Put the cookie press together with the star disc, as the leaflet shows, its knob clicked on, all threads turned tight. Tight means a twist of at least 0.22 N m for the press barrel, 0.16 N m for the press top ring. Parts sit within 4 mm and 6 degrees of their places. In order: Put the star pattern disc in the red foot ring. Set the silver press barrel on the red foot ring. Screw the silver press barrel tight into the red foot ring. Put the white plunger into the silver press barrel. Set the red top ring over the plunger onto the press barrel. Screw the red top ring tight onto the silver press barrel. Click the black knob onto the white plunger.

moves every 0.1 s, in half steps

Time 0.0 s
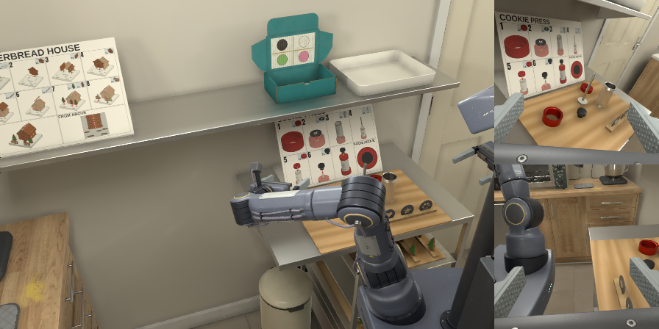C535 R662712530408525471469497595110e717658480 L524700512554521582584478451110e556657430

R502500499 L502498499
B499504502
B496513507
R498498497 B493526514
B489539521
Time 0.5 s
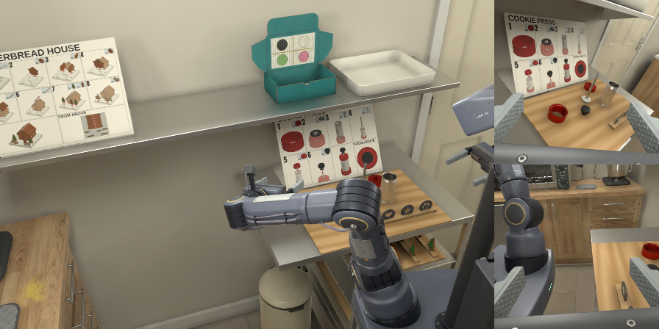C535 R654712529408525469467497594110e712658480 L517699507551522583585478453110e552657427

L491502494 B485550527
B482558531
B481562533
B480564534
B481562534
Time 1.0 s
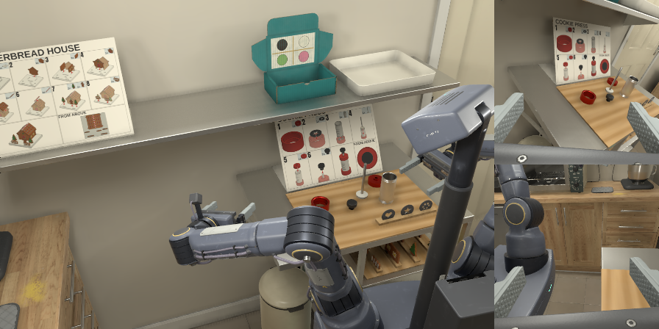C535 R614712518413525458456497590110e680658477 L480700481542521588590478463110e526657406

B483556531
B486548527
B488539521
B492528515
B496514508
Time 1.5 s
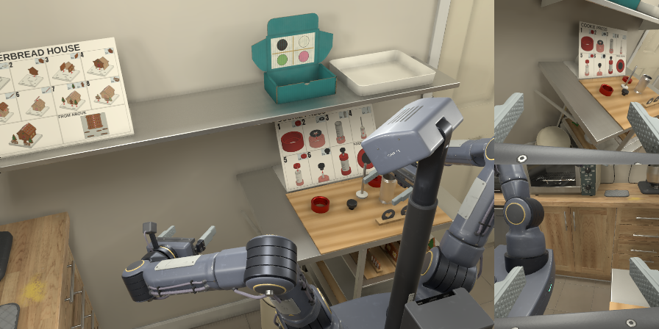C535 R588712508416525452449497586110e654658472 L457700460535521591593478470110e507657388

hold
hold
hold
hold
hold
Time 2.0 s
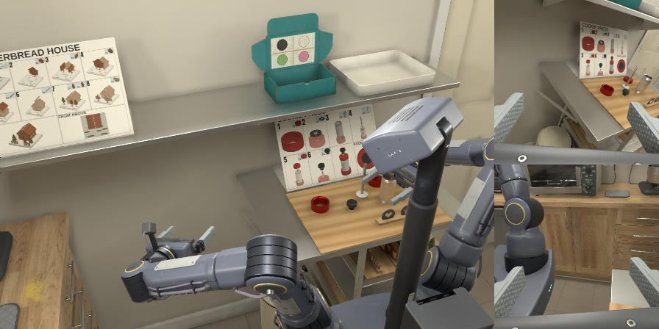C535 R588712509416525452449497586110e653658471 L457700461534521591593478470110e506657388

hold
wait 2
R498500501500502500500
R493504507501504502500
R486508515502508503500
R479510522503512505500e510508510
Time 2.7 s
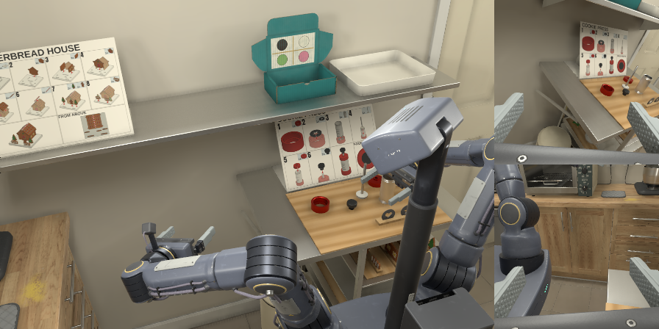C535 R587713510415525454452496588110e653658472 L457700461535521591593478470110e506657388

R475512530503518505500e515510511
R472516537505522507500e516512513
R468518545505526507500e518514514
R465520552503530508500e522518517
R468518559503536508500e526520516
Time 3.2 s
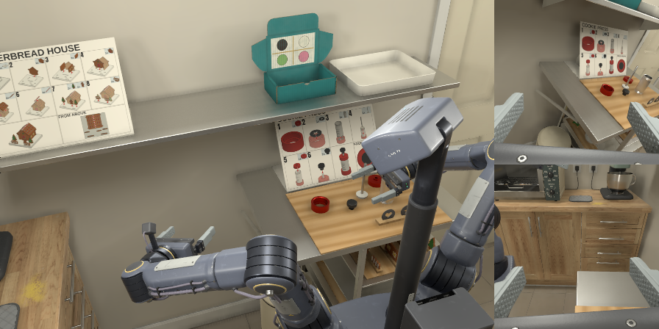C535 R579717521406521473470491595110e658662476 L457700461535521591593478470110e506657388

R471518567503540508500e532522514
R478518572500544507500e536526513
R486518574498546504500e540530508
R499518574497548502500e544532503
R510516576494552502500e549534500
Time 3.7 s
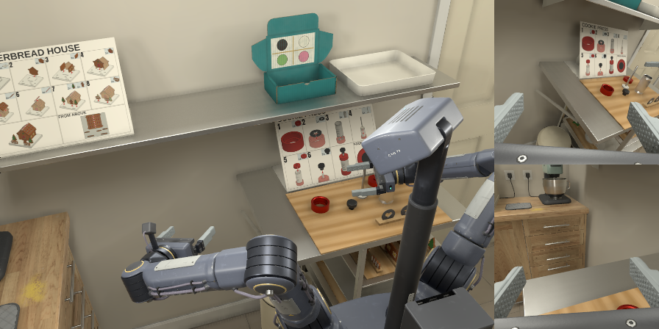C535 R574722537402516505504490599110e667669479 L457700461535521591593478470110e506657388

R523518574490554500500e553538495
R535518566488552496500e554538486
R550520560487552495500e555542478
R561520548484552492500e555542471
R571522535481550491500e555542463
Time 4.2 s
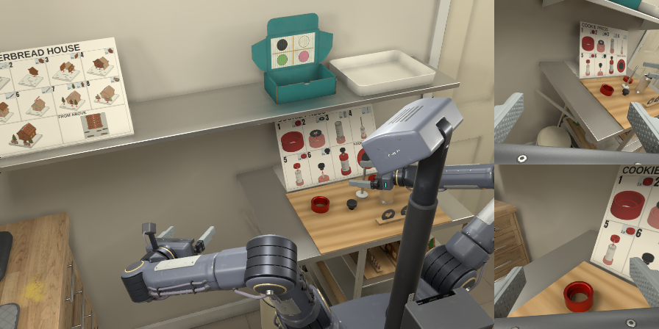C535 R584727556417523551552500585110e681679475 L457700461535521591593478470110e506657388

R578522520480546489500e552542459
R585526509479542488500e548542454
R587524495478540486500e545540449
R589522484477538485500e541540444
R588522472475534486500e534538441
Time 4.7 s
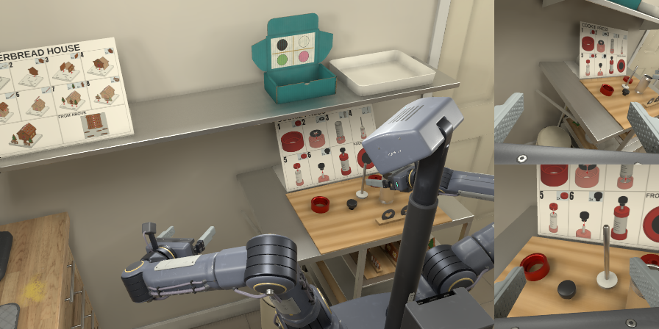C535 R603733557441540570578506562110e693689463 L457700461535521591593478470110e506656388

R581522462477528485500e527532441
R576518456478526483500e521528443
R571516452480522485500e517524444
R567514450480520485500e513522446
R559512451481518487500e510518451
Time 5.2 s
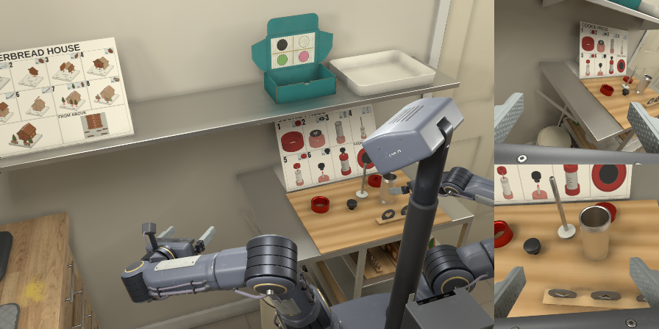C535 R625738545466562571592505539110e699697447 L458699461535521591593478470110e506656388

R551510451484516487500e506516457
R542510455487512489500e501512463
R532508465489508491500e502508472
R525506473491506494500e498506480
R517502483494504495500e500502486
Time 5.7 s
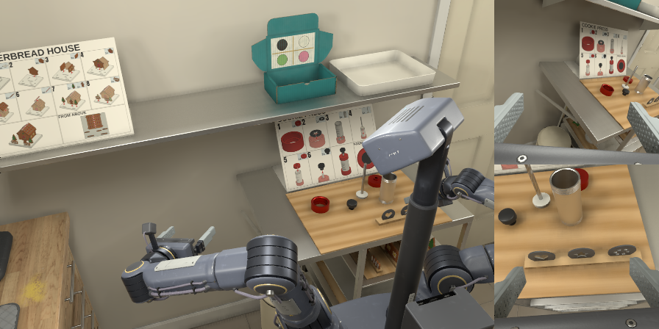C535 R635740535479572566596501529110e699700438 L458700461535521591593478470110e506657388

R509502489e500502493
hold
R500500500
hold
hold
R498518511506502501465e509522513
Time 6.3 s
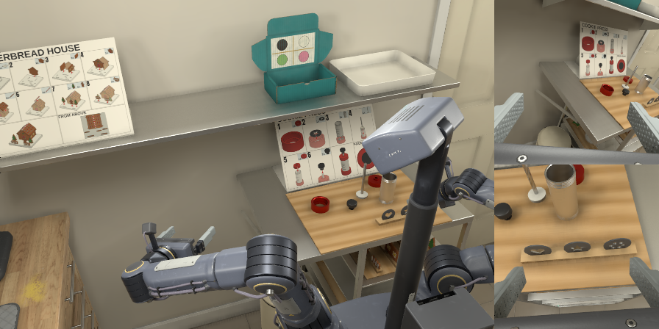C535 R636740533481573565596500529110e699700437 L458700461535521591593478470110e506656388

R493538522510502503460e519540526
R491548526512500504460e518544529
R492542523511500505460
R495524513507500503473
R498508504
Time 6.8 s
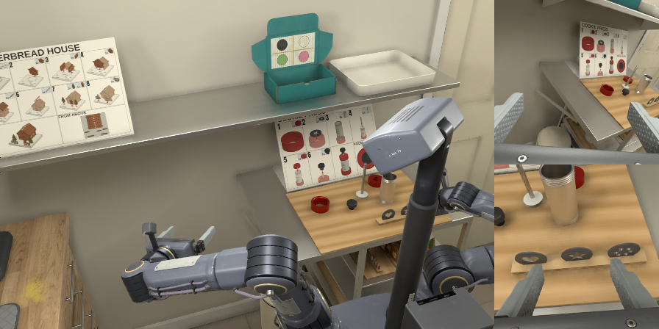C535 R635750539479567571596500528065e703709443 L458699461535521591593478470110e506657388

hold
hold
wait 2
R495518513
R490538527
R487552536
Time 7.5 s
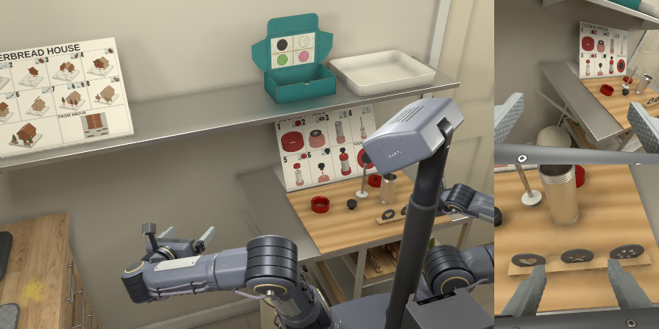C535 R634752540479567571596500528064e703709447 L458700460535521591593478470110e506657388

R488552538500500500497
R488550535
R492544530e505542545
R493536525e504540537
R494526519
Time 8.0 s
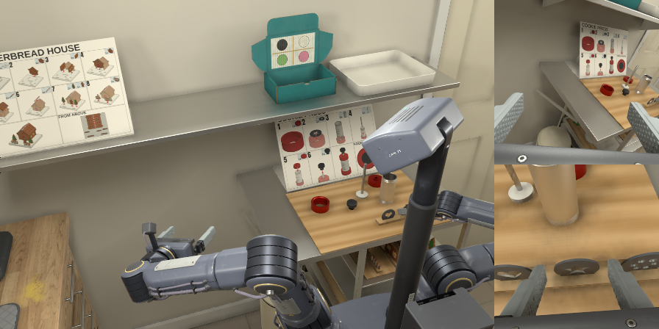C535 R631766550479567571596500528064e704718460 L458700461535521591593478470110e506657388

R497514510
hold
hold
R499498498500500500485
hold
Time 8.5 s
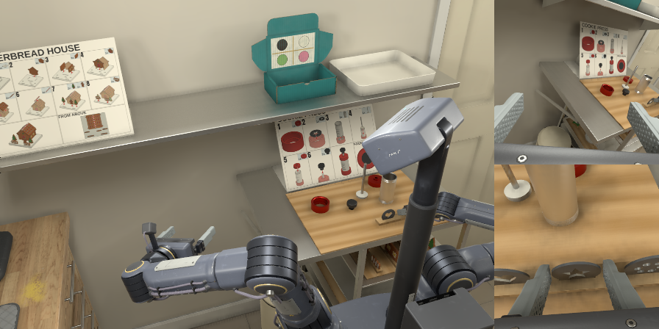C535 R631768551479567571596500528050e704720462 L458700461535521591593478470110e506657388

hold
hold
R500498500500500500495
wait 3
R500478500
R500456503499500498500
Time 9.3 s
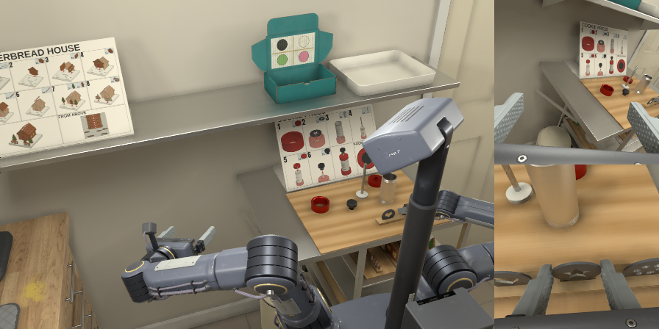C535 R631765552479567571596500528050e704719462 L458699461535521591593478470110e506657388

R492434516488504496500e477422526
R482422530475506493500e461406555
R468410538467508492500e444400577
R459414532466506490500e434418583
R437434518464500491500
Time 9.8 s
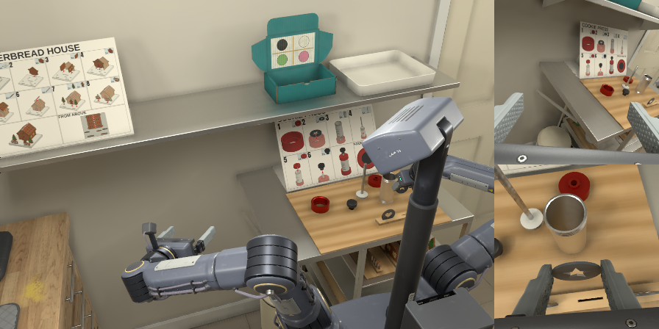C535 R624745559487583554597500523050e693697476 L457700461534521591593478470110e506657388

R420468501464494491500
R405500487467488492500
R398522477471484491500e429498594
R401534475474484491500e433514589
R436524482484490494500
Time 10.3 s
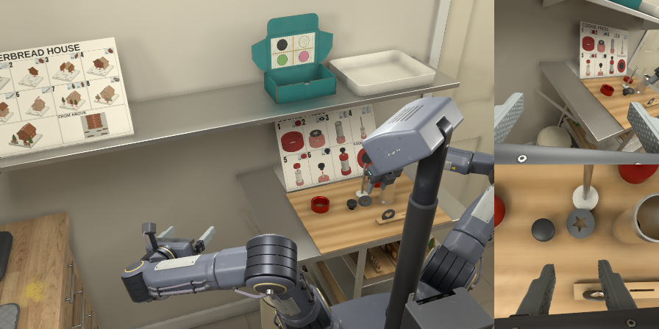C535 R599748555490595528594500534045e676692499 L457700461534521591593478470110e506656388

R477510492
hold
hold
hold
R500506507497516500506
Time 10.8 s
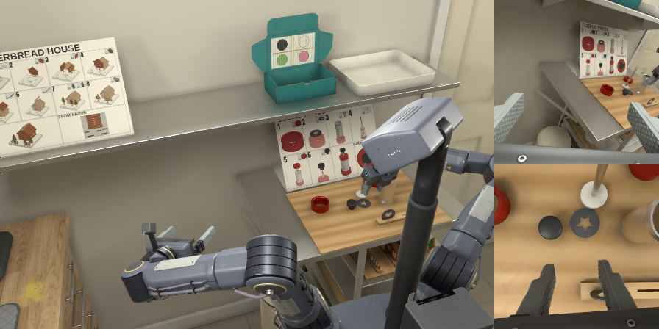C535 R599748555490596527594500534045e673693502 L457700461535521591593478470110e506657388

R500514517494530499511
R501516522493538497500
R501516522493538497515
R499516520494538499500
R499518520493538500504
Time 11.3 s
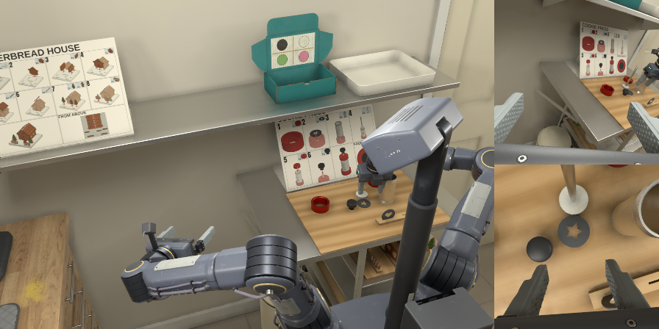C535 R598753561500597523600499501064e666692507 L457700461534521591593478470110e506657388

R499518520493538500500e476514525
R499516520494538502500e477514523
R499516520494538502500e479514522
R499516520494538502504
R498518518494538502500
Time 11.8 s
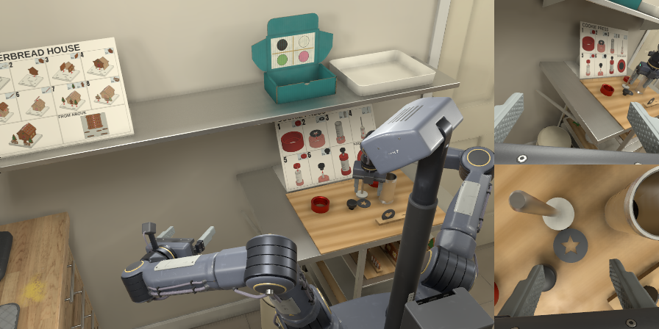C535 R598758567506599515594500467068e660696513 L457700461534521591593478470110e506656388

R498516518495538503500
R498516518493538505500
R498516518495534503500
R498508511497520502500
R500502503498508501500
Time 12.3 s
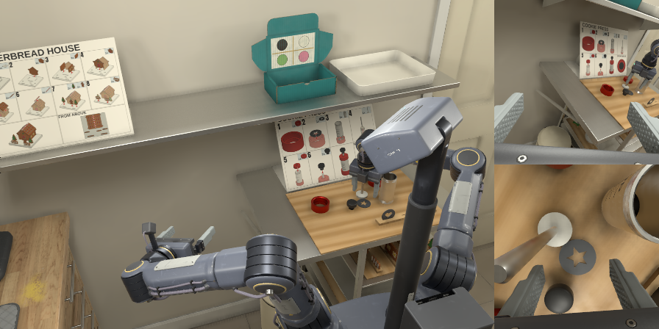C535 R597762571506599509582500443068e656699517 L457700461535521591593478470110e506656388

hold
hold
hold
R502498499
R503496498
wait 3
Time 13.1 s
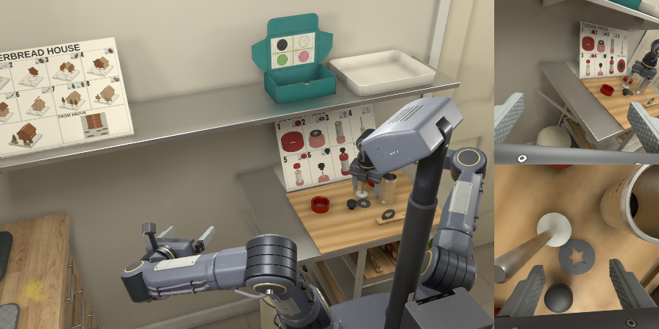C535 R598761571506599509582500443068e656698517 L457700461535521591593478470110e506656388

R502520499500500500497
R503540500500500500495
R504550502
R503544500e504526509
R503536500e503522508
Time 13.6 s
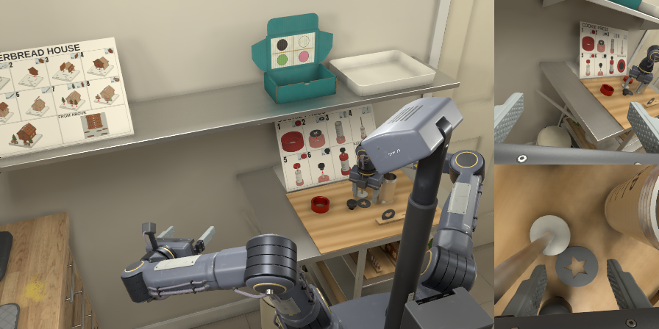C535 R598770571506599509582500443063e656702519 L457700461535521591593478470110e506657388

R503528500e502518506
R503516500
hold
R500502497500500500497
R500502497500500500483
hold
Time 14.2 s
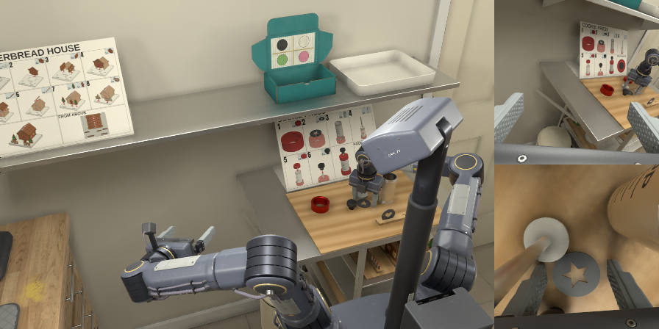C535 R598774571506599509582500443063e657705520 L457700461535521591593478470110e506657388

hold
hold
R499502498500500500493
hold
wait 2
R502482499
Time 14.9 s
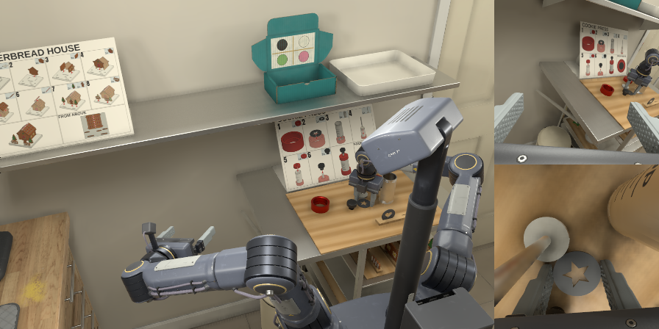C535 R598774571507599509582500443050e656705520 L457700461535521591593478470110e506657388

R504464495502498499500
R512448486506488498500
R520444473511476495500
R527442469514468492500
R521446468514468492500e533462460
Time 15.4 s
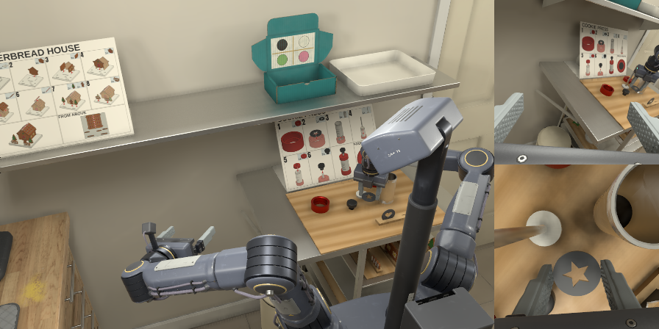C535 R601762567508598517590500456050e661696513 L457700461535521591593478470110e506657387

R509452471514468492500
R491456474515468494500
R466460480517468496500
R445468485516470498500
R420476491518468497500
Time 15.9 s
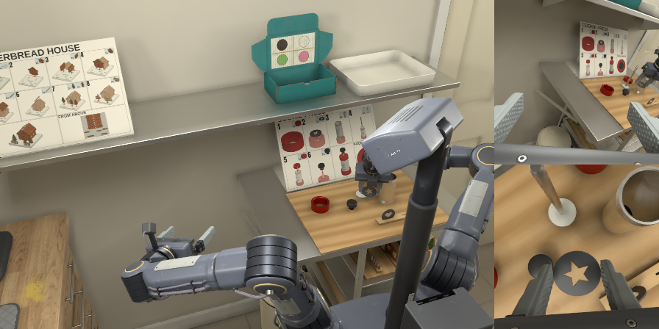C535 R597752562506594533598500483050e663689507 L457700461535521591593478470110e506657388

R406484496518468497500e456502528
R405494501517468500500e454512535
R411504506517468503500e460518533
R421512510517468503500e465522530
R425518512517466503500
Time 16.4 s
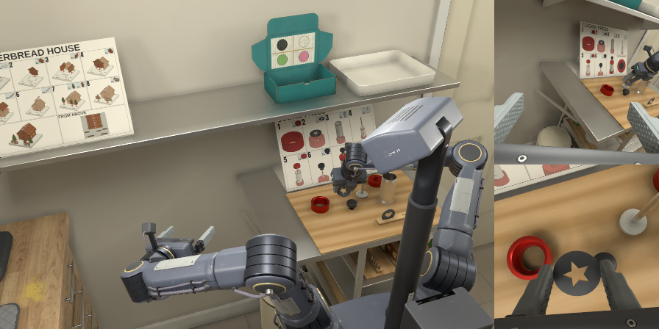C535 R573751563495588547599500511050e652691515 L457700461535521591593478470110e506656388

R432520514518468504500
R437524515516468506500
R444524515513470505500
R452522512511474505500
R471512508508484504500
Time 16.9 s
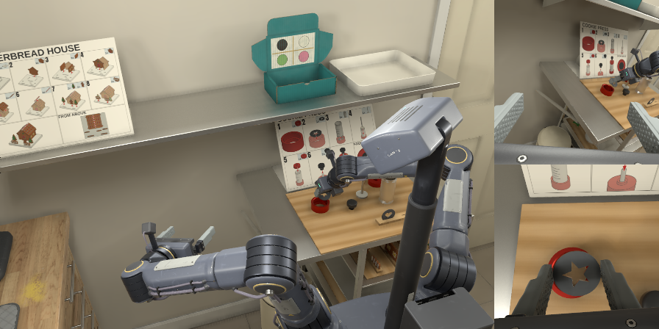C535 R557757567478581554593500538050e646698521 L457700461535521591593478470110e506657388

R491504501504494502500
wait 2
R502498499
hold
R502504499
R502518496
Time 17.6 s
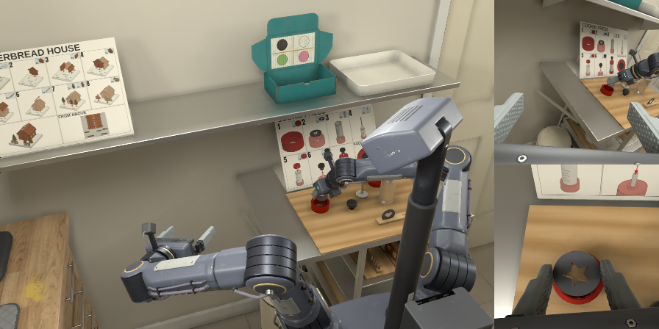C535 R556758568476580555592500540050e646699521 L457700461535521591593478470110e506657388

R502526496
R503524498
R502520499e500516507
R502516499e502516506
R500512497500500500512
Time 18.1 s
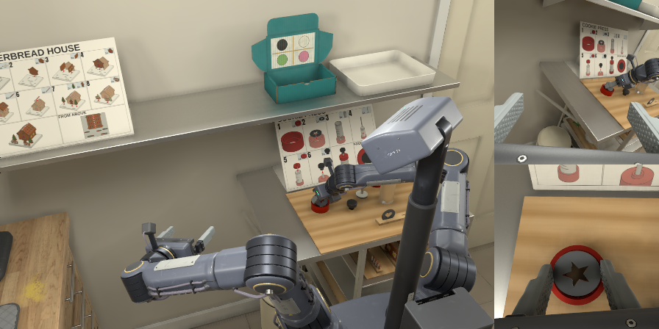C535 R556764568476580555592500540050e646702523 L457700461535521591593478470110e506656388

R502506499
hold
R502498499
hold
hold
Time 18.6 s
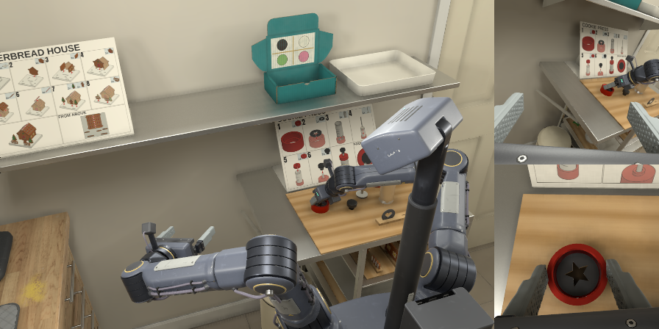C535 R556765568476580555592500540062e646703523 L457700461535521591593478470110e506657387

hold
hold
R514476492 L520510518500506503500
R531454488499500498503 L538522539500512503496
R561442493496500498500 L557534560498516504500
R586444500493500497504e572468454 L567540570497520507494
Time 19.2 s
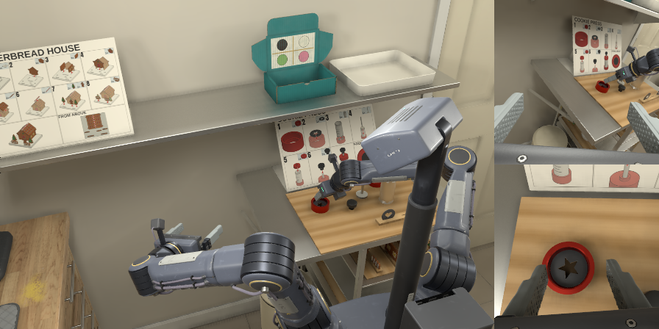C535 R560759566477581554592500540062e651697519 L462703466539522589591479465110e505656389

R601446504493502497500e578472447 L570544575497522507500
R601448504493504497504e572472442 L572544577497522507494
R603450503493510497500e562468439 L570546578497520507500
R606450501493516497505e554468437 L570546575499520506500
R604454502492520496500e544472442 L566544573499520506500
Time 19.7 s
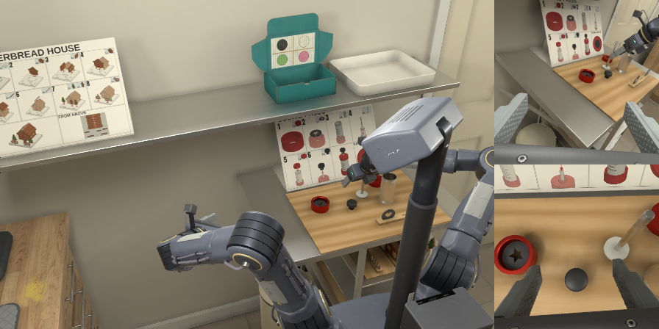C535 R585746567481584550593500535074e669690503 L480714486554527580584483449101e499654403

R607462505490524497504e538476443 L568544575500520507495
R609474511490524497500e534484451 L568542575500520507500
R608486514490524497500e530492459 L568542572500520507500
R593496517490520497500e523500474 L568544575500522507500
R569502515492514499500 L569546576500522507496
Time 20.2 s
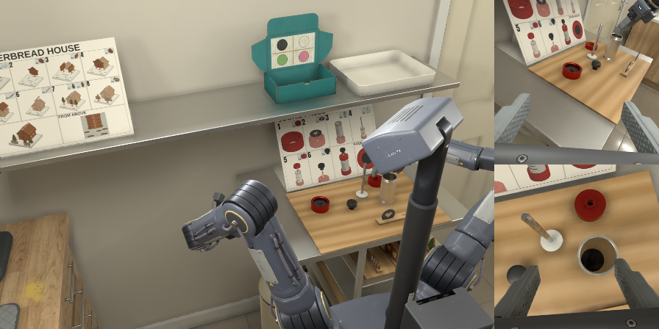C535 R615739570493589545599500514079e677686491 L500727508567531567573488432096e497654428

R536502509 L566544573499520506500
R516502501499504498500 L566544573500520507500
R500498497 L564542573500520507500
L565544574502520506497
L566544573502520506500
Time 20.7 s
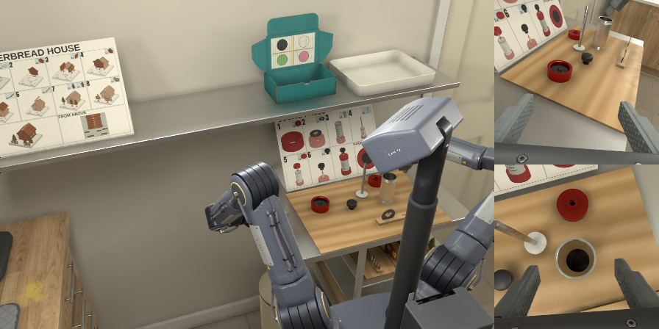C535 R620740571496590544599500511079e678686491 L517739527577535553559492420089e500659453

L568546575502520506500e528542591
L565544574502520506500e533546587
L566544576502520506500
L565542574503520508500
L564544573503520508500
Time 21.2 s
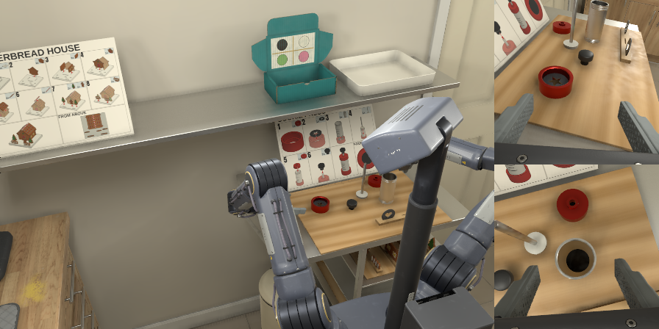C535 R620740571496590544599500511079e678686491 L535751547584539538543496410089e507672474

L562544574503518505500
L561542572503518505500
L550534560503516505500
L537524545502512503500
L519512523
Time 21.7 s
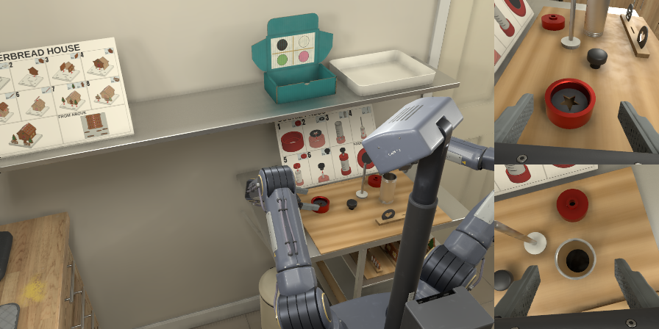C535 R620740571495590544599500511079e678686491 L549761564587542526529499404089e514687489

Le511512509
L498498497501500502500
L498498497501500502500
hold
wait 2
L498496497
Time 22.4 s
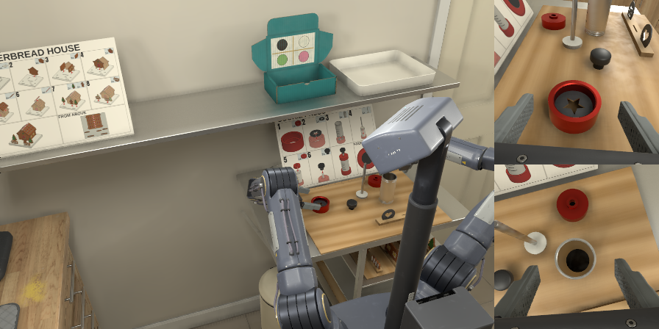C535 R620740571496590544599500511079e678686491 L550762565587543526528500404089e515688490

R498498497 L497496495
hold
hold
hold
R496522505501500502495 L512512504500500500496
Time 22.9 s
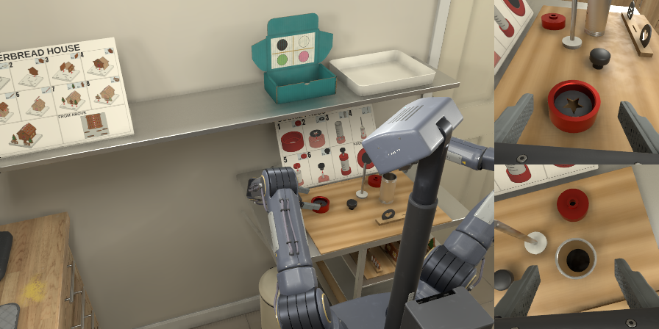C535 R620740571495590544599500511079e678686491 L550761565587543526528500404089e515688490

R495546513501500502490 L526526509500500500493
R496558518 L533532511
R497552517500500500496 L529528509500500500492
R496542512 L523524505
R497532510 L520520503
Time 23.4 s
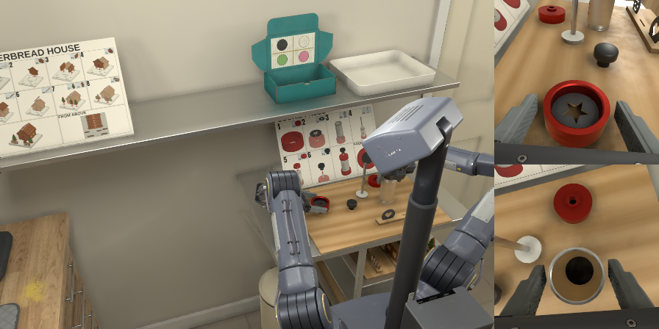C535 R619753576495590544599500511065e678692496 L557769568587543525528500404081e518693493

R498518504 L511510502
hold
L498498497
R500498497500500500480 L498498497500500500478
hold
R499498498
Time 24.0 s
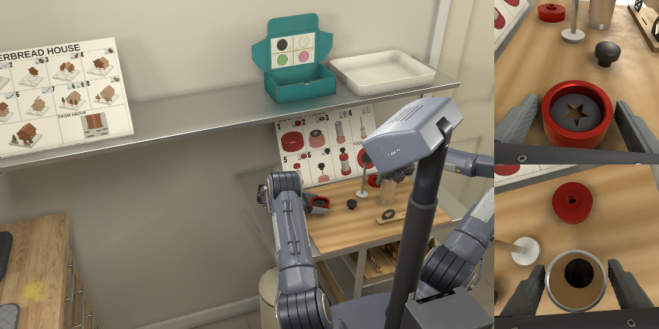C535 R619755577495590544599501511062e678694497 L558770568587543525528500404081e518694494

hold
hold
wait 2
R498496497500500500490
L498498497502500499490
hold
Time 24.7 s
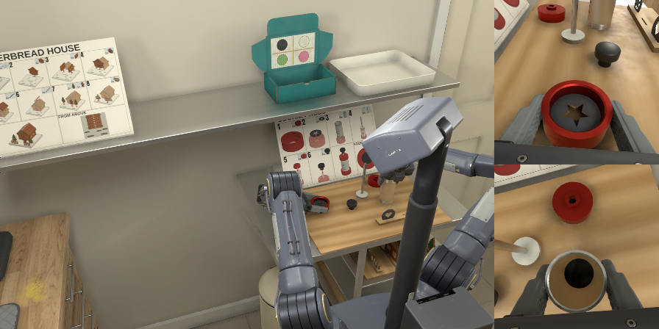C535 R619755577495590543599500511052e678693497 L558770568587542526528500404066e518694494

hold
hold
R500498497
hold
hold
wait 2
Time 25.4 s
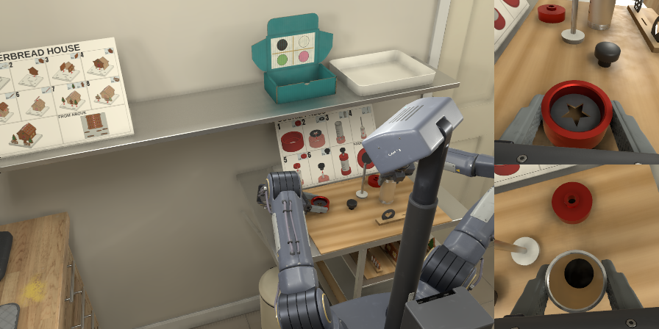C535 R619755577495590543599500511051e678693497 L558770568587542526528500404066e518694494

R487476489502492499500e500500500 L499488481
R473458480502484499500 L496480466
R454452466500476500500 L489478454500498500500
R443458457500468500500 L482488451
R436464455500462500500 L488506462
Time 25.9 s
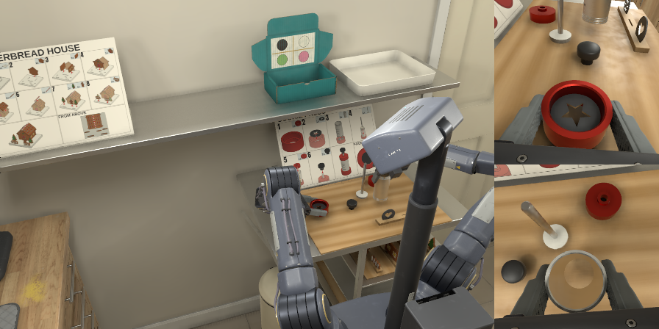C535 R609746570487590542595500530051e678691496 L556767559586543527529500404066e517687490

R434466456500460500500 L495520476500502500500
R433470461500462500500e491508519 L499518488
R430472464500462500500 L498508494500502500500
R431474468500462500500
R427476473500460500500
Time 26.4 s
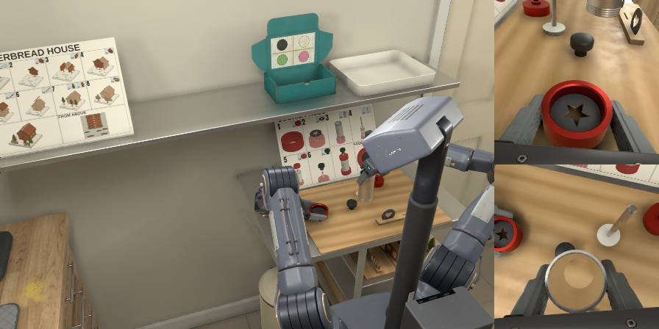C535 R592739561474590535580500560051e675692500 L556770557587543525528500404066e516688490

R426480479500462500500
R424482483500462500500
R429488487500462500500
R430494488501462502500e462532547
R434502490501462502500
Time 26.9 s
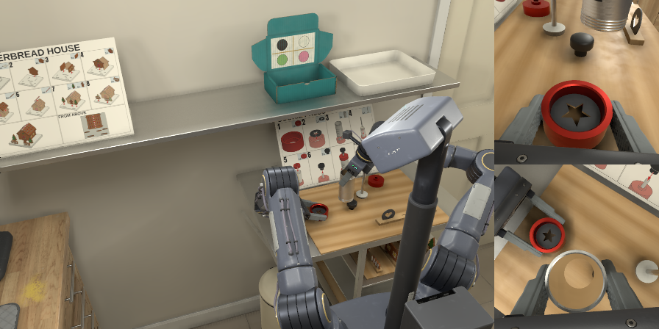C535 R575737558464590525557500582051e666696510 L556770557587543525528500404066e516688490

R437506491501462502500
R440510491500462500500
R441514493500462500500
R445516495500462500500
R447520494500462500500
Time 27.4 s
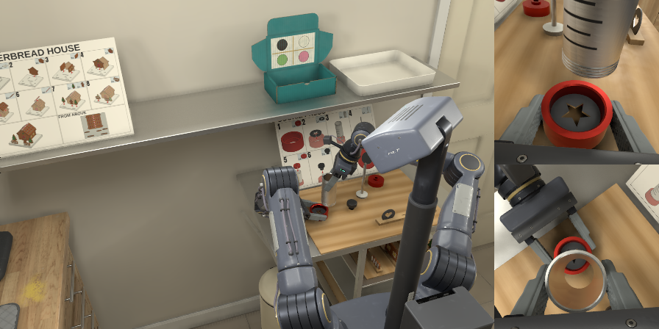C535 R559741557457590510523500597051e655704520 L556770557587543525528500404066e516688490

R452520495500464500500
R457520494501468502500
R475512496501480502500
R490502497
hold
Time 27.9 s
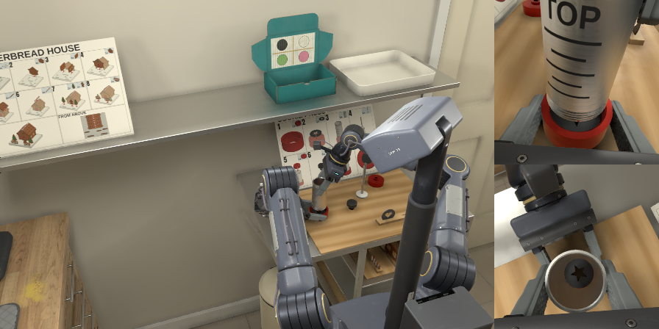C535 R552744557456590502504500600051e647710525 L556770557587543525528500404066e516688490

hold
R502508496
R502518496
R502520496
R500516497
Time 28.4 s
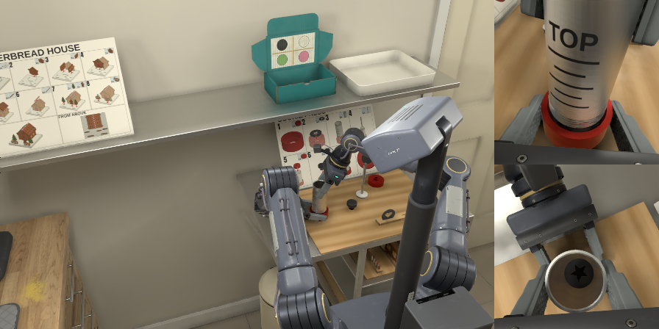C535 R552747556456590502505500600051e648711525 L556770557587543525528500404066e516688490

R499514498
R499514498
hold
hold
R499500498500516500500
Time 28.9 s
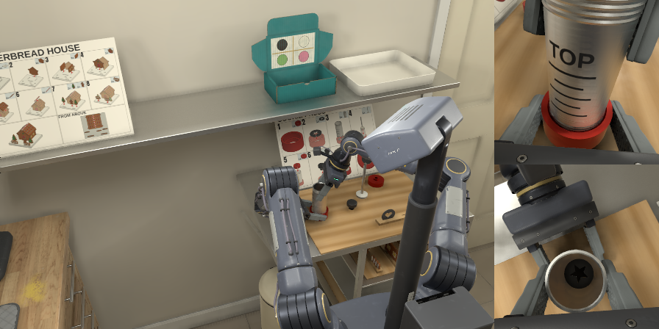C535 R552750557456590502505500600051e649712525 L556770557587543525528500404066e516688490

R500500500500532500500e504488495
R500500500500540500500
R500500500500540500500
R500500500500540500500
R500500500500540500500
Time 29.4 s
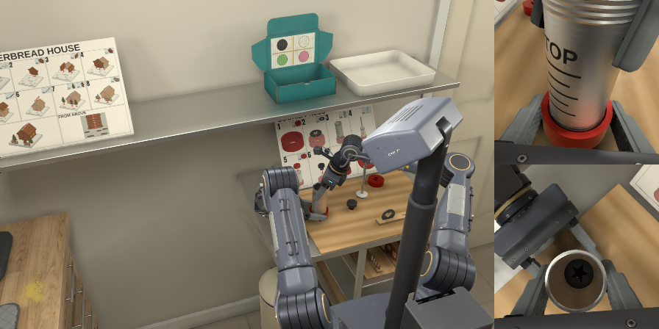C535 R552750557459590517539500592051e650706523 L556770557587543525528500404066e516688490

R502500499500540500500
R502500499500540500500
R502500499499540498500e486480498
R502500499499540498500
R502500499500540500500
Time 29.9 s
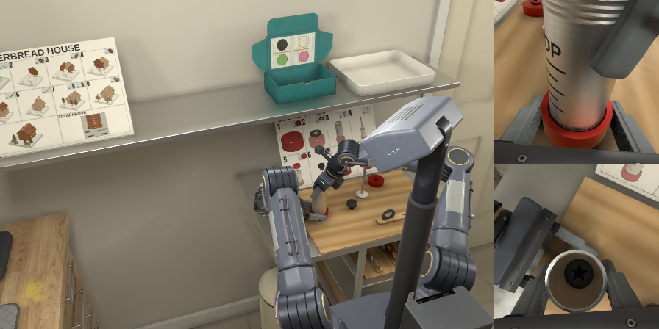C535 R552750558467590529566500575051e647700521 L556770557587542525528500404066e516688490

R502500499500540500500
R502500499499540498500
R502500499499538498512
R502500499500526500500
hold
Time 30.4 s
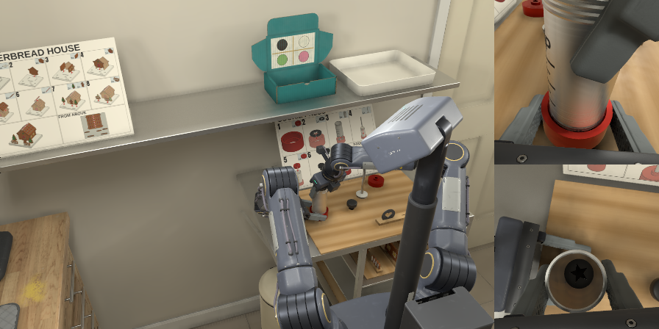C535 R553750558478590539587500550051e642694520 L556770557587542525528500404066e516688490

hold
hold
hold
R498498497499494498500
R497496495494464495500
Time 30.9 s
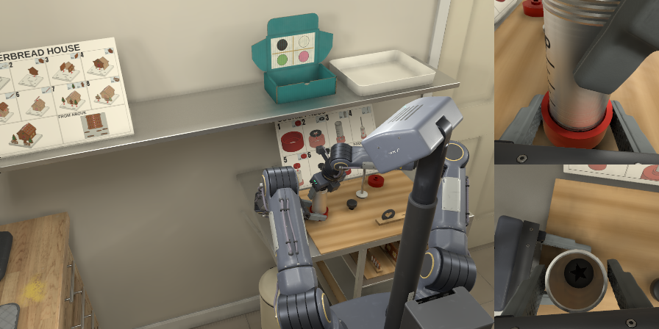C535 R552750558478590537585500553063e642694520 L556770557587542525528500404066e516688490

R497494492487430489500e510542517
R499492491484404482500e499554526
R497494490487396478500e475550527
R497492490490390475500
R501492492494390475500
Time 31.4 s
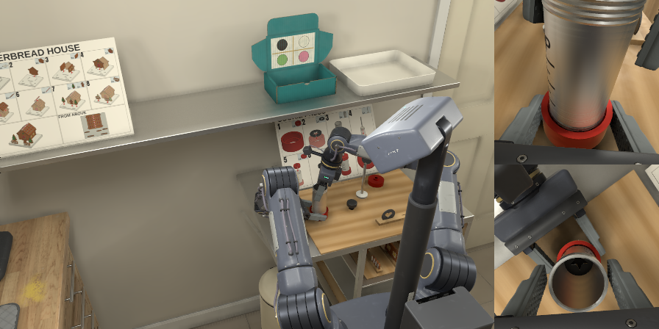C535 R552749556477597504516500599063e639704525 L556770557587543525528500404066e516688490

R504490495501388474500
R505492497506386474500
R506492498511390477500
R506492501513392481500
R504494502511390487500e478492496
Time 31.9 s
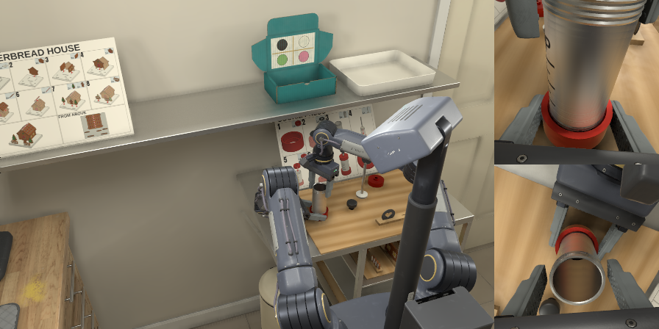C535 R554747556498600498426500567063e626704527 L556770557587542525528500404066e516688490

R501498502508388494500
R500500500504386499500
R500500497502384499500
R500500497502384499500e497498500
R500500497500388500500e498490497
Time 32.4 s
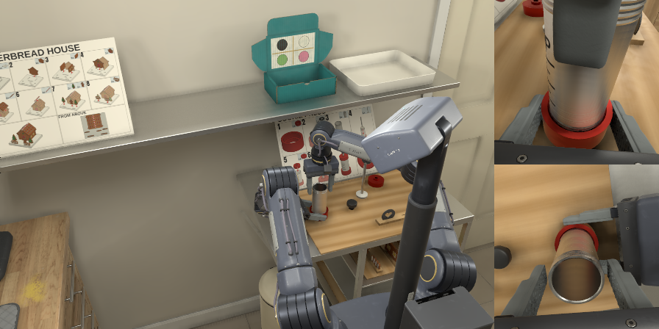C535 R554747556500600500404500474063e624704527 L556770557587542525528500404066e516688490

R500500497500394500500
R499500498500406500500
R499500498500442500500
R502500499500476500500
hold
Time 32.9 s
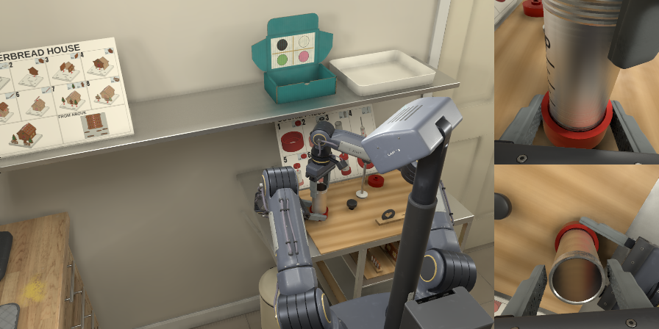C535 R554747556500600500432500427063e625704527 L556770557587543525528500404066e516688490

hold
R499498498500500500482
hold
hold
hold
hold
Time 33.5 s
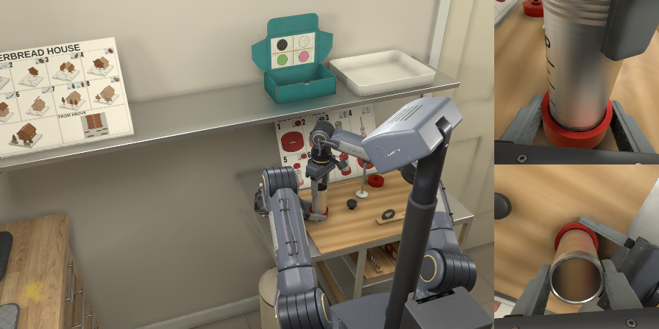C535 R553747556500600500432500427051e624704527 L556770557587542525528500404066e516688490

hold
R500498497500508500500
R500500497500544500500
R500500497500584500490
R500500497500606500500
R500500497500610500500
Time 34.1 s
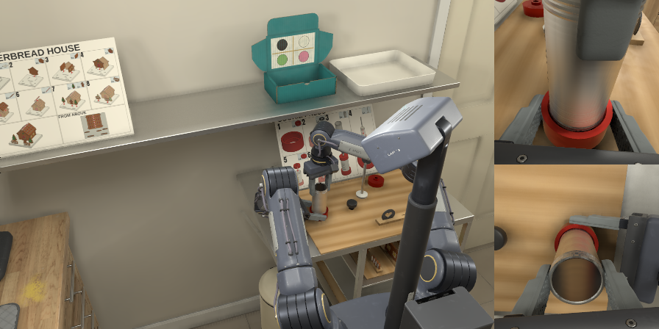C535 R553747556500600500405500468051e625702526 L556770557587542525528500404066e516688490

R500500497500610500500e498490497
R500500497500610500500
R500500497500612500500
R500500497500614500500
R500500497500612500500e497488495
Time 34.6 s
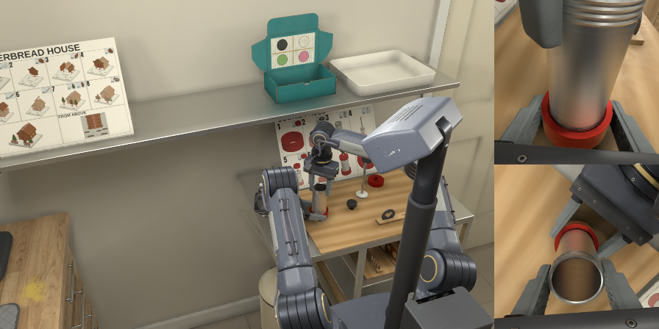C535 R554748556500600500415500552051e625698525 L556770557587542525528500404066e516688490

R499500498500612500500
R499500498500610500500
R499500498500612500500
R499500498500610500500
R499500498500612500500e497490495
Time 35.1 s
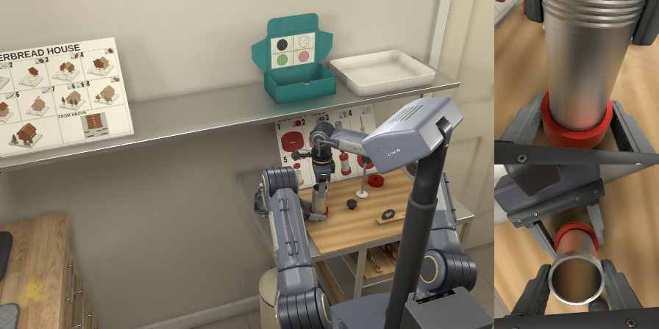C535 R554748556500600500497500600051e624694523 L556770557587542525528500404066e516688490

R499500498500610500500
R499500498500612500500
R499500498500612500500
R499500498501612502500
R499500498501610502500
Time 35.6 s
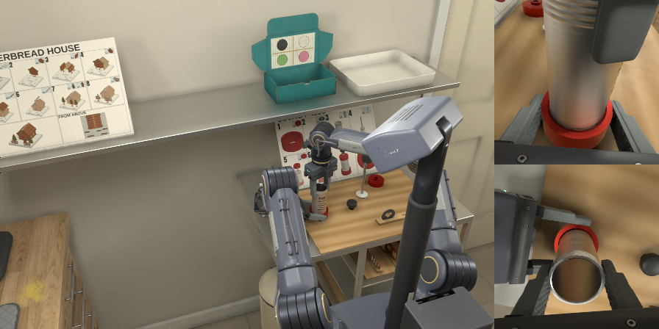C535 R554748556500600500587500550051e623690520 L556770557587542525528500404066e516688490

R500500500500612500500
R500500500500612500500
R500500500501612502500
R500500500501610502500
R500500500501612502500e494490492
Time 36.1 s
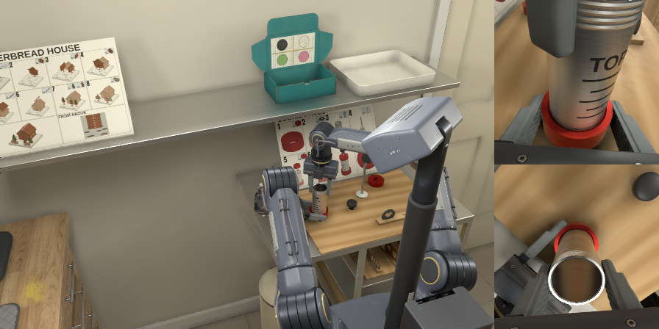C535 R554748556500600500593500464051e621685517 L556770557587542525528500404066e516688490

R500500500500612500500
R500500500501612502500
R502500499501612502500
R502500499500612500500
R502500499500612500500
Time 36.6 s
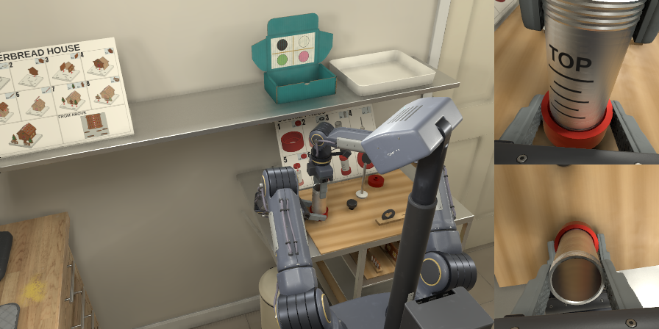C535 R553748556500600500512500401051e619681514 L556770557587542525528500404066e516688490

R502500499500604500511
R502500499500568500500
hold
hold
hold
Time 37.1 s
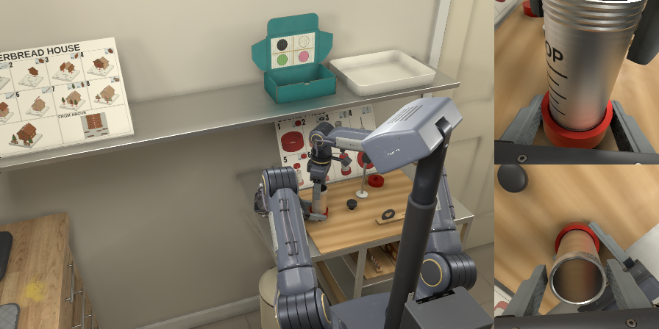C535 R554748557500600500463500407062e618679512 L556770557587542525528500404066e516688490

hold
R500498497500494500500
R500498497502456499500
R500498497502416499500
R500498497500392500500
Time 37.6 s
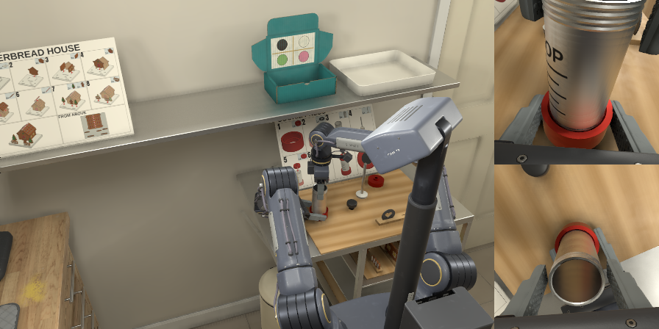C535 R554748556500600500501500400062e619680513 L556770557587542525528500404066e516688490

R499500498500388500500
R499500498500388500500
R500498497500390500500e511524519
R500498497500390500500
R502500499500388500500
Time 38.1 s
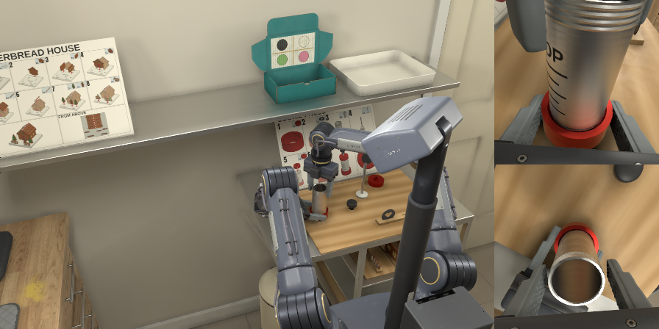C535 R554748556500600500584500446062e621685517 L556770557587542525528500404066e516688490

R499500498500390500500
R499498498500388500500
R500498497500390500500
R502498499501388502500
R500500497500390500500
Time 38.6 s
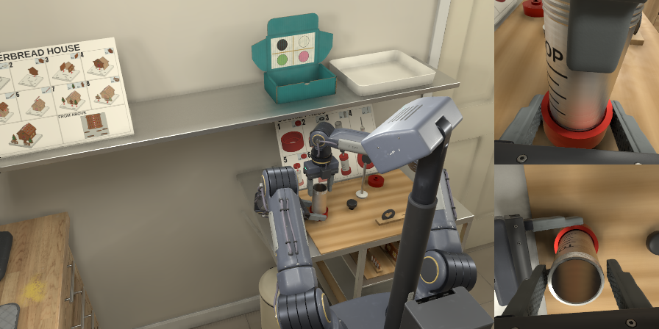C535 R554748556500600500595500530062e623689520 L556770557587542525528500404066e516688490

R500500497500388500500
R499498498500388500500
R500498497500388500500
R500500497500388500500
R502500499500388500500e504526512
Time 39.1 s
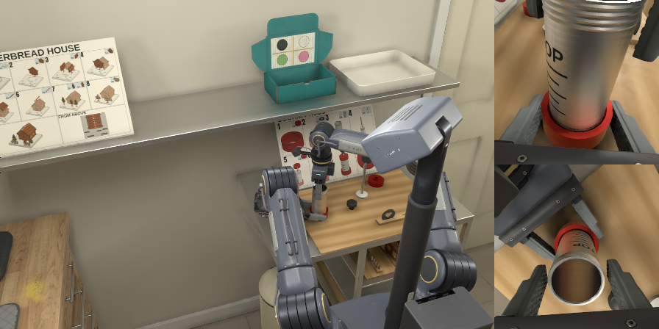C535 R554748556500600500527500596062e624693522 L556770557587542525528500404066e516688490

R500498497500388500500
R499498498500390500500
R499498498500388500500
R499500498500390500500
R500500497500390500500
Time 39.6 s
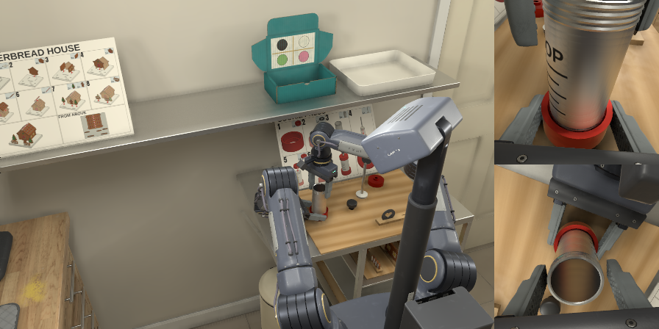C535 R553748556500600500434500575062e624698525 L556770557587542525528500404066e516688490

R500498497500390500500
R502498499500388500500
R500498497500388500500
R500500497500388500500e499522508
R499498498501388502500
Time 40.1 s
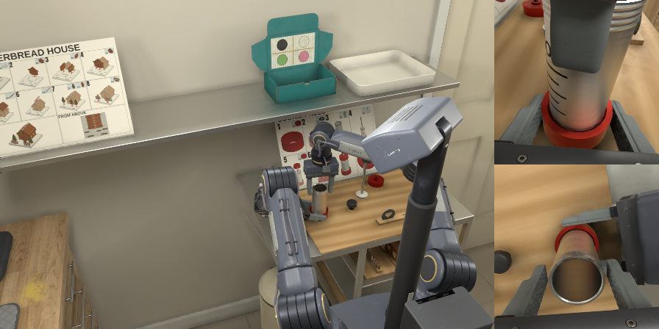C535 R554748556500600500402500478062e625702526 L556770557587542525528500404066e516688490

R499500498500388500500
R500498497502394499500
R500498497500430500500
R502498499500472500500
R502500499500496500500
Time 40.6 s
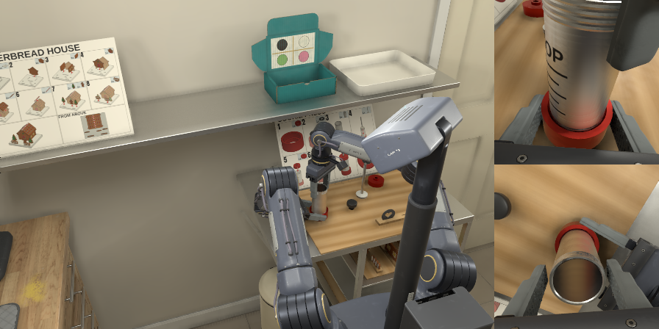C535 R554748556500600500432500426062e625704527 L556770557587542525528500404066e516688490

hold
R500500497500500500483
R499498498
hold
hold
hold
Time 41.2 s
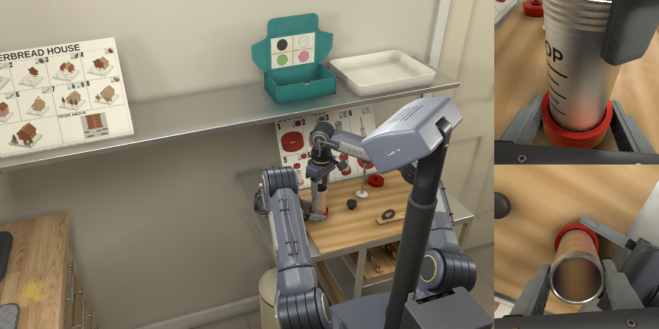C535 R553748556500600500432500426052e625704527 L556770557587542525528500404066e516688490

hold
R502500499500508500500
R502500499500544500500
R502500499500582500500
R502500499500604500490e499494498
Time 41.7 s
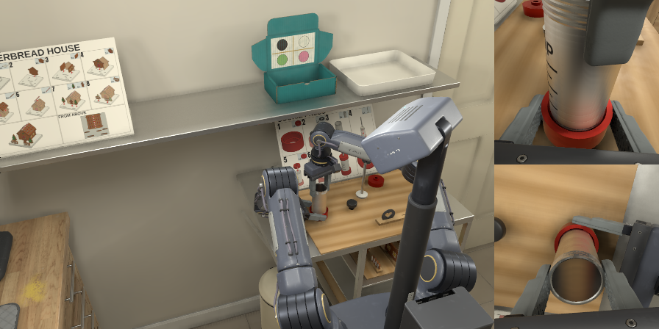C535 R553748556500600500410500457051e625703527 L556770557587542525528500404066e516688490

R500500497500608500500
R500500497500608500500
R500500497500606500500
R500500497500608500500
R500500497500608500500
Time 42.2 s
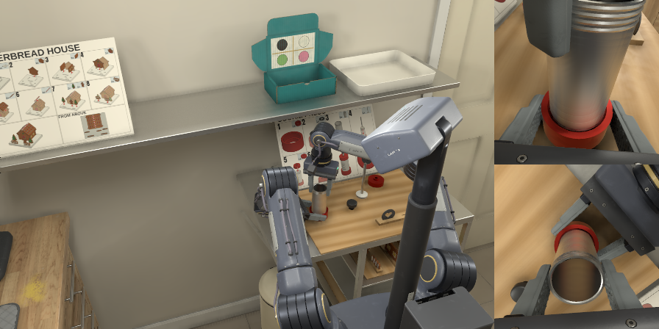C535 R554748556500600500413500549051e625700525 L556770557587542525528500404066e516688490

R500500497500610500500e498492497
R500500497500606500500
R500500497500610500500
R499500498500608500500
R499500498500610500500
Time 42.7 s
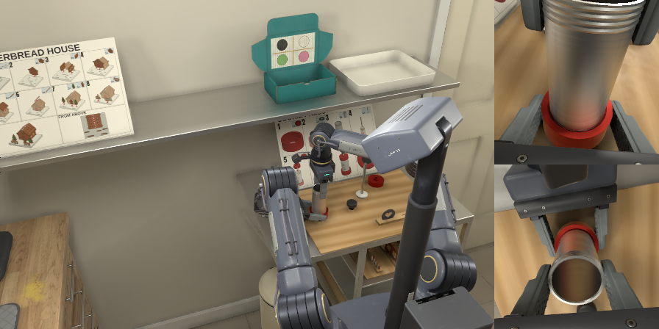C535 R554748556500600500490500599051e625696524 L556770557587542525528500404066e516688490

R499500498500608500500
R499500498500606500500
R500500500500608500500
R500500500500610500500
R500500500500608500500e497490495
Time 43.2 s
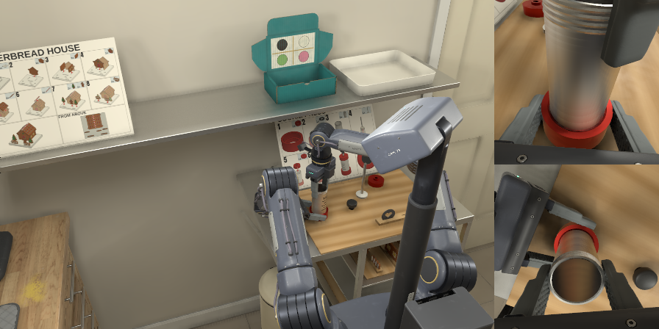C535 R554748556500600500575500566051e624691521 L556770557587542525528499404066e516688490

R500500500500610500500
R500500500501606502500
R500500500501608502500
R500500500500608500500
R500500500500608500500
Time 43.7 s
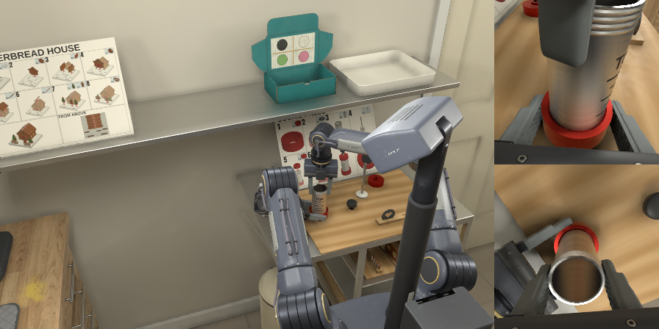C535 R553749556500600500597500476051e622687519 L556770557587542525528499404066e516688490

R500500500501610502500
R502500499501606502500
R500500500500610500500
R500500500500610500500
R502500499500608500500
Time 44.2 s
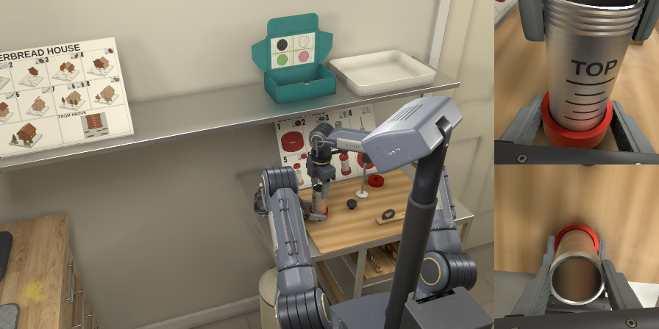C535 R553749556500600500545500411051e620682516 L556770557587542525528500404066e516688490

R502500499500598500500e494492492
R502500499500588500500
R502500499500570500500
R502500499500554500500
R502500499500544500500
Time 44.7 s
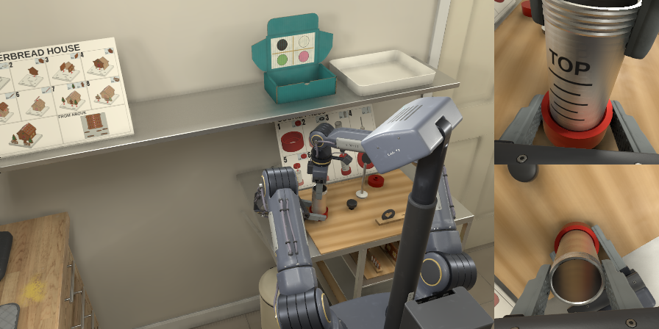C535 R553749556500600500478500402052e619680514 L556770557587542524527500404066e516688490

R500500497500542500500
R502500499500528500500
R500500500500514500500
R500500500500508500500
hold
R502500499500506500512
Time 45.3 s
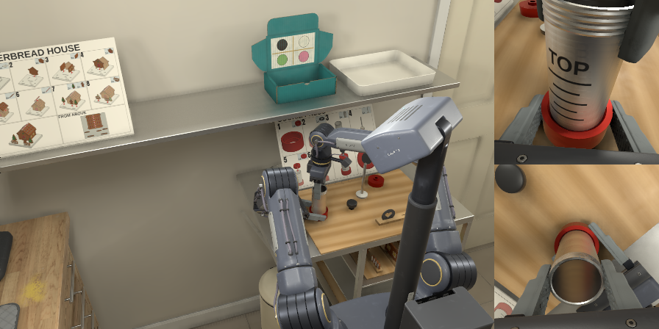C535 R553749556500600500462500408051e618679513 L555770557588542523526500403066e516689490

hold
hold
hold
R499494498500496500500
R499478498500468500500
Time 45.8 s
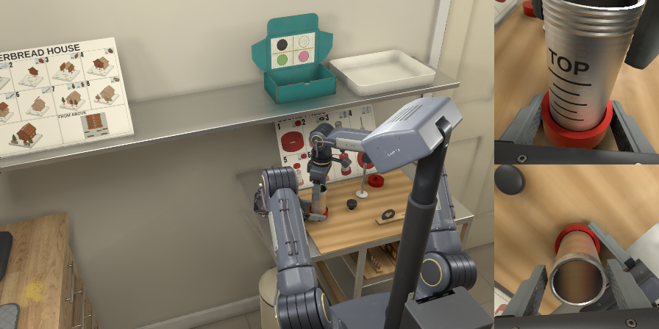C535 R554749556500600500460500408063e618679513 L555770557587542525528500404066e516688490

R500460497500438500500
R509448496502420499500
R519448496500418497500
R534458496501430494500
R544474496501448492500
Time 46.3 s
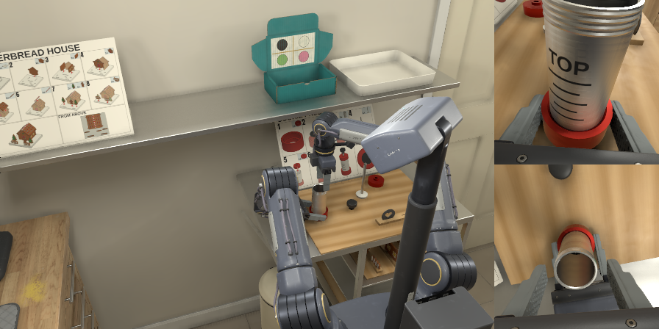C535 R557738556502600500521500402063e621678512 L555770557587542525528500404066e516688490

R551480496503460490500
R553480495505462489497
R551482496505462489500
R549484497506462491496
R549488500506464491500
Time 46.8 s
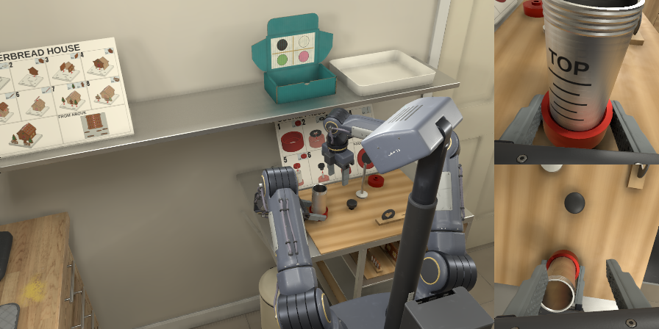C535 R570733555509599506554500416059e629673508 L555770557587542525528500404066e516688490

R550490501507462490500
R545498505509462491500e535494487
R543502509509464491494
R541508513509464491500
R536510513510464493500
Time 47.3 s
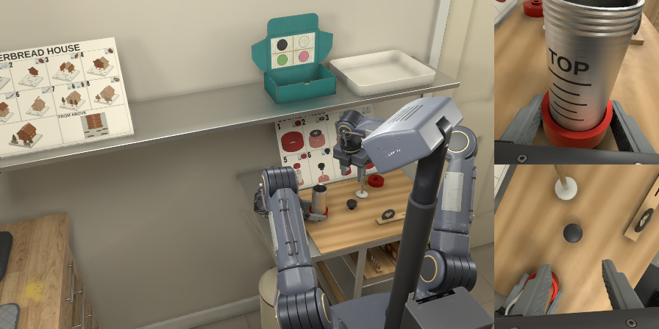C535 R582733558513598517579500438053e638671503 L555770557587542525528500404066e515688490

R536510516513462494500
R534508520513462494496
R532504524511462495500
R530502525509464496500
R527500525510464497500
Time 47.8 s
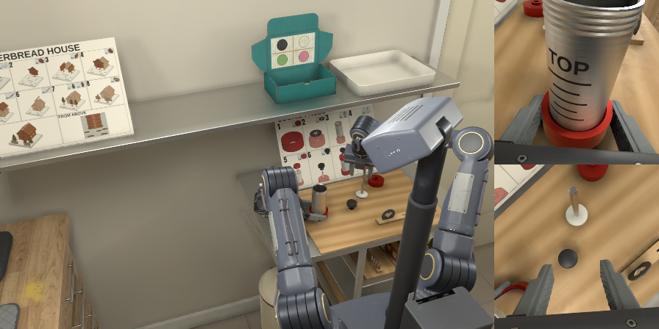C535 R590735563511595529594500465049e646669498 L555770557587542525528500404066e515688490

R527500525513462498497
R526498526512462499500
R527498528512462499500
R524496527512464499500
R522494524510466500500
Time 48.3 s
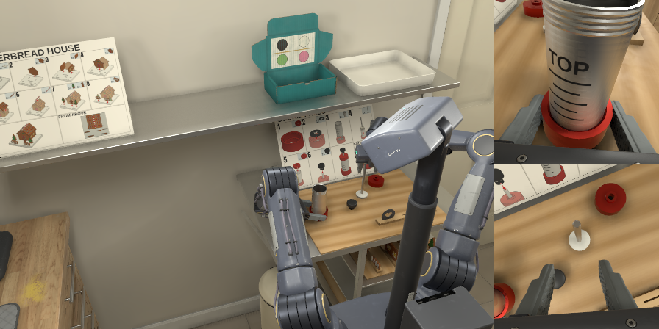C535 R597735571499591542600500501046e654669493 L555770557587542525528500404066e515688490

R512496514506478501500
R506498505
R499498498
hold
R499500498500500500490
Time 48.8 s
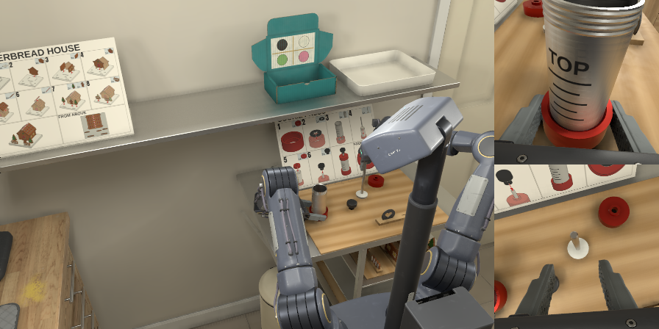C535 R599735573495590544599500511046e656669492 L555770557587542525528500404066e515688490

R496512515
R494524533500500500482
R495530541e495536548
R495528538500500500480
R496522532
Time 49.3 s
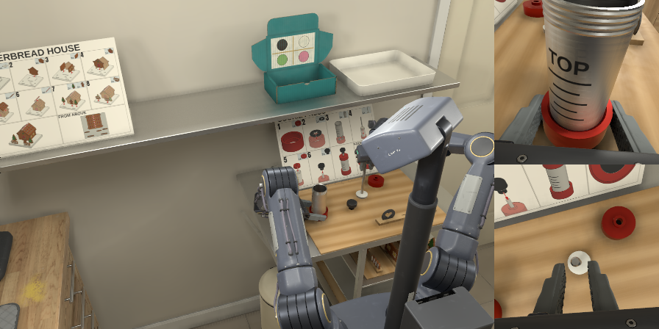C535 R598741581495590543599501511023e656675500 L555770557587542525528500404066e515688490

R496518525
hold
R498502501
hold
R500498497502500499477
hold
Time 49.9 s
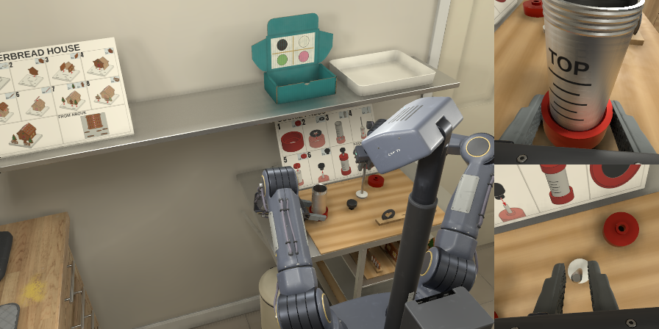C535 R598743584495590544599500511023e655678503 L555770557587542525528500404066e515688490

hold
hold
hold
hold
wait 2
R506480484500496500500
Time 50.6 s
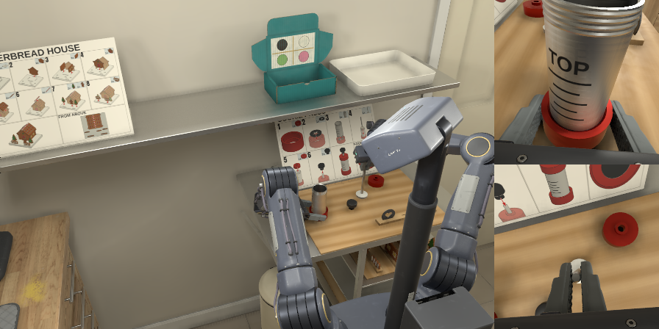C535 R598743584495590544599500511009e655677503 L555770557587542525528500404066e516688490

R512464465500490500500
R519454437500480500500
R521458416500472500500
R505446411500476500500
R483432417500484500500
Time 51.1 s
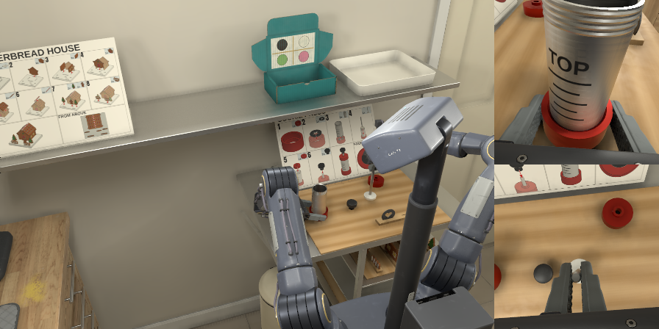C535 R601733568488590543596500527009e661668486 L555770557587542525528500404066e515688490

R462424429499490498500
R454418435
R446418445
R441418451
R428428460500498503500
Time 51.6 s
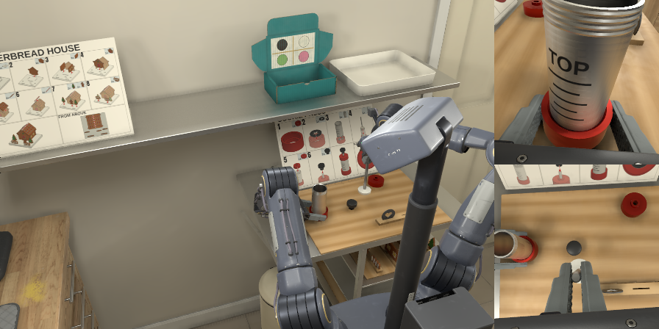C535 R589713553487590542595499532009e656661477 L555770557587542525528500404066e516688490

R415438470501496502500
R406462488500492500500
R396482505500488500500
R397504521500486500500
R402518531500484500500
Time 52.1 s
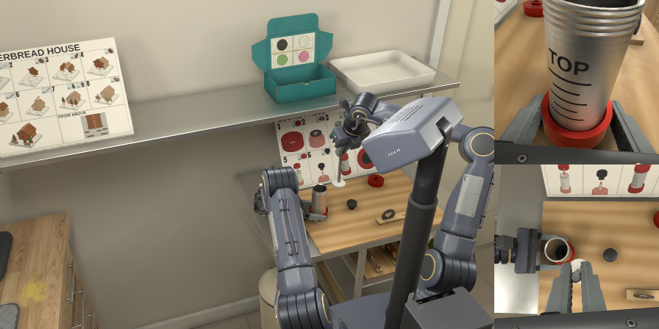C535 R568704551484590540593500538009e644665494 L555770557587542525528500404066e516688490

R420524530501486502500
R443522523501490502500e459530546
R472512512
R491504504
hold
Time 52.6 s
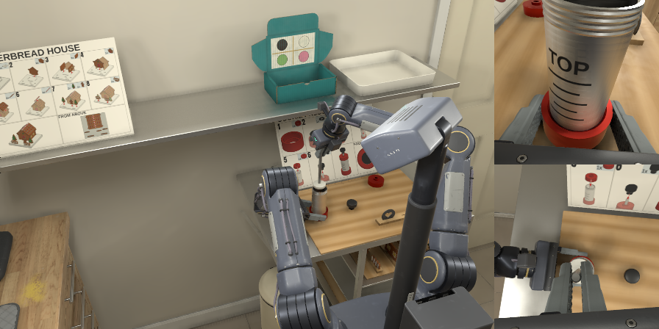C535 R552709558480590539589500545009e635671504 L555770557587542525528500404066e516688490

hold
hold
hold
R503498498
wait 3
R502510499
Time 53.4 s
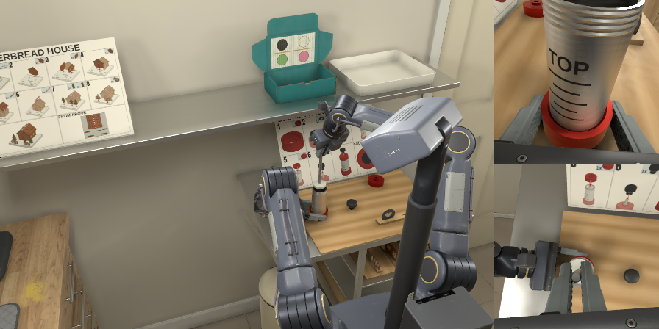C535 R552709558480590539589500546009e635671504 L555770557587542525528500404066e516688490

R503520500
R503526500
R500526497
R500540497
R500558497
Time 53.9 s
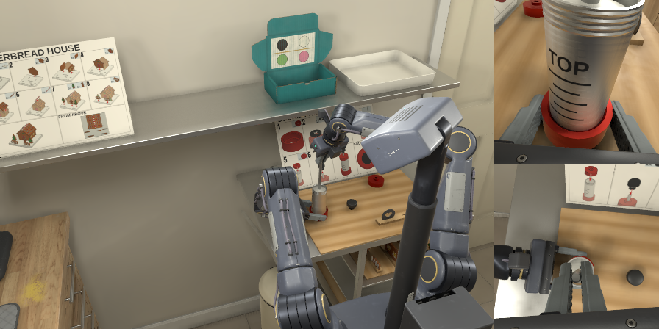C535 R553718558480590539589500545009e636672505 L555770557587542525528500404066e516688490

R503572498
R502576496
R500574497
R500570497
R500552497
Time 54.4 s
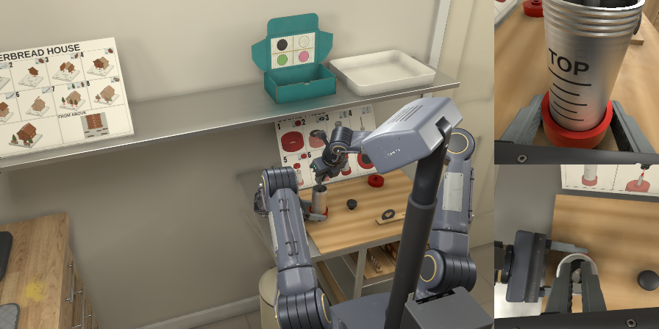C535 R553737558480590539589500546009e638675508 L555770557587542525528500404066e516688490

R500530497
R500512497
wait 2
R500500500500500500523
hold
R500500497
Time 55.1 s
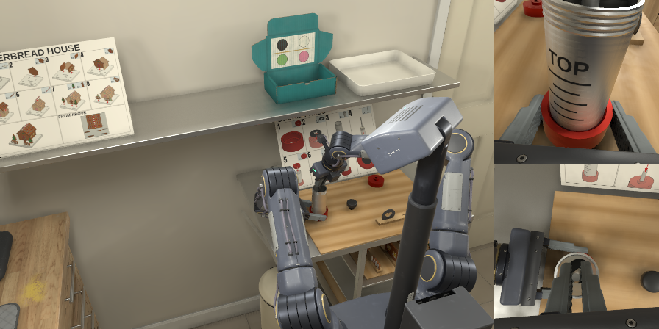C535 R553739558480590539589500546009e638676509 L555770557587542525528500404066e516688490

R500500497
hold
hold
hold
hold
R501484494
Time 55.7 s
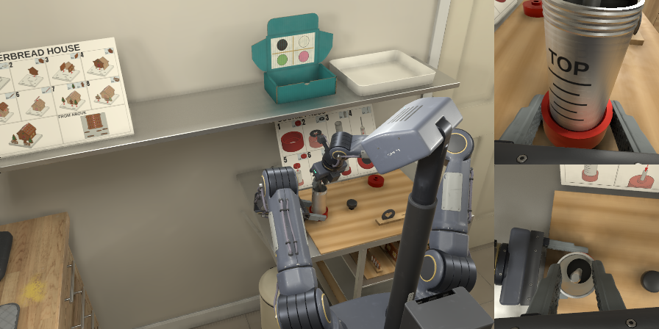C535 R553740558480590539589500546032e638676509 L555770557587542525528500404066e516688490

R505462489
R520442483500500500507e518484480
R543438484500502500500
R569456497500506500520
R590494520500510500500
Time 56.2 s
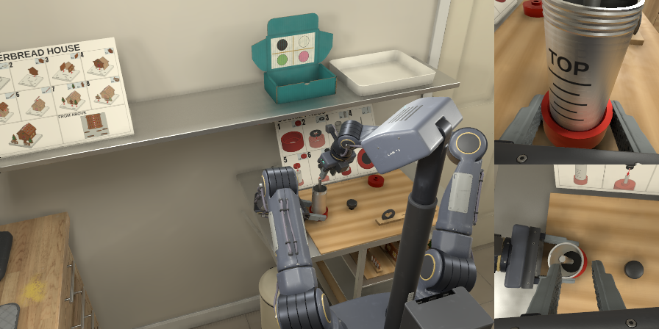C535 R561728555480590539590500544037e644672502 L555770557587542525528500404066e516688490

R599524540500514500525
R597538551500516500500
R593544559500516500508
R587548561500514500500
R585550565502516499506e529530516
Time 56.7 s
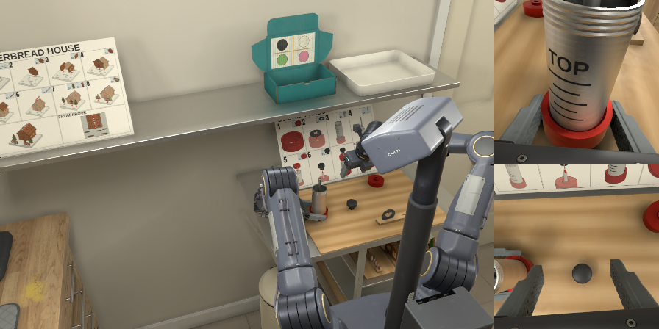C535 R583736567485590541594501533070e656673497 L555770557587542525528500404066e516688490

R580550568502516499500e525534524
R577552570500516500504
R575552572500514500500
R572552574502514499504
R569552573502514499500
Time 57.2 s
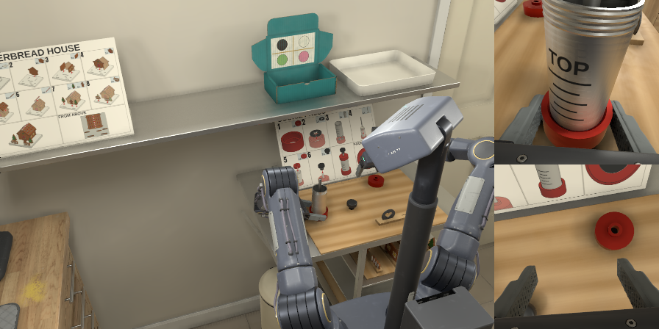C535 R605751587491590543598500519084e661682504 L555770557587542525528500404066e515688490

R563548568500514500500
R551538555500512500500
R532524534502508499500
R515510514
R503500500502500499503
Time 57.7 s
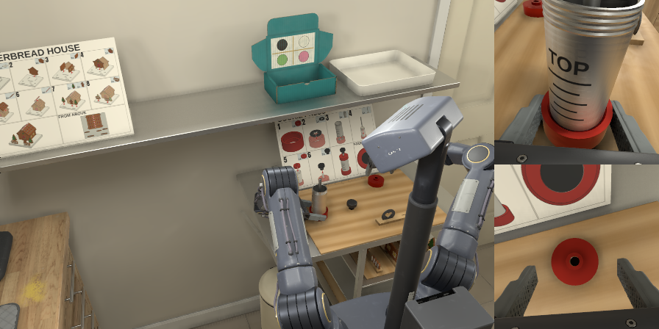C535 R617760599495590543599500511084e662691509 L555770557587542525528500404066e515688490

hold
R498496497500500500500
hold
R499498498500500500503
hold
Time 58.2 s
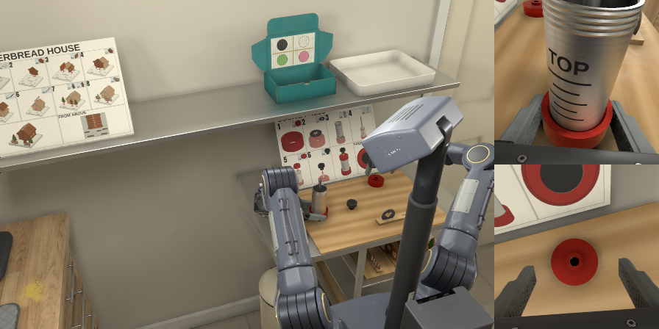C535 R617760599495590544599500511087e662690509 L555770557587542525528500404066e516688490

hold
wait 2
R498498497
hold
R496496498
hold
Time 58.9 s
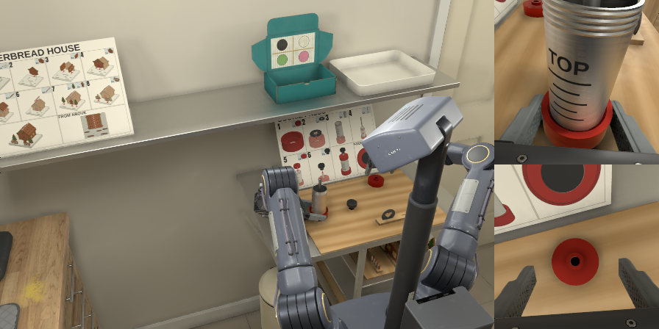C535 R617760599495590543599500511087e661690509 L555770557587542525528500404066e516688490

hold
hold
R498518501500500500494
R495536506500500500490
R494544509
R495538511500500500493
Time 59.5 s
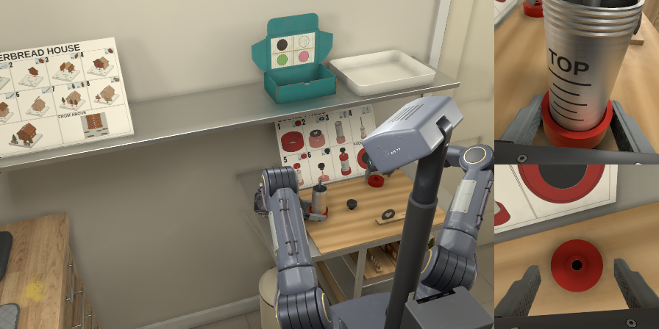C535 R616766601495590543599500511077e661693512 L555770557587542525528500404066e515688490

R499532508
R499526508
R500514503
hold
hold
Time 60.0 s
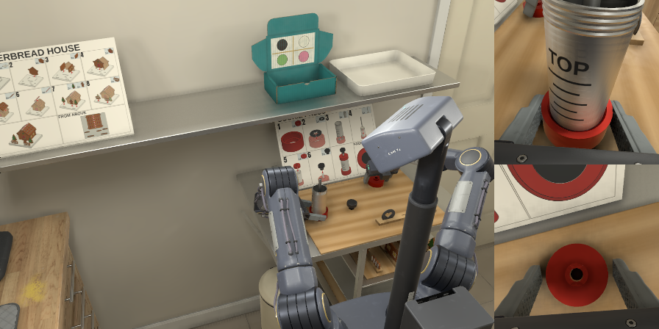C535 R615772603495590543599500511075e660697514 L555770557587542525528500404066e516688490

R499496498501500502480
hold
R499498498
hold
hold
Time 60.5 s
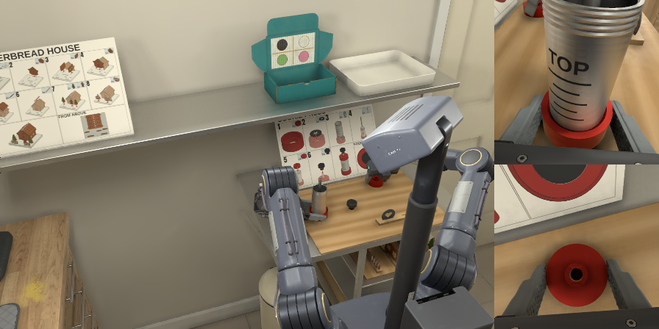C535 R615772603495590544599501511062e660697514 L555770557587542525528500404066e515688490

hold
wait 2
R491476484502494499490
R480456468502488499500
R462444443500478500500
R447448422499470498500
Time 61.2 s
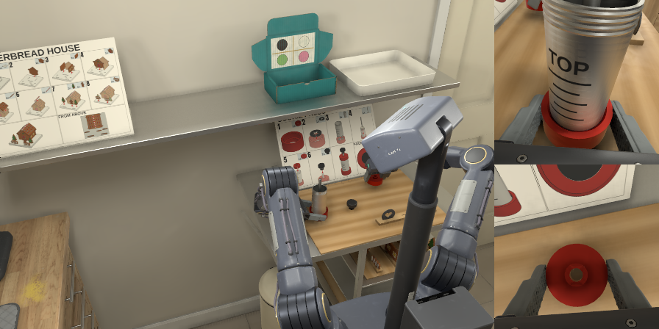C535 R612765597491590543598500519061e662692510 L555770557587542525528500404066e515688490

R438446412500464500500
R436444413500462500500e513468466
R433440423498464501500e506476474
R429436430498466501500e497478482
R423430437500468500500e487480489
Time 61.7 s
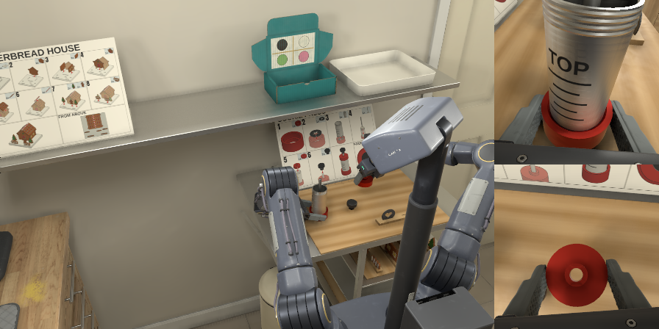C535 R595751577479590539588500548061e663683502 L555770557587542525528500404066e515688490

R422426442500468500500
R422424452500470500500
R418422457500470500500
R418428460500470500500
R415434460500468500500
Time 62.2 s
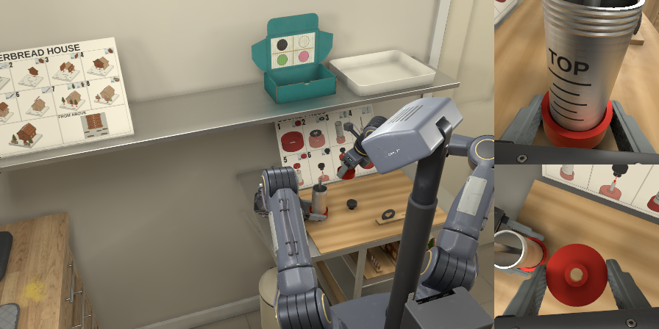C535 R577734566470590532573500568061e657679502 L555770557587542525528500404066e516688490

R408450460500466500500
R408470460500464500500
R421498468500466500500
R443516479500474500500
R467518489500486500500
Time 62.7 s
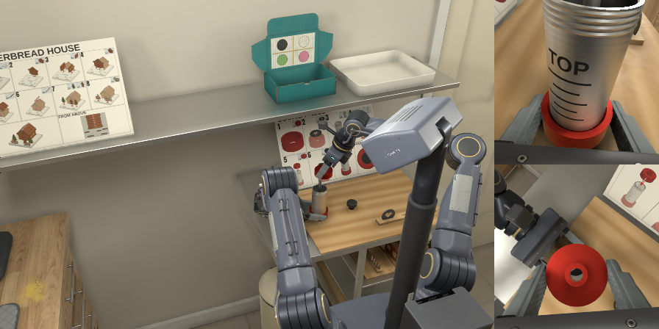C535 R554727557462590521549500587061e646682510 L555770557587542525528500404066e516688490

hold
hold
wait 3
R502498499
hold
R502500499
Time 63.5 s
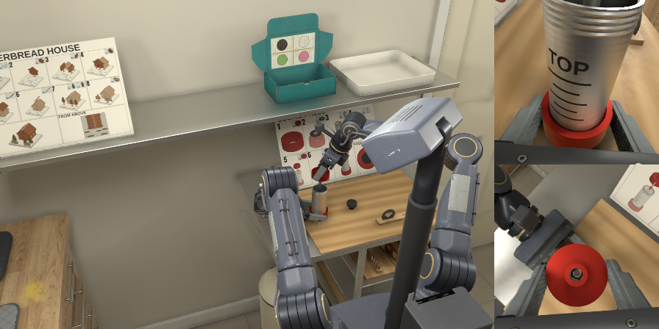C535 R553728557462590521547500588061e646682511 L555770557587542525528500404066e516688490

hold
hold
R500510497
R501522494
R502526496
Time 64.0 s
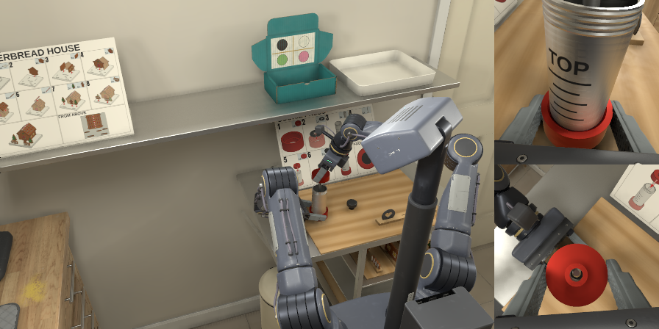C535 R553730557462590521547500588061e646683512 L555770557587542525528500404066e516688490

R500524497
R499526498
R499530498
R500530497
R500530497
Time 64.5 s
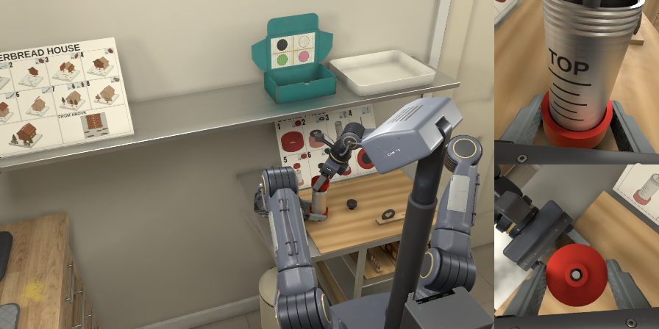C535 R553738557462590521547500588061e647685513 L555770557587542525528500404066e516688490

R500526497
R499520498
R500514497
hold
hold
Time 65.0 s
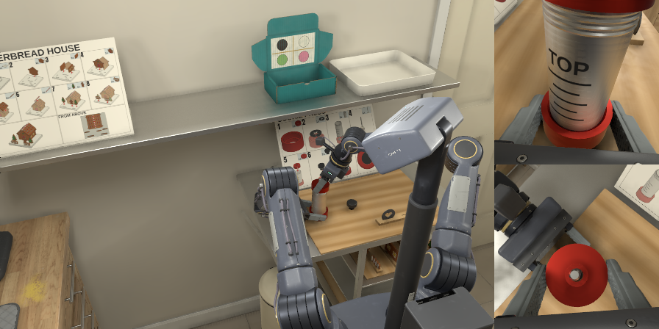C535 R553741557460589521547500588061e648686513 L555770557587542525528500404066e516688490

hold
R498508497
R498502497
hold
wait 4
R498494497
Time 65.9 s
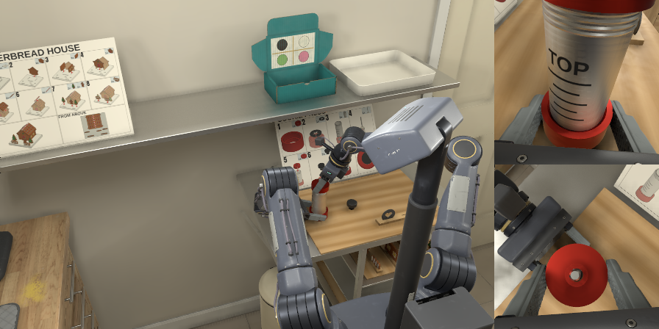C535 R553741557461590521547500588061e647686513 L555770557587542525528500404066e516688490

R498490497
hold
R500498497
hold
hold
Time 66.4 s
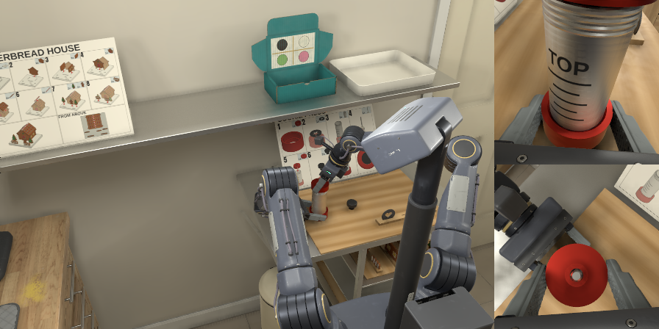C535 R553740557462590521547500588061e647686513 L555770557587542525528500404066e516688490

hold
R499500498
R499502498
hold
R500502497
R500504497
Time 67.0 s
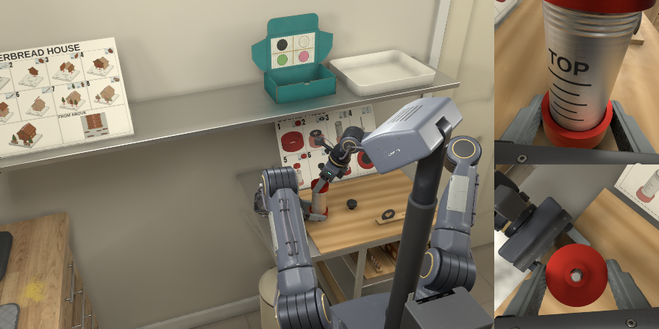C535 R553741557462590521547500588061e647686513 L555770557587542525528500404066e516688490

R500504497
R500504497
R502504499
R500504500
R499504498
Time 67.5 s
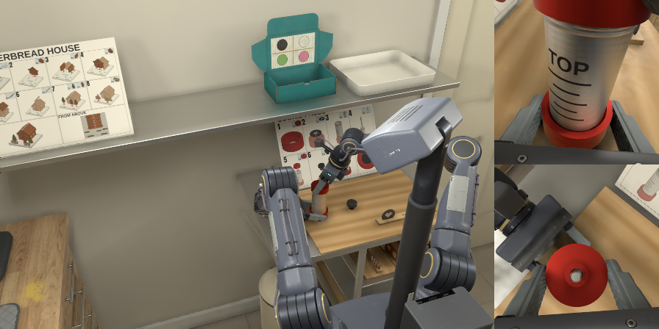C535 R553743557462590521547500588061e647686514 L555770557587542525528500404066e516688490

hold
hold
hold
R502502499500516503500
R502502499500532503500
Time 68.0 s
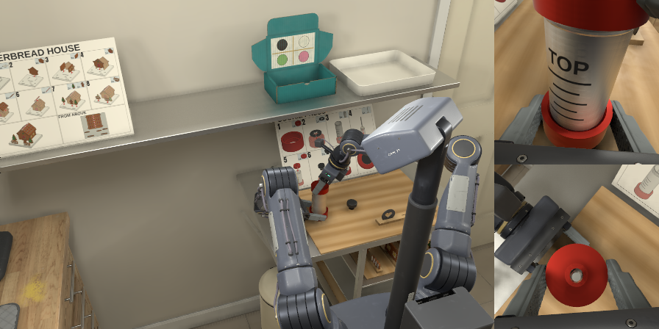C535 R553743557463590524553499585061e647685513 L555770557587542525528500404066e516688490

R502502499498540501500
R500502500497540500500e481482494
R502502499498540501500
R502500499498540501500
R502500499498540501500
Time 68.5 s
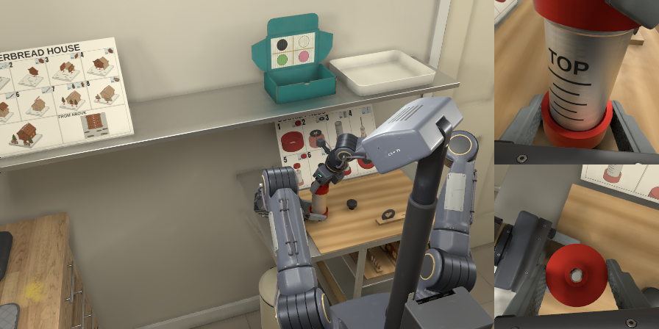C535 R553743557472590534576500564061e642679510 L555770557587542525528500404066e516688490

R502500499498542501500
R502500499498542501500
R502500499498540501500
R502500499498540501500
R502500499498540501500
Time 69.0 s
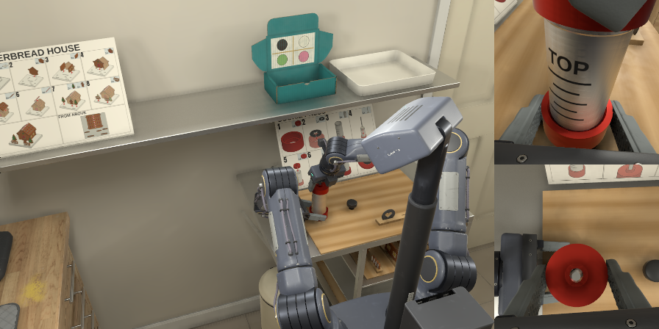C535 R553743557487590542596499530061e634675508 L555770557587542525528500404066e516688490

R502500499498540501500
R502500499501536502512
R502500499501524502500
hold
R500500497498502501500
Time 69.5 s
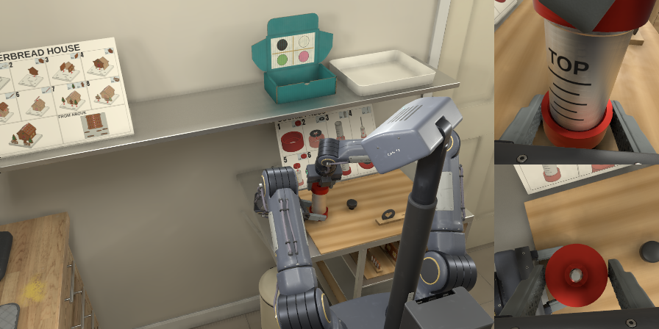C535 R554743557497590544600500509072e628674508 L555770557587542525528500404066e516688490

hold
R499498498
R499498498500494500500
R496500498494464499500
R494500495485430496500e542530522
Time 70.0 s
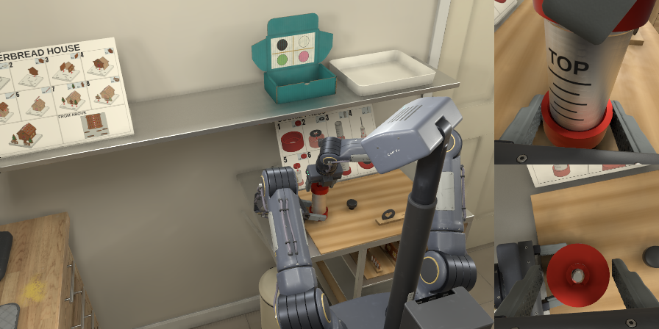C535 R553743557493591542598499518073e630674508 L555770557587542525528500404066e516688490

R495500493480406492500e546546534
R495500493479394488500e531556540
R497500492484388484500e510560542
R500500493487388482500
R503500493492386479500
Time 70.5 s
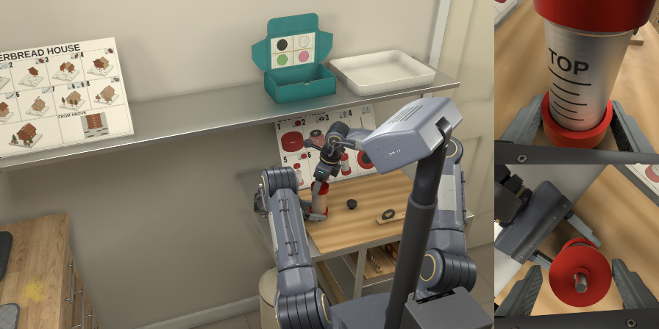C535 R552743556479597511547500588073e636687517 L555770557587542525528500404066e515688490

R504500495495388476500
R503500498500388476500
R504500499503388476500
R506498501508386480500
R503498500508388487500
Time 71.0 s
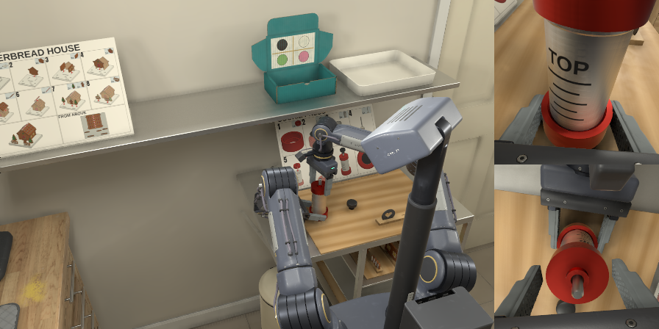C535 R553743556497600498451500587073e625694523 L555770557587542525528500404066e515688490

R503500500505388494500
R502502499503384498500
R502500499503386500500
R500500497500386500500
R499500498500386500500
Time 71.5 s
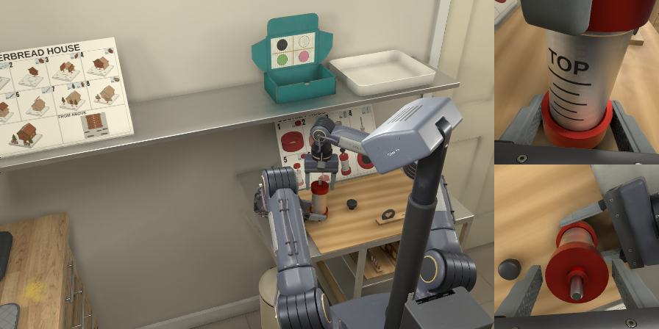C535 R553744556500600500400500496073e624698525 L555770557587542525528500404066e515688490

R500502500500386500500
R502500499500394500500e500522510
R500500497500406500500
R500500497500442500500
R500500497502478499500
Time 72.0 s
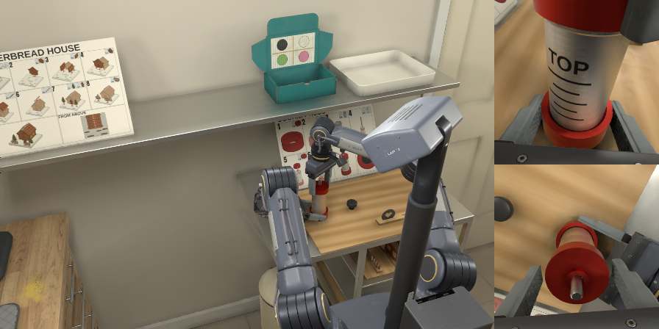C535 R553744556500600500429500429073e624702526 L555770557587542525528500404066e515688490

hold
hold
R500498497500500500483
hold
hold
hold
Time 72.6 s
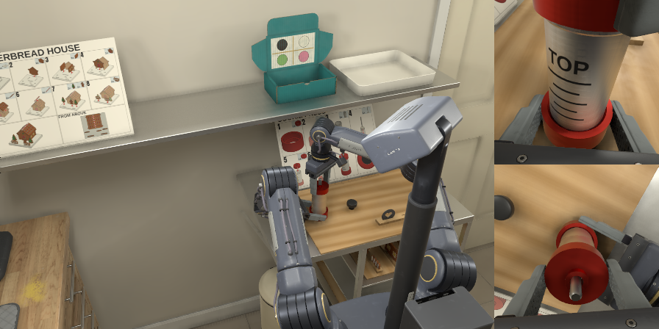C535 R553744556500600500430500429061e624702526 L555770557587542525528500404066e515688490

R500498497500500500491
hold
R500498497500508500500
R500498497500544500500
R502500499500584500500
R500500500500604500500
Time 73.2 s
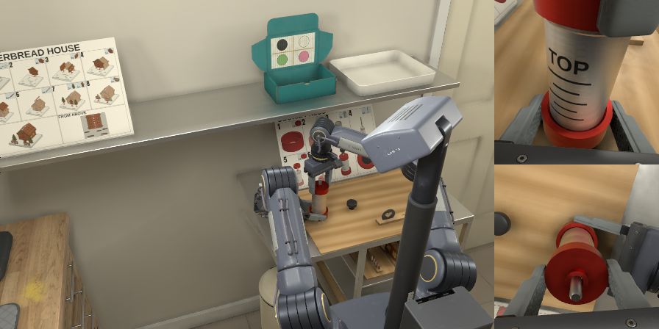C535 R553744556500600500417500444061e624700526 L555770557587542525528500404066e515688490

R500500500500610500500
R500500497501612502500
R500500497501612502500
R502500499500610500500e499492496
R500500500500610500500
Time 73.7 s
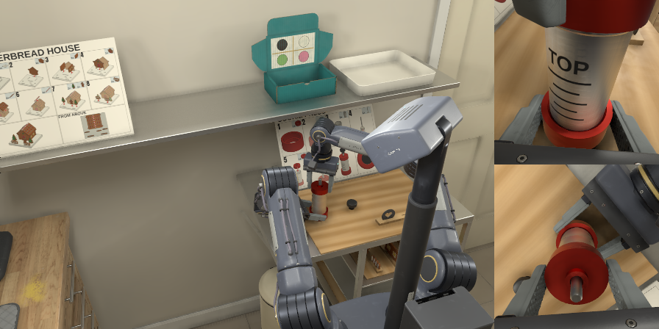C535 R553744556500600500407500537061e624697524 L555770557587542525528500404066e516688490

R502500499500610500500
R502500499500614500500
R500500497502612499500
R500500497502612499500
R502500499500610500500
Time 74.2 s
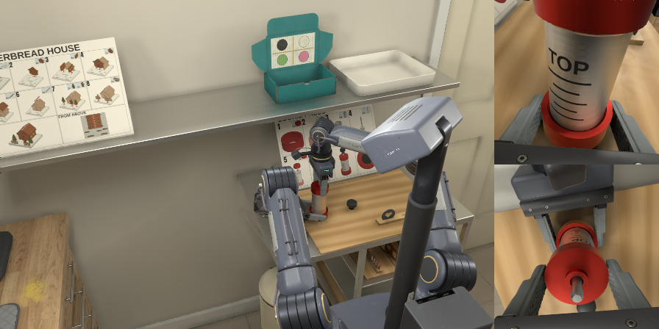C535 R553744556500600500489500599061e623692522 L555770557587542525528500404066e515688490

R502500499500610500500
R500500497500610500500
R500500497502610499500e495490493
R500500497500610500500
R502500499500612500500
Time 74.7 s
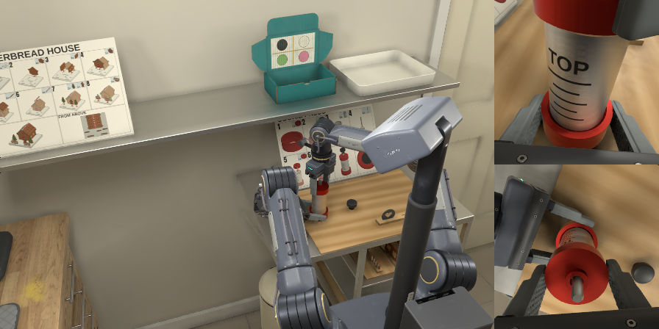C535 R553744556500600500570500572061e623688520 L555770557587542525528500404066e516688490

R500500497500610500500
R500500497500610500500
R500500497500610500500
R500500497500612500500
R500500497500612500500
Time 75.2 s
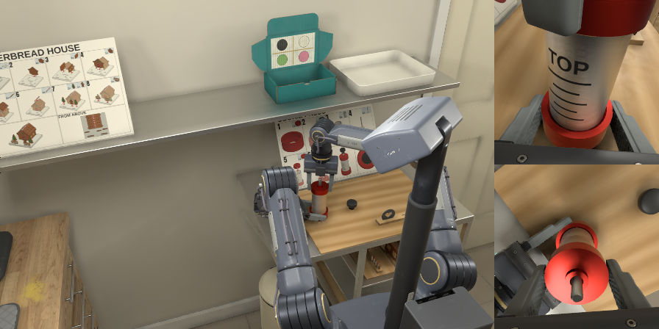C535 R553745556500600500596500473061e621683516 L555770557587542525528500404066e515688490

R500500497500612500500
R500500497500610500500
R500500497500610500500
R500500497500612500500
R500500497500610500500
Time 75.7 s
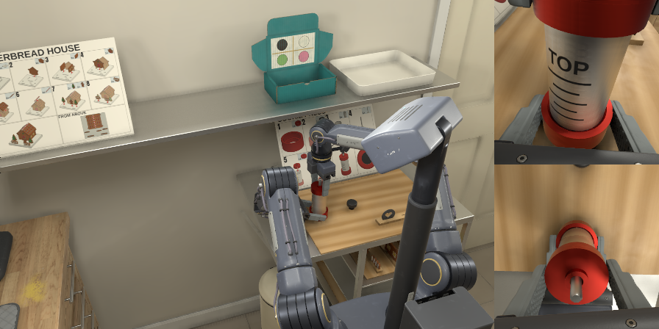C535 R553745556500600500530500405061e619679513 L555770557587542525528500404066e515688490

R500500497500612500500
R500500497500604500511
R500500497500566500500
hold
R502500499500504500500
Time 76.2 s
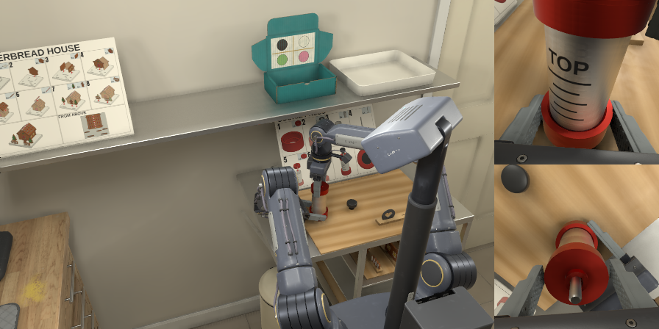C535 R553745556500600500462500408072e616676510 L555770557587542525528500404066e516688490

R500498500500492500500
R500498500500456500500
R500498497500416500500
R502498499500392500500
R500498497500388500500e514524520
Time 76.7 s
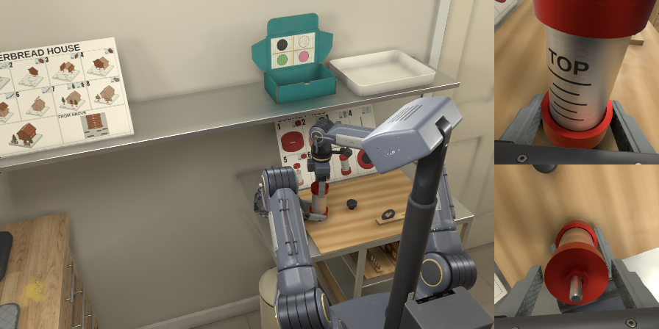C535 R553745556500600500510500401072e618678512 L555770557587542525528500404066e516688490

R500498497500390500500
R502500499500388500500
R502500499500390500500
R499498498501390502500
R500498497500388500500
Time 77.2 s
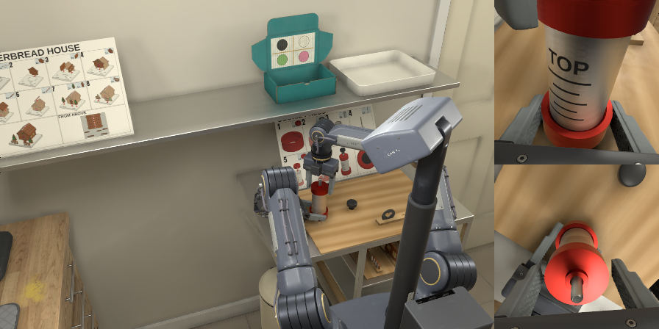C535 R553745556500600500588500453072e621683516 L555770557587542525528500404066e516688490

R500500497500388500500
R502500499500390500500
R502498499500390500500
R500498497501390502500
R499498498501388502500
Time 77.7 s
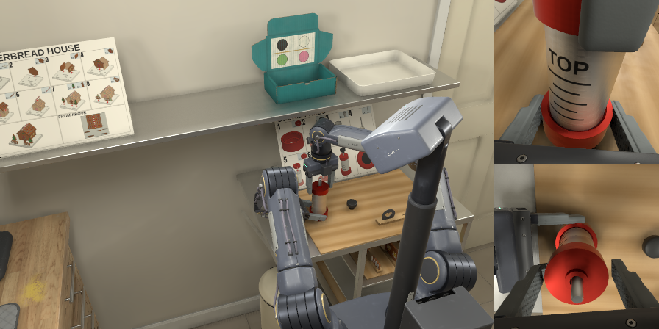C535 R553745556500600500592500539072e622687519 L555770557587542525528500404066e516688490

R500500497500388500500
R500500497502390499500
R500500497500390500500
R502498499500388500500
R500498500500390500500
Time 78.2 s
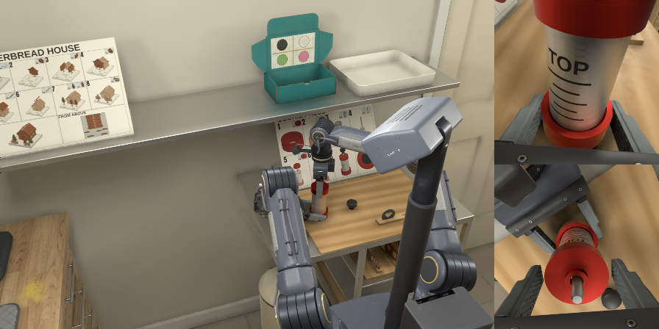C535 R554745556500600500508500600072e624692521 L555770557587542525528500404066e516688490

R499498498500390500500e504526512
R500500497500388500500
R500500497500388500500
R500498497500388500500
R500498497500390500500
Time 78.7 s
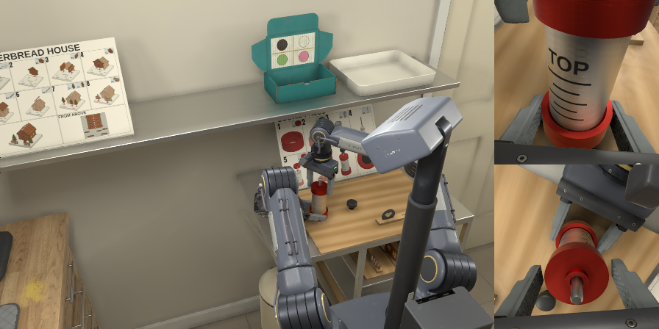C535 R553745556500600500421500561072e624696524 L555770557587542525528500404066e516688490

R502498499500390500500
R500500497500390500500
R499498498500390500500
R500500497500390500500
R500498497500388500500
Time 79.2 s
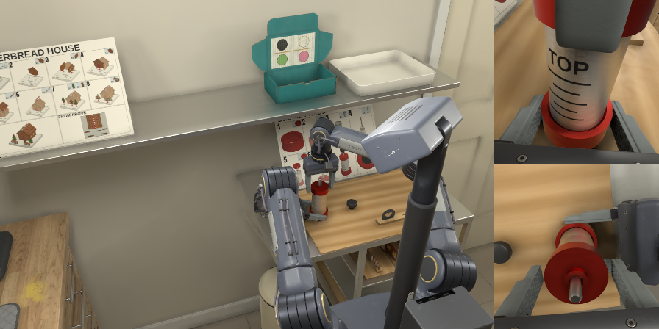C535 R553745556500600499405500469072e624700526 L555770557587542525528500404066e515688490

R502500499503396500500
R499498498501432502500
hold
hold
hold
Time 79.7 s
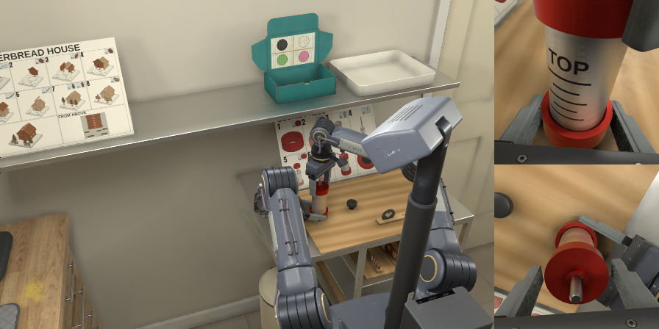C535 R553745556499600500432499427072e624702526 L555770557587542525528500404066e516688490

R500498497502500499484
hold
hold
hold
hold
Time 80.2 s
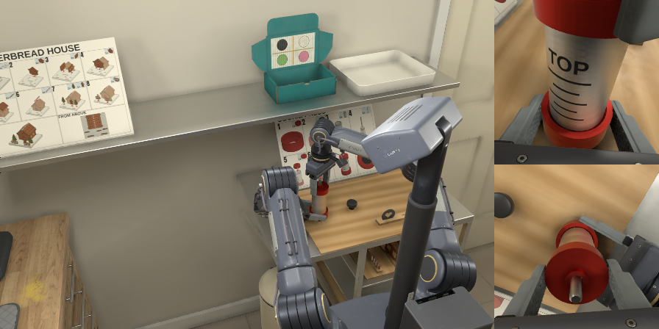C535 R553745556500600500432500427062e624701526 L555770557587542525528500404066e515688490

hold
R500500497500508500491
R500500497500542500500e497504502
R502500499500582500500
R502500499498606501500
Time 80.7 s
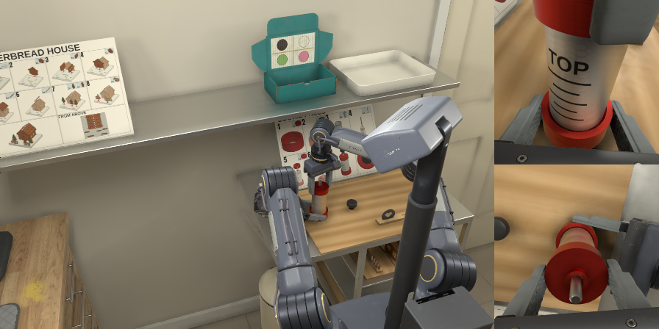C535 R553745556500600500414500450061e624701526 L555770557587542525528500404066e516688490

R500500497500606500500
R500500497500608500500
R500500497500610500500
R500500497498608501500
R500500497500606500500
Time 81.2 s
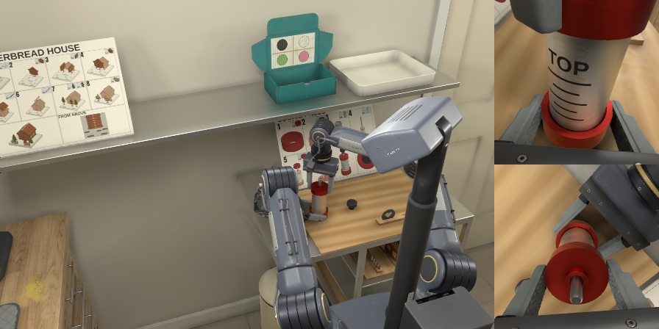C535 R553745556500600500413500550061e624697524 L555770557587542525528500404066e516688490

R500500497500608500500e499492496
R502500499501608502500
R502500499501610502500
R500500497500610500500
R499500498500606500500
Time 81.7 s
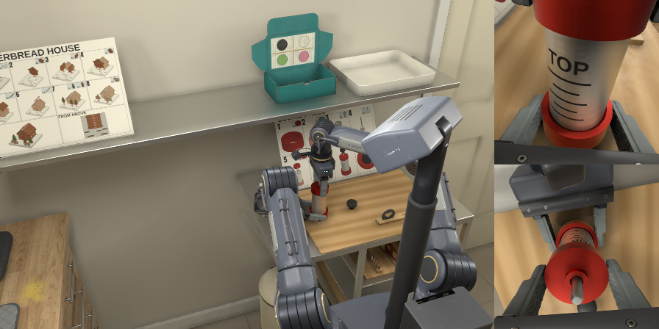C535 R553745556500600500491500600061e624693523 L555770557587542525528500404066e516688490

R500500497500610500500
R502500499500610500500
R502500499500608500500
R502500499500606500500
R502500499500608500500
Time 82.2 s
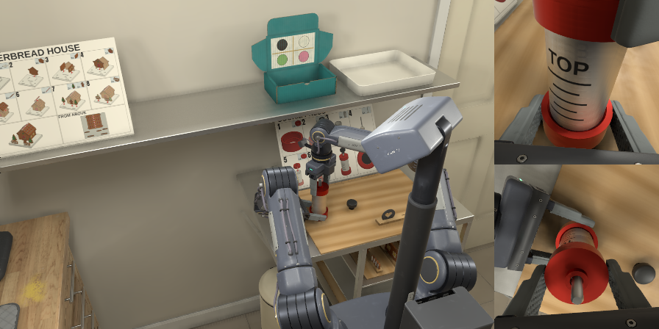C535 R553745556500600500570500571061e623688520 L555770557587542525528500404066e516688490

R500500497500608500500e493490493
R500500497502608499500
R502500499500608500500
R502500499500610500500
R502500499500606500500
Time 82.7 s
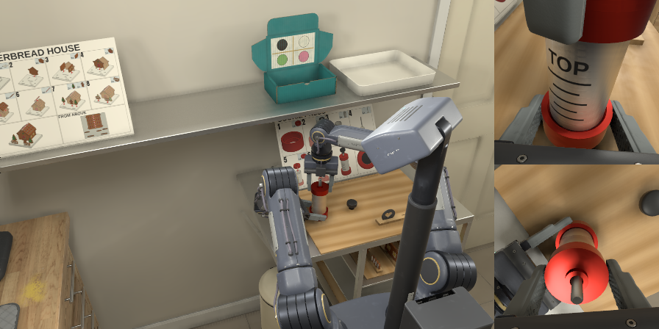C535 R553745556500600500599500484061e622685517 L555770557587542525528500404066e516688490

R500500497500608500500
R500500497500608500500
R500500497500608500500
R502500499500608500500
R502500499500606500500
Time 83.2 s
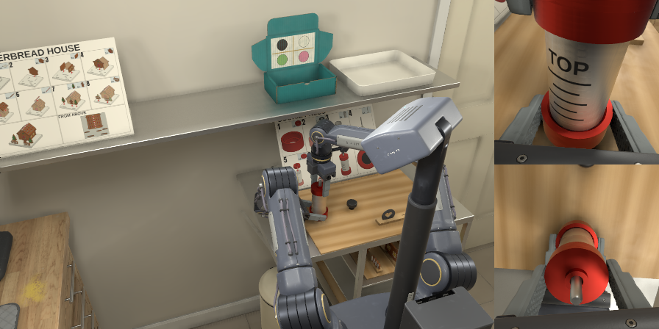C535 R553745556500600500544500410061e619680513 L555770557587542525528500404066e516688490

R502500499500600500500
R502500499500588500500
R502500499500570500500
R500500497500554500500
R500500497500546500500e497502502
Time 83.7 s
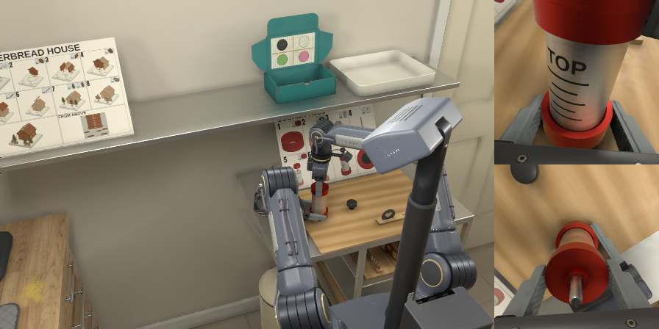C535 R553745556500600500476500403062e617677511 L555770557587542525527500404066e516688490

R500500497500542500500
R502500499500530500500
hold
R500498500500508500504
hold
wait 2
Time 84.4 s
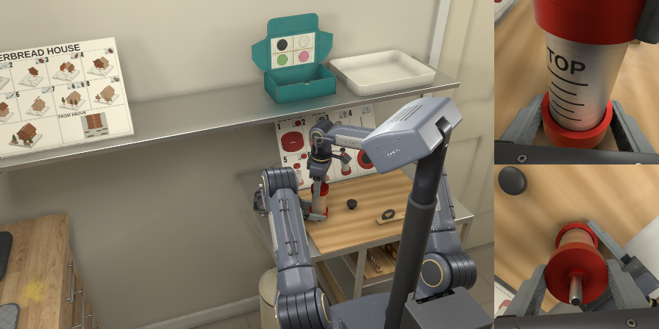C535 R553745556500600500459500409061e617677511 L556770557588542523526500403066e516688490

hold
hold
R502500499501504502513
hold
R500498497
hold
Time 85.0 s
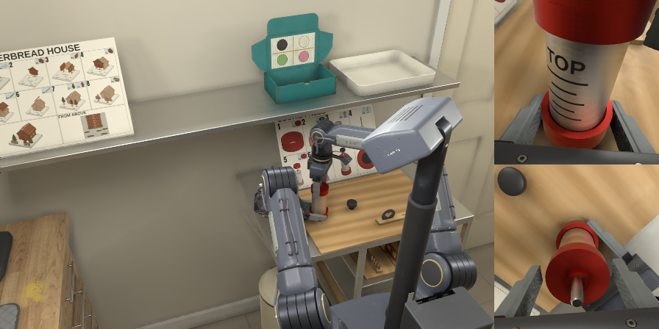C535 R554746556499600500458500409073e617677511 L556770557587542525528500404066e516688490

R499488498500484500500
R500468497500452500500
R500448497500420500500
R500436497502402499500
R509438499500402497500
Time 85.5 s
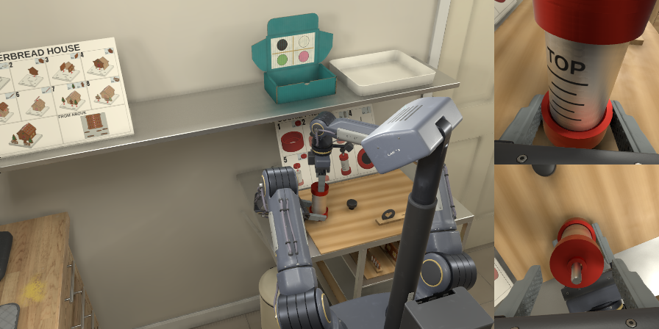C535 R553737556500600500505500400073e618677511 L556770557587542525528500404066e516688490

R520452498501418494500
R536466499504436492500
R543476499506450491500
R546484499507458490497
R546490499507462490500
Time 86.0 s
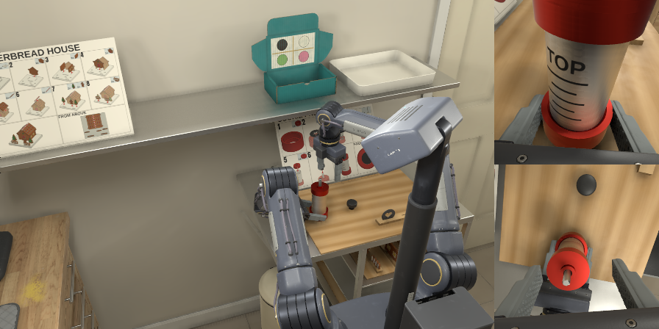C535 R561728556505600504555501416073e623674509 L556770557587542525528500404066e516688490

R544498500507462490500
R540506501506462491500
R537514501507460493496
R533522501508462494500
R532530504511462495500
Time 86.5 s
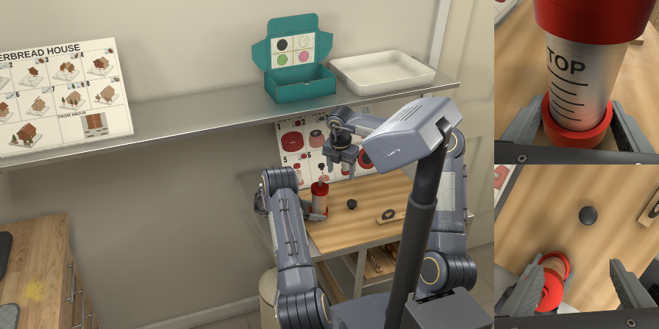C535 R571730557509599513580500440068e631671505 L556770557587542525528500404066e516688490

R530536504511462495500
R527538503509462496497
R524540503509462496500
R522538504508462497500
R521540505509462499500
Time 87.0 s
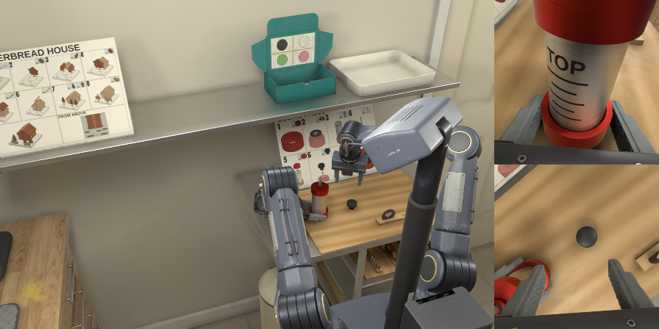C535 R578740558507597524596500470065e640671502 L556770557587542525528500404066e516688490

R519542506509462499500
R517540507509462499500
R517540507509460499497e534512500
R518542504510460500500
R517542503508462501500
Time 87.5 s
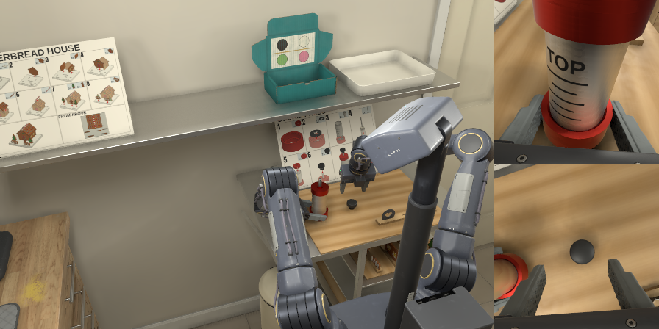C535 R584752561497594533600500509065e648673501 L556770557587542525528500404066e516688490

R515538504508464501500
R511530505507472503500
R506514501504486502500
hold
hold
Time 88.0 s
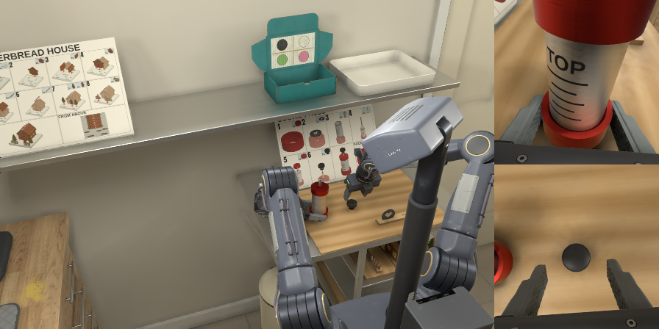C535 R586758562489592536596500528062e653674500 L556770557587542525528500404066e516688490

R496518505500500500494
R494536512500500500490
R493544515
R495538511500500500488
R496534508
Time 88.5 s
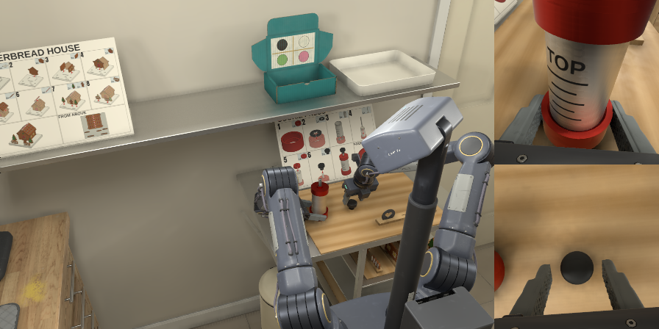C535 R585765564489593536596500528053e652679505 L556770557587542525528500404066e516688490

R497528507
hold
R500504500
hold
R500500497500500500477
hold
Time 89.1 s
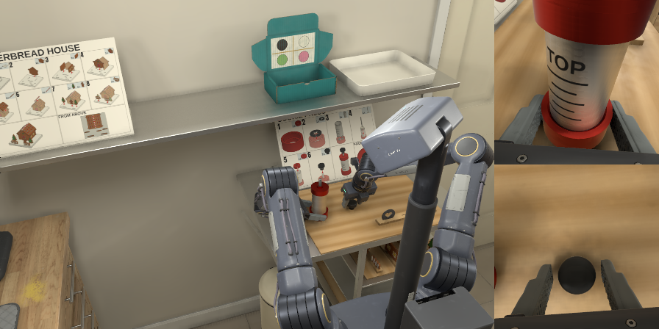C535 R585770566489593536596500528050e651681508 L556770557587542525528500404066e516688490

hold
hold
hold
hold
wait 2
R494470492500496500500
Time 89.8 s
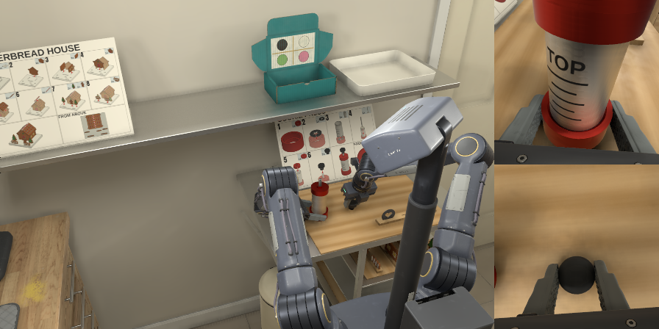C535 R585770565489593536596500528036e651681508 L556770557587542525528500404066e516688490

R486440483500492500500
R472412471500482500500
R461404462500476500500e505476472
R455400461500476500500
R451400466500480500500
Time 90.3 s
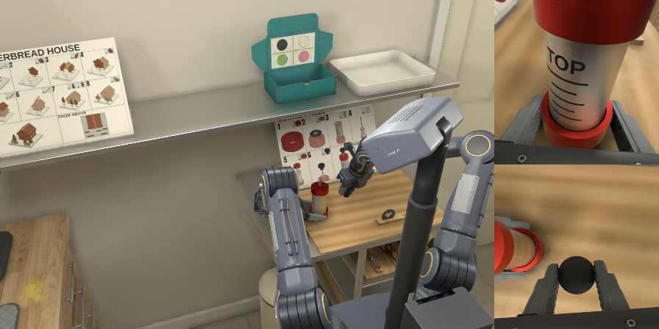C535 R577750559484593534591500542036e652674501 L556770557587542525528500404066e516688490

R448398478500488500500
R446400489
R434408500500502500500
R423426506500506500500
R425466504
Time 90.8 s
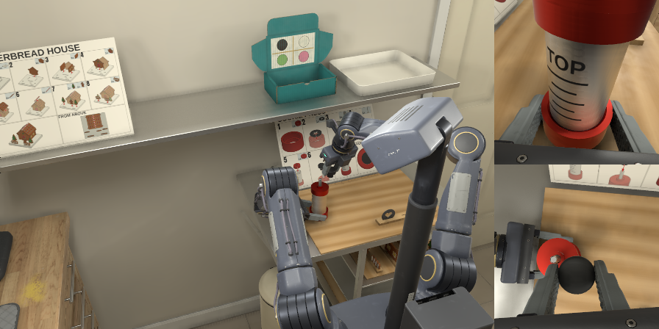C535 R559725557483593533589500545036e641671502 L556770557587542525528500404066e516688490

R437496501500500500500
R463508499
R487504499
hold
hold
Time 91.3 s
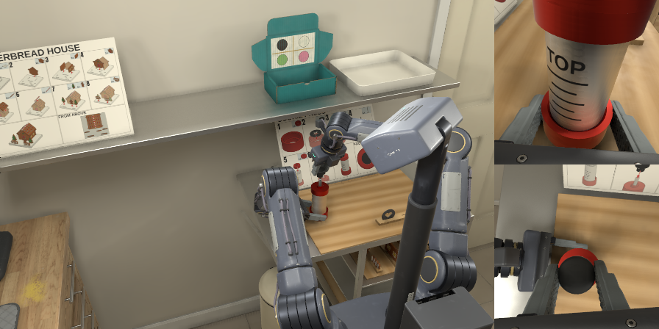C535 R553726557483593533589500545036e634673506 L556770557587542525528500404066e516688490

R503508498
R505516497
R505518497
R502514499
R499514498
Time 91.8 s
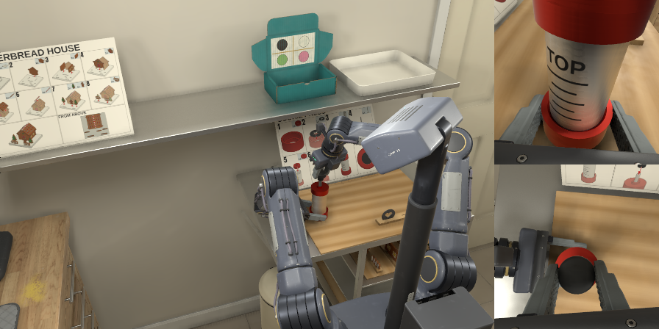C535 R553729557483593533589500545036e635673506 L556770557587542525528500404066e516688490

R500514497
R500514497
R500514497
R500520497
R502526499
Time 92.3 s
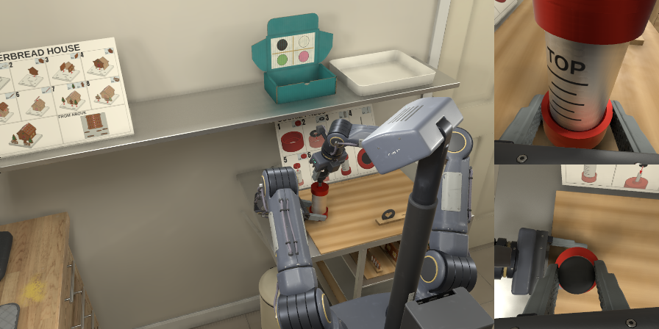C535 R553731557482592534589500546036e635673506 L556770557587542525528500404066e516688490

R502534499
R502538499
R502538499
hold
R503538498495500496500
hold
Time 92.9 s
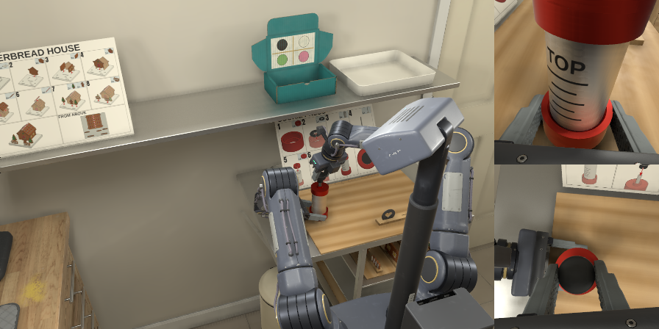C535 R553732557481592536589500546036e636673506 L555770557587542525528500404066e516688490

R502536499
R502528499
R503518498
R503508498
R502500499 L502500499500500500520
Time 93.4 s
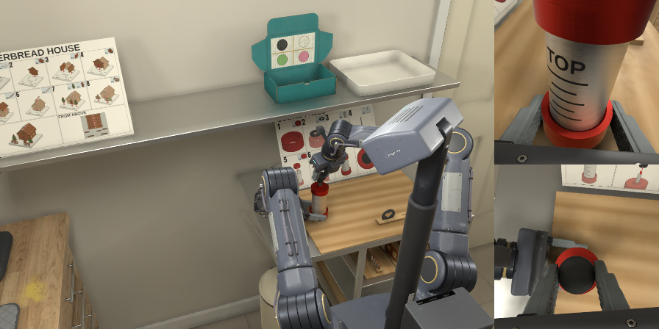C535 R553732557482592535589500546036e635673506 L555770557587542525528500404066e516688490

R502498499
hold
R502498496
hold
hold
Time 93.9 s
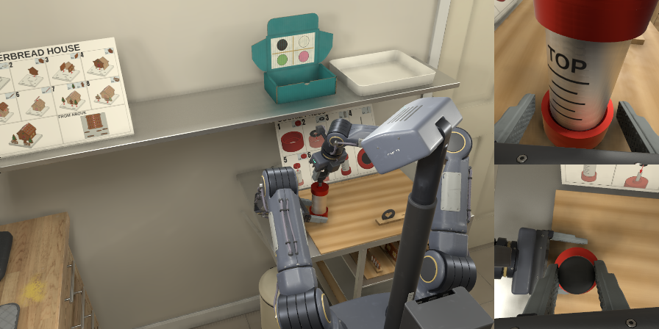C535 R553732557483593534589500546036e635673506 L556771557587542525528500404086e516688490

L498494497
L481478491e500488493
L464460487
L448440483502500499500
L441428478502498496500
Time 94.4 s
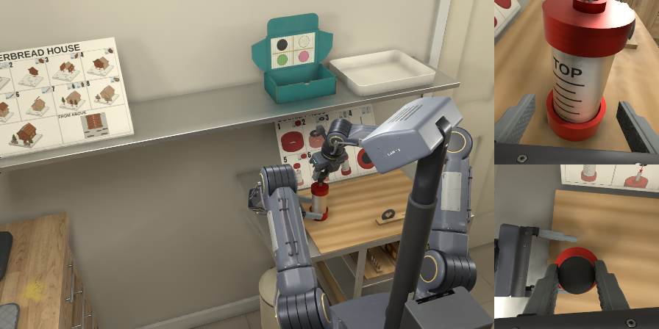C535 R553732557483593534589500546036e635673506 L549763555587542526528500404086e514683486

L439414477503498493500
R500498497 L438406475503498490500
R500488497 L438404475503498490500e471466459
R500476497 L438404475502498489500e474468460
R500470497 L440404474502498489500e474472460
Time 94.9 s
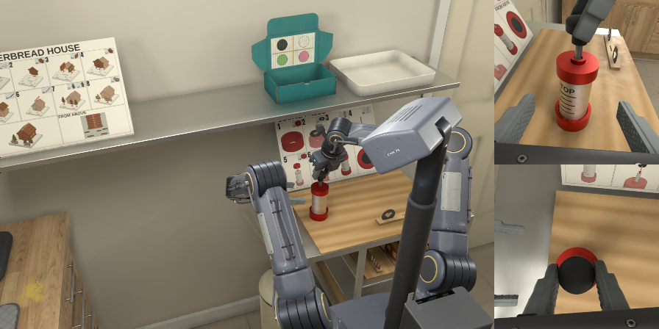C535 R553730557483593533589500545036e635673506 L533740550589535528530500405086e506673475

R500472497 L438406475505498489500e472476461
R500482497 L449422480504500492500
L462438485503500493500
L479466491
hold
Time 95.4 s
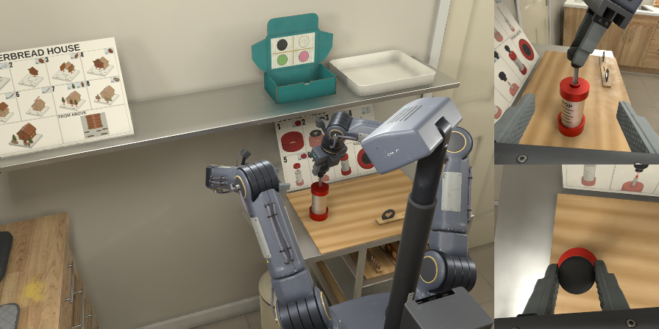C535 R553726557483593533589500546036e635672505 L521722545591528530532500405086e500668467

hold
hold
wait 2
L504500499
hold
hold
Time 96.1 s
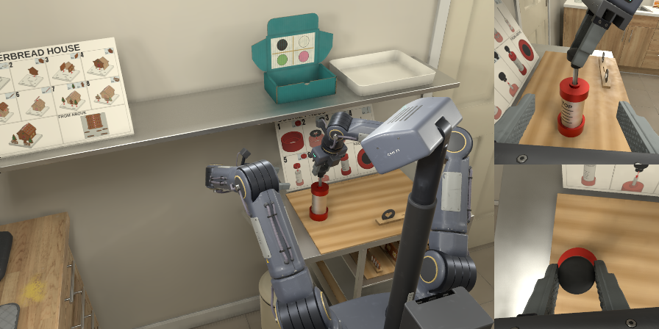C535 R553726557483593533589500546036e635672505 L521722545591528530531500405086e500668467

hold
R502510499
R502522499
R502528499
R500524497500500500519
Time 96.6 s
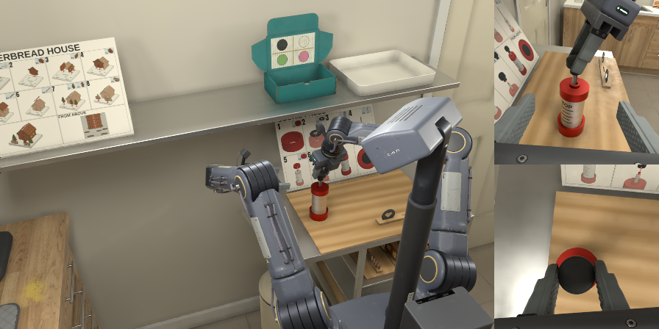C535 R553730557483593533589500545036e635673506 L522723545591528530531500405086e501668467

R502516496
hold
hold
hold
hold
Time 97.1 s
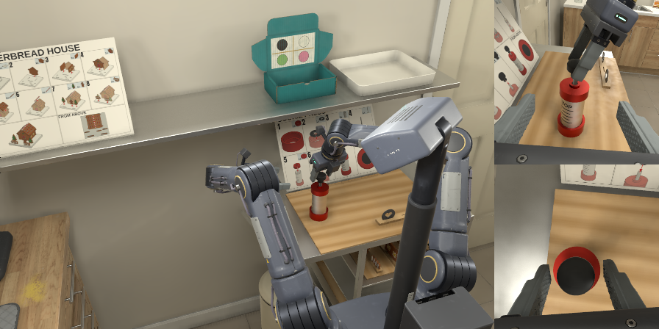C535 R553732557483593533589500545055e635673506 L522723545591528530531500405086e500668467

R500494497
R503474493e503500500
R510452486500500500503
R539446475
R569454466500500500513
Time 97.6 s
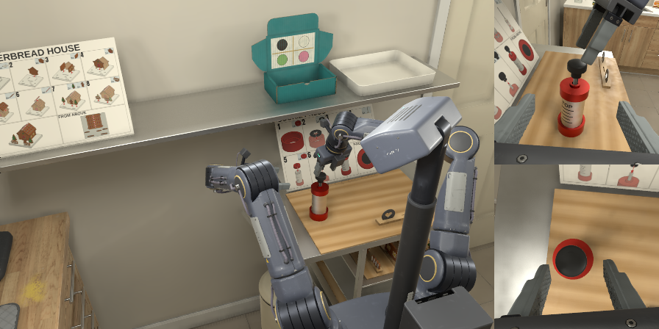C535 R558724554483593533589500545055e638671503 L521723546591528530531500405086e500668467

R590466461
R599472457500500500522
R604476456
R599476457500500500525
R584480463 L500500497
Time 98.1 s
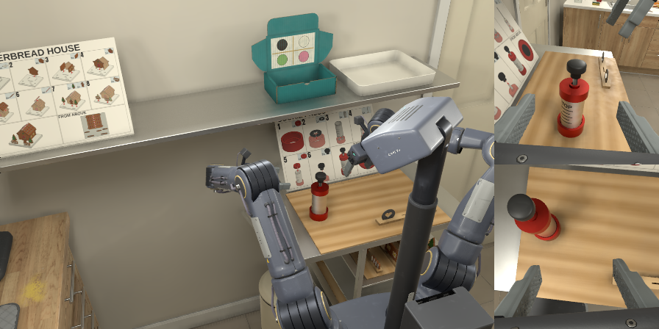C535 R583717543483592534589500545080e654661479 L522723545591528530531500405086e500668467

R565484471
R536492485
hold
hold
hold
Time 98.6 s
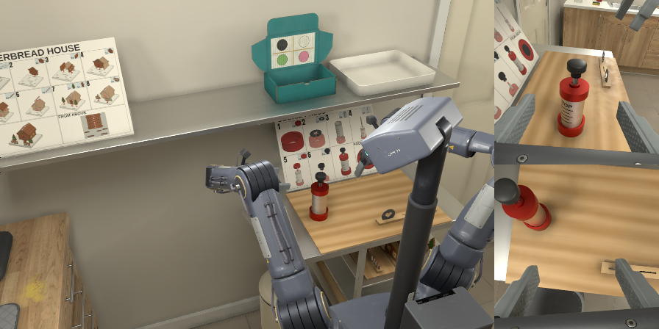C535 R589716541483593534589500546080e654656465 L522723545591528530531500405086e500668467

hold
hold
hold
hold
hold
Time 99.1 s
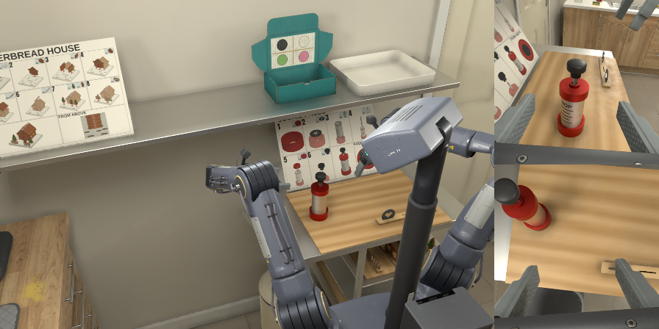C535 R589715541483593534589500545080e654656465 L522723545591528530531500405086e500668467

hold
hold
hold
hold
hold
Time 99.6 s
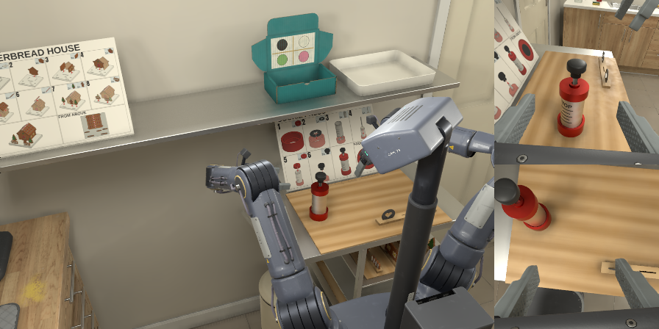C535 R589715541483593534589500545080e654656465 L522723545591528530531500405086e500668467

done
